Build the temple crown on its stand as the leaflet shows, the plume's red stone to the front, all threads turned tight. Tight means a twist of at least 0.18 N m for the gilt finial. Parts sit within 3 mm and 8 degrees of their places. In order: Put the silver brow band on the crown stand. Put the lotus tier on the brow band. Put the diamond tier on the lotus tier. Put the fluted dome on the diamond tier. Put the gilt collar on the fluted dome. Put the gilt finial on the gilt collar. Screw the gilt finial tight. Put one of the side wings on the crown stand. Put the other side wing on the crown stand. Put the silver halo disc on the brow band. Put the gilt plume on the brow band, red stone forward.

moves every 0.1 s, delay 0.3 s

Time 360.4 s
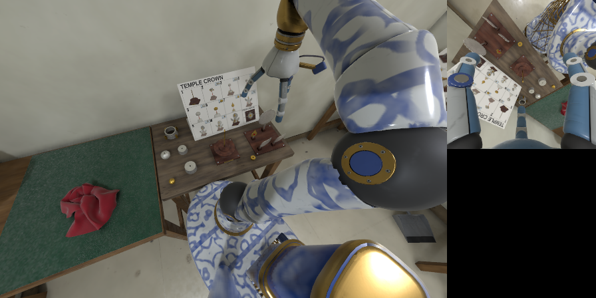C556 R539574347500600500421500438142t500418647i571541647m429541647e547535269

hold
B498499495
B492496481
B485492464
B479490451
B476489442
B474488437
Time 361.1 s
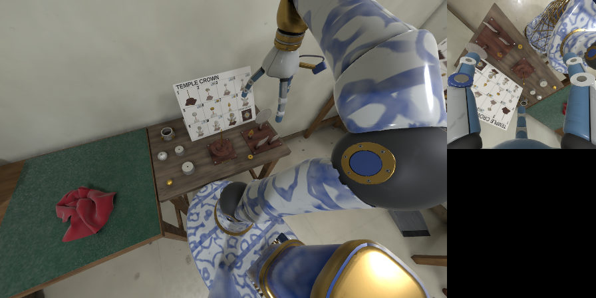C556 R539574347500600500421500438142t500418647i571541647m429541647e546535270

B475488440
B478489448
B484492462
B491496480
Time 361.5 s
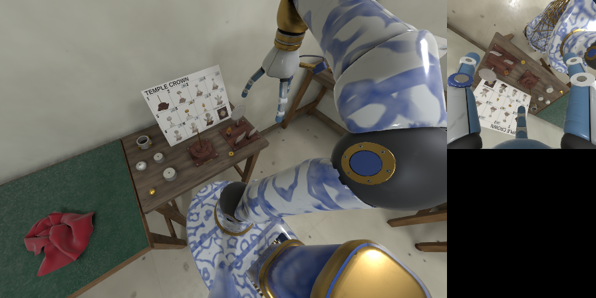C556 R539574347499600500421500438142t500418647i571541647m429541647e546535270

hold
hold
hold
hold
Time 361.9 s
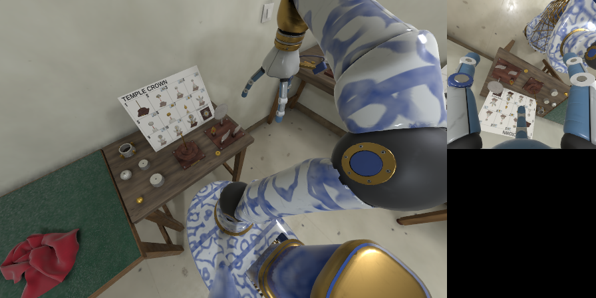C556 R539574347499600500421500438142t500418647i571541647m429541647e547535270

hold
Ri499499500m501499500
Ri494497501m506497501
Ri478487506m522487506
Ri477487505m523487505
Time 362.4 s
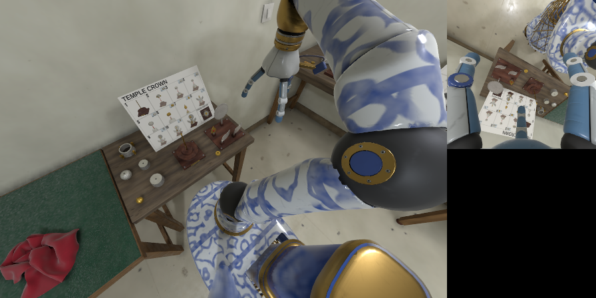C556 R539574347500600500421500438142t500418647i570540647m430540647e547535269

Ri477487504m523487504
Ri477487500m523487500
Ri479488499m521488499
Ri484491497m516490497
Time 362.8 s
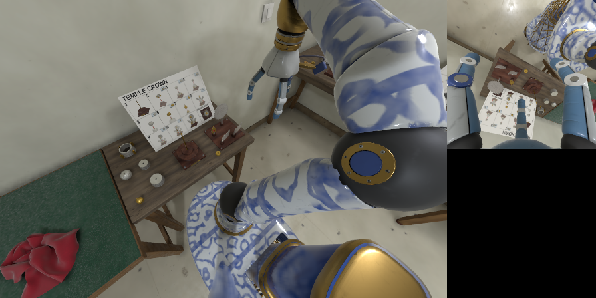C556 R539574347500600500421500438108t500418647i545526652m455526652e547535269

Ri489493496m511493496
Ri492495496m508495496
Rt500499500i495497497m505497497
Rt500498499
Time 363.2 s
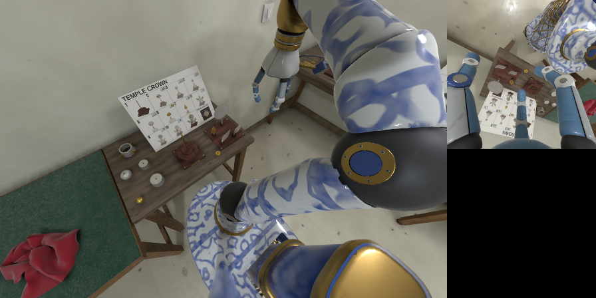C556 R539574347500600500421500438078t500418647i525515649m475514649e547535269

hold
R498500500
R489500501t500499500
R478502501
R462508502501500500500
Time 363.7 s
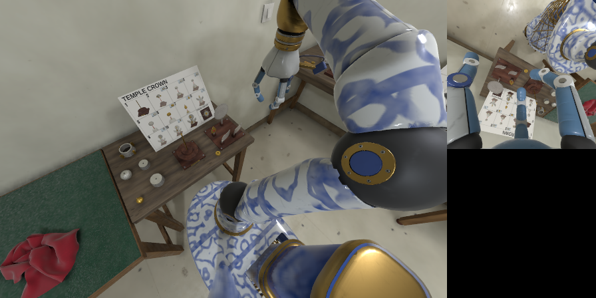C556 R539574347500600500421500438073t500416646i522512647m478512647e547535269

R450515503502501501500
R443519503503502502500
R442521503504502503500
R442522502505502503500
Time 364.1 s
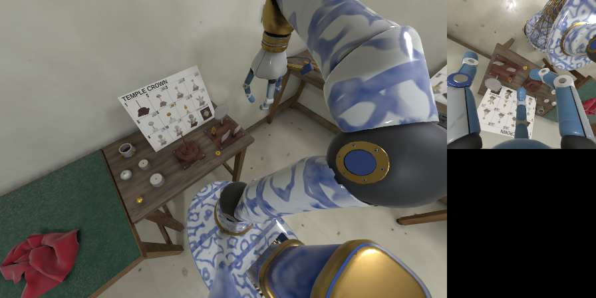C556 R523578348500600501421501439074t500415646i522512647m478512647e544533271

R441523502505502503500
R442523503505502504500
R442523503505502504500
R441523502506502504500
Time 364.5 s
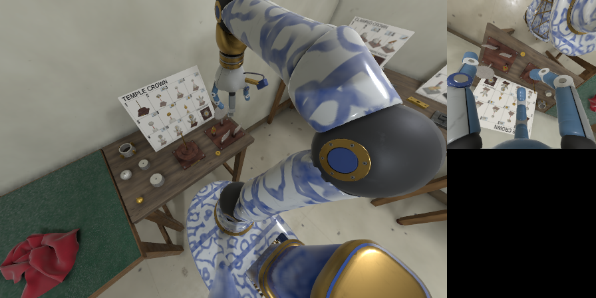C556 R501587349498600507419502441074t500415646i522512647m478512647e538531273

R441523502506503505500
R442523502506503505500
R442523503507502505500
R441524502507502505500
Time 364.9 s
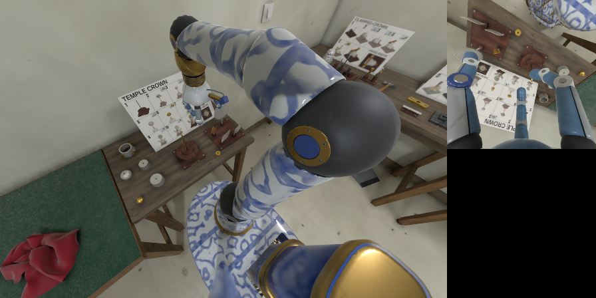C556 R475597351495599514417503444074t500415646i522512647m478512647e527528278

R441524502506503505500
R442523503506503505500
R441524503506502505500
R442523502506502505500
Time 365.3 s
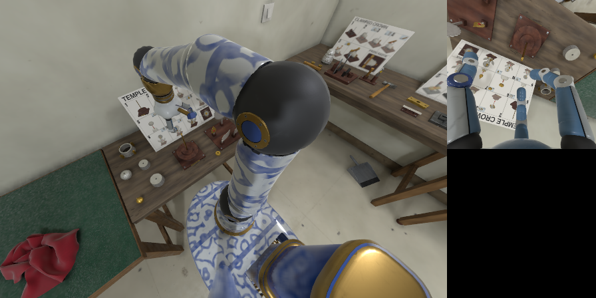C556 R450608352490597523415504448074t500415646i522512647m478512647e512528284

R442523502507502505500
R442523503506502505500
R441524503506502505500
R441524504506502505500e450522502
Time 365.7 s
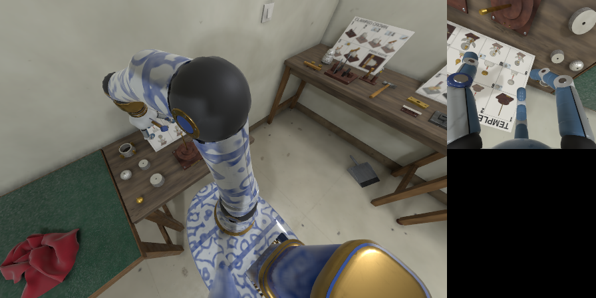C556 R425618354486594531412503452074t500415646i522512647m478512647e492531289

R441524504505502505500e451526500
R442524504505501504500
R442525504505501504500
R444527504504501504500
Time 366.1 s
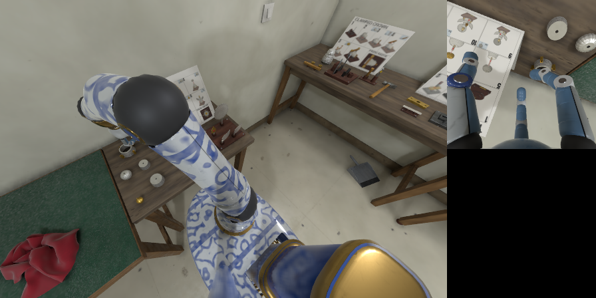C556 R396630355482590540410502456074t500415646i522512647m478512647e470541292

R448529504503501504500
R460529503
R474526502
R487514502
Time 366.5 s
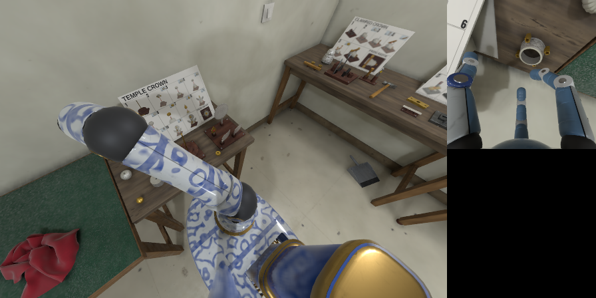C556 R372642357480588544409501458074t500415646i522512647m478512647e451557294

R496505501501499501500
hold
hold
hold
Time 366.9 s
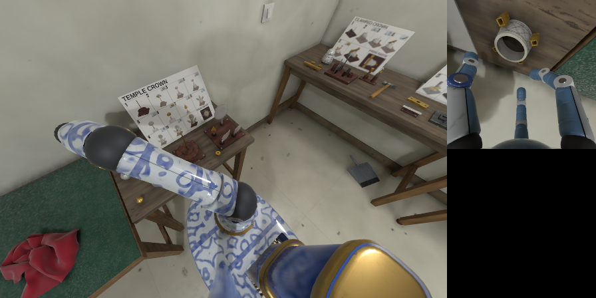C556 R365650358479587545409500458074t500415646i522512647m478512647e446565295

hold
R500499500
R500498501
hold
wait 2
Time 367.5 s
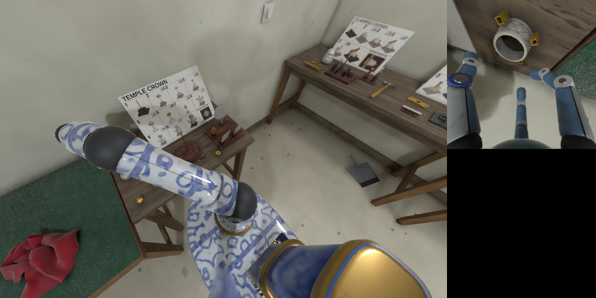C556 R365650358479587545410500457074t500415646i522512647m478512647e446565295

R507508495500499500500
R512516491500498500500
R509520493
R503522498
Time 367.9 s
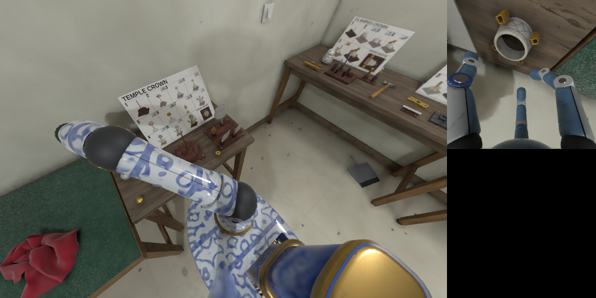C556 R367652356478587545410500456074t500415646i522512647m478512647e446564295

R500522500
R500518500
R500510500
hold
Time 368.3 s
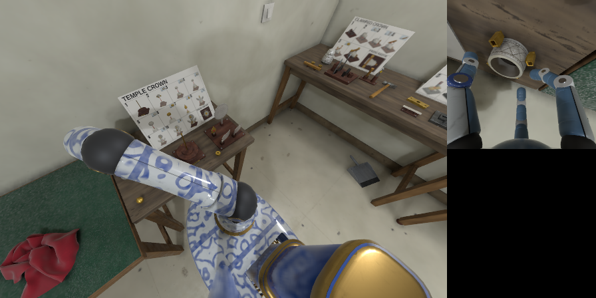C556 R368661355478587545410500456074t500415646i522512647m478512647e445566293

hold
hold
Rt500511501i491495501m510495501
hold
Rt500512501i490494501m510494501
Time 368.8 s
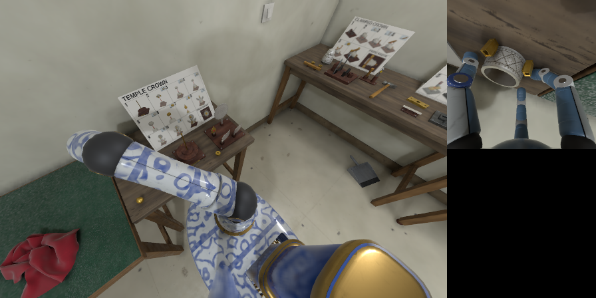C556 R368663355478587545410500456074t500415646i522512647m478512647e444567294

Rt500515500i490494499m509495499
Rt500517499
Rt500518497i493495497m505497498
Rt500522496i490491494m508494496
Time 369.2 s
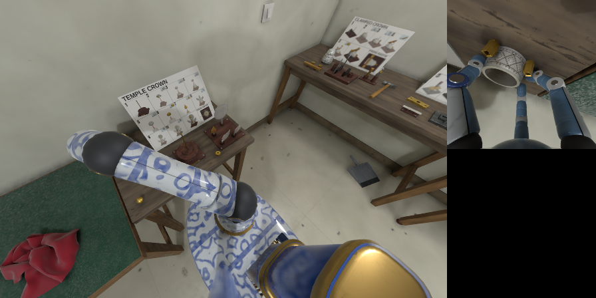C556 R368663355478587545410500456047t500431647i511508649m489507648e444567294

Rt500527496i488487492m510490493
Rt500530499m513485491
Rt500528502m514480488
Rt500522504m513477487
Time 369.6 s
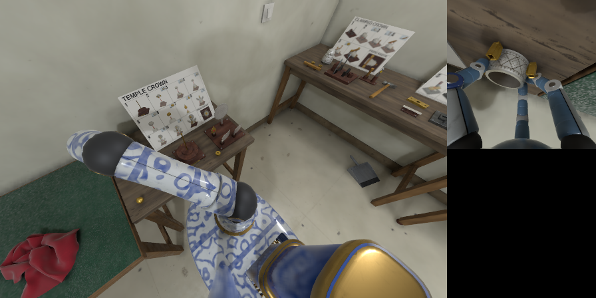C556 R368663355478587545410500456044t500436643i508511648m491510648e444567294

hold
hold
hold
R502487500
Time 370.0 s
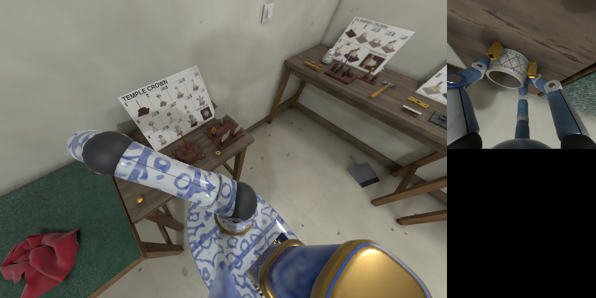C556 R368663355478587545410500456043t500434646i507509648m491507648e444567294

R506473499500501500500
R518466496500504500500
R531465494499506501500
R544465493499509501500
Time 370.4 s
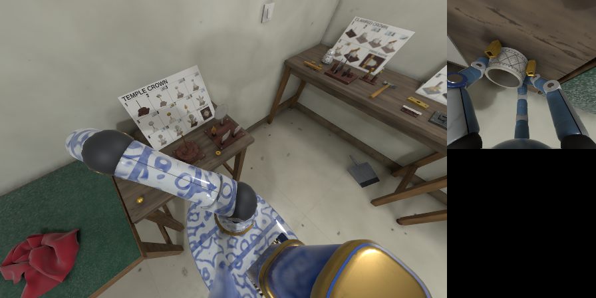C556 R370655355478587545410500457042t500433646i506508647m492506647e446564293

R552466492499511501500
R555467493498512502500
R556468496498514501500
R557469498499515500500e539475487
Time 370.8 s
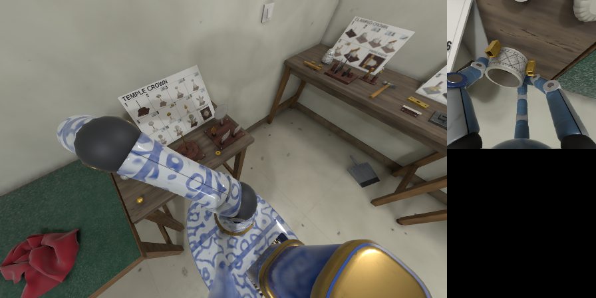C556 R387642352481587547405497468042t500433646i507508647m492506647e460548287

R556470500500515499500
R557471501500515498500
R558473503500515497500
R559475505500513497500
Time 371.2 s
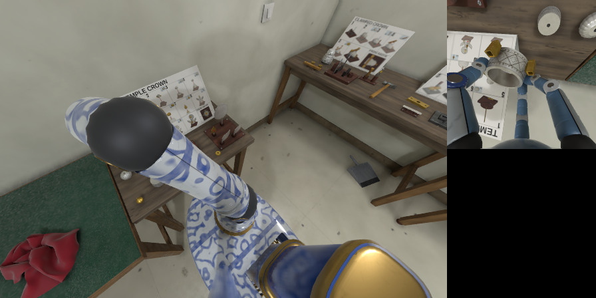C556 R415627351490587549401494490042t500433646i507508647m492506647e479535281

R558478506501512497500
R555483507501509497500
R546490506501506498500
R531502504
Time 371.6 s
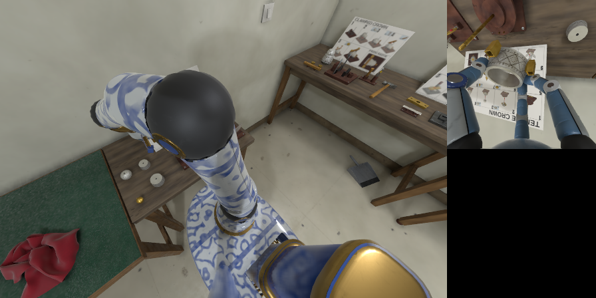C556 R440616353501587550400497508042t500433646i507508647m492506647e500529283

R516515502
R505530501
R501540500
R500544499
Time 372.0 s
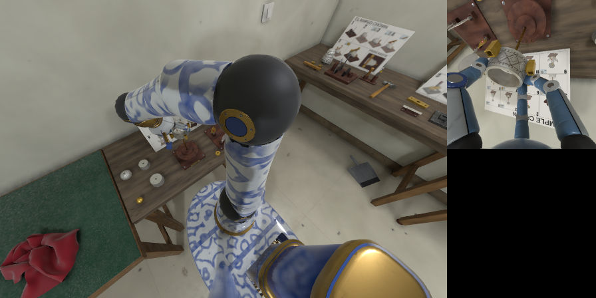C556 R451618354504586550401498511042t500433646i507508647m492506647e512528285

R500542499
R500535499
R500526499e472507495
R500513500
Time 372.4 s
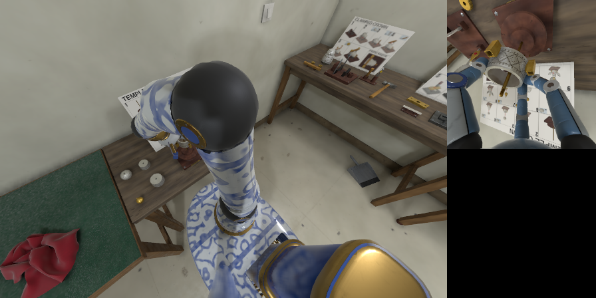C556 R452639354505586551401499512042t500433646i507508647m492506647e497529284

R500504500
R501500500499500500500
hold
hold
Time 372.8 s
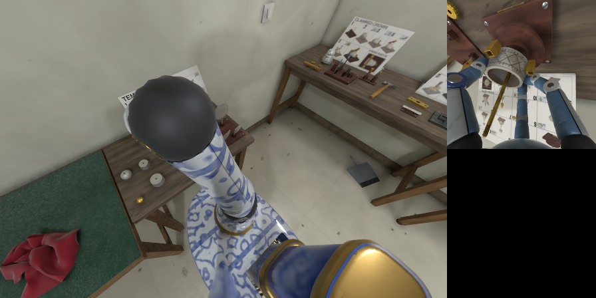C556 R452644354505586550401498512042t500433646i507508647m492506647e489531282

R497505500499502500500
R494511500498504500500
R496513500499503500500
R499511500
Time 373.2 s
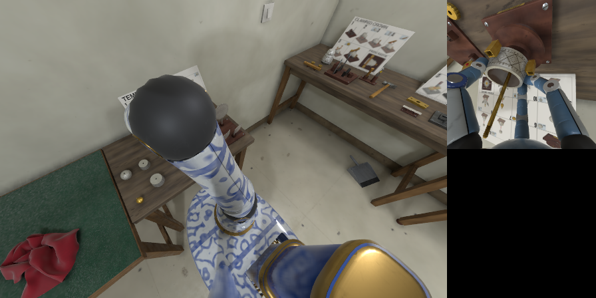C556 R451646354506587549401499514042t500433646i507508647m492506647e487532283

R500508500
R500506500
R500503500
hold
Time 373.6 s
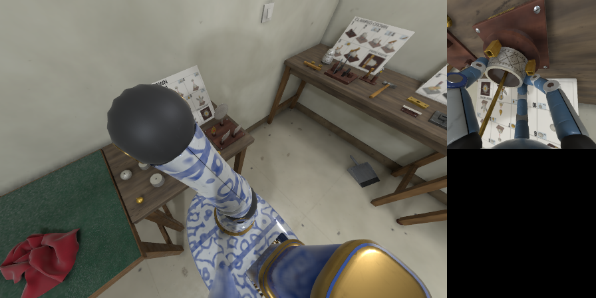C556 R450650354507587549401499516042t500433646i507508647m492506647e481534283

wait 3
R500501499
hold
hold
Rt500495500i506502499m490506500
Rt500501503i509505499m491505499
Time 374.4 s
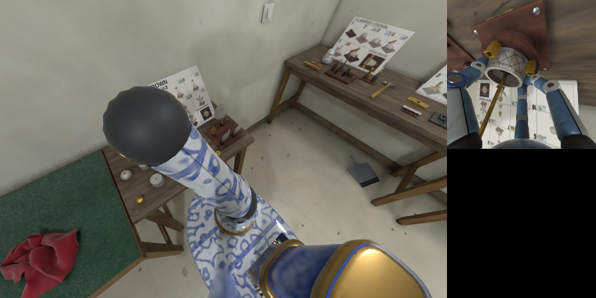C556 R450651354507587548401499516042t500433646i506508647m492506647e480535283

Rt500507505m491505499
Rt500511506i509506499m489507500
Rt500507504i509506501m494504501
Rt500498501i505503501m498501501
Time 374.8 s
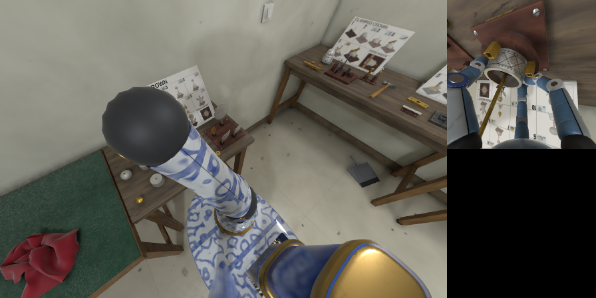C556 R450651354507587548401499516054t500433650i513512646m484511646e480535283

Rt500486497i502501502
Rt500475491m502499501
Rt500471487
Rt500486494i501498500m500499500
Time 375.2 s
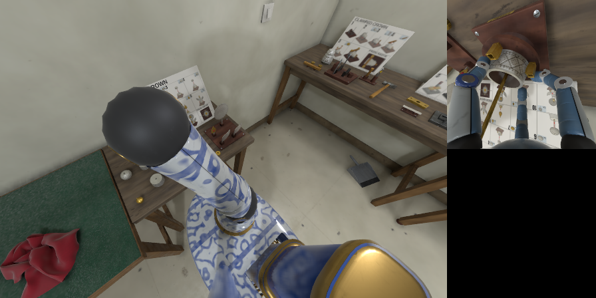C556 R450651354507587548401499516064t500429651i519516647m480513647e480535283

Rt500502501m499499499
Rt500511505i502498499
R501498500t500514504i517507499m483509499
R501490499t500515502i518508499m482510499
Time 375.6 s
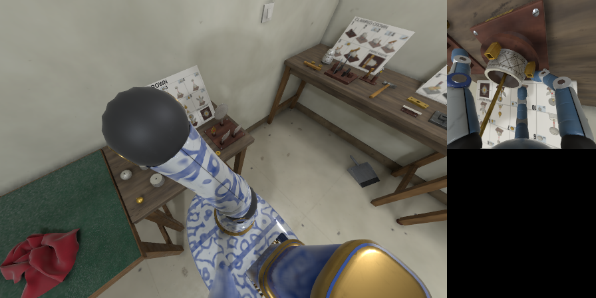C556 R450651354507587548401499516078t500406642i520514647m480512647e480535283

R500481498t500517501m485508500
R499479495t500517500m493504500
R498482492t500517500
R495488488498500500500t500517500
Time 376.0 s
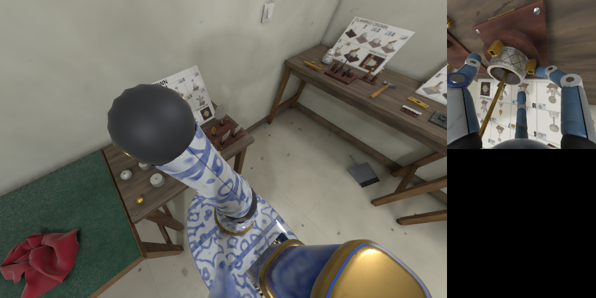C556 R450647353506587548401499516087t500426647i535520646m465520647e485533283

R491493483495500501500t500517500
R482502475490500501500t500514500
R475510466485500501500t500503500i495497500m505497499
R470513461481499502500t500511498i483490496m517490495
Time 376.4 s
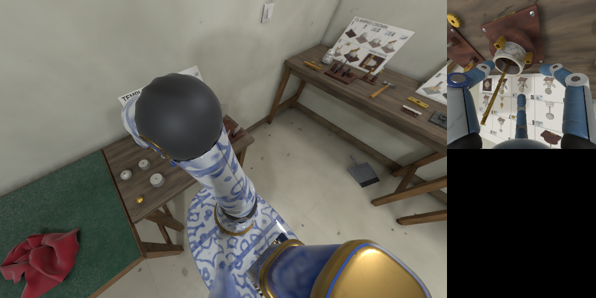C556 R448641348506589545401498516077t500448647i538522646m463522647e492530282

R468514458478499503500t500502500i498499500m501499500
R469514459478499503500t500502500i505503501m494503501
R471514462481499503500
R479514472487499502500
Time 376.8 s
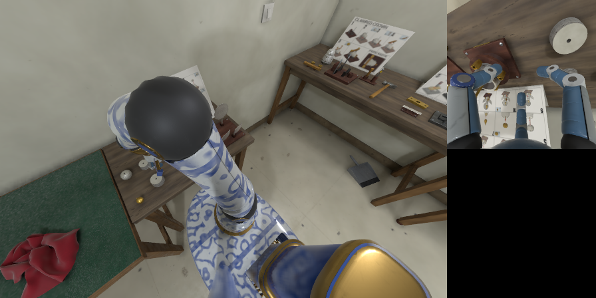C556 R435646331503598521401500516054t500459646i528516645m473516644e486532284

R487514484492499501500
R494509493495500501500
hold
R501500499
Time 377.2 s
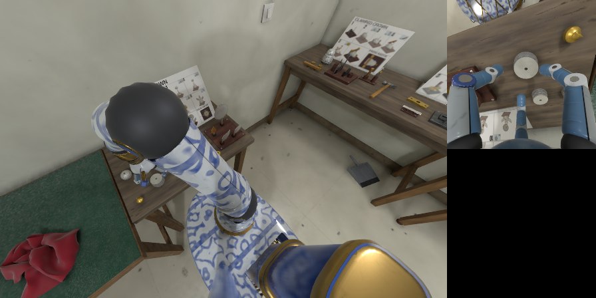C556 R426653318501600501401501514070t500457646i537521647m463521647e478536286

hold
R500502500
R499512501
R499522502501499501500
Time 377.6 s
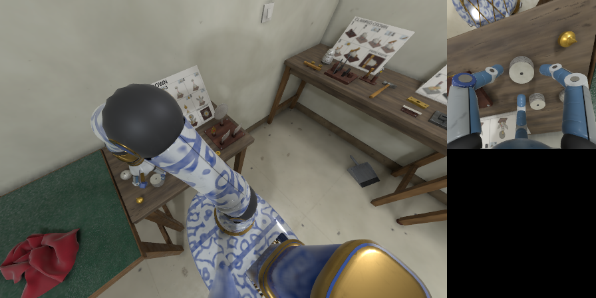C556 R425653317500600500401500515070t500457646i537521647m462521647e478536286

R499522501
R500517500
R501509500
hold
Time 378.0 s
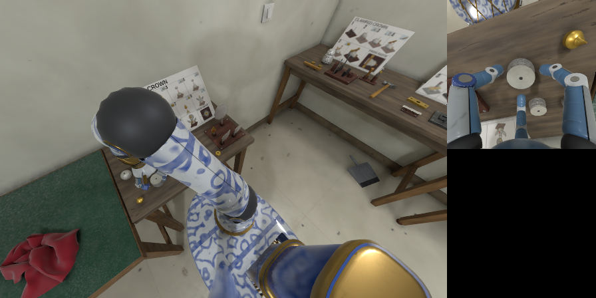C556 R425662318500600500401500514070t500457646i538521647m462521647e473539288

hold
hold
Rt500503500i497499500m503499500
Rt500508500i493496500m507496500
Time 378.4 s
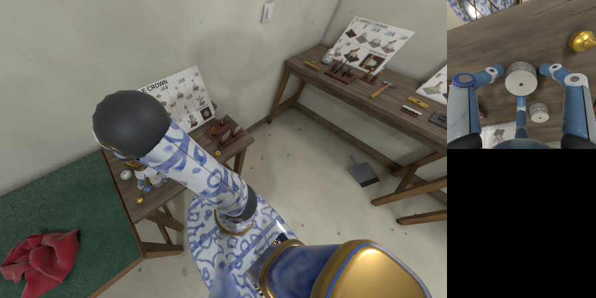C556 R425663318499600500401499514070t500457646i537521647m462521647e472539288

Rt500512500i489494500m510494500
Rt500511500i490494500m510494500
Rt500503499i495497499m505497499
Rt500507497i491495496m510494496
Rt500512495i485491493m516491493
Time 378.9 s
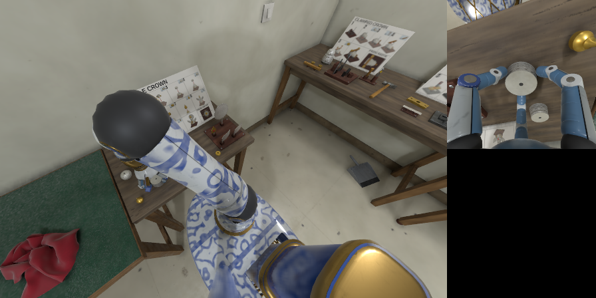C556 R425663318499600500401499514052t500467647i529517647m470517647e472539288

R500500500t500513496i484491494m516491494
R500498500
R501486502i485492495
R503472505
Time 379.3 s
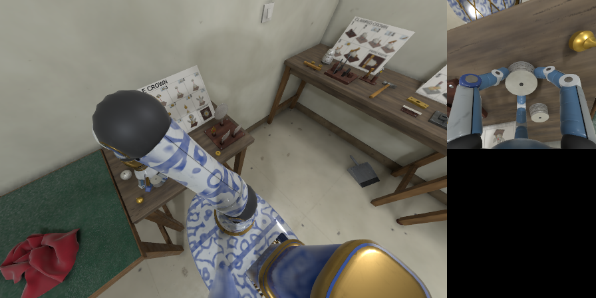C556 R425663318499600500401499514049t500467646i528516646m471516646e471539288

R509461514500498500500
R515455524500496499500
R520452533500495499500
R523453537500495499500
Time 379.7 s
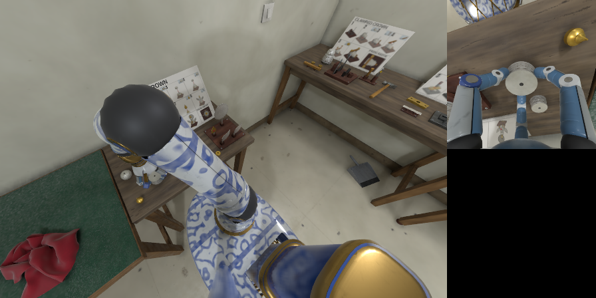C556 R427652321499600501401499513049t500468646i528516646m472517646e479535288

R524453539500495499500
R525455540500494499500
R525458541500494499500
R525462542500495499500m514490494
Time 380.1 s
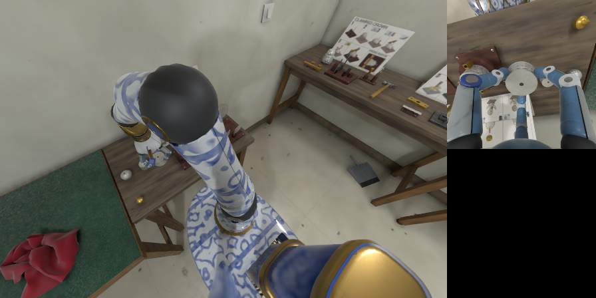C556 R438629338499600500400499504049t500468646i528516646m472517646e492531289

R522474537500497499500
R518487528500498499500
R510495516
hold
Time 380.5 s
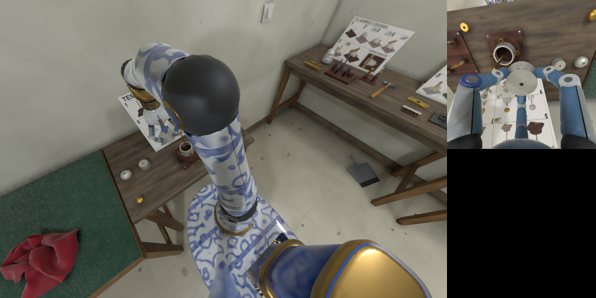C556 R447616353499600500400499498049t500468646i528516646m471516646e496530292

hold
hold
R511501497501500500500
R520502494501500501500
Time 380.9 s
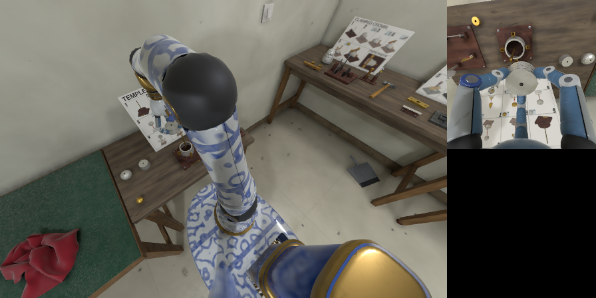C556 R449615357500600500400500497049t500468646i528516646m471516646e496530293

R519503494
R513505496
R507508498
R503510499
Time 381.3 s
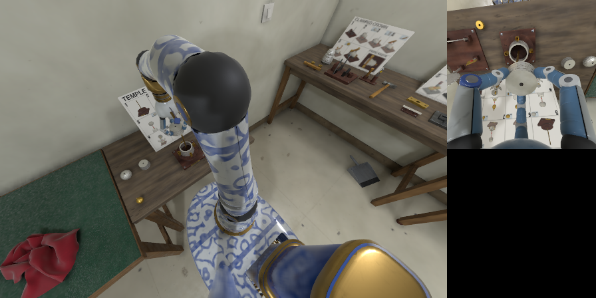C556 R455616355499600501400499497049t500468646i528516646m471516646e501529291

R500518499
R499525500
R500531500
R500533500e483504505
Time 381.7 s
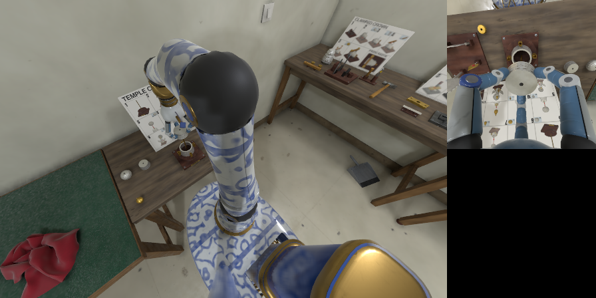C556 R457623354499600501400499497049t500468646i528516646m471516646e501529291

R500533500
R500531500501500500500
R501524500
R500515499
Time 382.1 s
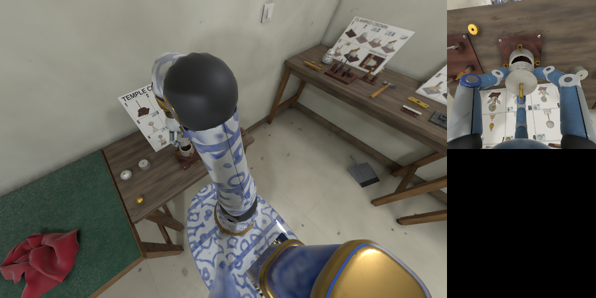C556 R457636354499600501400499497049t500467646i528516646m471516646e494531294

R500506499
R500501500
hold
hold
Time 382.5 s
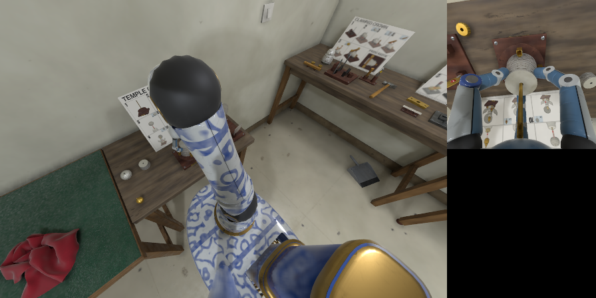C556 R457643354499600501400499497049t500468646i528516646m471516646e490532296

Rt500506499i492496498m507495498
Rt500501500i499500500m501500500
Rt500499500i501500500m499500500
Rt500499500i501501500m499501500
Rt500498500i502501500m499501500
Rt500497500i502501500m498501500
Rt500493500i506503500m495503500
Rt500495500i505503500
hold
Rt500499500
R500495500
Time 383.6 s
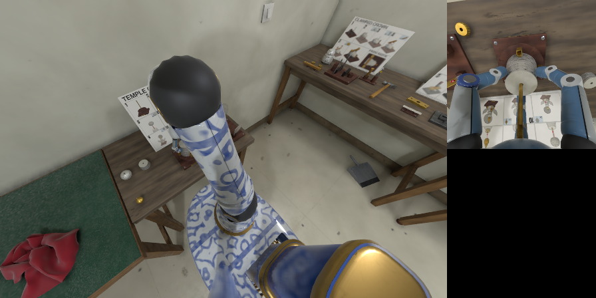C556 R457643354499600501400499497061t500461646i533519646m467519646e490532296

R499487499
R493483496
R484485490
R472490485
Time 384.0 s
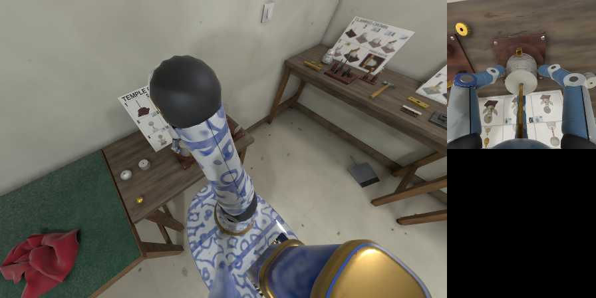C556 R457642354499600501400499497066t500459646i535520646m464520646e492532295

R459496480499500499500
R450503480499499498500
R447510484
R447516487
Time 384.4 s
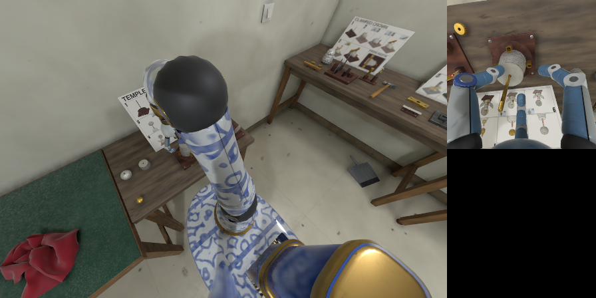C556 R448636349499600501400500497066t500459646i535520646m464520646e490532293

R447519490e461520502
R449521491500499502500e462522502
R452523491e465523503
R461523493500499502500e471521503
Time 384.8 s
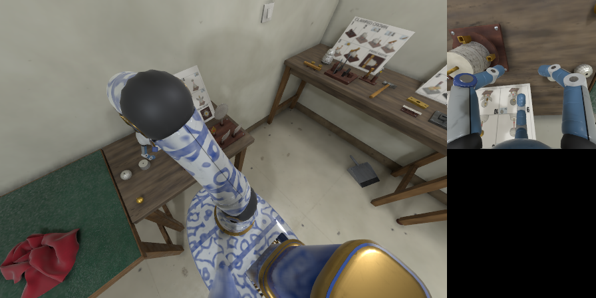C556 R422642342502600500400502496066t500459646i535520646m464520646e473539294

R473522495
R486516498500500502500
hold
hold
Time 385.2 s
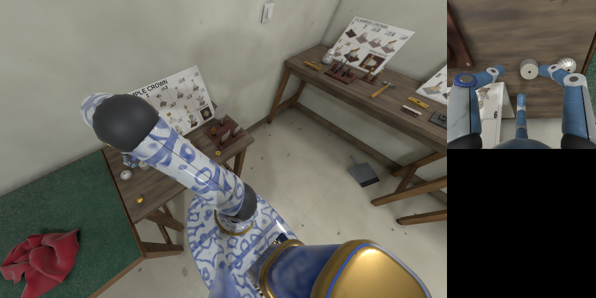C556 R405652338501600500400501495066t500459646i535520646m464520646e460549295

hold
R500500500
R500506501t500501500i499499500m501500500
R500518502t500505499i494497499m506497499
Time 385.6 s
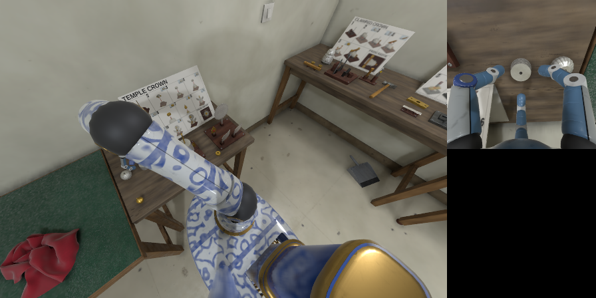C556 R404654338500600500400500495066t500459646i535520646m464520646e459549296

R500523502t500502500i498499500m502500500
R500520501t500503500i496498500m504498500
R501513500t500499501i501501501m499500501
R501506500
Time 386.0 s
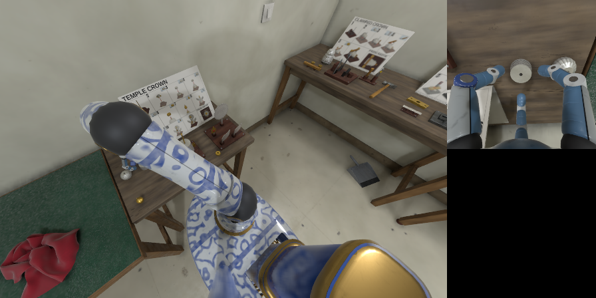C556 R404659339500600500400500495060t500462646i533519646m467519646e457552297

Rt500499500
hold
hold
Rt500506500i495497500m505497500
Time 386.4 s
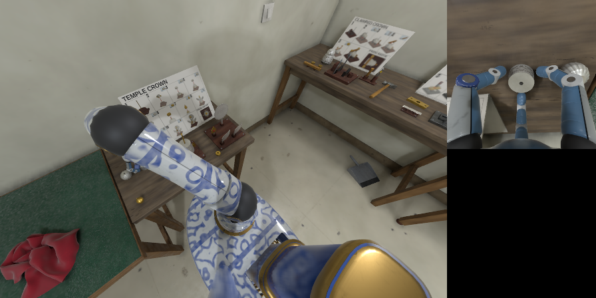C556 R404664339500600500400500495060t500461647i533519647m467519647e456553298

Rt500511500i490494500m510495500
Rt500512500i489494500m511494500
Rt500503500i498499499m502499499
Rt500504498i494496497m506497497
Rt500508496i488493494m512493494
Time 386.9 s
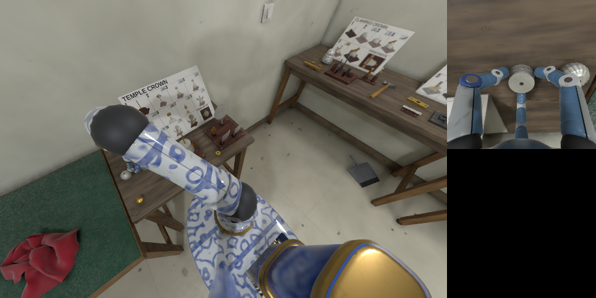C556 R404664339500600500400500495043t500471647i525515647m474515647e456553298

Rt500513495i483490493m517490493
Rt500512496i484491494m516491494
R500493500i485491494
R501482500
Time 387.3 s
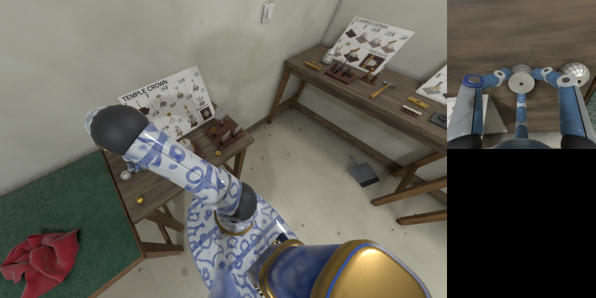C556 R404664339500600500400500495040t500472646i524514646m475514646e456553298

R508472502
R517464506
R527460510
R534460512
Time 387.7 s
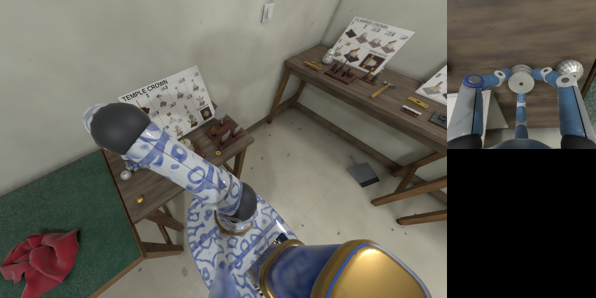C556 R405657339499600500400499495040t500472646i524514646m475514646e459550297

R537461513
R539461514
R541461514
R541462514
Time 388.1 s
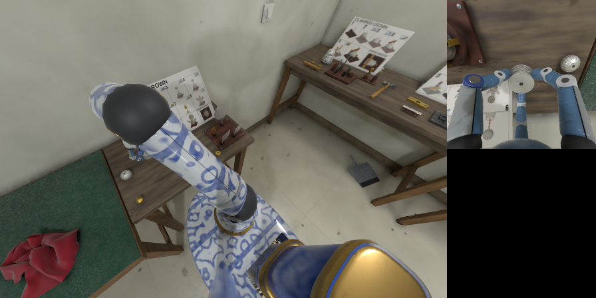C556 R421638345499600500400499495040t500472646i524514646m475514646e474539295

R541463515
R541467515
R538475513
R531486511
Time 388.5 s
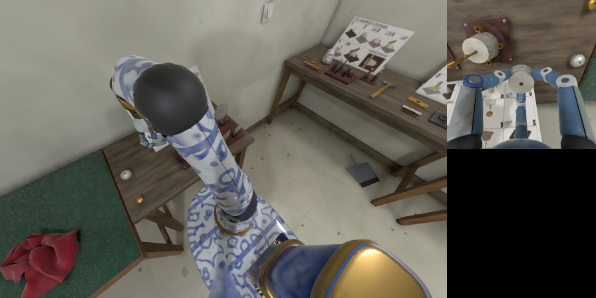C556 R436623350499600500400499495040t500472646i524514646m475514646e489532293

R520494508
R509498503
hold
hold
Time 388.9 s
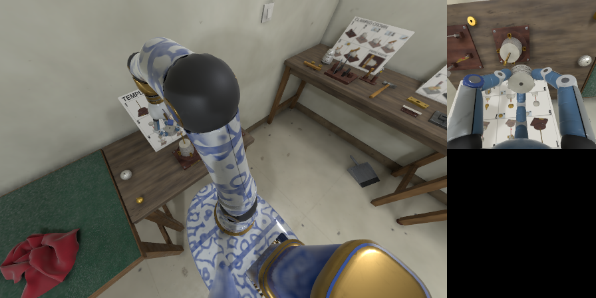C556 R449616355499600500400499495040t500472646i524514646m475514646e497530292

hold
R510500500500500499500
R519502499
R518504499
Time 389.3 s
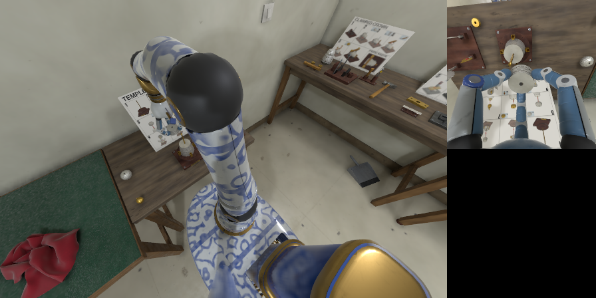C556 R450616355499600500400499495040t500472646i524514646m475514646e498530292

R511507499
R505510499500500499500
R502512500
R501519500
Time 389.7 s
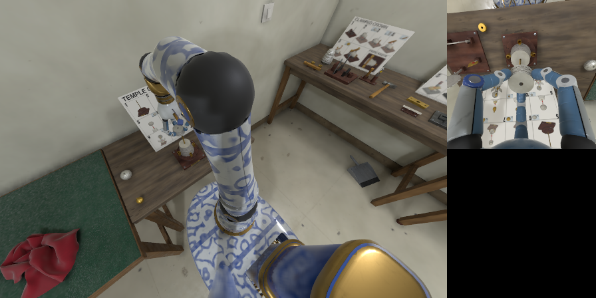C556 R457618354500600500400500495040t500472646i524514646m475514646e501529291

R500527500
R500531500
R500530500e484504505
R500523500
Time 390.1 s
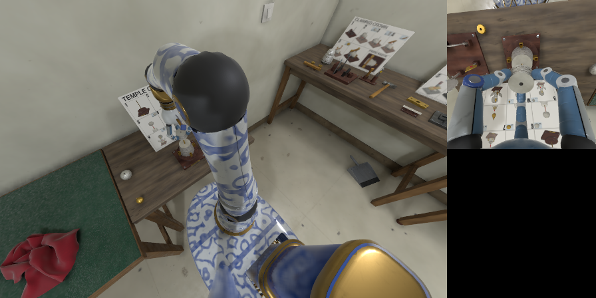C556 R457628354501600500400501495040t500472646i524514646m475514646e498530292

R500514500
R500506500
Ri486491494m516492494
R500500499
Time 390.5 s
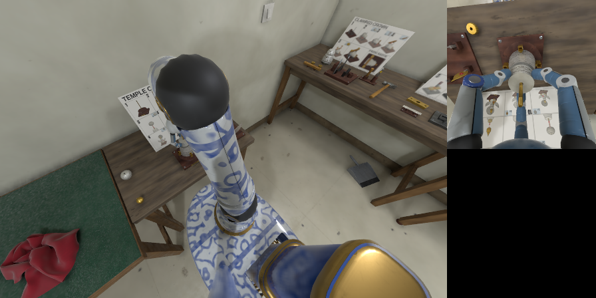C556 R458637354501600500400501495040t500472646i524514646m475514646e493532295

hold
Rt500509497i490493496m512494496
Rt500503499i496498499m504498499
Rt500499500i501500500m499500500
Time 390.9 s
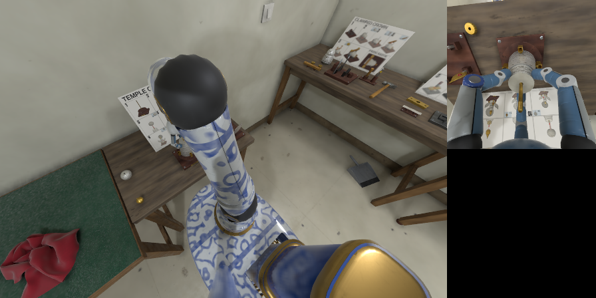C556 R457637354501600500400501495041t500471646i524514646m475514646e493532295

Rt500499500i501501500m499501500
Rt500498500i501501500m499501500
Rt500498500i502501500m498501500
Rt500494500i506503500m495503500
Rt500494500i507504500m494504500
Rt500495500
hold
R500498500
R499491499
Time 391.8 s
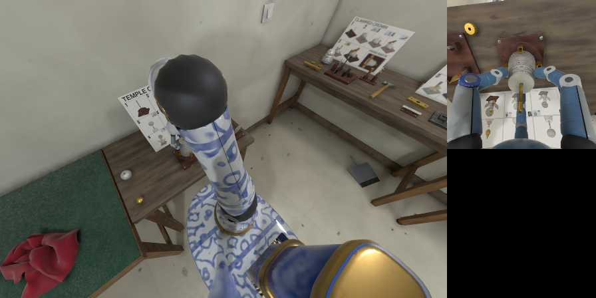C556 R457637354501600500400501495056t500464646i531518646m468518646e493532295

R496483497
R486483489
R474488481
R461496474
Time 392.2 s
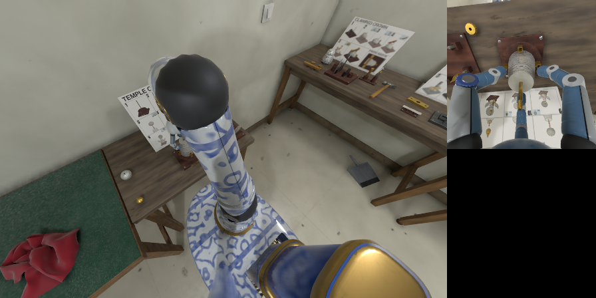C556 R457635354501600500400501495060t500462646i533519646m467519646e495531293

R450503471
R445509473
R444514476500500500500
R444518480
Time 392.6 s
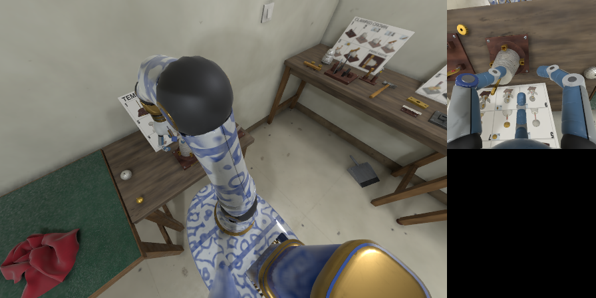C556 R440631343501600501400501495060t500462646i533519646m467519646e491532291

R443521482e457521498
R443522482500500502500
R444523482
R446524483
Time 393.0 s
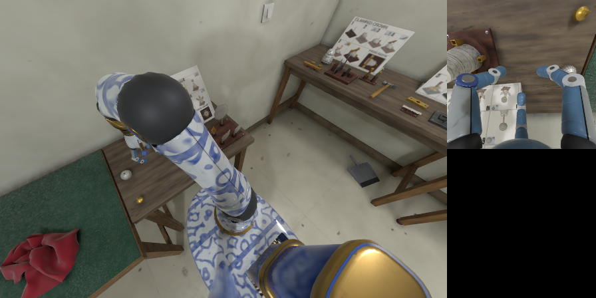C556 R419637335502600500400502495060t500462646i533519646m467519646e473539291

R449524484500500502500
R462524488
R477522493
R489513497500500502500
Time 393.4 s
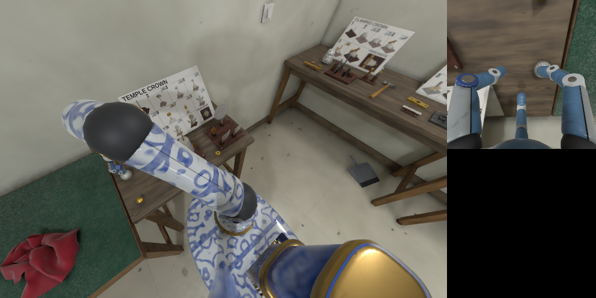C556 R392649326502600500400502495060t500462646i533519646m467519646e456552291

hold
hold
hold
hold
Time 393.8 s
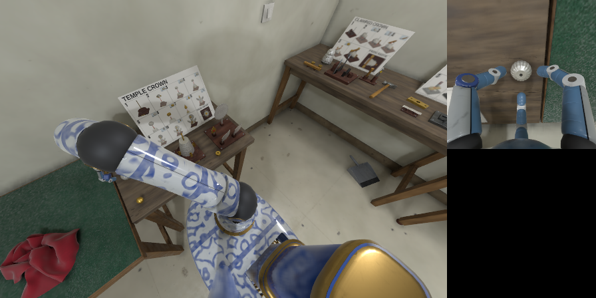C556 R386655324501600500400501495060t500462646i533519646m467519646e451557291

R500500500
R500506501
R501518501
R502523501499500501500
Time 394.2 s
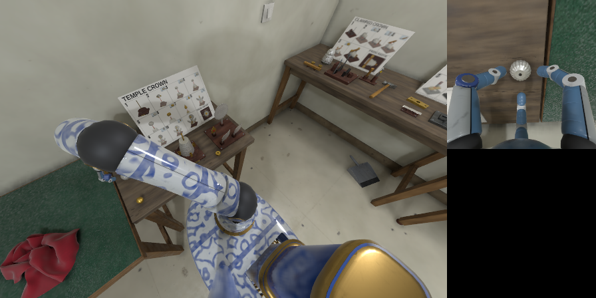C556 R385655324500600500400500495060t500462646i533519646m467519646e451556291

R501521501
R501513501
R501506500
hold
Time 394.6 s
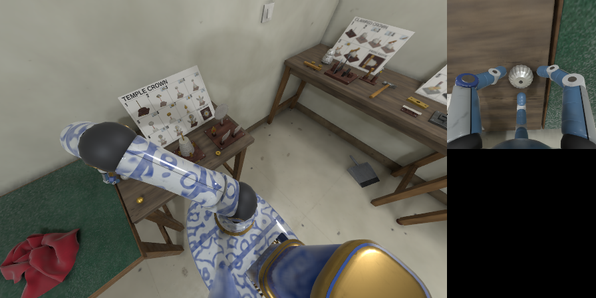C556 R386663324499600500400499495060t500462646i533519646m467519646e449559292

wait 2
Rt500504500i496497500m505497500
Rt500510500i491495500m509495500
Rt500511500i490494500m510494500
Rt500510500i491495500m509495500
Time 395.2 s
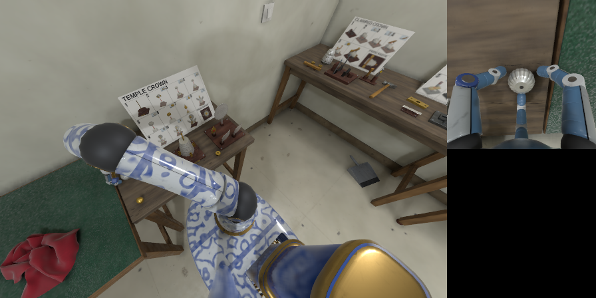C556 R386665324499600500400499495059t500463646i533519646m467519646e449560293

Rt500502500i496498499m504498499
Rt500506497i490494495m510494495
Rt500511495i484491492m516490492
Ri485491493m516491493
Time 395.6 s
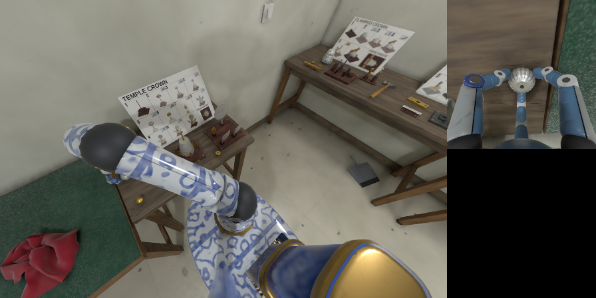C556 R386665324499600500400499495043t500471647i526515647m474515647e449560293

R500493500m515493494
R502482501i487492495e505493495
R509472504
R520466509
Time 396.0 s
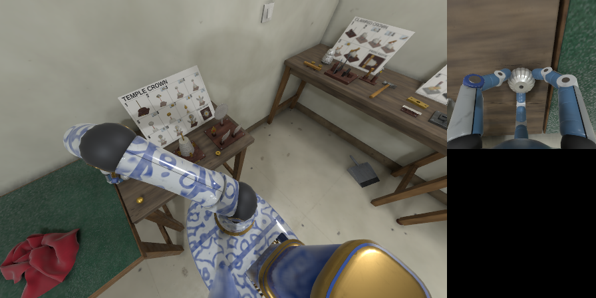C556 R386665324499600500400499495041t500472646i524514646m475513646e449559293

R531464515
R540464519500500499500
R545465521
R547466522
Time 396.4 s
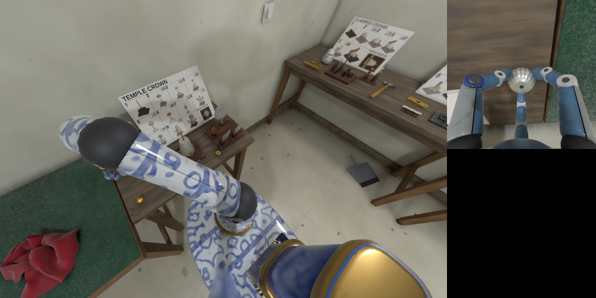C556 R394650328499600500400499495041t500472646i525514646m475514646e458550292

R547467522
R547468522
R547468522
R547468523
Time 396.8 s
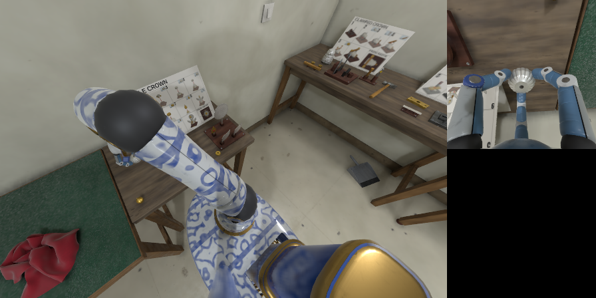C556 R414635337498600500400498495041t500472646i525514646m475514646e474538293

R547471523
R549474523
R545481521
R537490518
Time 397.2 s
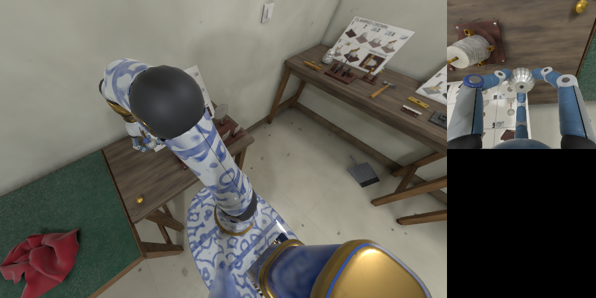C556 R435622347498600500400498495041t500472646i525514646m475514646e490532292

R524497512
R511499505
hold
hold
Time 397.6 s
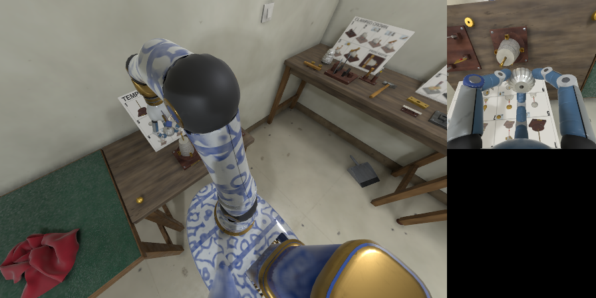C556 R450616354498600500400498495041t500472646i525514646m475514646e498530292

hold
R509502500499500499500
R517504499
R515506499
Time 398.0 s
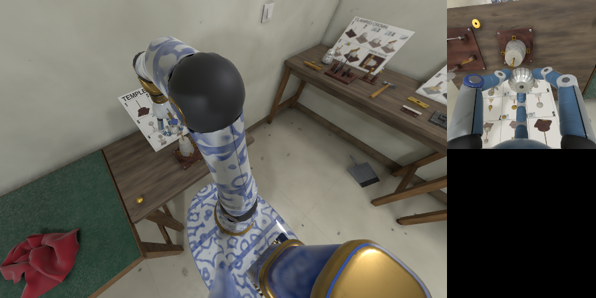C556 R451616355499600500400499495041t500472646i525514646m475514646e498530292

R509508500
R503511501
R501515500
R500522500
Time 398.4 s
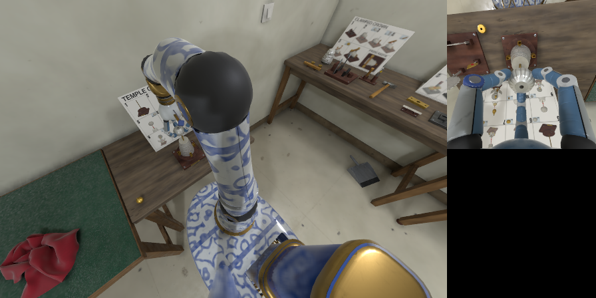C556 R457619354500600499400500495041t500472646i525514646m475514646e500529291

R500526500
R500522500
R500514499
R500506500
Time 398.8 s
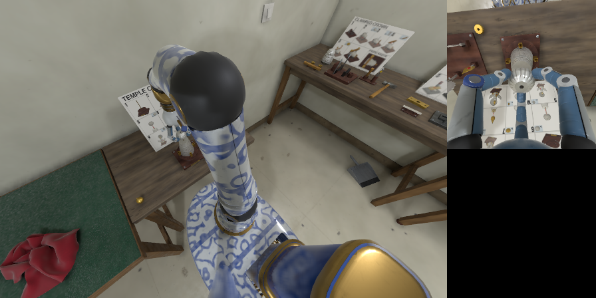C556 R457630354500600499400500495041t500472646i525514646m475514646e497530293

R500501500
R500501500
Ri486492494m514492494
R500500500
hold
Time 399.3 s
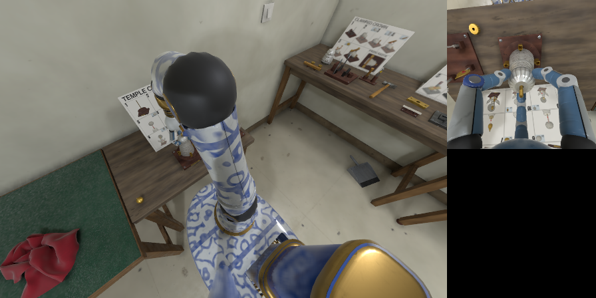C556 R457632354500600499400500495043t500470646i526514647m474514647e496531294

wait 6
Ri487492495m513492495
Rt500505498i494496498m506496498
Rt500499500i500500501m500500501
Ri501501500m499501500
Rt500499500i501501500m499501500
Rt500498500i502501499m498501499
Rt500497500i503502500m497501500
Rt500494500i504503500m495503500
hold
Ri503502500
hold
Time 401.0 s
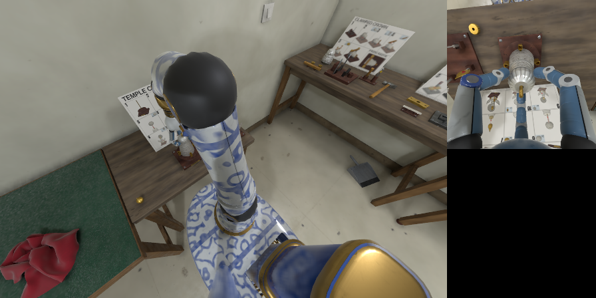C556 R457632354500600499400500495050t500467646i529516646m471516646e496531294

R501494500
R503485500
R510484500
R520489500
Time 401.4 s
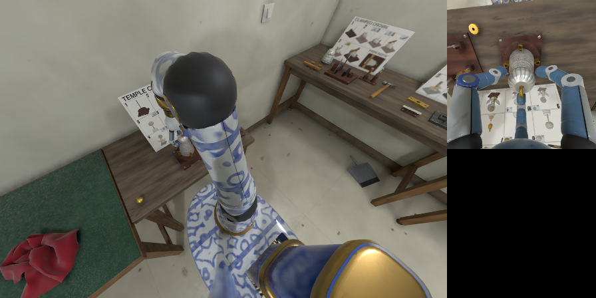C556 R458630354500600499400500495057t500463646i532518646m468518646e497530294

R531501501
R540515501500500501500
R544528501
R545536501
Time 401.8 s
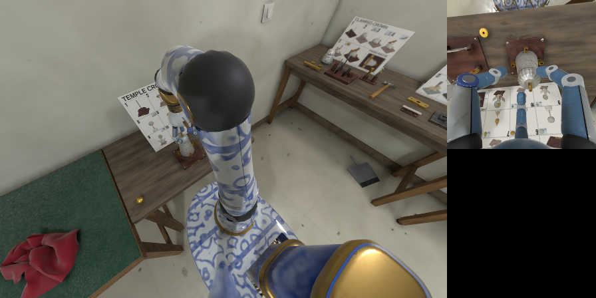C556 R468628355499600499400499495057t500463646i532518646m468518646e503529291

R545540501
R545541502
R535536502501500498500
R522531501
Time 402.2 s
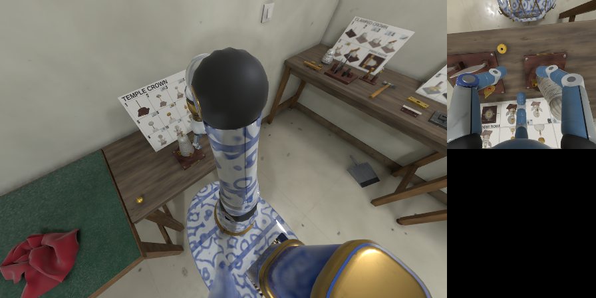C556 R488644355498600499400498495057t500463646i532518646m468518646e504529294

R511521500
R504508501
hold
hold
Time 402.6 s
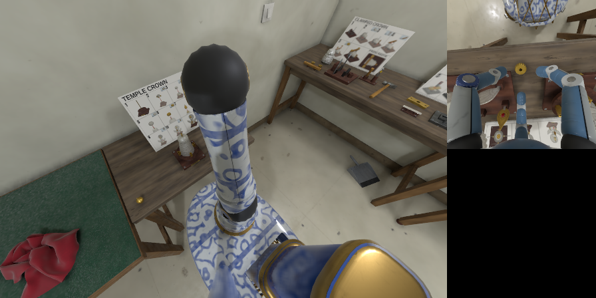C556 R497656355500600500400500495057t500463646i532518646m468518646e500532302

hold
hold
R499500500
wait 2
R500501500
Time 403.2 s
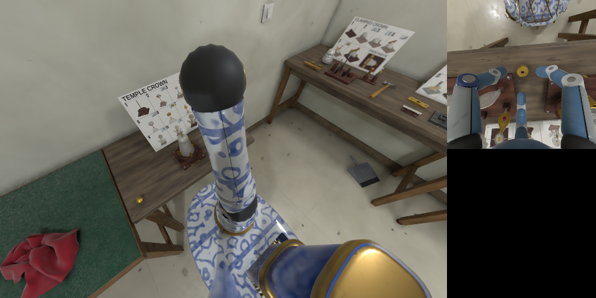C556 R497656356500600500400500495057t500463646i532518646m468518646e500532302

R499511500t500504500i496498500m504498500
R498521499
R499522499
R500517500500500501500t500504500i496498500m504498500
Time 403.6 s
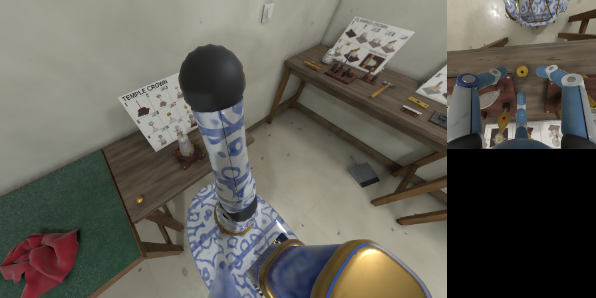C556 R496659356500600500400500495054t500465646i530517646m470517646e498532304

R500509500
Rt500504500i497498500m503498500
Rt500501500
Rt500505499i493496498m507496498
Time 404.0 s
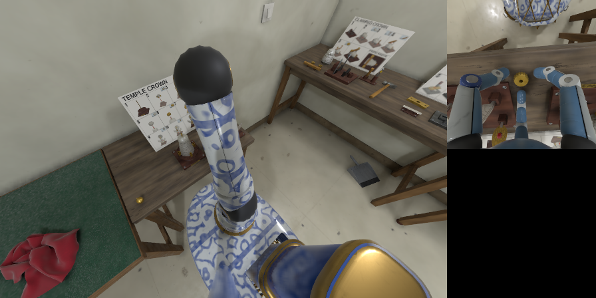C556 R496665355500600500400500495045t500469646i527515646m474515646e495535310

Rt500503501i497498501m503498501
Rt500508501i493496501m507496501
Rt500510501i492495501m508495501
Rt500509500m507496500
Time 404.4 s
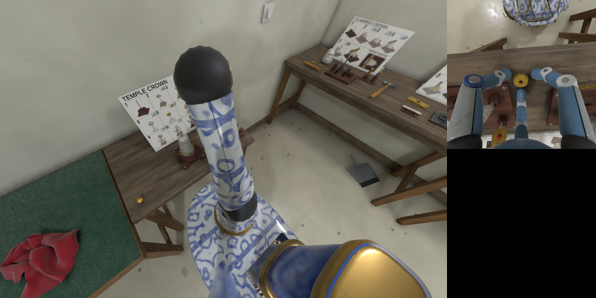C556 R496665355499600500400499495035t500474646i522513645m478512645e495535309

Rt500505498i494497497m506497497
Rt500507496i490495495m510495495
R500498500t500509495i487493493m513493493
R500487500i488493494
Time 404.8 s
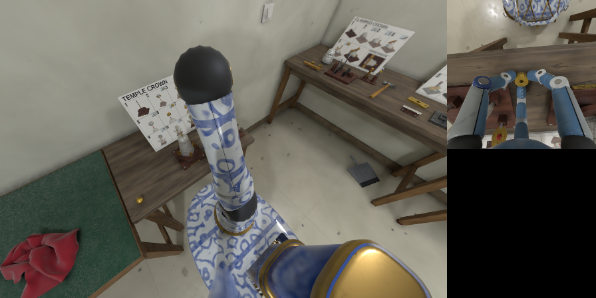C556 R496665355499600500400499495023t500481647i517510647m483510647e495535309

R497473500
R489460501
R480452502
R472448502
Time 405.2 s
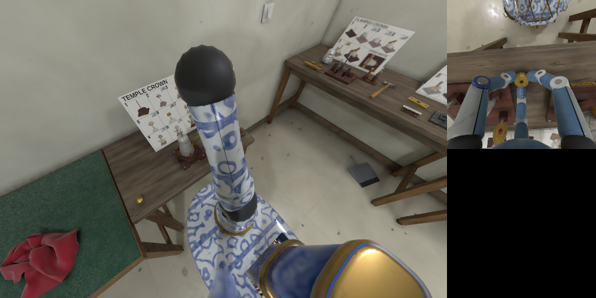C556 R495657355499600500400499495021t500482646i516510646m484509646e498533304

R468448502
R465449502499500500500
R463451502
R459458503
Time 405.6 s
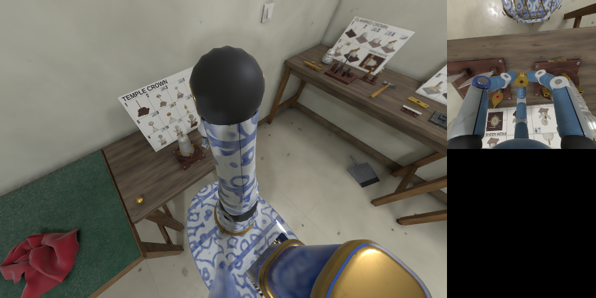C556 R484637356499600501400499495021t500482646i516510646m484509646e506529292

R457468503
R459481502
R466492502500500500500
R480498501
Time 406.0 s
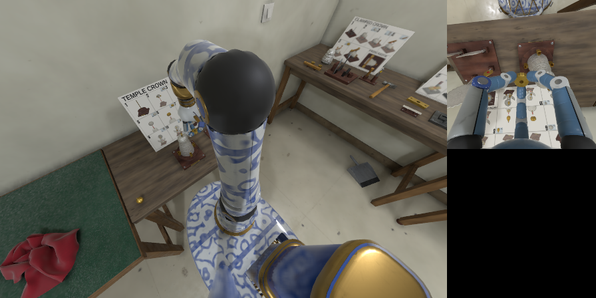C556 R465618358500600500400500495021t500482646i516510646m484509646e505529290

R493500500
hold
hold
R499502494501500501500
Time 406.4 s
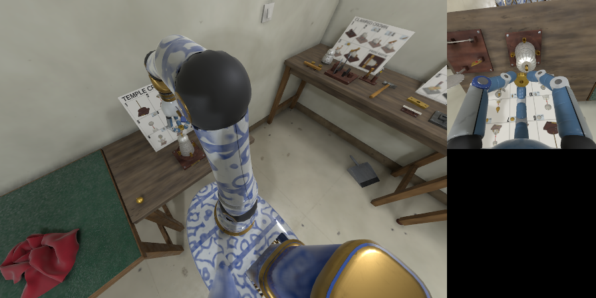C556 R458617358500600500400500495021t500482646i516510646m484509646e500530293

R498505488501500502500
R499507490501500502500
R500509497
R500511500
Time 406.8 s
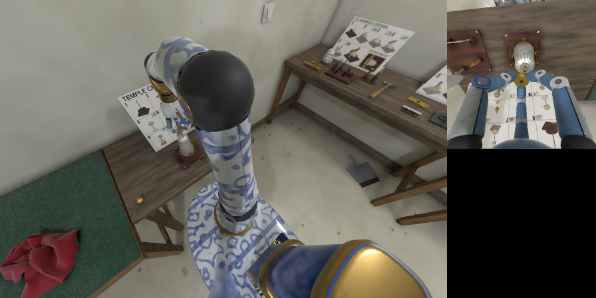C556 R457619355498600501400498495021t500482646i516510646m484509646e502529291

R500512500
R500511500
R500509500
R500505500
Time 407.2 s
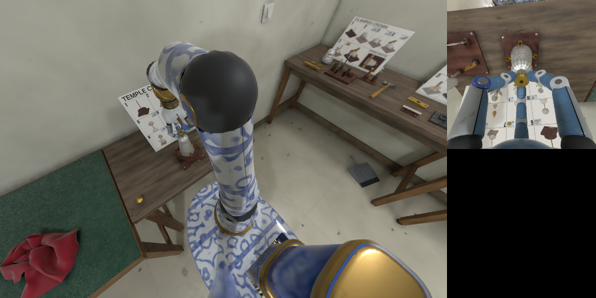C556 R457623354498600501400498495021t500482646i516510646m484509646e502529291

hold
hold
Rt500506498i492494496m509495496
Rt500502499i497498499m503498499
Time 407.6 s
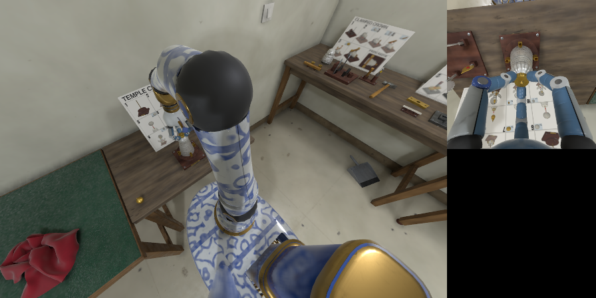C556 R457625354498600501400498495021t500482646i516510646m484509646e501529292

Rt500499500i501500500m499500500
Rt500499500i501501500m499501500
Rt500498500i501501500m499501500
Rt500498500i502501500m498501500
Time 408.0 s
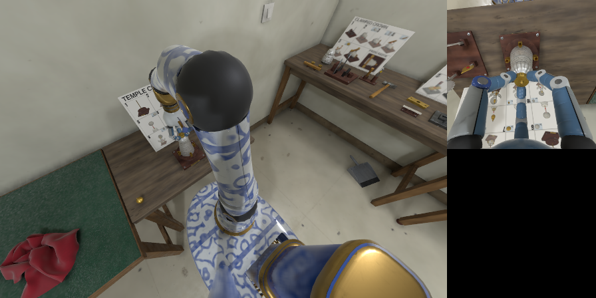C556 R457625354498600501400498495024t500480646i517510647m483510647e501529292

Rt500494500i505503500m495503500
Rt500494500i506503500m494504500
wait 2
R500498500t500499500
R499492498
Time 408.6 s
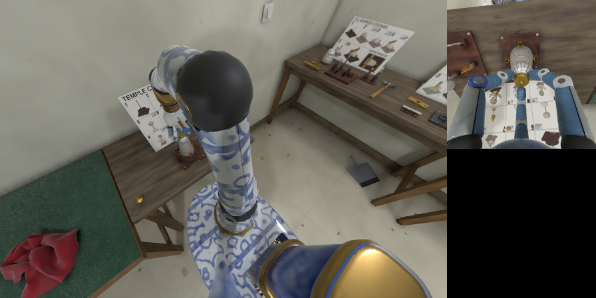C556 R457625354498600501400498495036t500474646i522513647m478513647e501529292

R498486495
R492488484
R484495472
R476504460500500499500
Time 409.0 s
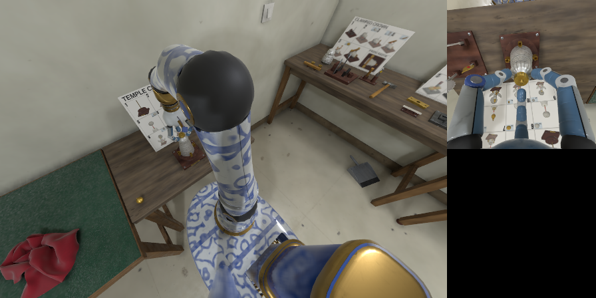C556 R457623354498600501400498495039t500472646i524514647m476514647e502529291

R469511453
R466518451499500499500
R464523452
R463526454
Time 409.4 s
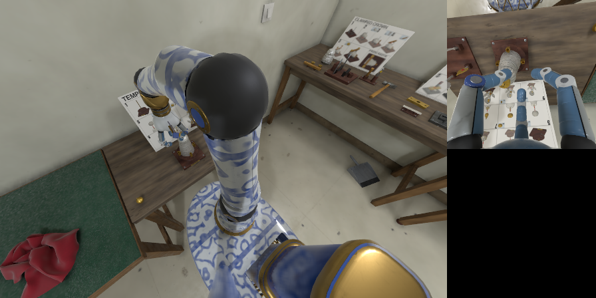C556 R447623337499600502400499496040t500472646i524514647m476514647e504528287

R463528456499499500500e470506495
R462529457
R462529457
R464530458
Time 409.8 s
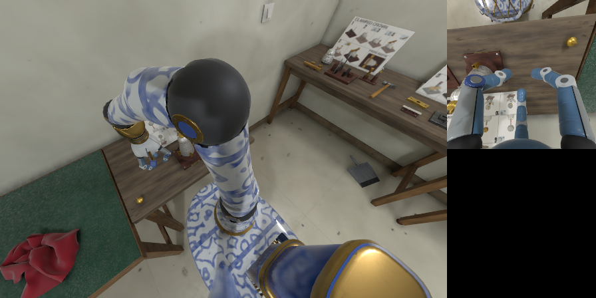C556 R433633319500600501400500496040t500472646i524514647m476514647e494530286

R467531461499500501500
R475530471
R485526483
R494515492
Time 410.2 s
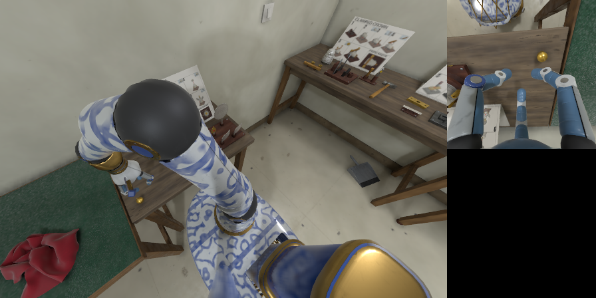C556 R415648299501600501400501495040t500472646i524514647m476514647e478536283

R498505498
hold
hold
R501504502
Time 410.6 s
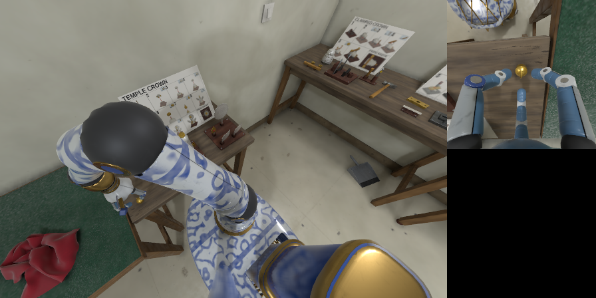C556 R411655294501600500400501495040t500472646i524514647m476514647e472539281

R502510503
R501516503
R500519501
R500517500
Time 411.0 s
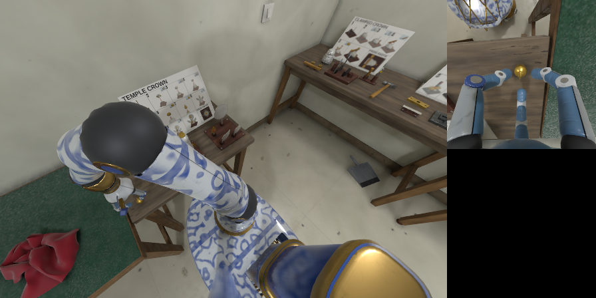C556 R412657295500600500400500495040t500472646i524514647m476514647e471539282

R500512500
R500506500
hold
hold
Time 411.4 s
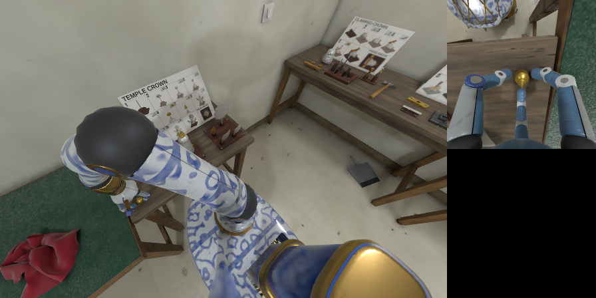C556 R412664295500600500400500495040t500472646i524514647m476514647e466542282

Rt500502500i497499500m503498500
R500500500t500508500i492496500m508495500
Rt500512500i489494500m511494500
Rt500511500i490494500m510494500
Rt500503499i495497498m505497498
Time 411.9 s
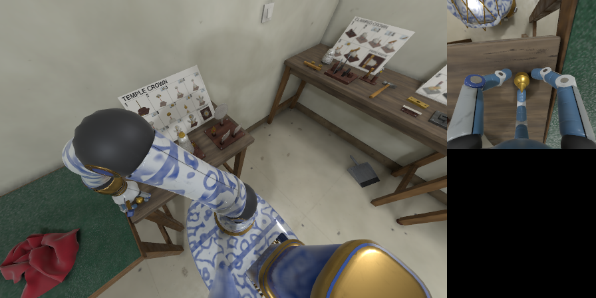C556 R412665295500600500400500495034t500475646i522513647m478513647e466542282

Rt500506496i490494494m510494494
Rt500511493i484490489m516491489
hold
R500498500i485492491
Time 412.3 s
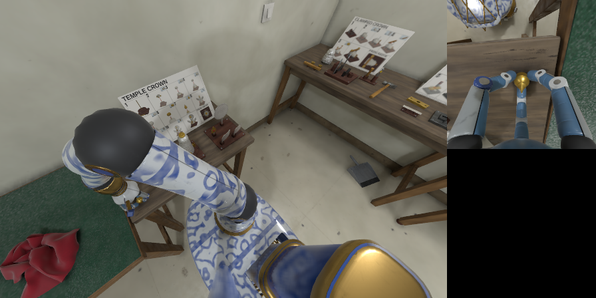C556 R412665295500600500400500495022t500480647i517509647m484509647e466542282

R501488501500498501500i485493492m513492493
R503477504500495500500
R510469512500488500500
R517466522500480500500
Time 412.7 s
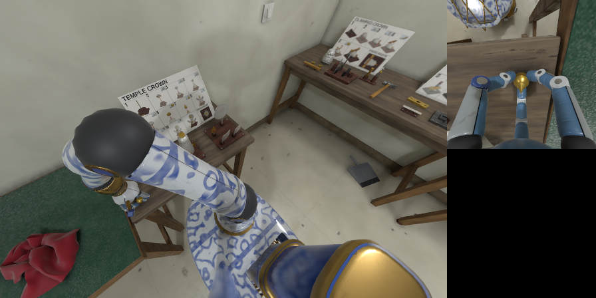C556 R412664295500600500400500495021t500481646i517508646m485509646e468541283

R524464531499472499500
R528465536500465499500
R530466539500461499500
R531467540500458499500
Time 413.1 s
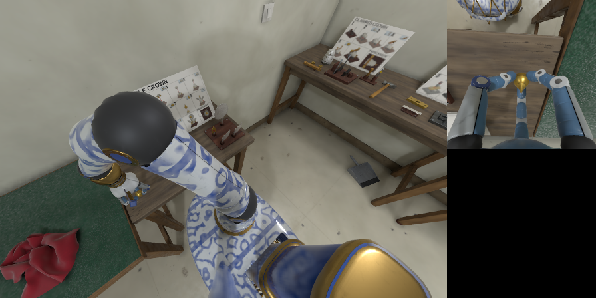C556 R417650302499600500404499471021t500481646i516509646m485509646e481535286

R530468540500457499500
R530468539501457499500
R531468540501457499500
R531470541500459498500
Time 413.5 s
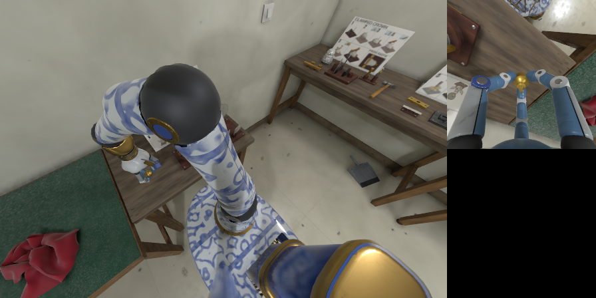C556 R432634321499600499444498417021t500481646i516509646m485509646e495530289

R532473542500463498500
R532477541501469499500
R527485535501477499500
R521494527500485499500
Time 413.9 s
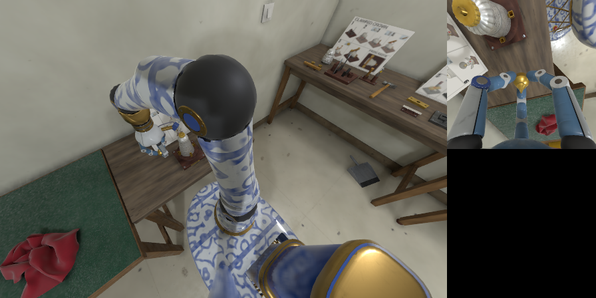C556 R444622336500600499495499400021t500481646i516509646m485509646e503529289

R511499515500493499500m512491493
hold
hold
Rt500509496i487494494m510493495
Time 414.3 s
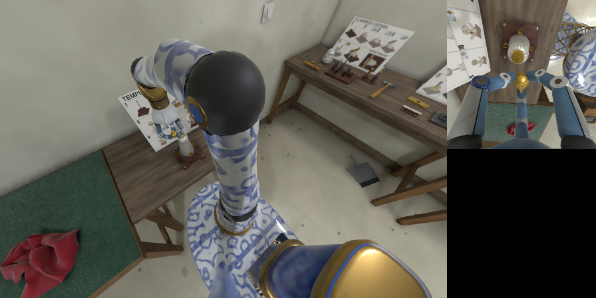C556 R454616350500600499526499403021t500481646i516509646m485509646e504529290

R501500501t500507497i490495495m508494496
R505502508501500501500
R509505514
R507508511
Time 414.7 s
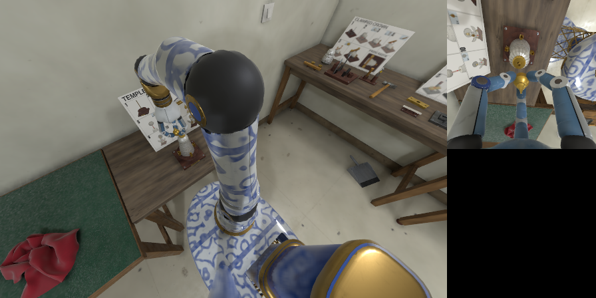C556 R455616350501600499526499404021t500481646i516509646m484509646e504529291

R502509504
R501505500
R500501500
hold
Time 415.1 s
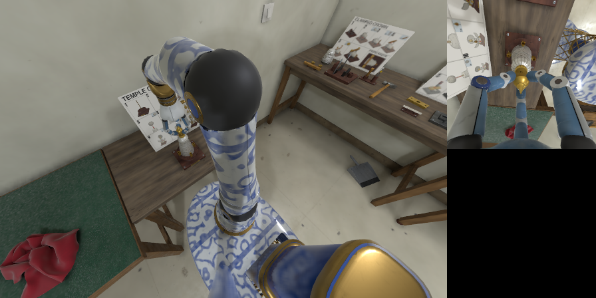C556 R457619354500600500526500404022t500481646i516509646m484508646e503529292

hold
R500500500500504500500
R501500500500523500500
R500500500500542501500
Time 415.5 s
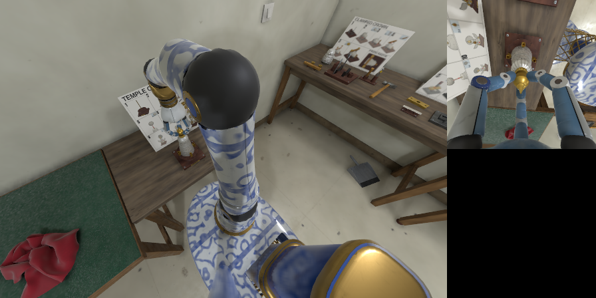C556 R457620354500600500525500403021t500481646i516509646m484508646e503529292

R500500500501551501500t500509496i490494495m510494495
R500501500500553500500t500510496i488493494m512493494
R500501500500554500500t500511495i487492493m513493493
R500501500500554500500i486492492m514492492
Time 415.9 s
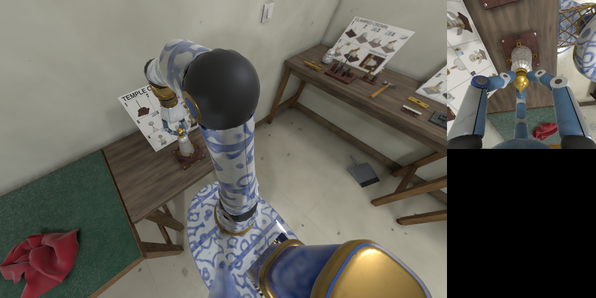C556 R457620354500600501464501407021t500481646i516509646m484509646e503529292

R500501500500554501500t500511495
R500501500500553501500
R500501500500553500500
R500501500500554500500
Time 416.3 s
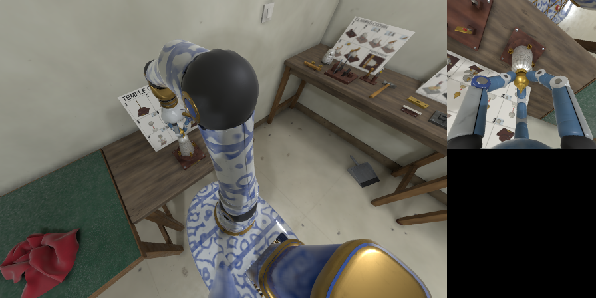C556 R457621354500600501407500463021t500481646i516508646m485509646e502529292

R500501500500554501500
R500500500500553501500
R500501499500553500500i485494493m512491493
R500501499500554500500
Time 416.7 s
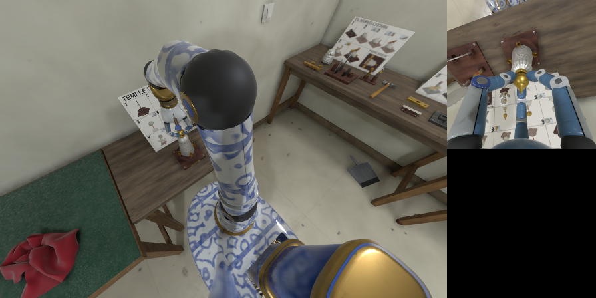C556 R457621354500600501409500542021t500481646i516508646m485509646e502529292

R500500500500554501500
R500500500500554501500
R500501500500553500500
R500501500500553500500
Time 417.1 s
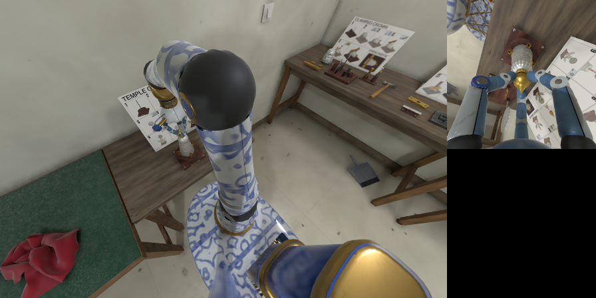C556 R457621354500600500469500595021t500481646i516509646m484509646e501529292

R500500500501554501500
R500500500501554501500
R500501500500553500500
R500501500500553500500
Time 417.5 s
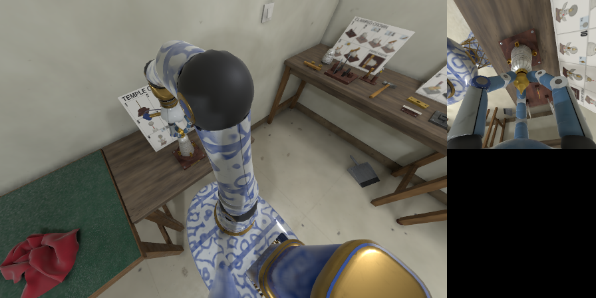C556 R457621354500600500539500592021t500481645i516509646m484509646e501529292

R500500500501554501500
R500500500501554501500
R500501500500553500500
R500501500500554500500
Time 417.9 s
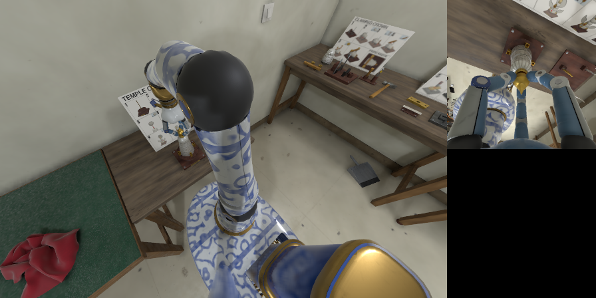C556 R457621354500600500597500525021t500481645i516509646m484509646e501529292

R500501500500553500500
R500501500500550500500
R500501500500531500500
R500501500500511500500t500511495i486492493m513491493
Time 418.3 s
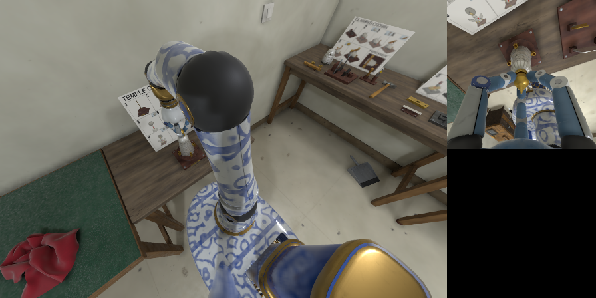C556 R457621354500600500590500456021t500481645i516509646m484509646e501529292

hold
hold
R500500500500500500500
hold
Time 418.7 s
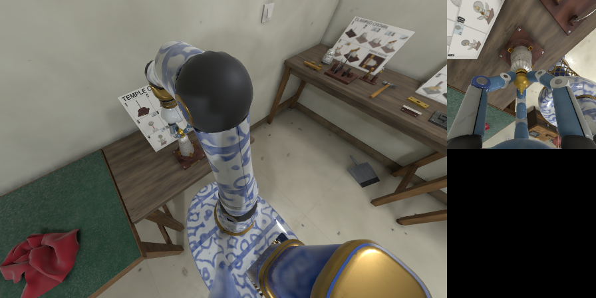C556 R457621354500600500573500432021t500481645i516509646m484509646e501529291

hold
hold
R500500500
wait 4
R500500500500498500500t500505498i493496497m506496497
R500501500500492500500t500499500i500500501m500500501
R500501500500472500500i501500500m499500500
R500501500500452500500t500499500i501500500m499501500
R500501500500443500500t500498500i502501499m499501499
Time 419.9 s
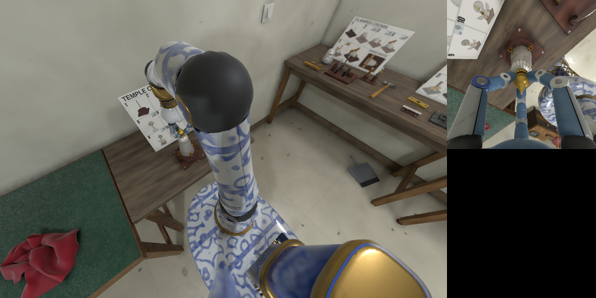C556 R457621354500600500575500434022t500481646i516509646m484509646e501529291

R500500500500441500500m499502499
R500500500500441500500
R500500500500441500500m499501500
R500500500500442500500i502501500m498501500
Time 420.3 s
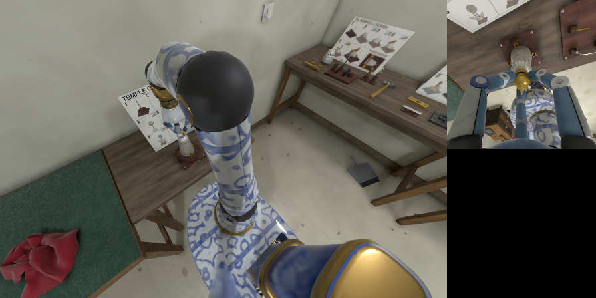C556 R457621354500600500600500500026t500478646i519511646m482510646e501529292

R500499501500441500500t500499501m498501501
R500499500500442499500t500498501i502501501m498501501
R500500500500442499500
R500500500500442500500
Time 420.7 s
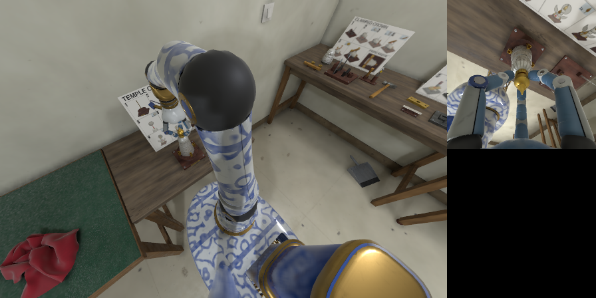C556 R457621354499600500553500585030t500477646i520512646m480511646e502529292

R500500500500441500500
R500500500500441500500
R500500500500442499500
R500500500500441499500
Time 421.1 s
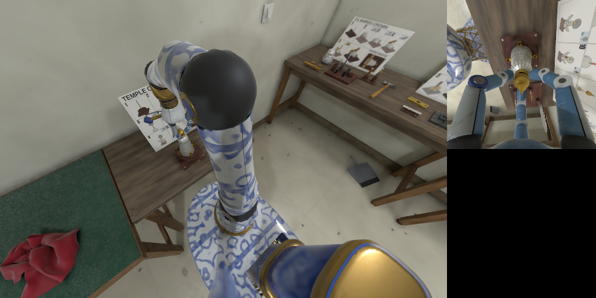C556 R457621354500600500478500598032t500476647i522512647m479512646e502529292

R500500500499441499500
R500500501500442499500
R500500500500442500500
R500499500500442500500
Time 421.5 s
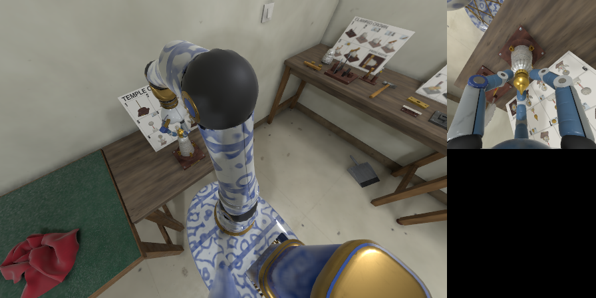C556 R457621354500600500406500533033t500476647i522512647m479512646e502529293

R500499500500442500500
R500500500500441499500
R500500500500441499500
R500500500500441500500
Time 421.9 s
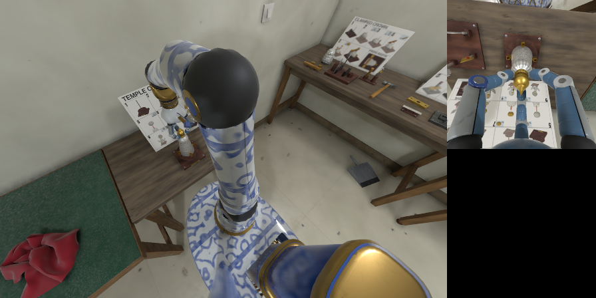C556 R457621354499600500415500448033t500476647i522512647m479512646e503529293

R500500500500441500500
R501500500500441500500
R500500500500445500500
R500500500500467500500
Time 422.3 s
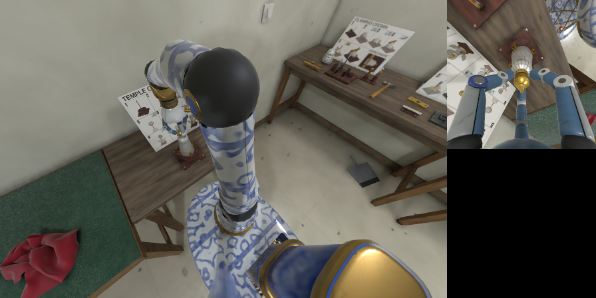C556 R457621354500600500476500403033t500476647i522512647m479512646e503529293

R500499500500488500500
hold
hold
R500500500500503500500t500503500i497498500m502499500
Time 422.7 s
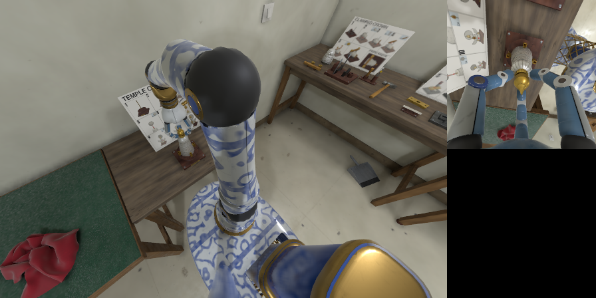C556 R457621354500600500539500408033t500476647i522512647m479512646e503529294

R500499500500505500500t500505500i495497500m504498500
R500499500500505500500t500505500
R500499500500508500500t500504500i496498500m504498500
R500499500500525500500t500504498i495497497m504497498
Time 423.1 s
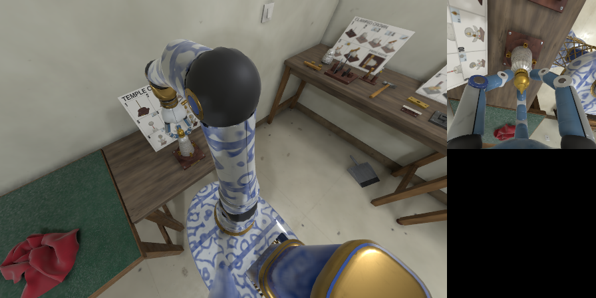C556 R457621354500600500536500407028t500478647i519511647m481511647e503529293

R500500499500544500500t500507497i490495495m508495496
R500500500500552500500t500509495i488494493m510493494
R500499500500555500500t500510495i486494493m511493494
R500499500500555500500t500511495i485493492m513492493
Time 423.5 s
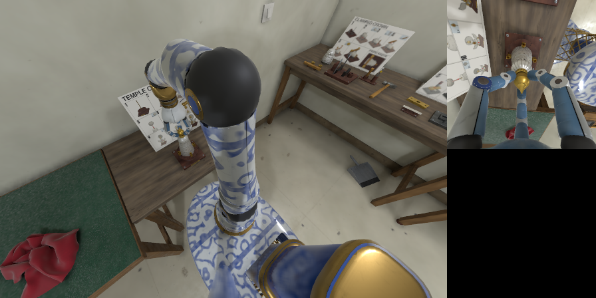C556 R457621354500600500500500400022t500481647i517509646m484510646e503529293

R500499500500554500500t500512495i484492492m514491493
R500499500500554500500
R500499499500553500500
R500499500500554501500
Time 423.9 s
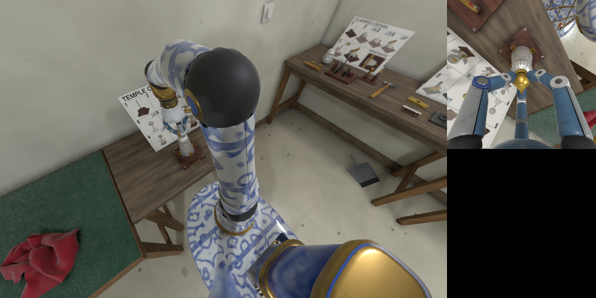C556 R457621354500600500433500426021t500482646i517509646m484509646e503529293

R500499500500555501500
R500499500500554500500
R500500500499554500500
R500500500500555501500
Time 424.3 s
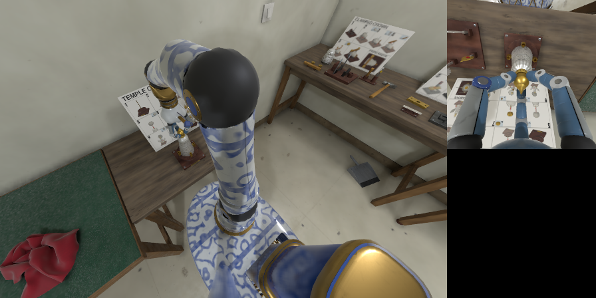C556 R457621354500600500400500509021t500482646i516509646m484509646e503529293

R500499500500555500500
R500499500500554500500
R500500500500554501500
R500499500500555501500
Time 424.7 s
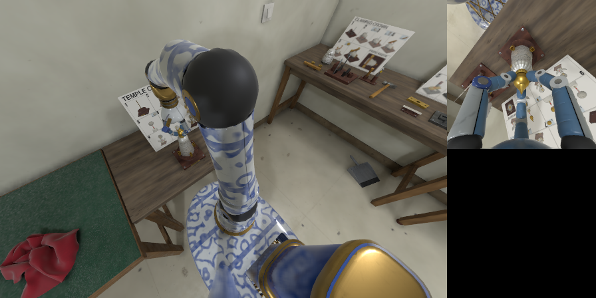C556 R457621354500600500431500573021t500482646i516509646m484509646e502529293

R500499500500554500500
R500500500500555500500
R500500500500555501500
R500499500500553501500
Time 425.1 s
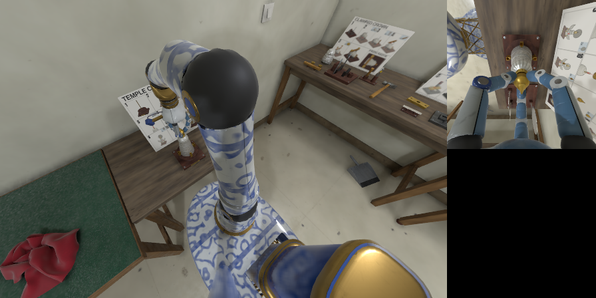C556 R457621354499600500507500600021t500482646i516509646m484509646e502529293

R500499500500554500500
R500500500500554500500
R500500500500554500500
R500499500500554500500
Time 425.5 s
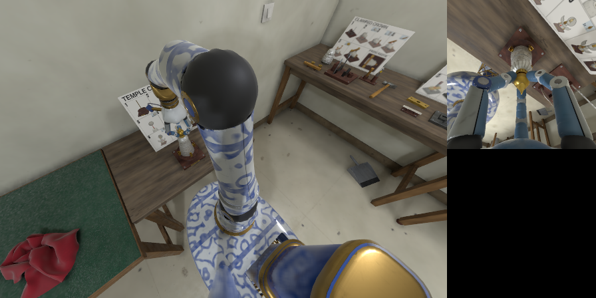C556 R457621354499600500578501563021t500482646i516509646m484509646e502529292

R500500500500554500500
R500500500500554500500
R500500500500550500500
R500500500500531500500e497500497
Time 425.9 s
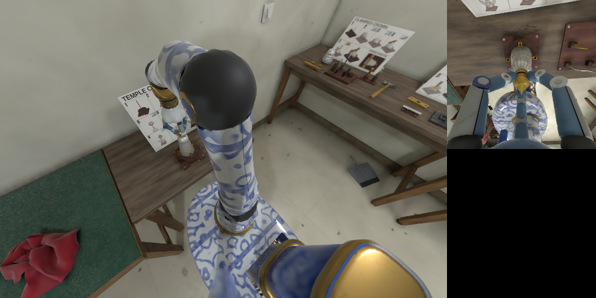C556 R457621354499600500599500485021t500482646i516509646m484509646e502529292

hold
Rt500510495i487494494m512492493
R500499500500500500500t500508496i490495495m509494494
hold
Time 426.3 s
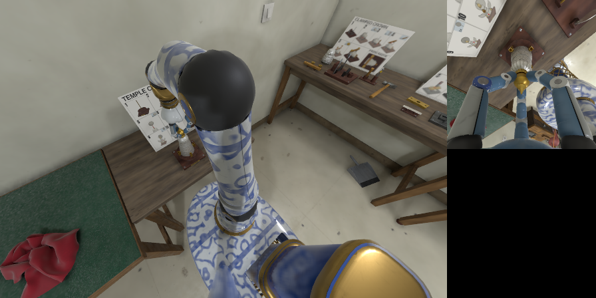C556 R457621354499600500574500433021t500482646i516509646m484509646e501529292

Rt500506497i492496496m507495496
R500500500500498500500t500502499i497499499m503498499
R500500500500492500500t500499500i501500500m500500501
R500499500500473500500t500499500i501500500m499501500
R500499500501453500500t500498500i502500500m499501500
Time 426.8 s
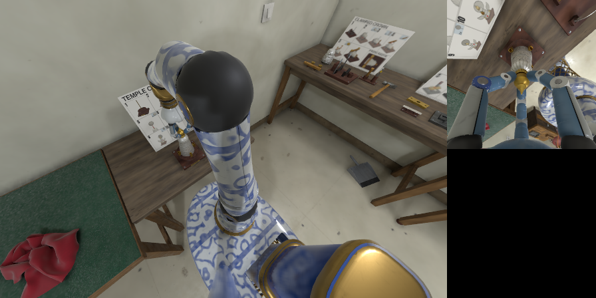C556 R457621354499600500575500433022t500481646i517509646m483509646e501529292

R500500500501443500500t500498500i502501500m498501500
R501500500500441499500t500497500i502501500m498502500
R500500500500441499500
R500500500500441500500t500498500i502501500
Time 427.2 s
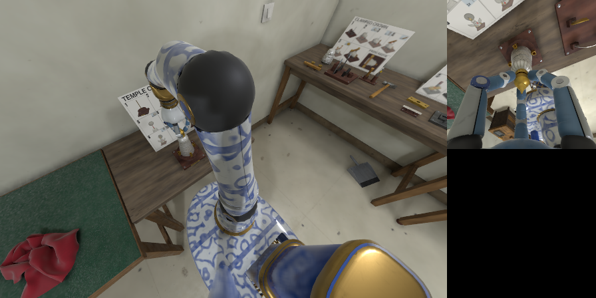C556 R457621354499600500600501500027t500479646i519511647m481510646e501529292

R500500500500442500500m499501500
R500500500500442500500t500499500i501501500
R500500500500441500500
R500499500500441500500m499500500
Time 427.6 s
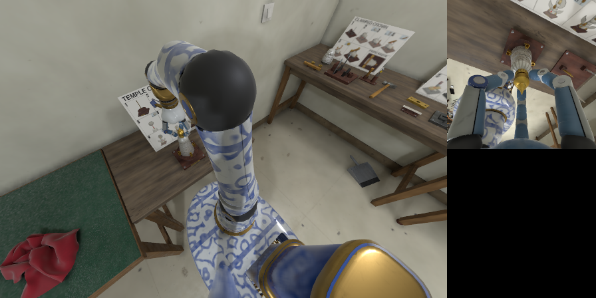C556 R457621354499600500571500570031t500476646i521512647m480512646e502529292

R500499500500441500500
R500500500500442500500
R500500500500442499500
R500500500500441499500
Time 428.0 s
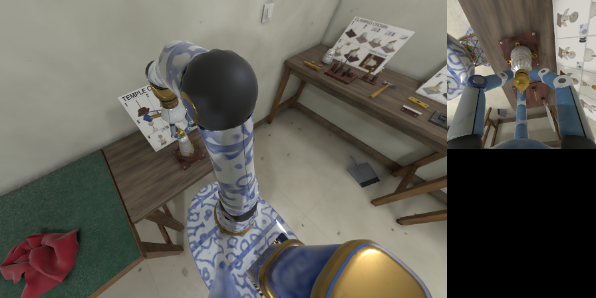C556 R457621354499600500478500598033t500476646i521512647m479512646e502529292

R500500500500441500500
R501500500500442500500
R500500500500442500500
R500500500500441500500
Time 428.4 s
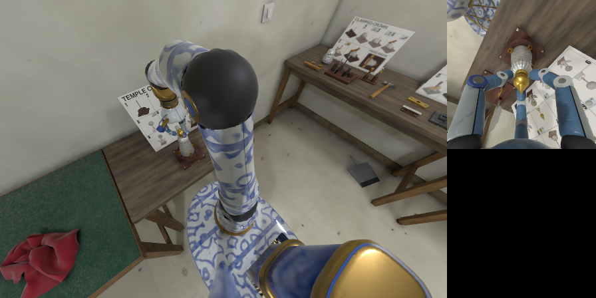C556 R457621354499600500416499554033t500476646i521512647m479512646e502529293

R500500500501441499500
R500499500501442499500
R500499500500441500500
R500500500500441500500
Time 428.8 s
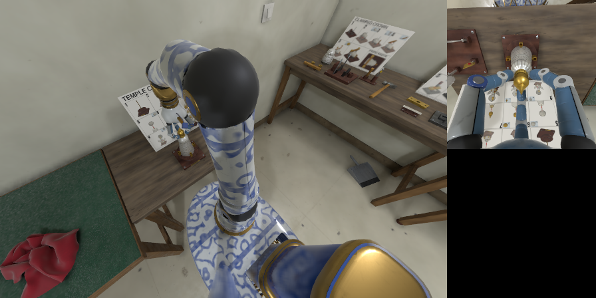C556 R457621354500600500409500458033t500476646i521512647m479512646e503529293

R500500500500441500500
R500500500500441499500
R501500500501441499500
R500500500501446500500
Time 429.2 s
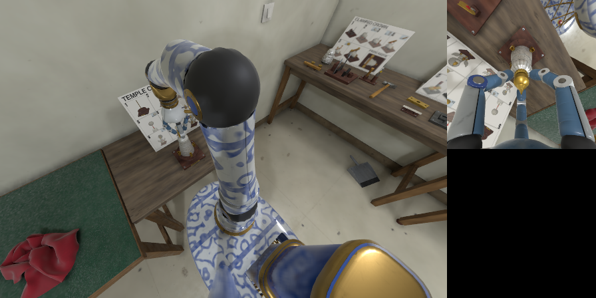C556 R457621354499600499466499406033t500476646i521512647m479512646e503529293

R500499500500467500500
R500500500500488500500
R500500500
hold
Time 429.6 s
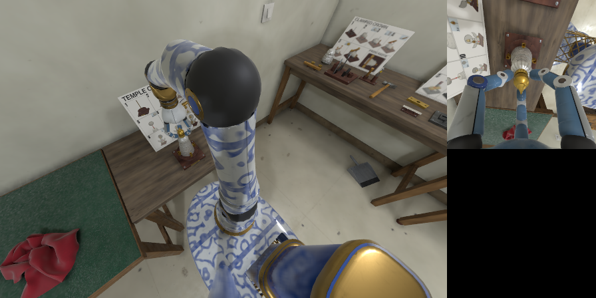C556 R457621354500600500539500408033t500476646i521512647m479512646e503529293

Rt500502500i497499500m502499500
R500499500500502500500t500504500i495497500m504498500
R500499500500504500500t500504500
R500499500500505500500t500504500i496497500m504498500
R500499500500508500500t500501500i498499499m502499500
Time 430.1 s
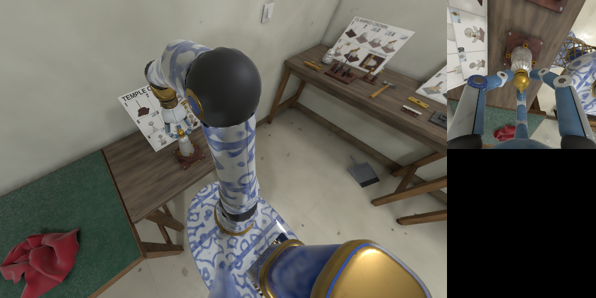C556 R457621354500600500538500407029t500477646i519511647m480511646e503529293

R500499500500525501500t500504498i493496496m506497497
R500500500500544501500t500507497i489494494m510494495
R500500500500553500500t500508496i487494494m511493494
R500500500500554500500t500509496i486494493m511492494
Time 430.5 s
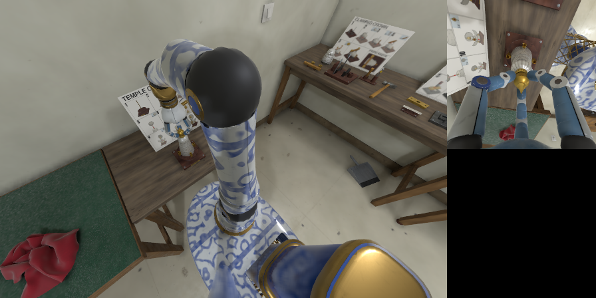C556 R457621354500600500526500403024t500480647i517510647m483510647e504529293

R500499501500555501500t500510495i485493492m512491493
R500499500500554501500t500511495i484492492m513491492
R500499500500554500500
R500499501500555500500i485493492
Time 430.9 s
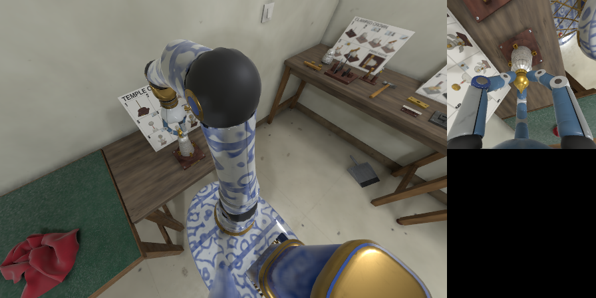C556 R457621354499600500441500419021t500481645i516509646m484510646e503529293

R500499501500554500500
R500499500500554501500
R500499500500555501500
R500499500500554500500
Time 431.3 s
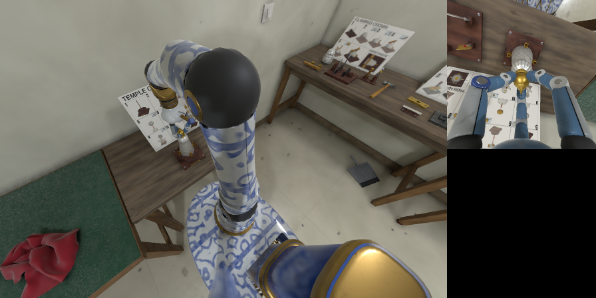C556 R457621354500600500401500489021t500481645i516509646m484509645e503529293

R500499501500554500500
R500499501501554500500
R500499500501554500500
R500499500500554501500
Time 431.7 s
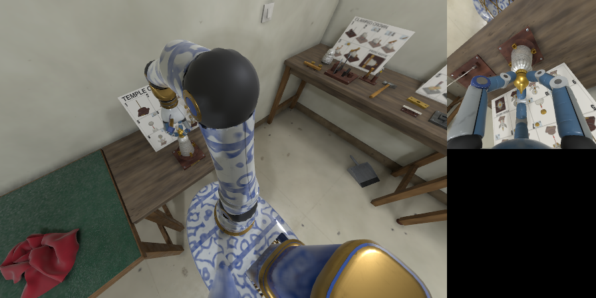C556 R457621354500600500418500558021t500481645i516509646m484509645e502529293

R500499500500554501500
R500499500500554500500
R500499500501555500500
R501499500501554500500
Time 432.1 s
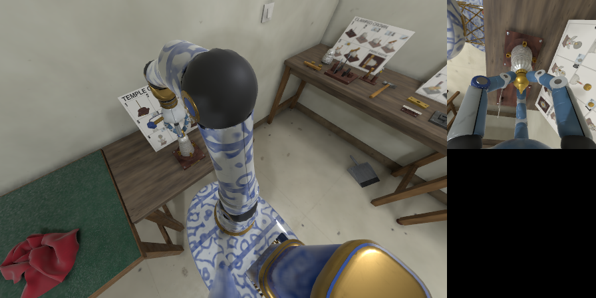C556 R457621354500600500497500600021t500481645i516509646m484509645e502529293

R501499500500554501500
R500500500500554501500
R500499500501555500500
R500499500500554500500e496500497
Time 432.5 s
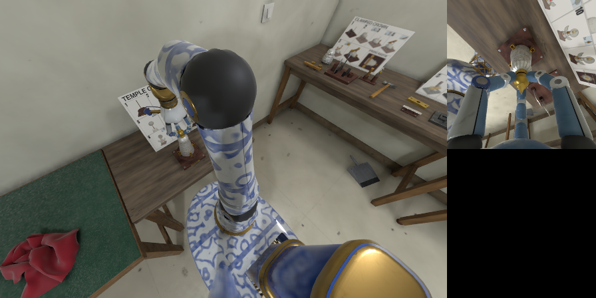C556 R457621354501600500564500577021t500481645i516509646m484509645e502529293

R500500500500554501500
R500500500500555500500
R500499500500555500500
R500499500501550500500
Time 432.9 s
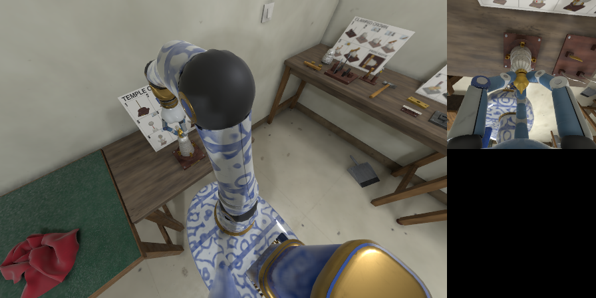C556 R457621354500600499600500504021t500482645i516509646m484509645e501529292

R500499499501531500500
R500500500500510500500
Rt500508496i488494494m512493494
R500499500t500506498i490495496m509494496
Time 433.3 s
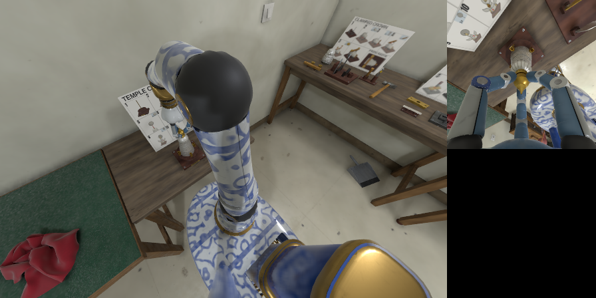C556 R457621354500600500575500434021t500482645i515509646m484509645e501529291

Rt500505498i493496497m507496497
R500500500500498500500t500502499i497499499m503498499
R500500500500493500500t500500499i500500499m500500499
R500500500500475500500t500499500i501500500m499501500
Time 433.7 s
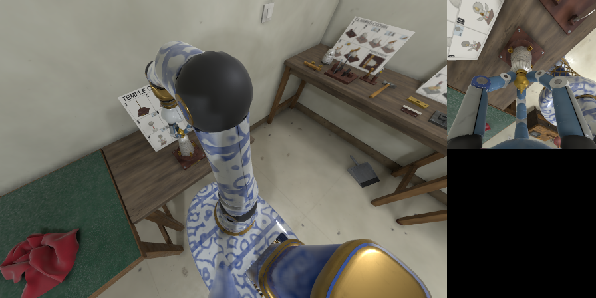C556 R457621354500600500573500432022t500481646i516509646m483509646e501529292

R500500500500455500500t500498500i502500500m499501500
R500500500500447500500t500498500i502500500m499501500
R500499500500445499500
R500499500500446499500i501501500m499501500
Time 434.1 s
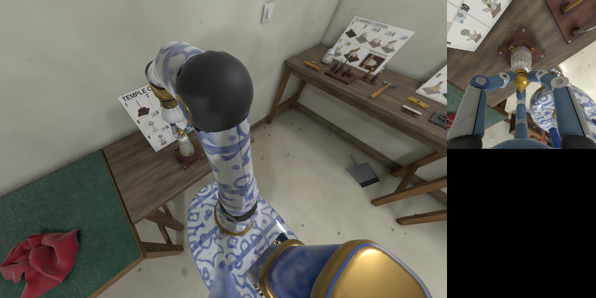C556 R457621354500600500593500463025t500479646i517511646m481510646e501529292

R500500500500446500500t500499500i502502500m499501500
R500500500500446500500t500498500m499501500
R500500500500445500500t500498501i502501500m499501500
R500500500499445500500m499501501
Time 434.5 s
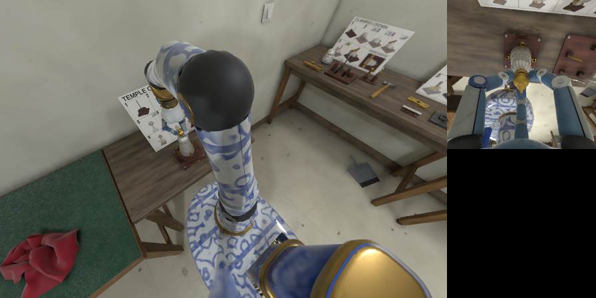C556 R457621354500600500590500543028t500478645i519511646m481511646e501529292

R500500500500445500500t500499501m499501501
R500500500500445500500
R500499500500445499500
R500500500500446499500
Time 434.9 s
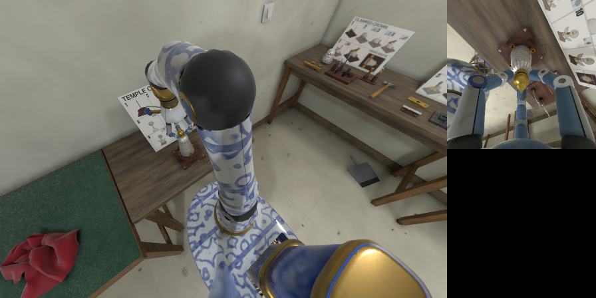C556 R457621354499600500517500599032t500476647i521512646m479512647e502529292

R500500500500446500500
R500500500500446500500
R500500500500445499500
R500500500500445499500
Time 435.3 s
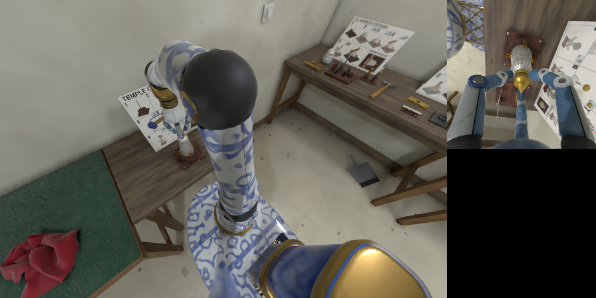C556 R457621354500600500447500585033t500476647i521512646m479513647e502529292

R500499500500445500500
R500499500500446500500
R500500500500446499500
R500500500500446499500
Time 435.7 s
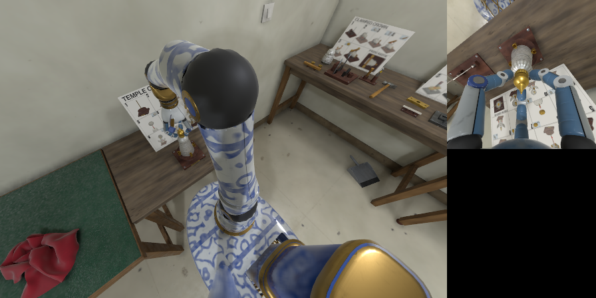C556 R457621354499600500400499507033t500476647i521512646m479513647e503529293

R500500500500445500500
R500500500500445500500
R501500500500446499500
R500500500500445499500
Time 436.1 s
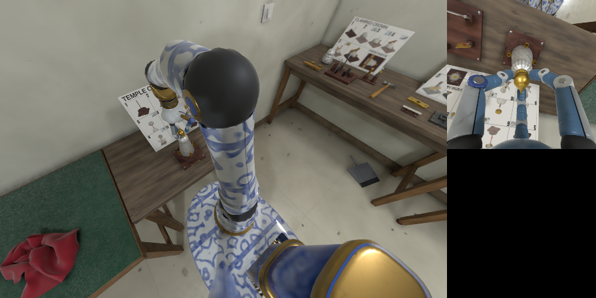C556 R457621354499600500421499439033t500476647i521512646m479513647e503529293

R500499500500445500500
R500499500500446500500
R500500500500450500500
R500500500500469500500
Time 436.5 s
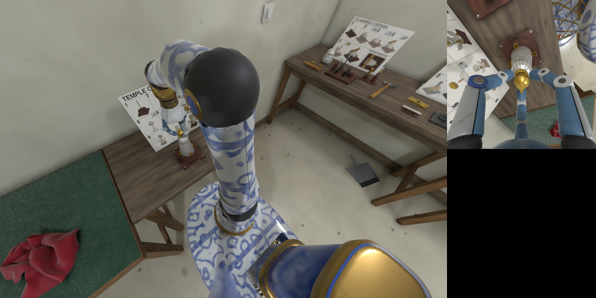C556 R457621354500600500503500400033t500476647i521512646m479513647e503529293

R500500500500489500500
hold
hold
R500500500500502500500t500503500i498499500m503498500
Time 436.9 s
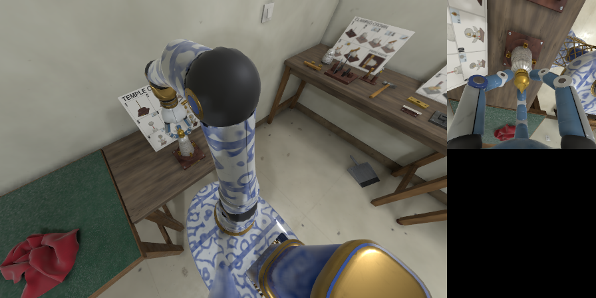C556 R457621354500600500540500408033t500476647i521512646m479513647e503529294

R500500500500504500500t500505500i496498500m505497500
R500500500500505500500t500505500
R500499500500508500500t500504500i496498500m504498500
R500499500500526500500t500502499i498499499m503498498
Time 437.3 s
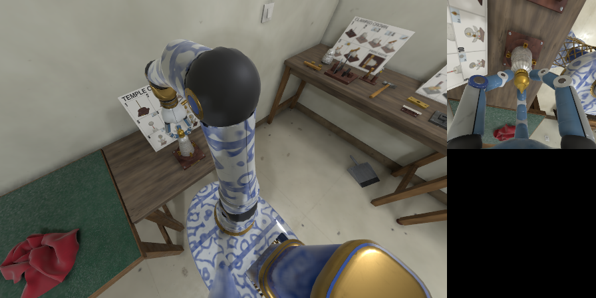C556 R457621354500600500538500407028t500478647i519511646m481511647e503529294

R500500500500545500500t500505498i493496497m508495496
R500500500500553500500t500509496i489494494m511492493
R500500500500554500500t500510495i487493493m513491493
R500500500500554500500t500511494i485493492m514490492
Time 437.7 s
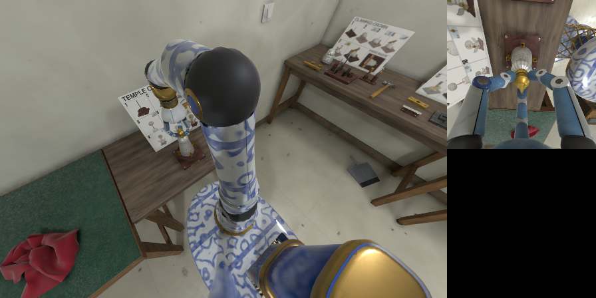C556 R457621354500600500500500400023t500481646i518510646m484511647e503529294

R500499500500554500500t500511494m514490492
R500499500500555500500
R500499500500555500500t500511495
R500499500500555501500
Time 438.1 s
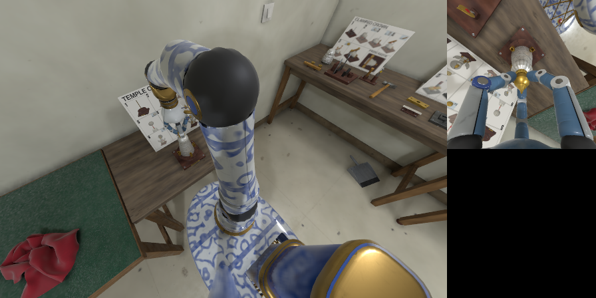C556 R457622354500600500426500432021t500482646i517509646m485510646e503529293

R500499500500555501500
R500499500500554500500
R500499500500554500500
R500499500500555500500
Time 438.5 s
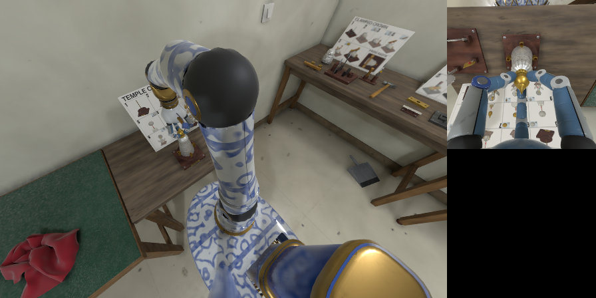C556 R457622354499600500400499509021t500482646i517509645m485509646e503529293

R500499500500555500500
R500499500500554500500
R500499500500554500500
R500499500500554500500
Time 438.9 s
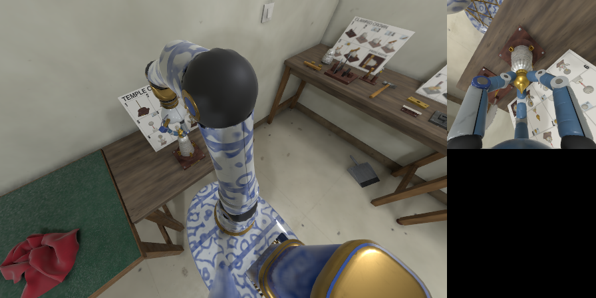C556 R457622354500600500439500579021t500481646i516509645m484509646e502529293

R500499500500554501500
R500499500501555501500
R500499500500555500500
R500500500500554500500
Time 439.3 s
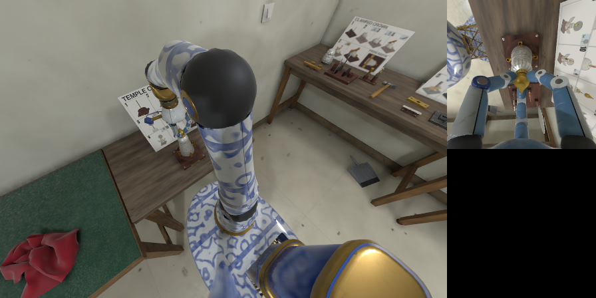C556 R457622354499600500528501596021t500481646i516509645m484509646e502529293

R500500500500554500500
R500499500500555500500
R500499500500554500500
R500499500501554500500
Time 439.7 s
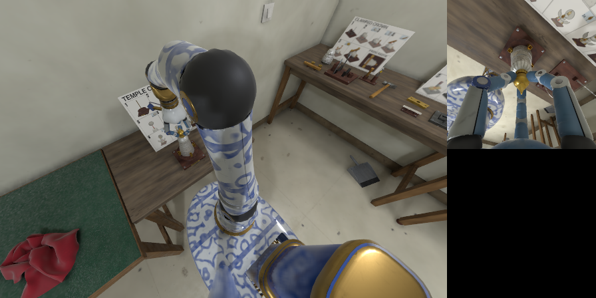C556 R457622354500600500585500553021t500482646i516509645m484509646e502529293

R500500500501555500500e496500497
R500500500500555500500
R500499501500550500500
R500499501500532500500
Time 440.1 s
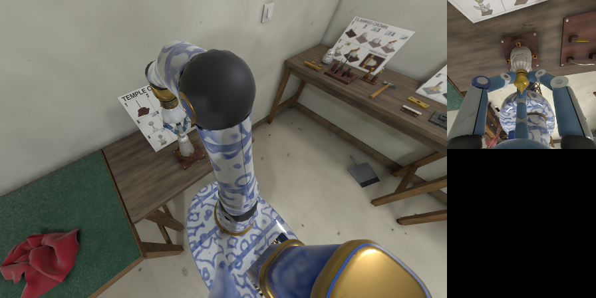C556 R457622354500600500596500473021t500482646i516509645m484509646e501529292

hold
hold
Rm514489492
Rt500508496i489495495m511492494
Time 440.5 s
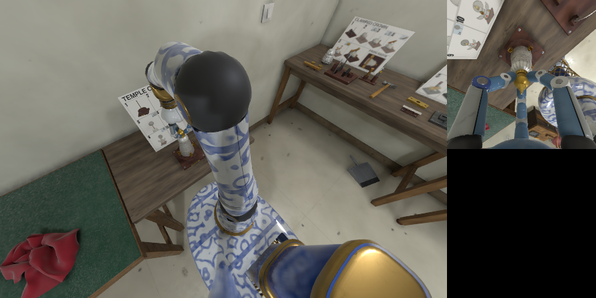C556 R457622354500600500573500431021t500482646i516509645m484509646e500529292

R500499500500498500500t500503499i496498498m504497498
R500500500500493500500t500499500i501500500m500501500
R500500500500475500500t500499500i501500500m499501500
R500500500500455500500t500498500i502500500m499501500
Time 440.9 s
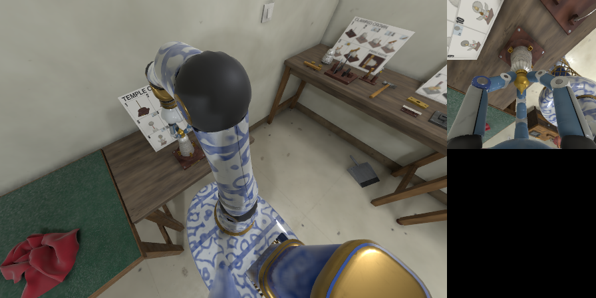C556 R457622354500600500574500432021t500481646i516510646m484509646e500529292

R500500500500446500500t500498500i502501500m499501500
R500500500500445500500t500498500i502501500
R500499500500445500500i501500500
R501499500500445500500
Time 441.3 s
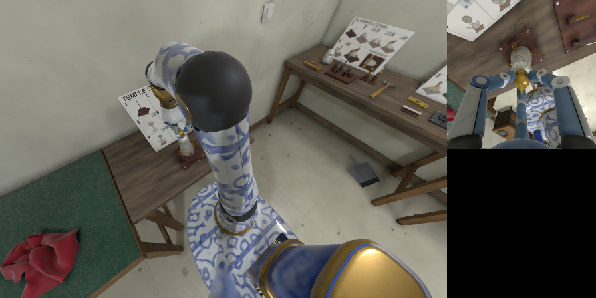C556 R457622354500600500600500493027t500479646i519511646m481511647e501529292

R501500500500445500500
R500500500500446500500t500499500i501501500m498501500
R499500500499446500500t500498500
R500500500499445500500
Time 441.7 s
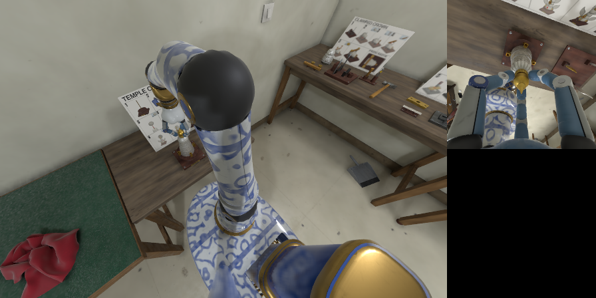C556 R458622354500600500578500562028t500478646i519511646m481511647e501529292

R500500500500445500500i501501501
R500500500500445500500
R500500500500445500500
R500500500500446500500
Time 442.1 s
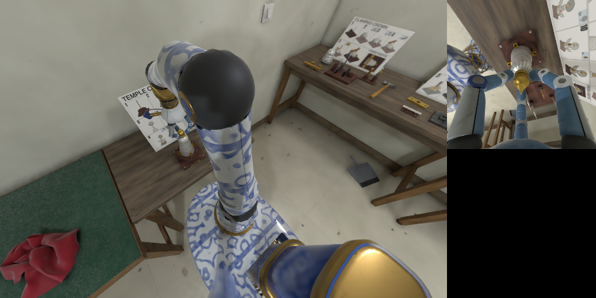C556 R457622354500600499507501600032t500476646i520512646m479512647e502529293

R500499500500446500500
R500500500500445500500
R500500500500445500500
R500500500500446499500
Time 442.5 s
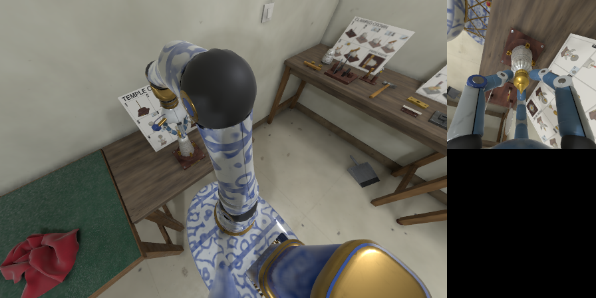C556 R457622354500600500431500572032t500476646i521513647m479512647e502529293

R500500500500446499500
R500500500500445500500
R500499500500446500500
R501499500500445500500
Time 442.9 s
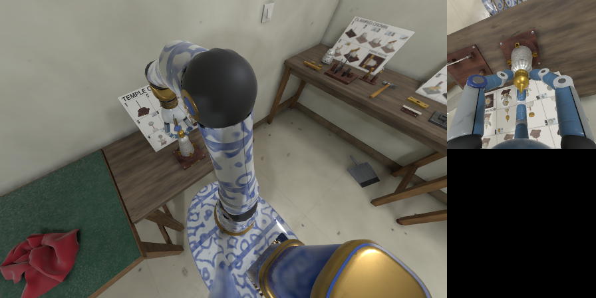C556 R457622354500600500400500497032t500476646i521513647m479512647e502529293

R500500500500446500500
R500500500500445500500
R500500500500445499500
R500500501500446500500
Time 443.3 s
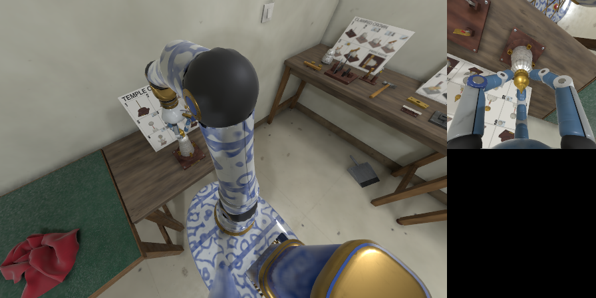C556 R457622354500600500435500424032t500476646i521513647m479512647e503529293

R500500500500445500500
R501500500500449500500
R500499500500468500500
hold
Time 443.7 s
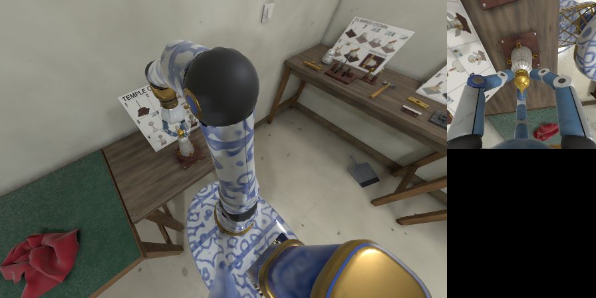C556 R457622354500600500512500401032t500476646i521513647m479512647e503529294

R500500500
hold
Rt500502501i497498500m503499500
R500500500500502500500t500504501i495497500m504497500
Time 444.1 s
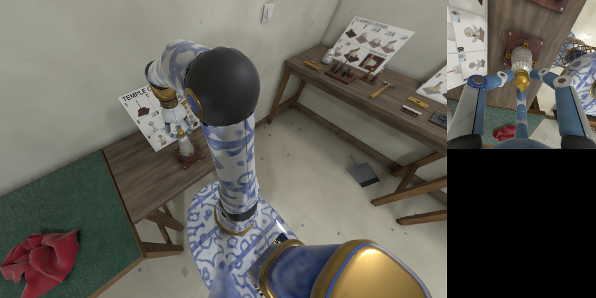C556 R457622354500600500540500408032t500476646i521513647m479512647e503529294

R500500500500504500500t500504500m504497500
R501500499500505500500t500501499i498499499m501499499
R501500499500508500500t500504498i494497497m505497497
R500499500500525500500t500508496i489494494m511494494
R500499500500544500500t500511496i486492493m514492493
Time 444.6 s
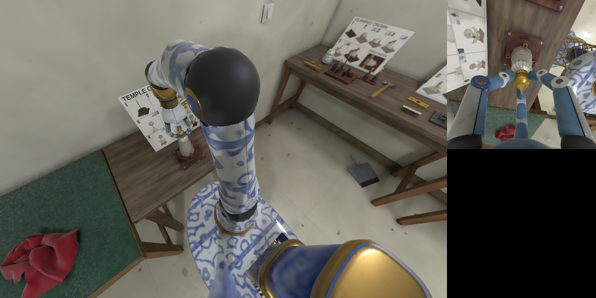C556 R457622354500600500536500407025t500479647i518510647m482510647e503529294

R500499500500553500500t500511496i486492493m514492493
R500499500500554500500t500511495i485492492m515491492
R500499500500554500500
R500499500501554500500
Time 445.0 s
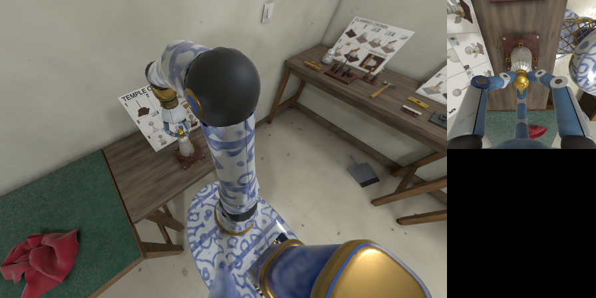C556 R458622354500600500479500402021t500481646i516509646m484509646e503529294

R500499500501554500500
R500499500500554501500
R500499500500555501500
R500499500500555500500
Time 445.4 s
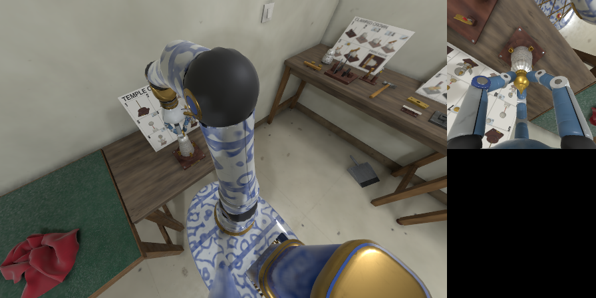C556 R457622354500600500414501449021t500481646i516509646m484510646e503529293

R501499500500554500500
R501499500500554500500
R500499500500554500500
R500500500500555500500
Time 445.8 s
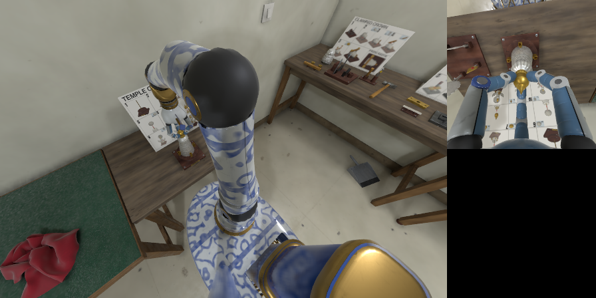C556 R457622354500600500402500520021t500481646i516509646m484510646e503529293

R501499500500555501500m514490492
R501499500501554501500
R500500500500554500500
R500499500500555500500
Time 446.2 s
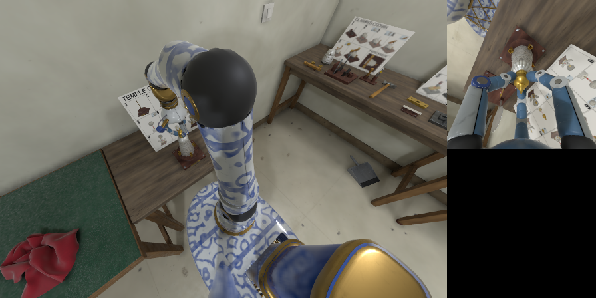C556 R457622354500600499448501585021t500481645i516509646m484510646e502529293

R500499500500555500500
R500500500500554500500i484494492
R500500500500554500500
R500499500501555500500
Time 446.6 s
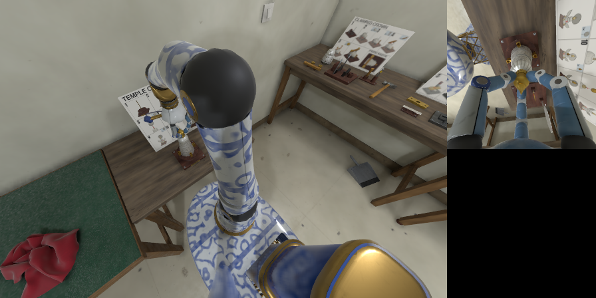C556 R457622354500600499538501592021t500481646i516508646m484510646e502529293

R500499500501554500500m513489492
R500500500500555500500
R500500500500555500500i483496492m512487492
R500499500500483500500i482498492m510484492
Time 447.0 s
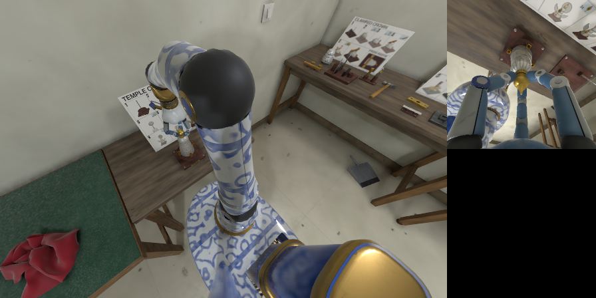C556 R457622354500600500594500535021t500481646i517508646m485511646e501529293

Ri482499492m509482492
hold
R500500498i487495493m514488492
Rm516489491
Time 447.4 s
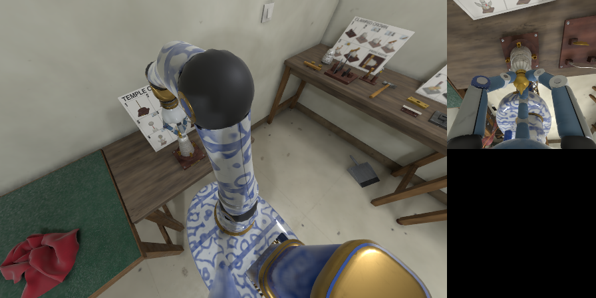C556 R457622355500600500596500529021t500481646i514509645m482509646e501529293

Rt500517492i482490489m522486486
Rt500524486i473484480m531481477
R500500498500503500500t500525486i472484479m532481476
R500499499500511500500
R500499499500519500500
R500499499500521500500i472484479
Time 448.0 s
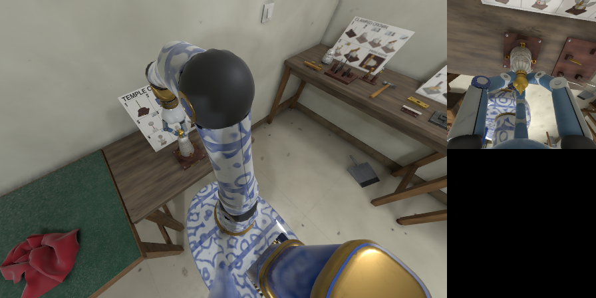C556 R457622355500600500596500529020t500482645i513510645m482508646e501529293

R500499499500521500500
R500499499500521500500
R500499500500522500500t500524486i468488478m527476477
R500499500500522500500
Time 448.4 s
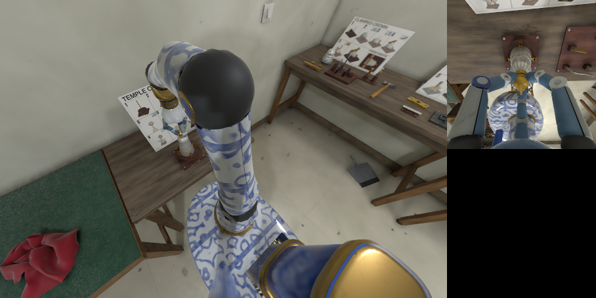C556 R457622355500600499600500503019t500482645i515507645m485511645e501529293

R500499500500518500500i466490478m525475478
hold
R500499500500503500500i466491478m524474477
hold
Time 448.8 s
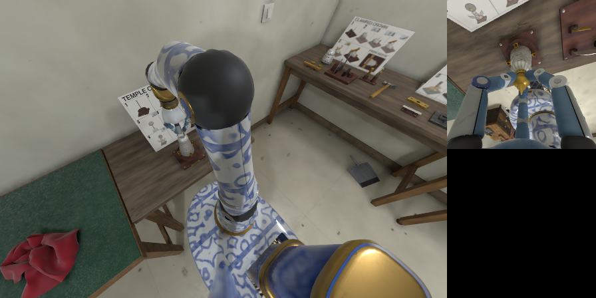C556 R457622354500600499596500472019t500482645i517506645m487512645e501529293

hold
Rt500515492i478494488m518486488
Rt500503499i496499499m503497499
Rt500499500i501500500m500501500
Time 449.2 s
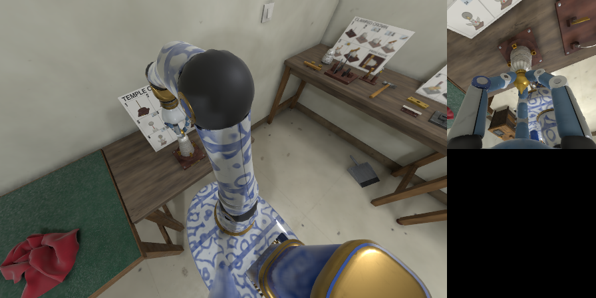C556 R457622354500600499594500467020t500482645i517507646m487512645e501529293

Rt500499500i501500500m499500500
Rt500498499i501501499m498500499
Rt500498499m498500499
Rt500495500i504504500m494501500
R500500500t500495501i504505501m493500501
hold
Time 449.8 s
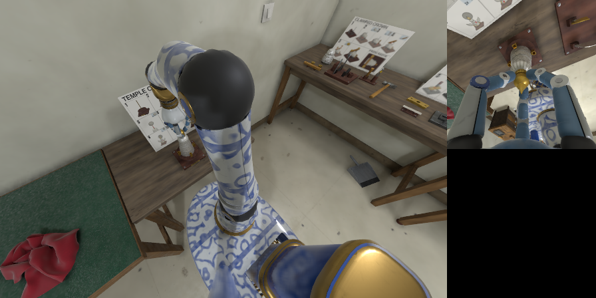C556 R457622354500600499594500467026t500479645i519507645m484513645e501529293

hold
R500496500i501502500
R500486500
R503480502i500501500
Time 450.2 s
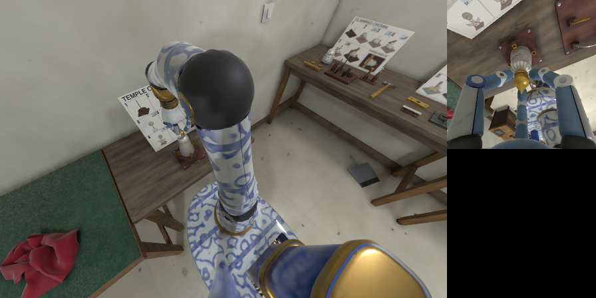C556 R457622354500600499594500467035t500474646i523512646m478513646e501529293

R509484508
R519492515500495501500
R531501524498482503500
R540507530496469506500
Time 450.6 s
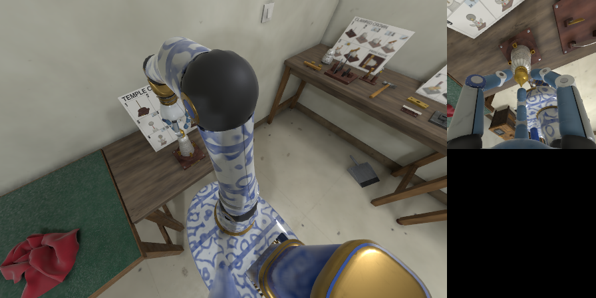C556 R458616355500600500594500467036t500474646i523513646m478513646e503529292

R541511530496461509500
R539512526498456511500
R536512522499456512500
R534512520500456513500
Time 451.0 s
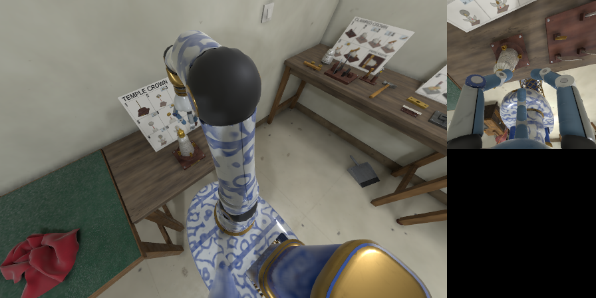C556 R472617366494600494600506500036t500474646i523513646m478513646e503530298

R533513519502456515500
R532513518503456516500
R532513517505457516500
R532514516506458517500
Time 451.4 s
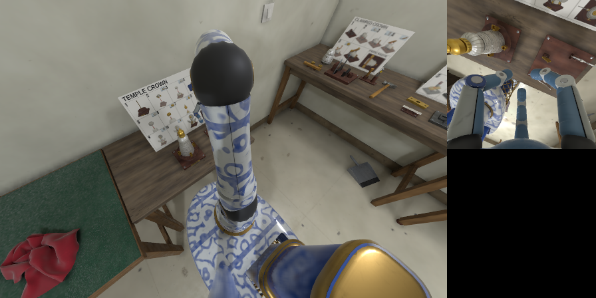C556 R490623376479596484569527567036t500474646i523513646m478513646e504534310

R534515516507458519500
R535516516508459520500
R538518516510460521500
R541520517511463521500
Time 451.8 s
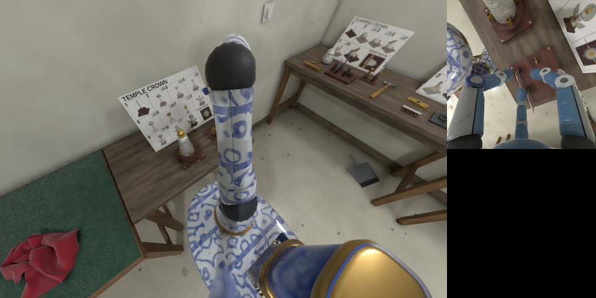C556 R504629383467591474507529595036t500474646i523513646m478513646e510541326

R544523517510467519500
R541524514508475515500
R529522508505487508500
R515516503
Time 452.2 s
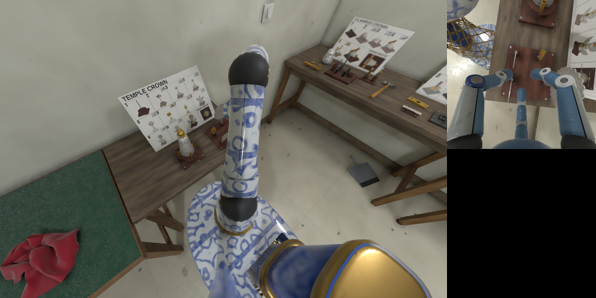C556 R521638390456583466448508585036t500474646i523513646m478513646e525554341

R505508501
hold
hold
hold
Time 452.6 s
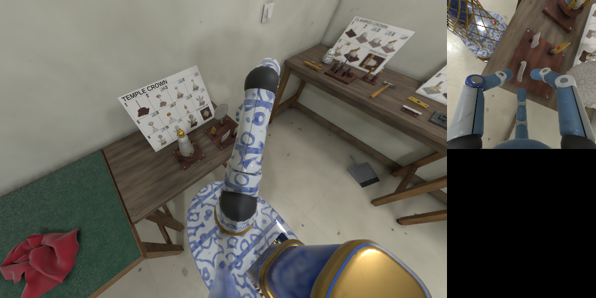C556 R530645393454581464438500579036t500474646i523513646m478513646e531562345

R494505499t500503500i497498500m503498500
R489511498t500504500i496498500
R488514496500499499500i496498500m504498500
R491515494i497498499m504498499
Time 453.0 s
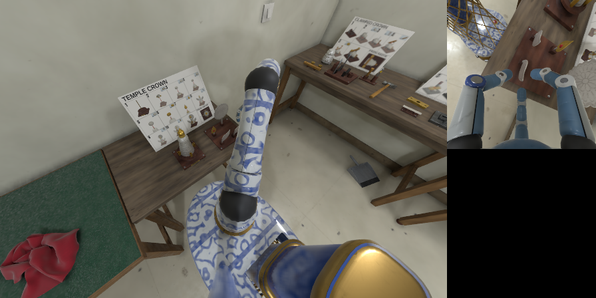C556 R530645393454582465439500579036t500474646i523513646m478513646e530561345

R493513494t500509496i487493494m513492494
R494510495t500501500i498499499m502498499
R496506497t500507497i491495496m508495496
Rt500496502i506503503m494504503
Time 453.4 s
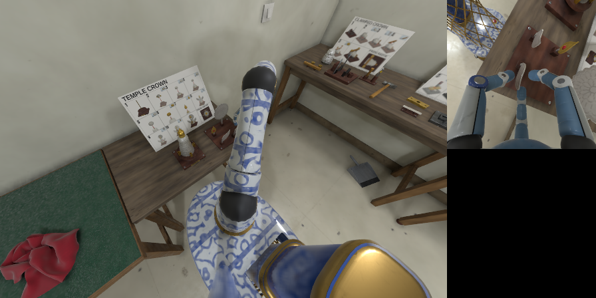C556 R525652390455582464438501578023t500479645i517510645m484510645e528561346

Rt500497502
hold
Rt500500501i500500501m500500501
Rt500504500i497498501m503498501
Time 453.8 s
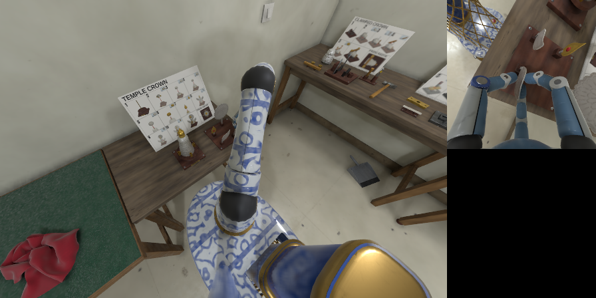C556 R524654390455582464438501579017t500482645i514508644m486508644e528561346

Rt500505500
Rt500505500i496498500m504497500
Rt500505500i495497500m504497500
Rt500505500m505497500
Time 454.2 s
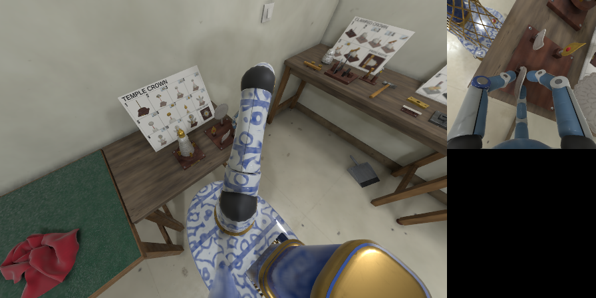C556 R524654390455582464438501579018t500483646i515509647m485509647e528561346

Rt500505500i496498500m504497500
Rt500505500i495497500m505497500
Rt500505500i495497500m505497500
Rt500499500i495497500m501500500
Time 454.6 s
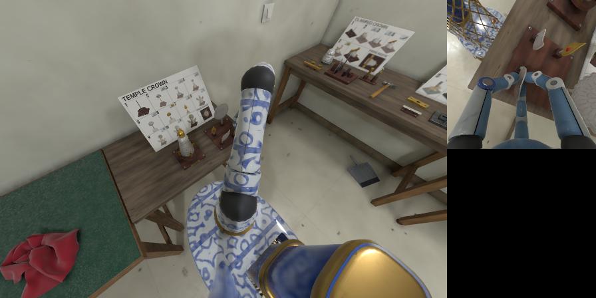C556 R524654390455582464438501579008t500488646i511506647m490506647e528561346

Rt500502499i498498499m502498499
Rt500508496i492494494m509494494
Rt500514493i485491489m516490489
Rt500516491i482489486m519489486
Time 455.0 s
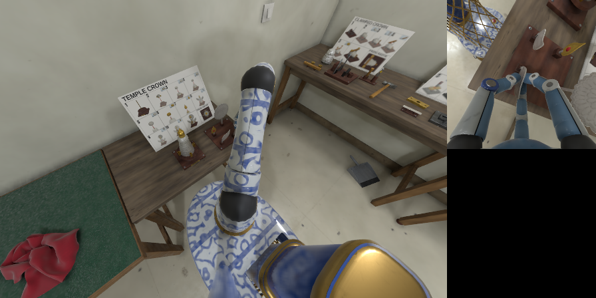C556 R524654390455582464438501579003t500489647i507505647m492505647e528561346

R500498500i483489487m518489487
R501493501
R501487501
R498482502
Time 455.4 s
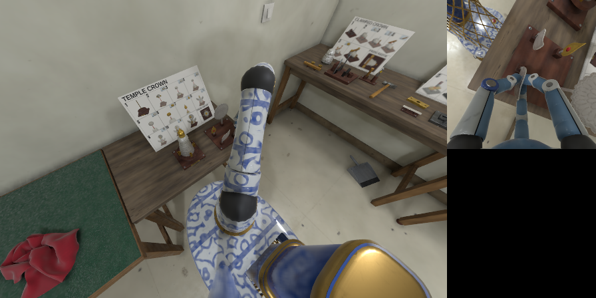C556 R524654390455582464438501579000t500491646i505504646m494504646e528561346

R493480503
R479482504501500500500
R465483502501501499500
R455485493501501498500
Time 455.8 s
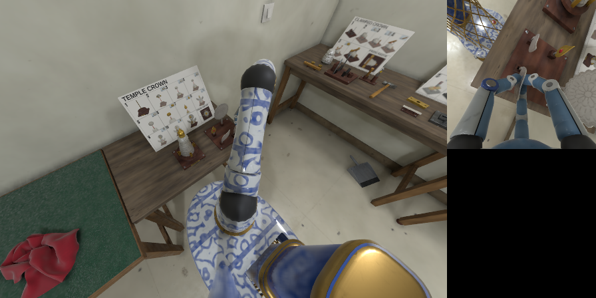C556 R523646391455582464438501578000t500491646i505504646m494504646e527559344

R450487483502500498500
R449488472502500499500
R450488466502501498500
R451487464
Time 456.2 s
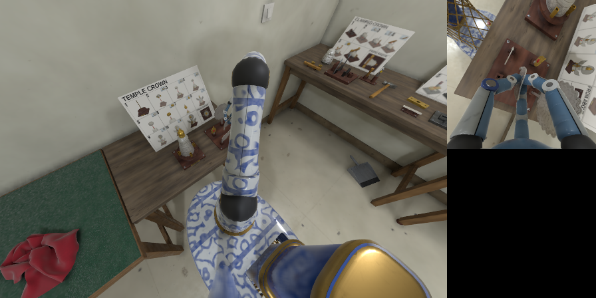C556 R501639386458584467439500579000t500491646i505504646m494504646e518550337

R451487464501500498500
R456489468
R463492474501500499500
R477500485
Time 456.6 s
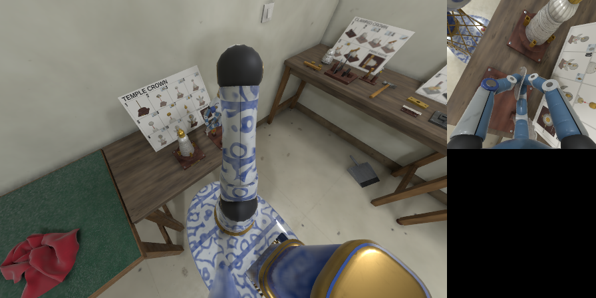C556 R480634371460586469439500579000t500491646i505504646m494504646e510539322

R489506493
R497506498
hold
hold
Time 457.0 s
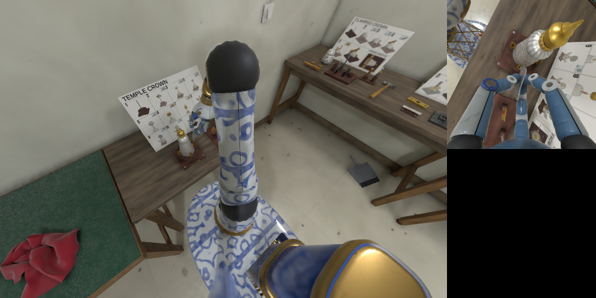C556 R471635365461587470439500580000t500491646i505504646m494504646e507536316

hold
R499501501
R499503502499500499500
R499505502499499498500
R499505501499499498500
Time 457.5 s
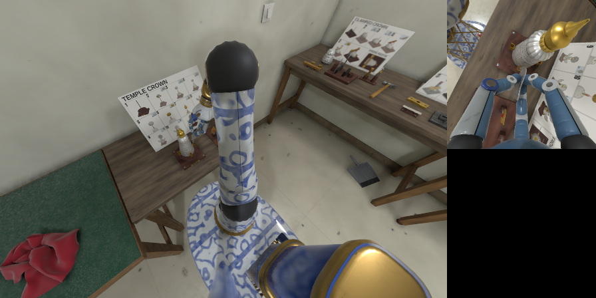C556 R471635365461587470439500580000t500491646i505504646m494504646e507536317

R499505500
R500505500
R500505500
R500506500
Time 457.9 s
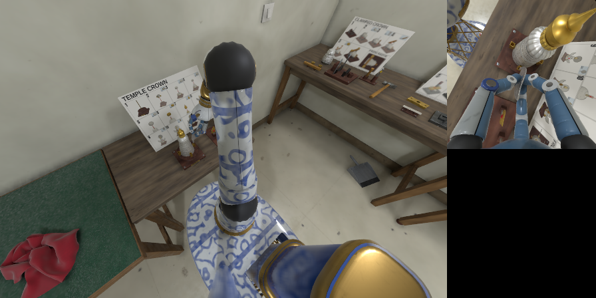C556 R470637365463587468439503579000t500491646i505504646m494504646e506537319

R500506500
R500505500
R500505500
R500505500
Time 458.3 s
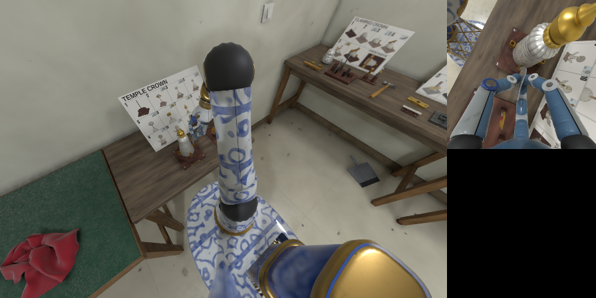C556 R470640366463587468439503579000t500491646i505504646m494504646e506538320

R500505500
R500504500
hold
hold
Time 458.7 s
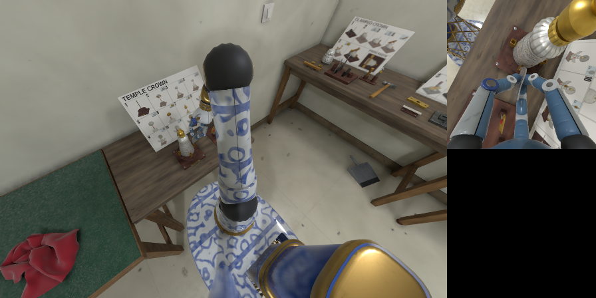C556 R470643365463587468439503579000t500491646i505504646m494504646e506539321

hold
Rt500513493i485491489m516490489
R500501500t500504496i495496495m506496495
Rt500492500i508504500m493503500
Rt500488500i513507501m487507501
Rt500488501
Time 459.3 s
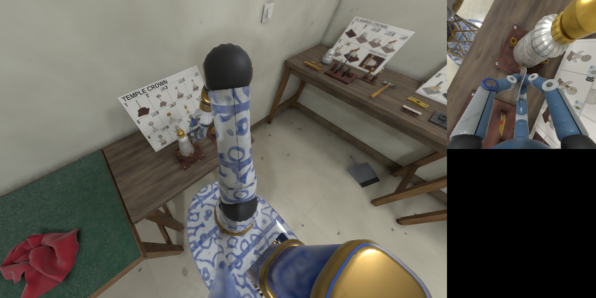C556 R470643366463587468439503579000t500491646i506504646m494504646e505539322

Rt500493501
Rt500498500
hold
R502494502
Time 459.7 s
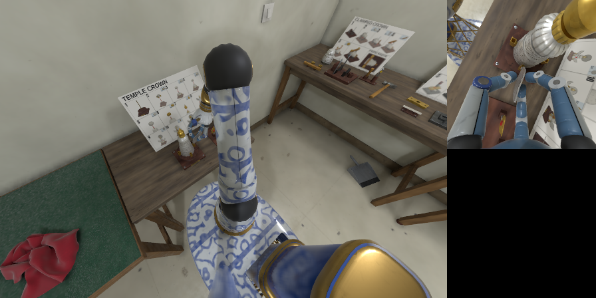C556 R470643366463587468439503579025t500478647i517510646m483510647e505539322

R507484505
R511478508
R513479509
R519486511499500501500
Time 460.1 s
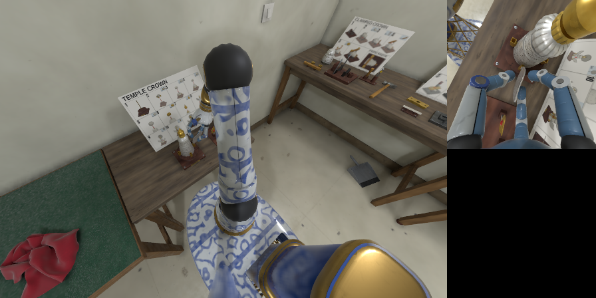C556 R472640367463587468439503579027t500479646i518511647m481511647e506538320

R531497514499500502500
R543507516498500503500
R553514517498500504500
R557518517498500504500
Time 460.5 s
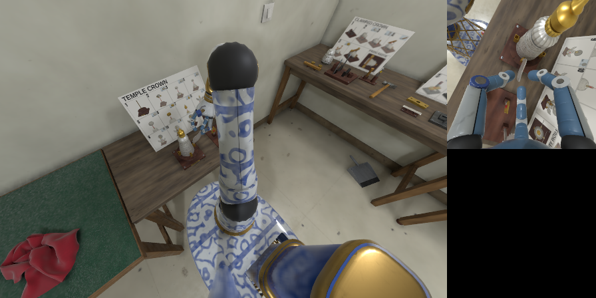C556 R479634371462587468439502579027t500479646i519511647m481511647e509539321

R554517516498499504500
R544515513
R528514507499500501500
R513510502
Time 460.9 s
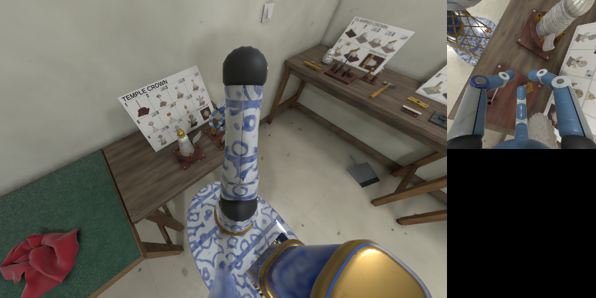C556 R504641379456583465438500579027t500479646i519511647m481511647e519546332

hold
hold
R499500499
hold
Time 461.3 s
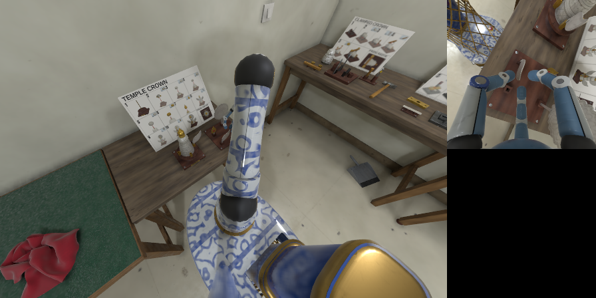C556 R513645381455582464438500579027t500479646i519511647m481511647e522550337

R498503499
R494508497500500501500
R491513494
R490515493
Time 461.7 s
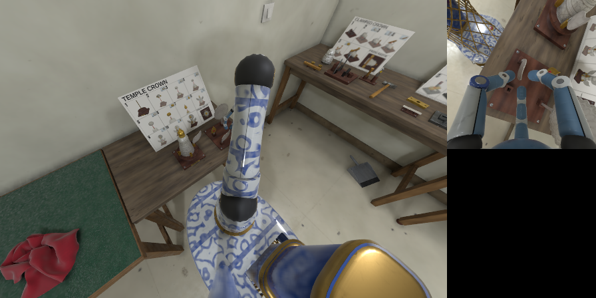C556 R512646380455582464438501579027t500479646i519511647m481511647e522550337

R491514493
R493512495
R496508497
R498503498
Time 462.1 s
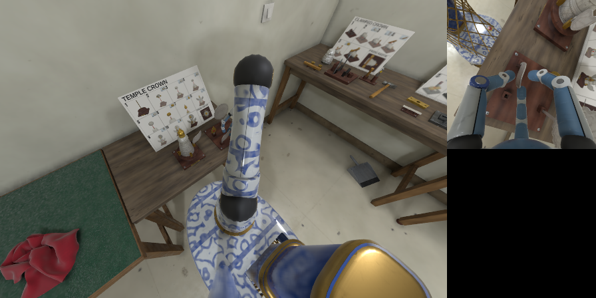C556 R508652378455581464438500579027t500479646i519511647m481511647e521551337

hold
hold
hold
Rt500504500i496497500m505497500
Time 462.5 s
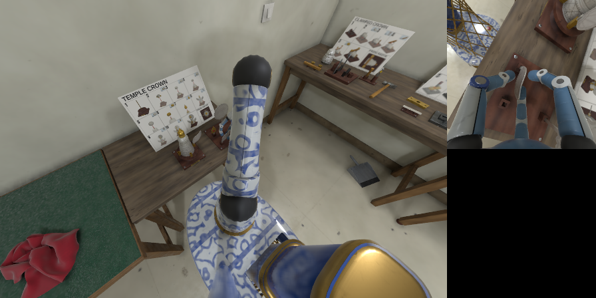C556 R507654377455582464438500579027t500479646i519511647m481511647e521551338

hold
Rt500504500i496497500
Rt500504501i496497500m505497500
Rt500504501i496498500m505497500
Rt500505500i495498500m505497500
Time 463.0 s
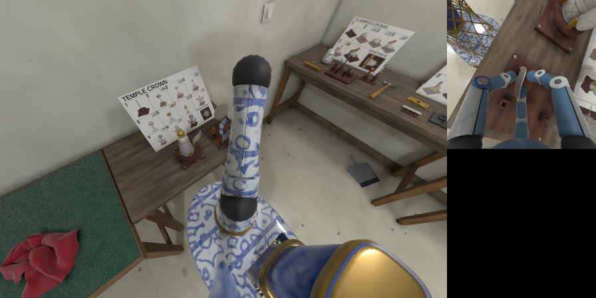C556 R507654377455582464438500579018t500482646i515509647m486509647e521551338

Rt500506500i495498500m505497500
Rt500506500i495497500m505497500
Rt500505500i495497500m505497500
Rt500500499i495497499m501499499
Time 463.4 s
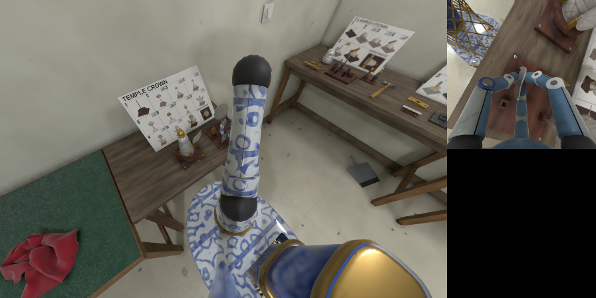C556 R507654377455582464438500579007t500488647i510506647m491506647e521551338

Rt500504498i496497498m505496497
Rt500511494i490493493m511492492
Rt500517491i485490488m518489487
Rt500517491i483489487m520488486
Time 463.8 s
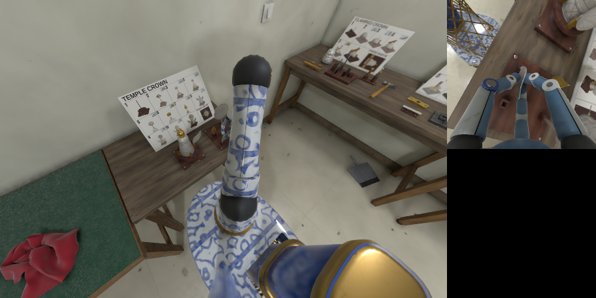C556 R507654377455582464438500579002t500490647i507505647m493504647e521551338

R501497500
R501491500i483489487
R500485500
R499480498
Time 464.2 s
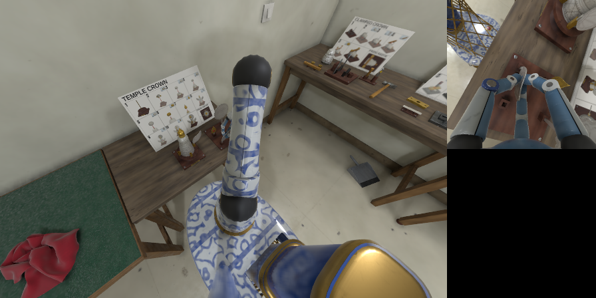C556 R507653377455582464438500579000t500492647i506504646m495504646e521551337

R493477492
R482474482501500501500
R473474473506496502500
R468475467513487502500
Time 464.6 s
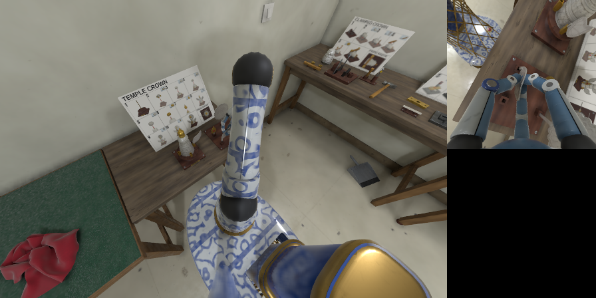C556 R505644374455582465438500579000t500492647i506504646m495504646e520546333

R468478466519477502500
R472482470524469501500
R475485475525465500500
R477487478523463498500
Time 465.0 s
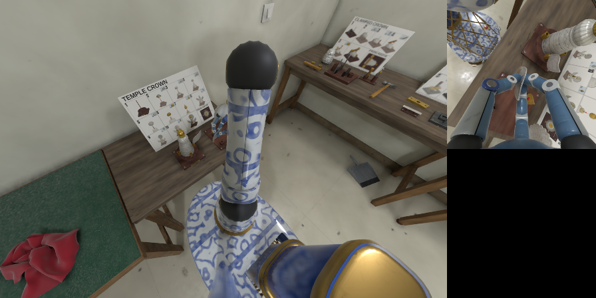C556 R491634361460588474421481559000t500492647i506504646m495504646e515534313

R479488480521463496500
R480489481520462494500
R479490481518460492500
R479491482515460490500
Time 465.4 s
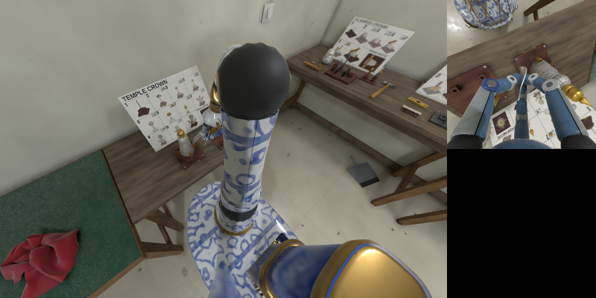C556 R482629352475596489403475499000t500492647i506504646m495504646e512528291

R479491484513460489500
R478492484511460488500
R476493486509460486500
R475494488507460485500
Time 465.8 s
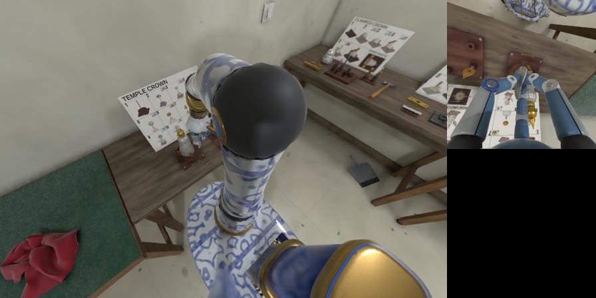C556 R474625345491600501417493445000t500492647i506504646m495504646e512527279

R473496491505460484500
R472499494503460482500
R469502498501461481500
R468505502499462480500
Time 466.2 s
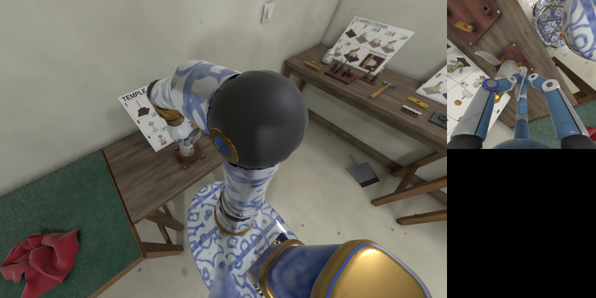C556 R464623340510599512465515407000t500492647i506504646m495504646e510528280

R469511505497463479500
R471519508496465479500
R477524508496470482500
R486525505497479488500
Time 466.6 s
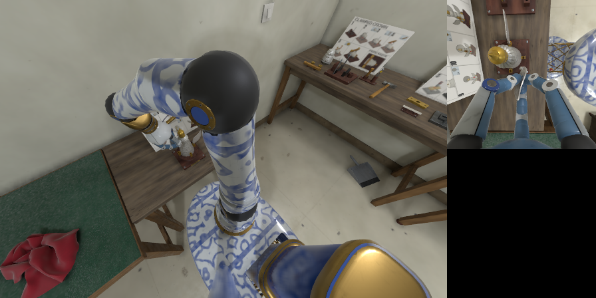C556 R449626341532592524535512407000t500492647i506504646m495504646e498530296

R495519502498488493500
R500509500
hold
hold
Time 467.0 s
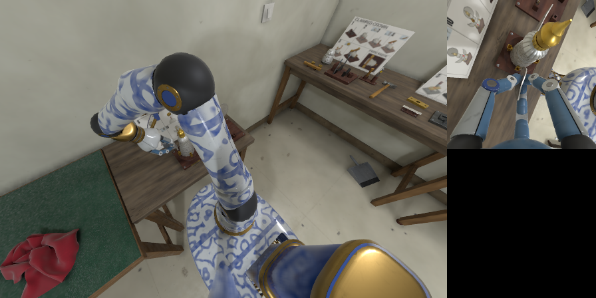C556 R444635343540587530560500420000t500492647i506504646m495504646e487537307

hold
hold
hold
R500502500501500501500
R499504500501499501500
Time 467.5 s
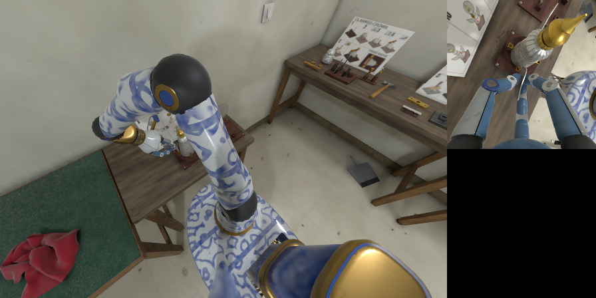C556 R445635343540587530560500420000t500492647i506504646m495504646e486537307

R499505500501499502500
R499505500
R500505500
R500506500
R500506500
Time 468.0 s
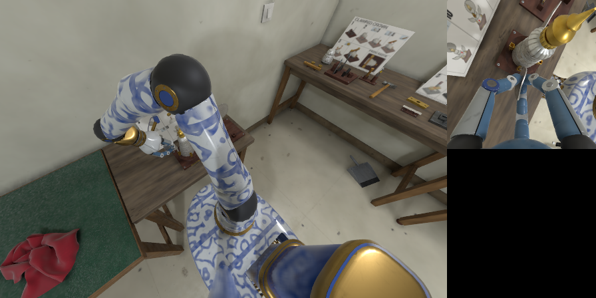C556 R444638343538587532561502421000t500492647i506504646m495504646e486537307

R500505500
R500505500
R500505500
R500505500
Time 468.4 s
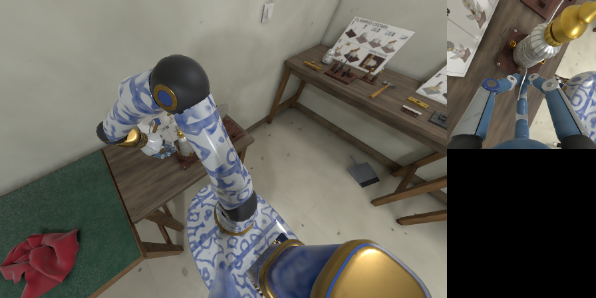C556 R444640343538587531561502421000t500492647i506504646m495504646e485538308

R500506500
R500505500
hold
hold
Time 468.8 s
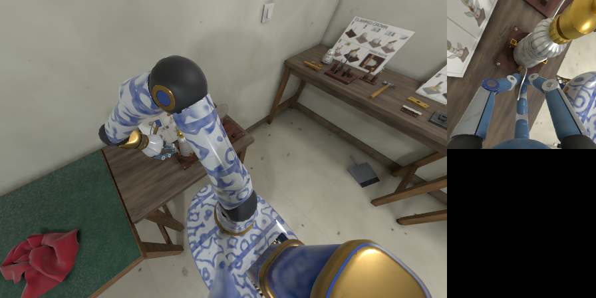C556 R444643343538587531561502421000t500492647i506504646m495504646e484539309

Rt500513493i485491490m516490489
Rt500506497i494496496m507496496
Rt500499500i501500500m499500500
Rt500499500i501500500m499500500
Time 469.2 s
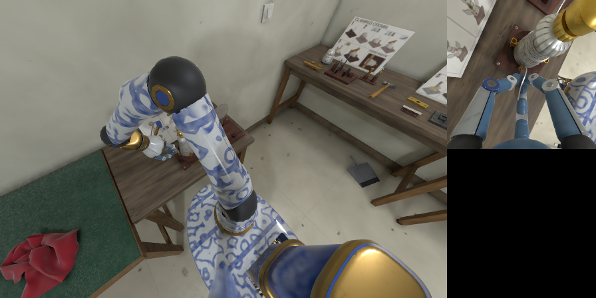C556 R444643343537587531561502421000t500491647i506504646m495504647e484539310

Rt500499500i501500500m499500500
Rt500498499i501501499m498501499
Rt500496499i503502499m496502499
Rt500490499i509504500m490505500
Ri510505501m490505500
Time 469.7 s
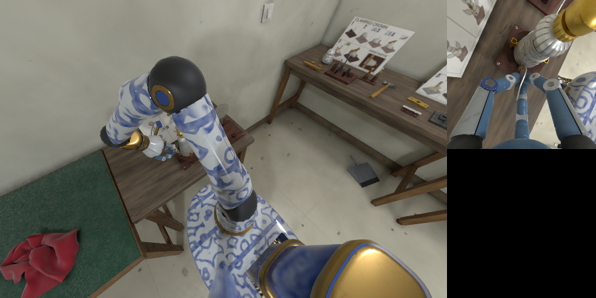C556 R444643343537587531561502421005t500488647i508506646m492506647e484539310

Rt500494500
hold
hold
hold
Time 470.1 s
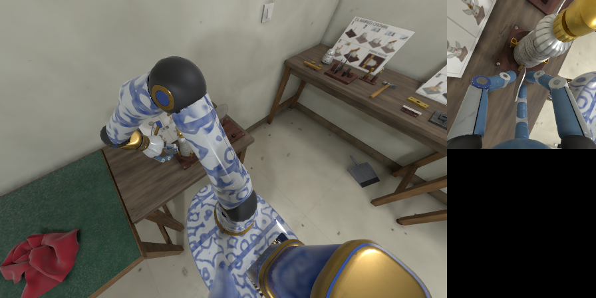C556 R444643343537587531561502421023t500479646i517510647m484510646e484539310

R497492497
R492481493
R491475492501502501500
R493473494501505502500
R500467500502512506500
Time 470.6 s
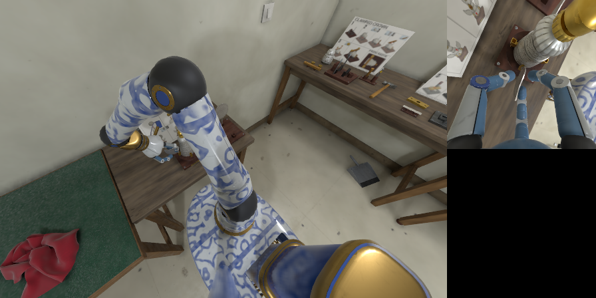C556 R442639342537587531561502421026t500479646i518511647m482511646e485538308

R509460508504520510500
R519457517506528514500
R526458524506535516500
R530463528506539517500
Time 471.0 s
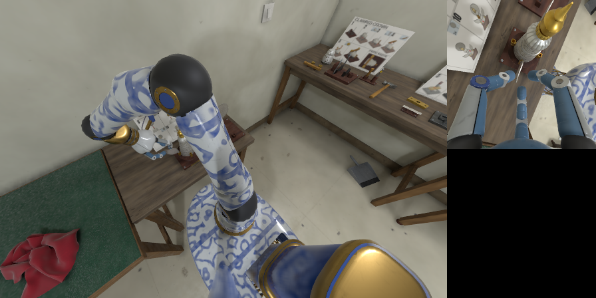C556 R442625342534589529545511412026t500479646i518511647m482511646e491534302

R531470529505541516500
R530478530504541515500
R531484532503541514500
R531490532502541513500
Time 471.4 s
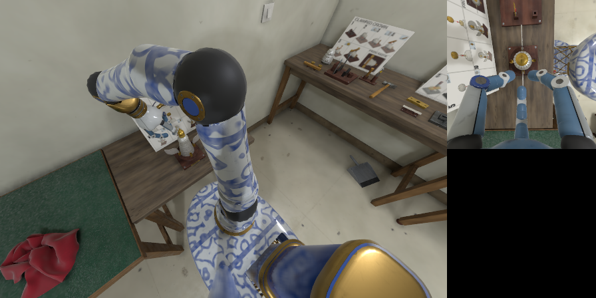C556 R454609353525595520486524404026t500479646i518511647m482511646e502529294

R531496532501542512500
R530501533500543511500
R529504533499542510500
R530507534498542509500
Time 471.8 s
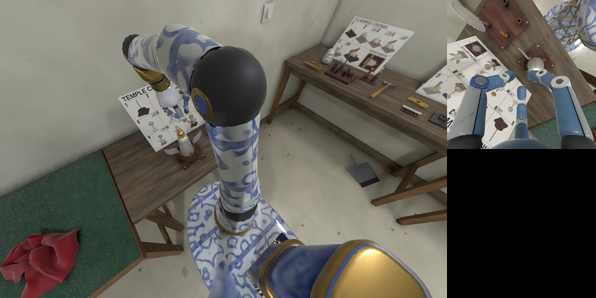C556 R466604365515598511433518428026t500479646i518511647m482511646e506529295

R530510534497543508500
R531513535496543507500
R532515536496543507500
R534516538495543506500
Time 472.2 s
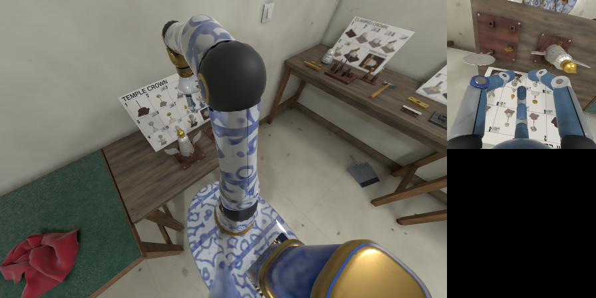C556 R479606379505600501401505485026t500479646i518511647m482511646e507532306

R536518540493542505500
R537521541493537504500
R536522539494531503500
R528521531496519501500
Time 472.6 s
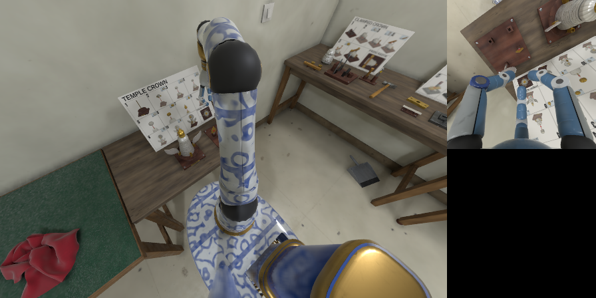C556 R493613396493600493413497549026t500479646i518511647m482511646e509539323

R518520521499507500500
R509513510
R503505503501500500500
R500500500
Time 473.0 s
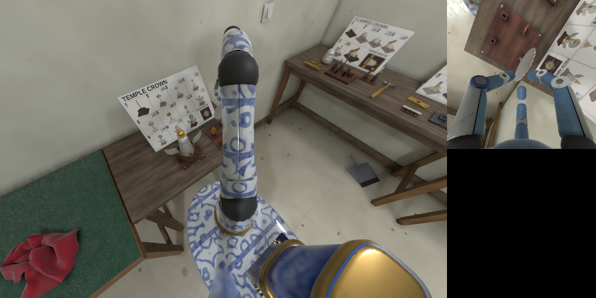C556 R507623411486598488438501579026t500479646i518511647m482511646e513551338

hold
hold
R498503500
R495507502
R495512501
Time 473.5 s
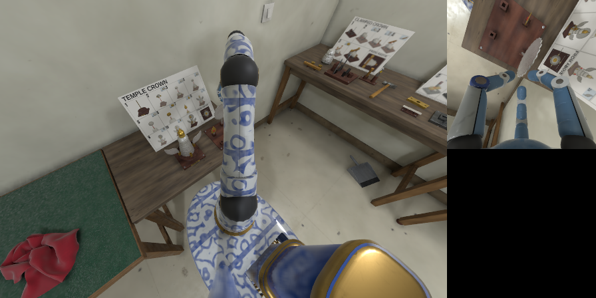C556 R508625412486598489438500579026t500479646i518511647m482511646e513551338

R496516499
R497516498
R498512499
R499507499
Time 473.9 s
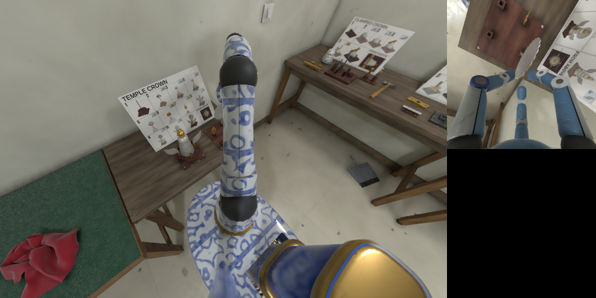C556 R506630412486598489438500579026t500479646i518511647m482511646e513552339

hold
hold
hold
Rt500501500i498499500m501499500
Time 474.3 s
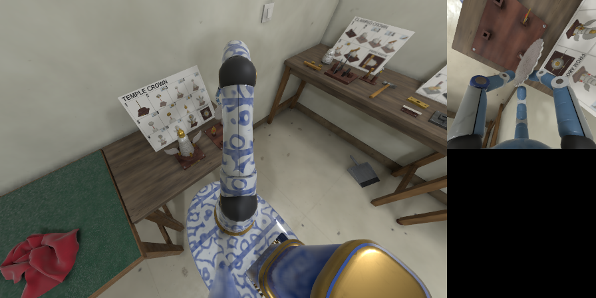C556 R506633412486598489438500579026t500479646i518511647m482511646e512552340

Rt500504500i495497499m503498500
Ri495497499
Rt500504500i496497500m504498500
Rt500504500i497498500m504498500
Rt500504500i497498500m504498500
Rt500504500i496498500m504497500
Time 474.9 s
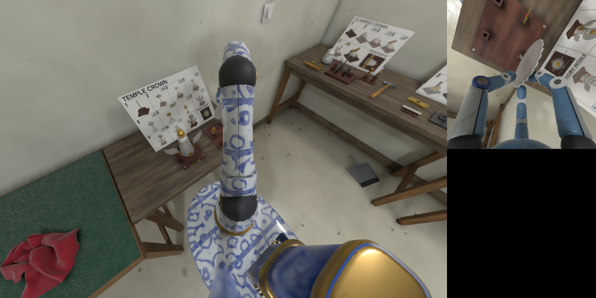C556 R506633412486598489438500579018t500483646i514508646m485509646e512552340

Rt500504500i496498500m504497500
Rt500504500i496498500m504497500
Rt500504500i496497500m504497500
Rt500501500i496497500m504497500
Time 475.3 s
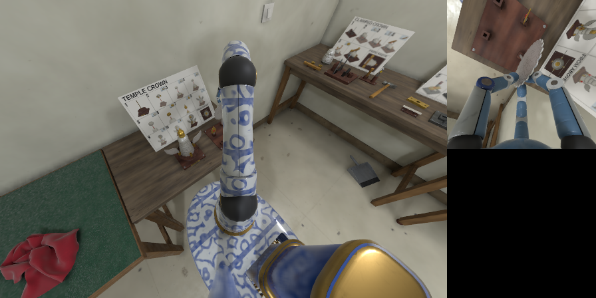C556 R506633412486598489438500579009t500487646i510506646m489507646e512552340

Rt500499500i495497500m500500499
Rt500507497i492495495m508495495
Rt500516491i484490487m517490487
Rt500522486i476486478m525486480
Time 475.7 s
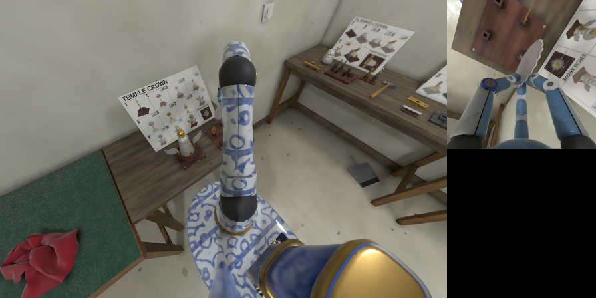C556 R506633412486598489438500579003t500489647i507505647m492505647e512552340

R500495500t500521487
R500488501i477486480
R499484500i478486481
R498483498t500519488
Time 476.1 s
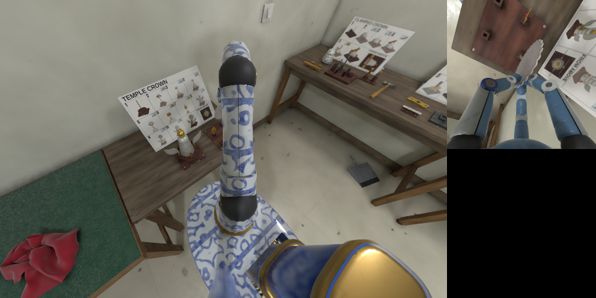C556 R506633412486598489438500579000t500491646i504504645m494504645e512552339

R490485491
R481486483
R471488473
R463489466
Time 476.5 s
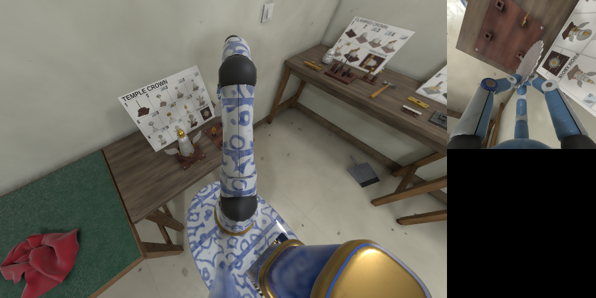C556 R505627411486598489438500579000t500491646i504504645m494504645e512550337

R459489462500501500500
R459489461
R458488461
R458487462
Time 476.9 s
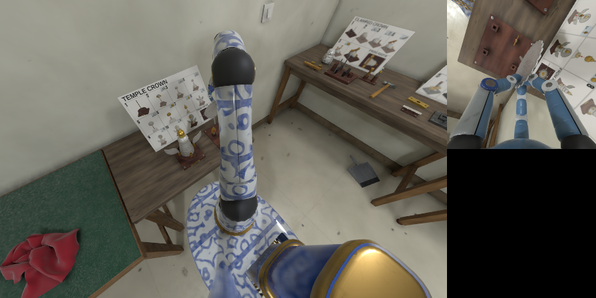C556 R489621397486599490439500579000t500491646i504504645m494504645e507541324

R459487462500500501500
R459487463
R464489467
R471494473499500500500
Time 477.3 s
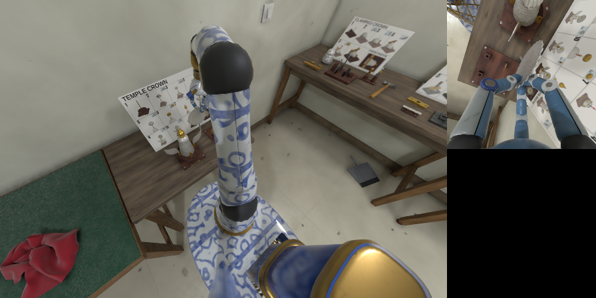C556 R472617382487599490439500579000t500491646i504504645m494504645e504534311

R482501483
R491506492
R497506498
hold
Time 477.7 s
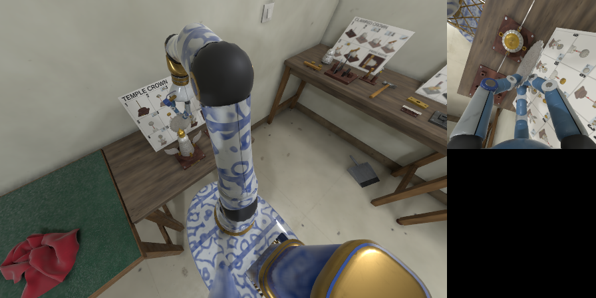C556 R458613369487599491439499579000t500491646i504504645m494504645e503532304

hold
R500499500
hold
R499501499500500501500
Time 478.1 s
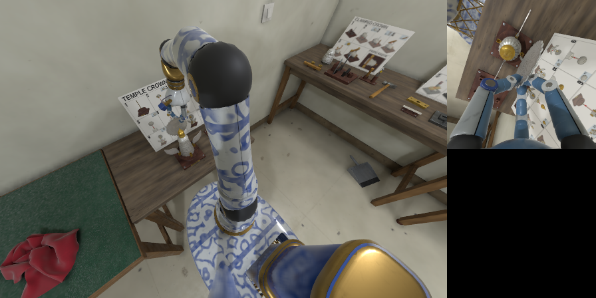C556 R457615367486599490439500579000t500491646i504504645m494504645e502532304

R498503499499500502500
R498504499499499503500
R499505500
R500505500
R500505500
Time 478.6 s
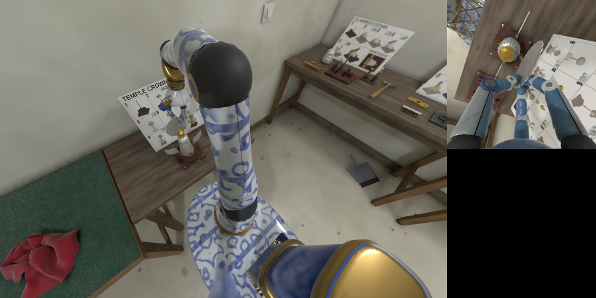C556 R456616367484598489439499579000t500491646i504504645m494504645e502532304

R500506500
R500506500
R500505501
R500505501499500500500
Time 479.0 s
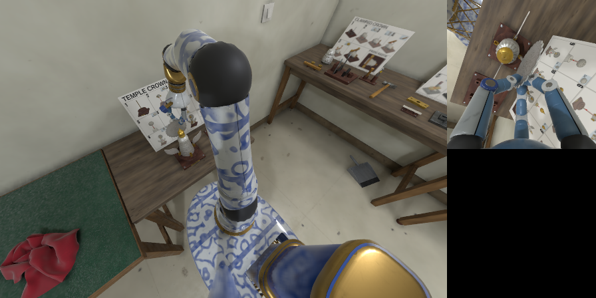C556 R456619367483598489439498579000t500491646i504504645m494504645e502532305

R500505500
R499505500
R499505500500500499500
hold
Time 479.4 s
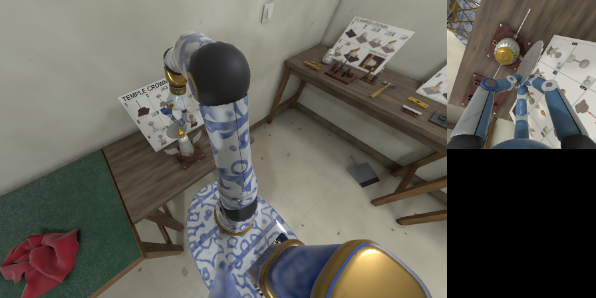C556 R455621367483598488439499579000t500491646i504504645m494504645e502533306

R500500501
hold
hold
Rt500518489i478486482m522487483
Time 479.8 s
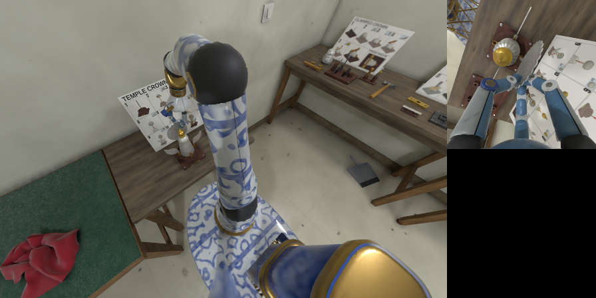C556 R455623367484598488439500579000t500491646i504504645m494504645e501533307

Rt500509495i489493492m511493493
Rt500499500i499500500m501500500
Ri501500500m499500500
Rt500499500i501501500m499501500
Rt500499499i501501499m498501499
Rt500497499i502501499m498501499
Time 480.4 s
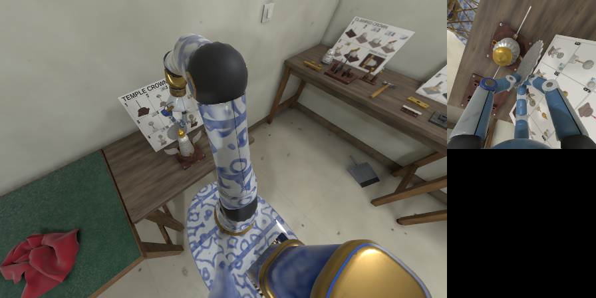C556 R455623367484598488439500579003t500489646i506505646m492505646e501533307

Rt500490500i510505500m492504500
Rt500488501i512506501m490506502
Rt500492501m491505502
Rm494503501
Ri503501500
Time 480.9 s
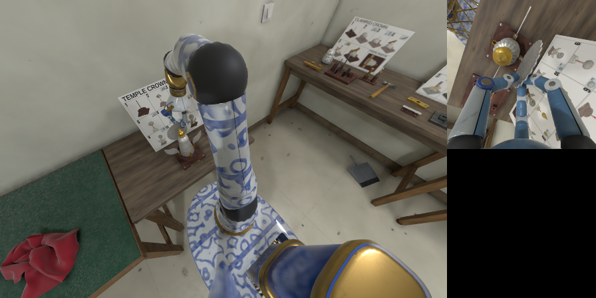C556 R455623367484598488439500579018t500480646i514509646m486508645e501533307

hold
R501493501
R503481502
R507479504
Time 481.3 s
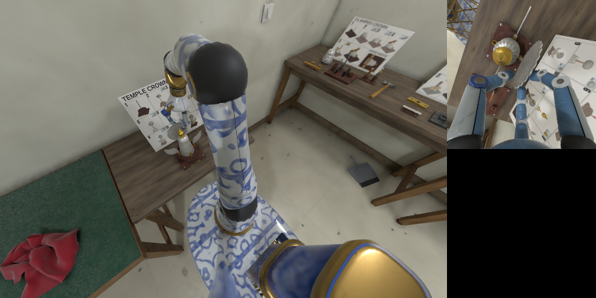C556 R455623367484598488439500579029t500477647i519511646m481511646e501533307

R511487507
R519501512501500499500
R529514517503500497500
R538525521505500496500
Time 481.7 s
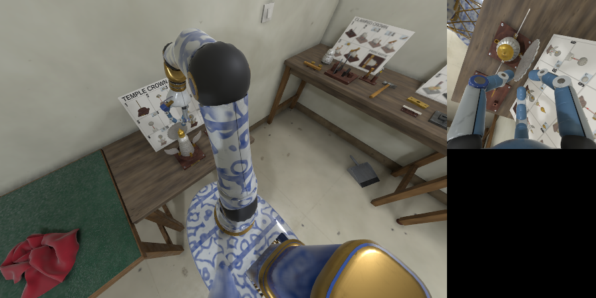C556 R458616369484598488439499579029t500477647i520511646m480511646e502532306

R543532522507500495500
R544536522508500494500
R543538521508500494500
R534535517506500495500
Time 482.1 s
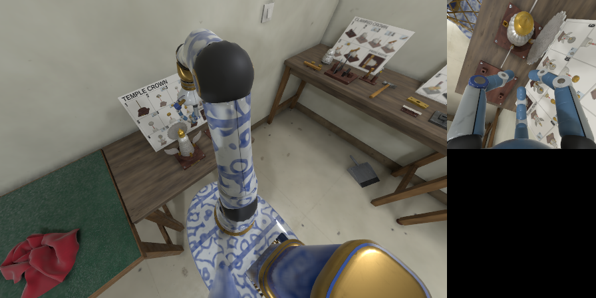C556 R471624377488599494439498579029t500477647i520511646m480511646e504533309

R521530511504500497500
R510521506
R504509502501500499500
hold
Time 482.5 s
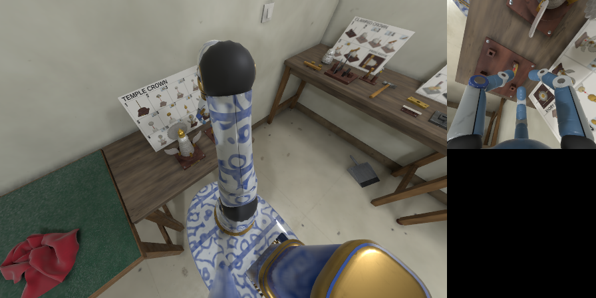C556 R488641385496600503438495579029t500477647i520511646m480511646e505536315

hold
R500501500
R500510500t500502499i498499499m502499499
R500518500t500506498i493496497m508496497
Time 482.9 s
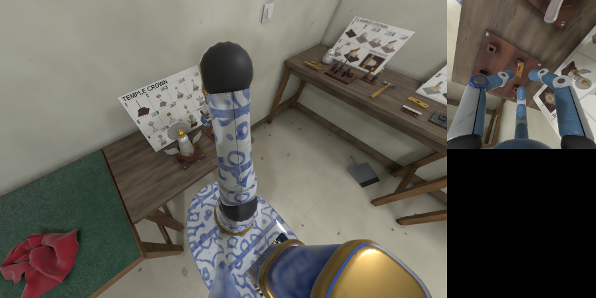C556 R489643386496600504438495579029t500477647i520511646m480511646e505536316

R499520501t500502499i498499499m502499499
R499516500t500505498i493496497m507496497
R500510500t500498502i503502502m497502502
Rt500498502
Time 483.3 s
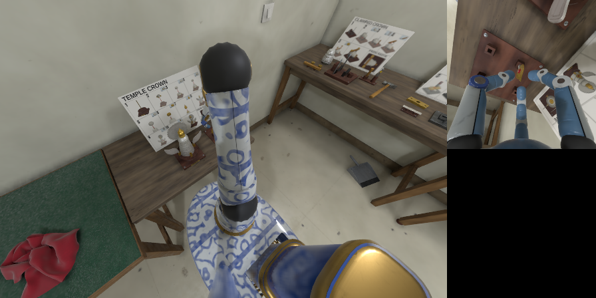C556 R489649386497600504438495579022t500480645i516509645m484509645e504538319

hold
Ri502501501
Rt500503500i498499500m502499500
Rt500506500i496498500m504497500
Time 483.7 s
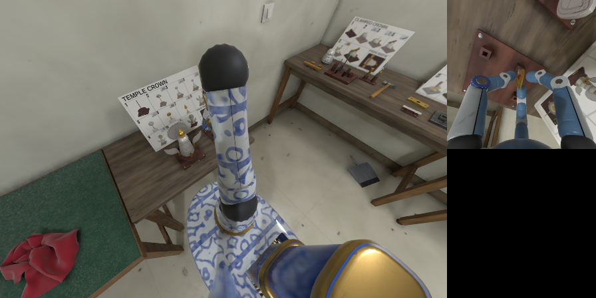C556 R489652386496600504438495579025t500479647i518511646m482510647e504539321

hold
Rt500506500i496498500m504497500
Rt500506500i496497500m504497500
Rt500506500i496497500m505498500
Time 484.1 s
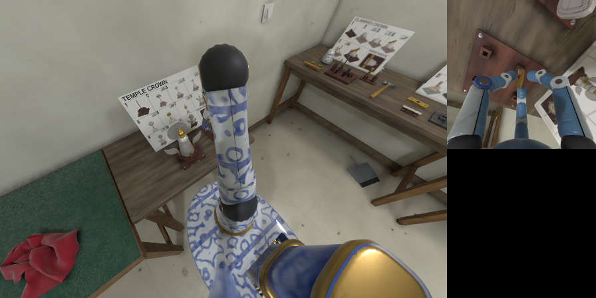C556 R489652386496600504438495579017t500485647i515509646m486508647e504539321

Rt500506500i496497500m505498500
Rt500506500i496498500m505497500
Rt500502499i499500499m501499499
Rt500504497i496497497m504496497
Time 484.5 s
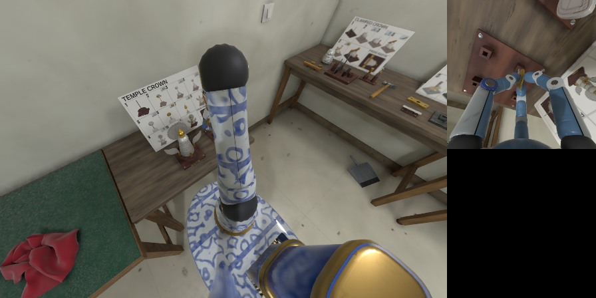C556 R489652386496600504438495579006t500491648i511507647m490506647e504539321

Rt500507495i492494495m508494494
Rt500510494i490493494m510493493
R500499500i493493495
R500493500i495494496m507493495
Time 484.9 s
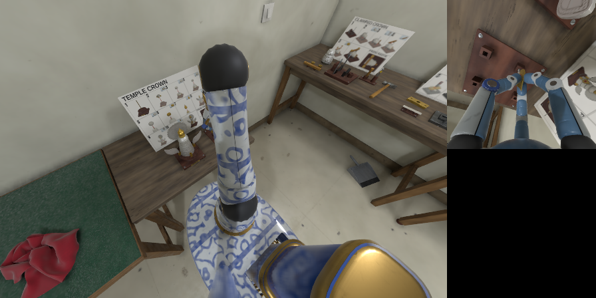C556 R489652386496600504438495579002t500492647i508506645m493506645e504539321

R500485499t500508496m506493496
R500478496i495493497
R499474491501500500500
R497470477503500500500
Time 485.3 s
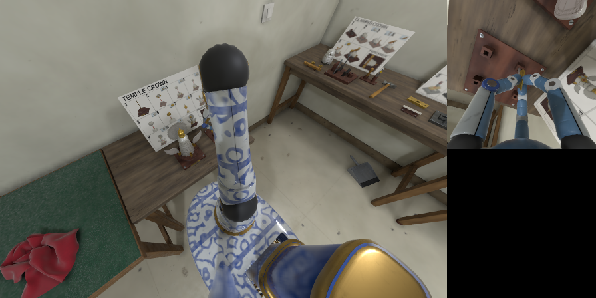C556 R489648386496600504438495579001t500492646i507506645m494505645e504538319

R493467461505500501500i493495495m508494495
R488470450506501502500
R482476445505501502500
R473484446501500502500
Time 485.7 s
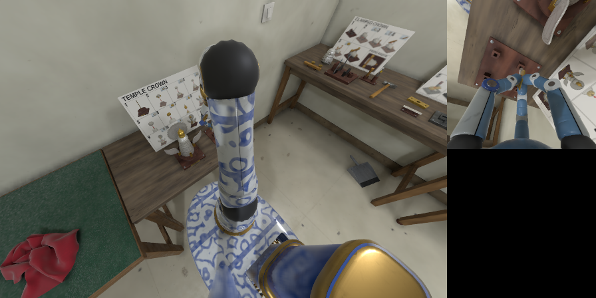C556 R488636376496600509438490578001t500492647i507505645m494505645e507531303

R465491450498500502500
R461501460
R463509470497500501500
R474513483
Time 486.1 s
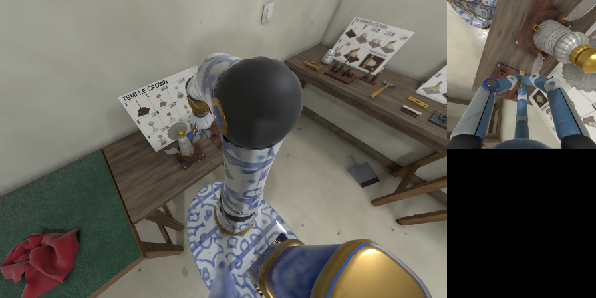C556 R476628353493599514440485578000t500492646i507505645m494505645e513527281

R487515492
R496510497499500501500
hold
hold
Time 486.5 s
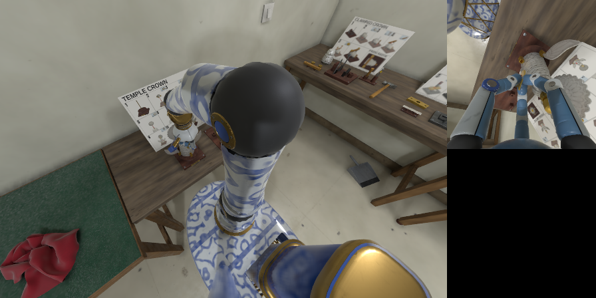C556 R465633345493599511440487579000t500492646i507505645m494505645e511527282

R499500500
R499502500498500500500
R499504501495501499500
R499506501495501498500
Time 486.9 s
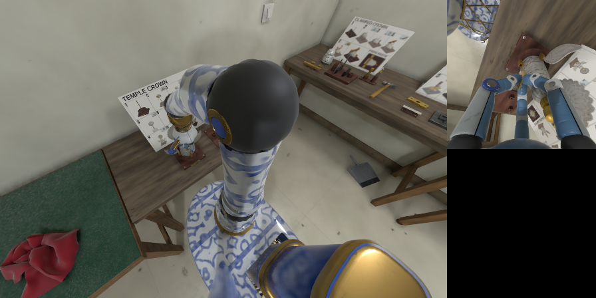C556 R465634344492599511440487579000t500492646i507505645m494505645e511528283

R499506501
R500505500
R500505500
R500505501
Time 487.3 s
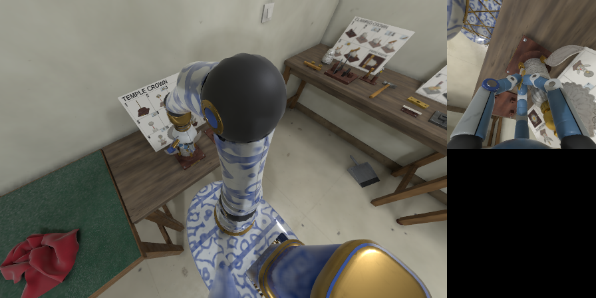C556 R464637344494600505440492580000t500492646i507505645m494505645e509528287

R499505501501500501500
R499505501502500502500
R499505501
R499505501502500501500
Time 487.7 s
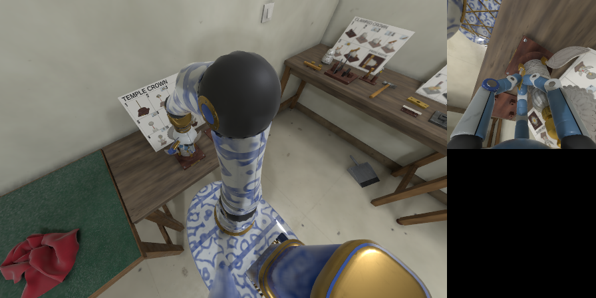C556 R464639345493600506441491580000t500492646i507505645m494505645e508528288

R499505502502500501500
R500505501501500501500
hold
R500501500
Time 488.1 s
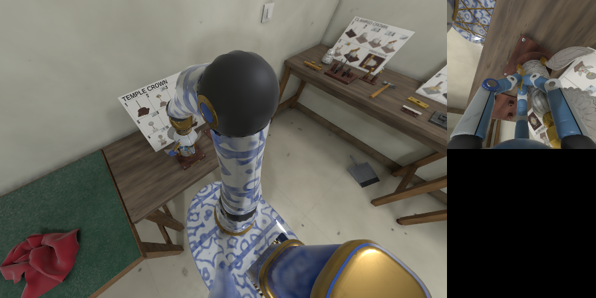C556 R464641345492599509441488580000t500492646i507505645m494505645e507528289

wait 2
Rt500505497i496497497m504496497
Rt500501500i499499500m501499500
Rt500499500i501500500m499500500
Rt500498500i501501500m499501500
Rt500498499i502501499m498501499
Rt500498500i502501500m497501500
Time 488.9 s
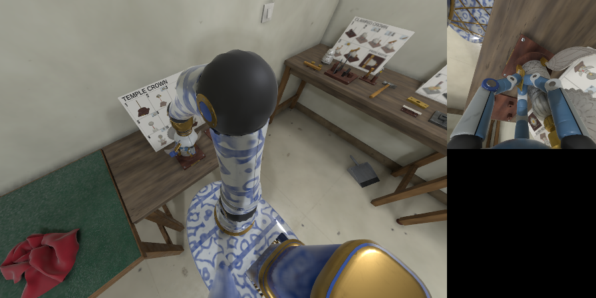C556 R464642346491599509441488580003t500491647i507506645m494506646e507528289

Rt500492500i507503501m492504501
Rt500487500i512506501m488506501
Ri511505501m489505501
Ri507503501
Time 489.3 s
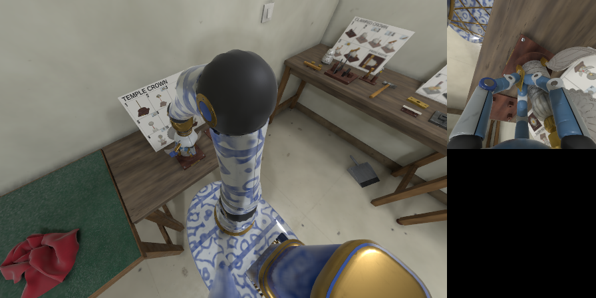C556 R464642345491599509441488580013t500485647i512508645m489509646e507528289

hold
hold
R500496500
R500485500
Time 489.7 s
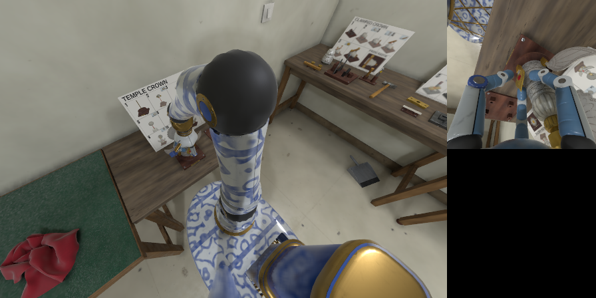C556 R464642345491599509441487580032t500476646i520512646m480512646e507528289

R501478499
R502477497
R504479495
R507479492
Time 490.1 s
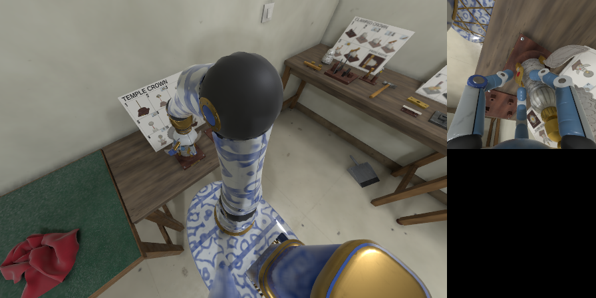C556 R464635345491599509441487580032t500476646i521512646m479513646e509528286

R510478488
R513479482
R516482479
R516486479
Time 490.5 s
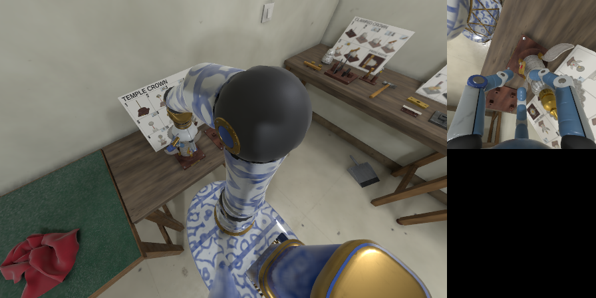C556 R467627342491599509441487579032t500476646i521512646m479513646e515527277

R516489480e513506470
R517492479e512507470
R515494481
R508497490
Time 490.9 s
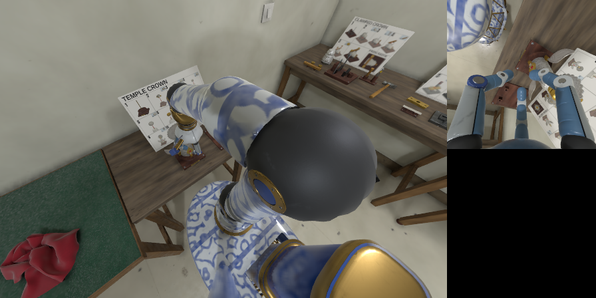C556 R474620333491599510441487579032t500476646i521512646m479513646e522529263

hold
hold
hold
hold
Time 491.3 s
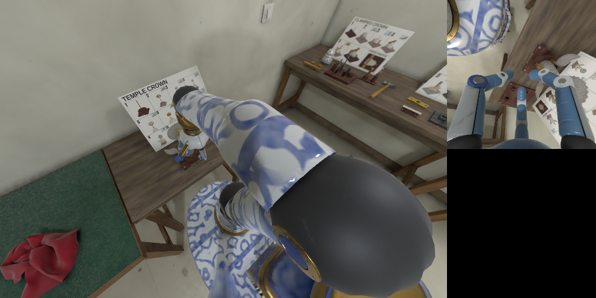C556 R478619327491599509441487579032t500476646i521512646m479513646e525531256

hold
hold
hold
hold
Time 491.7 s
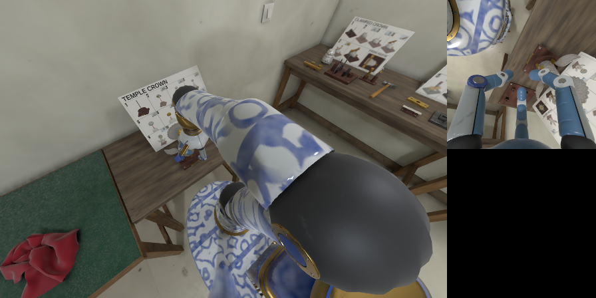C556 R477619328491599509441487579032t500476646i521512646m479513646e525531257

hold
hold
hold
hold
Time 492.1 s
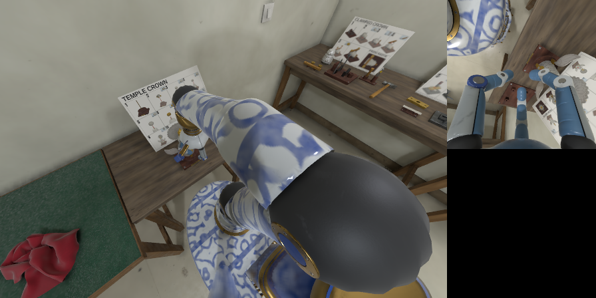C556 R477619328491599509441487579032t500476646i521512646m479513646e525531257

done
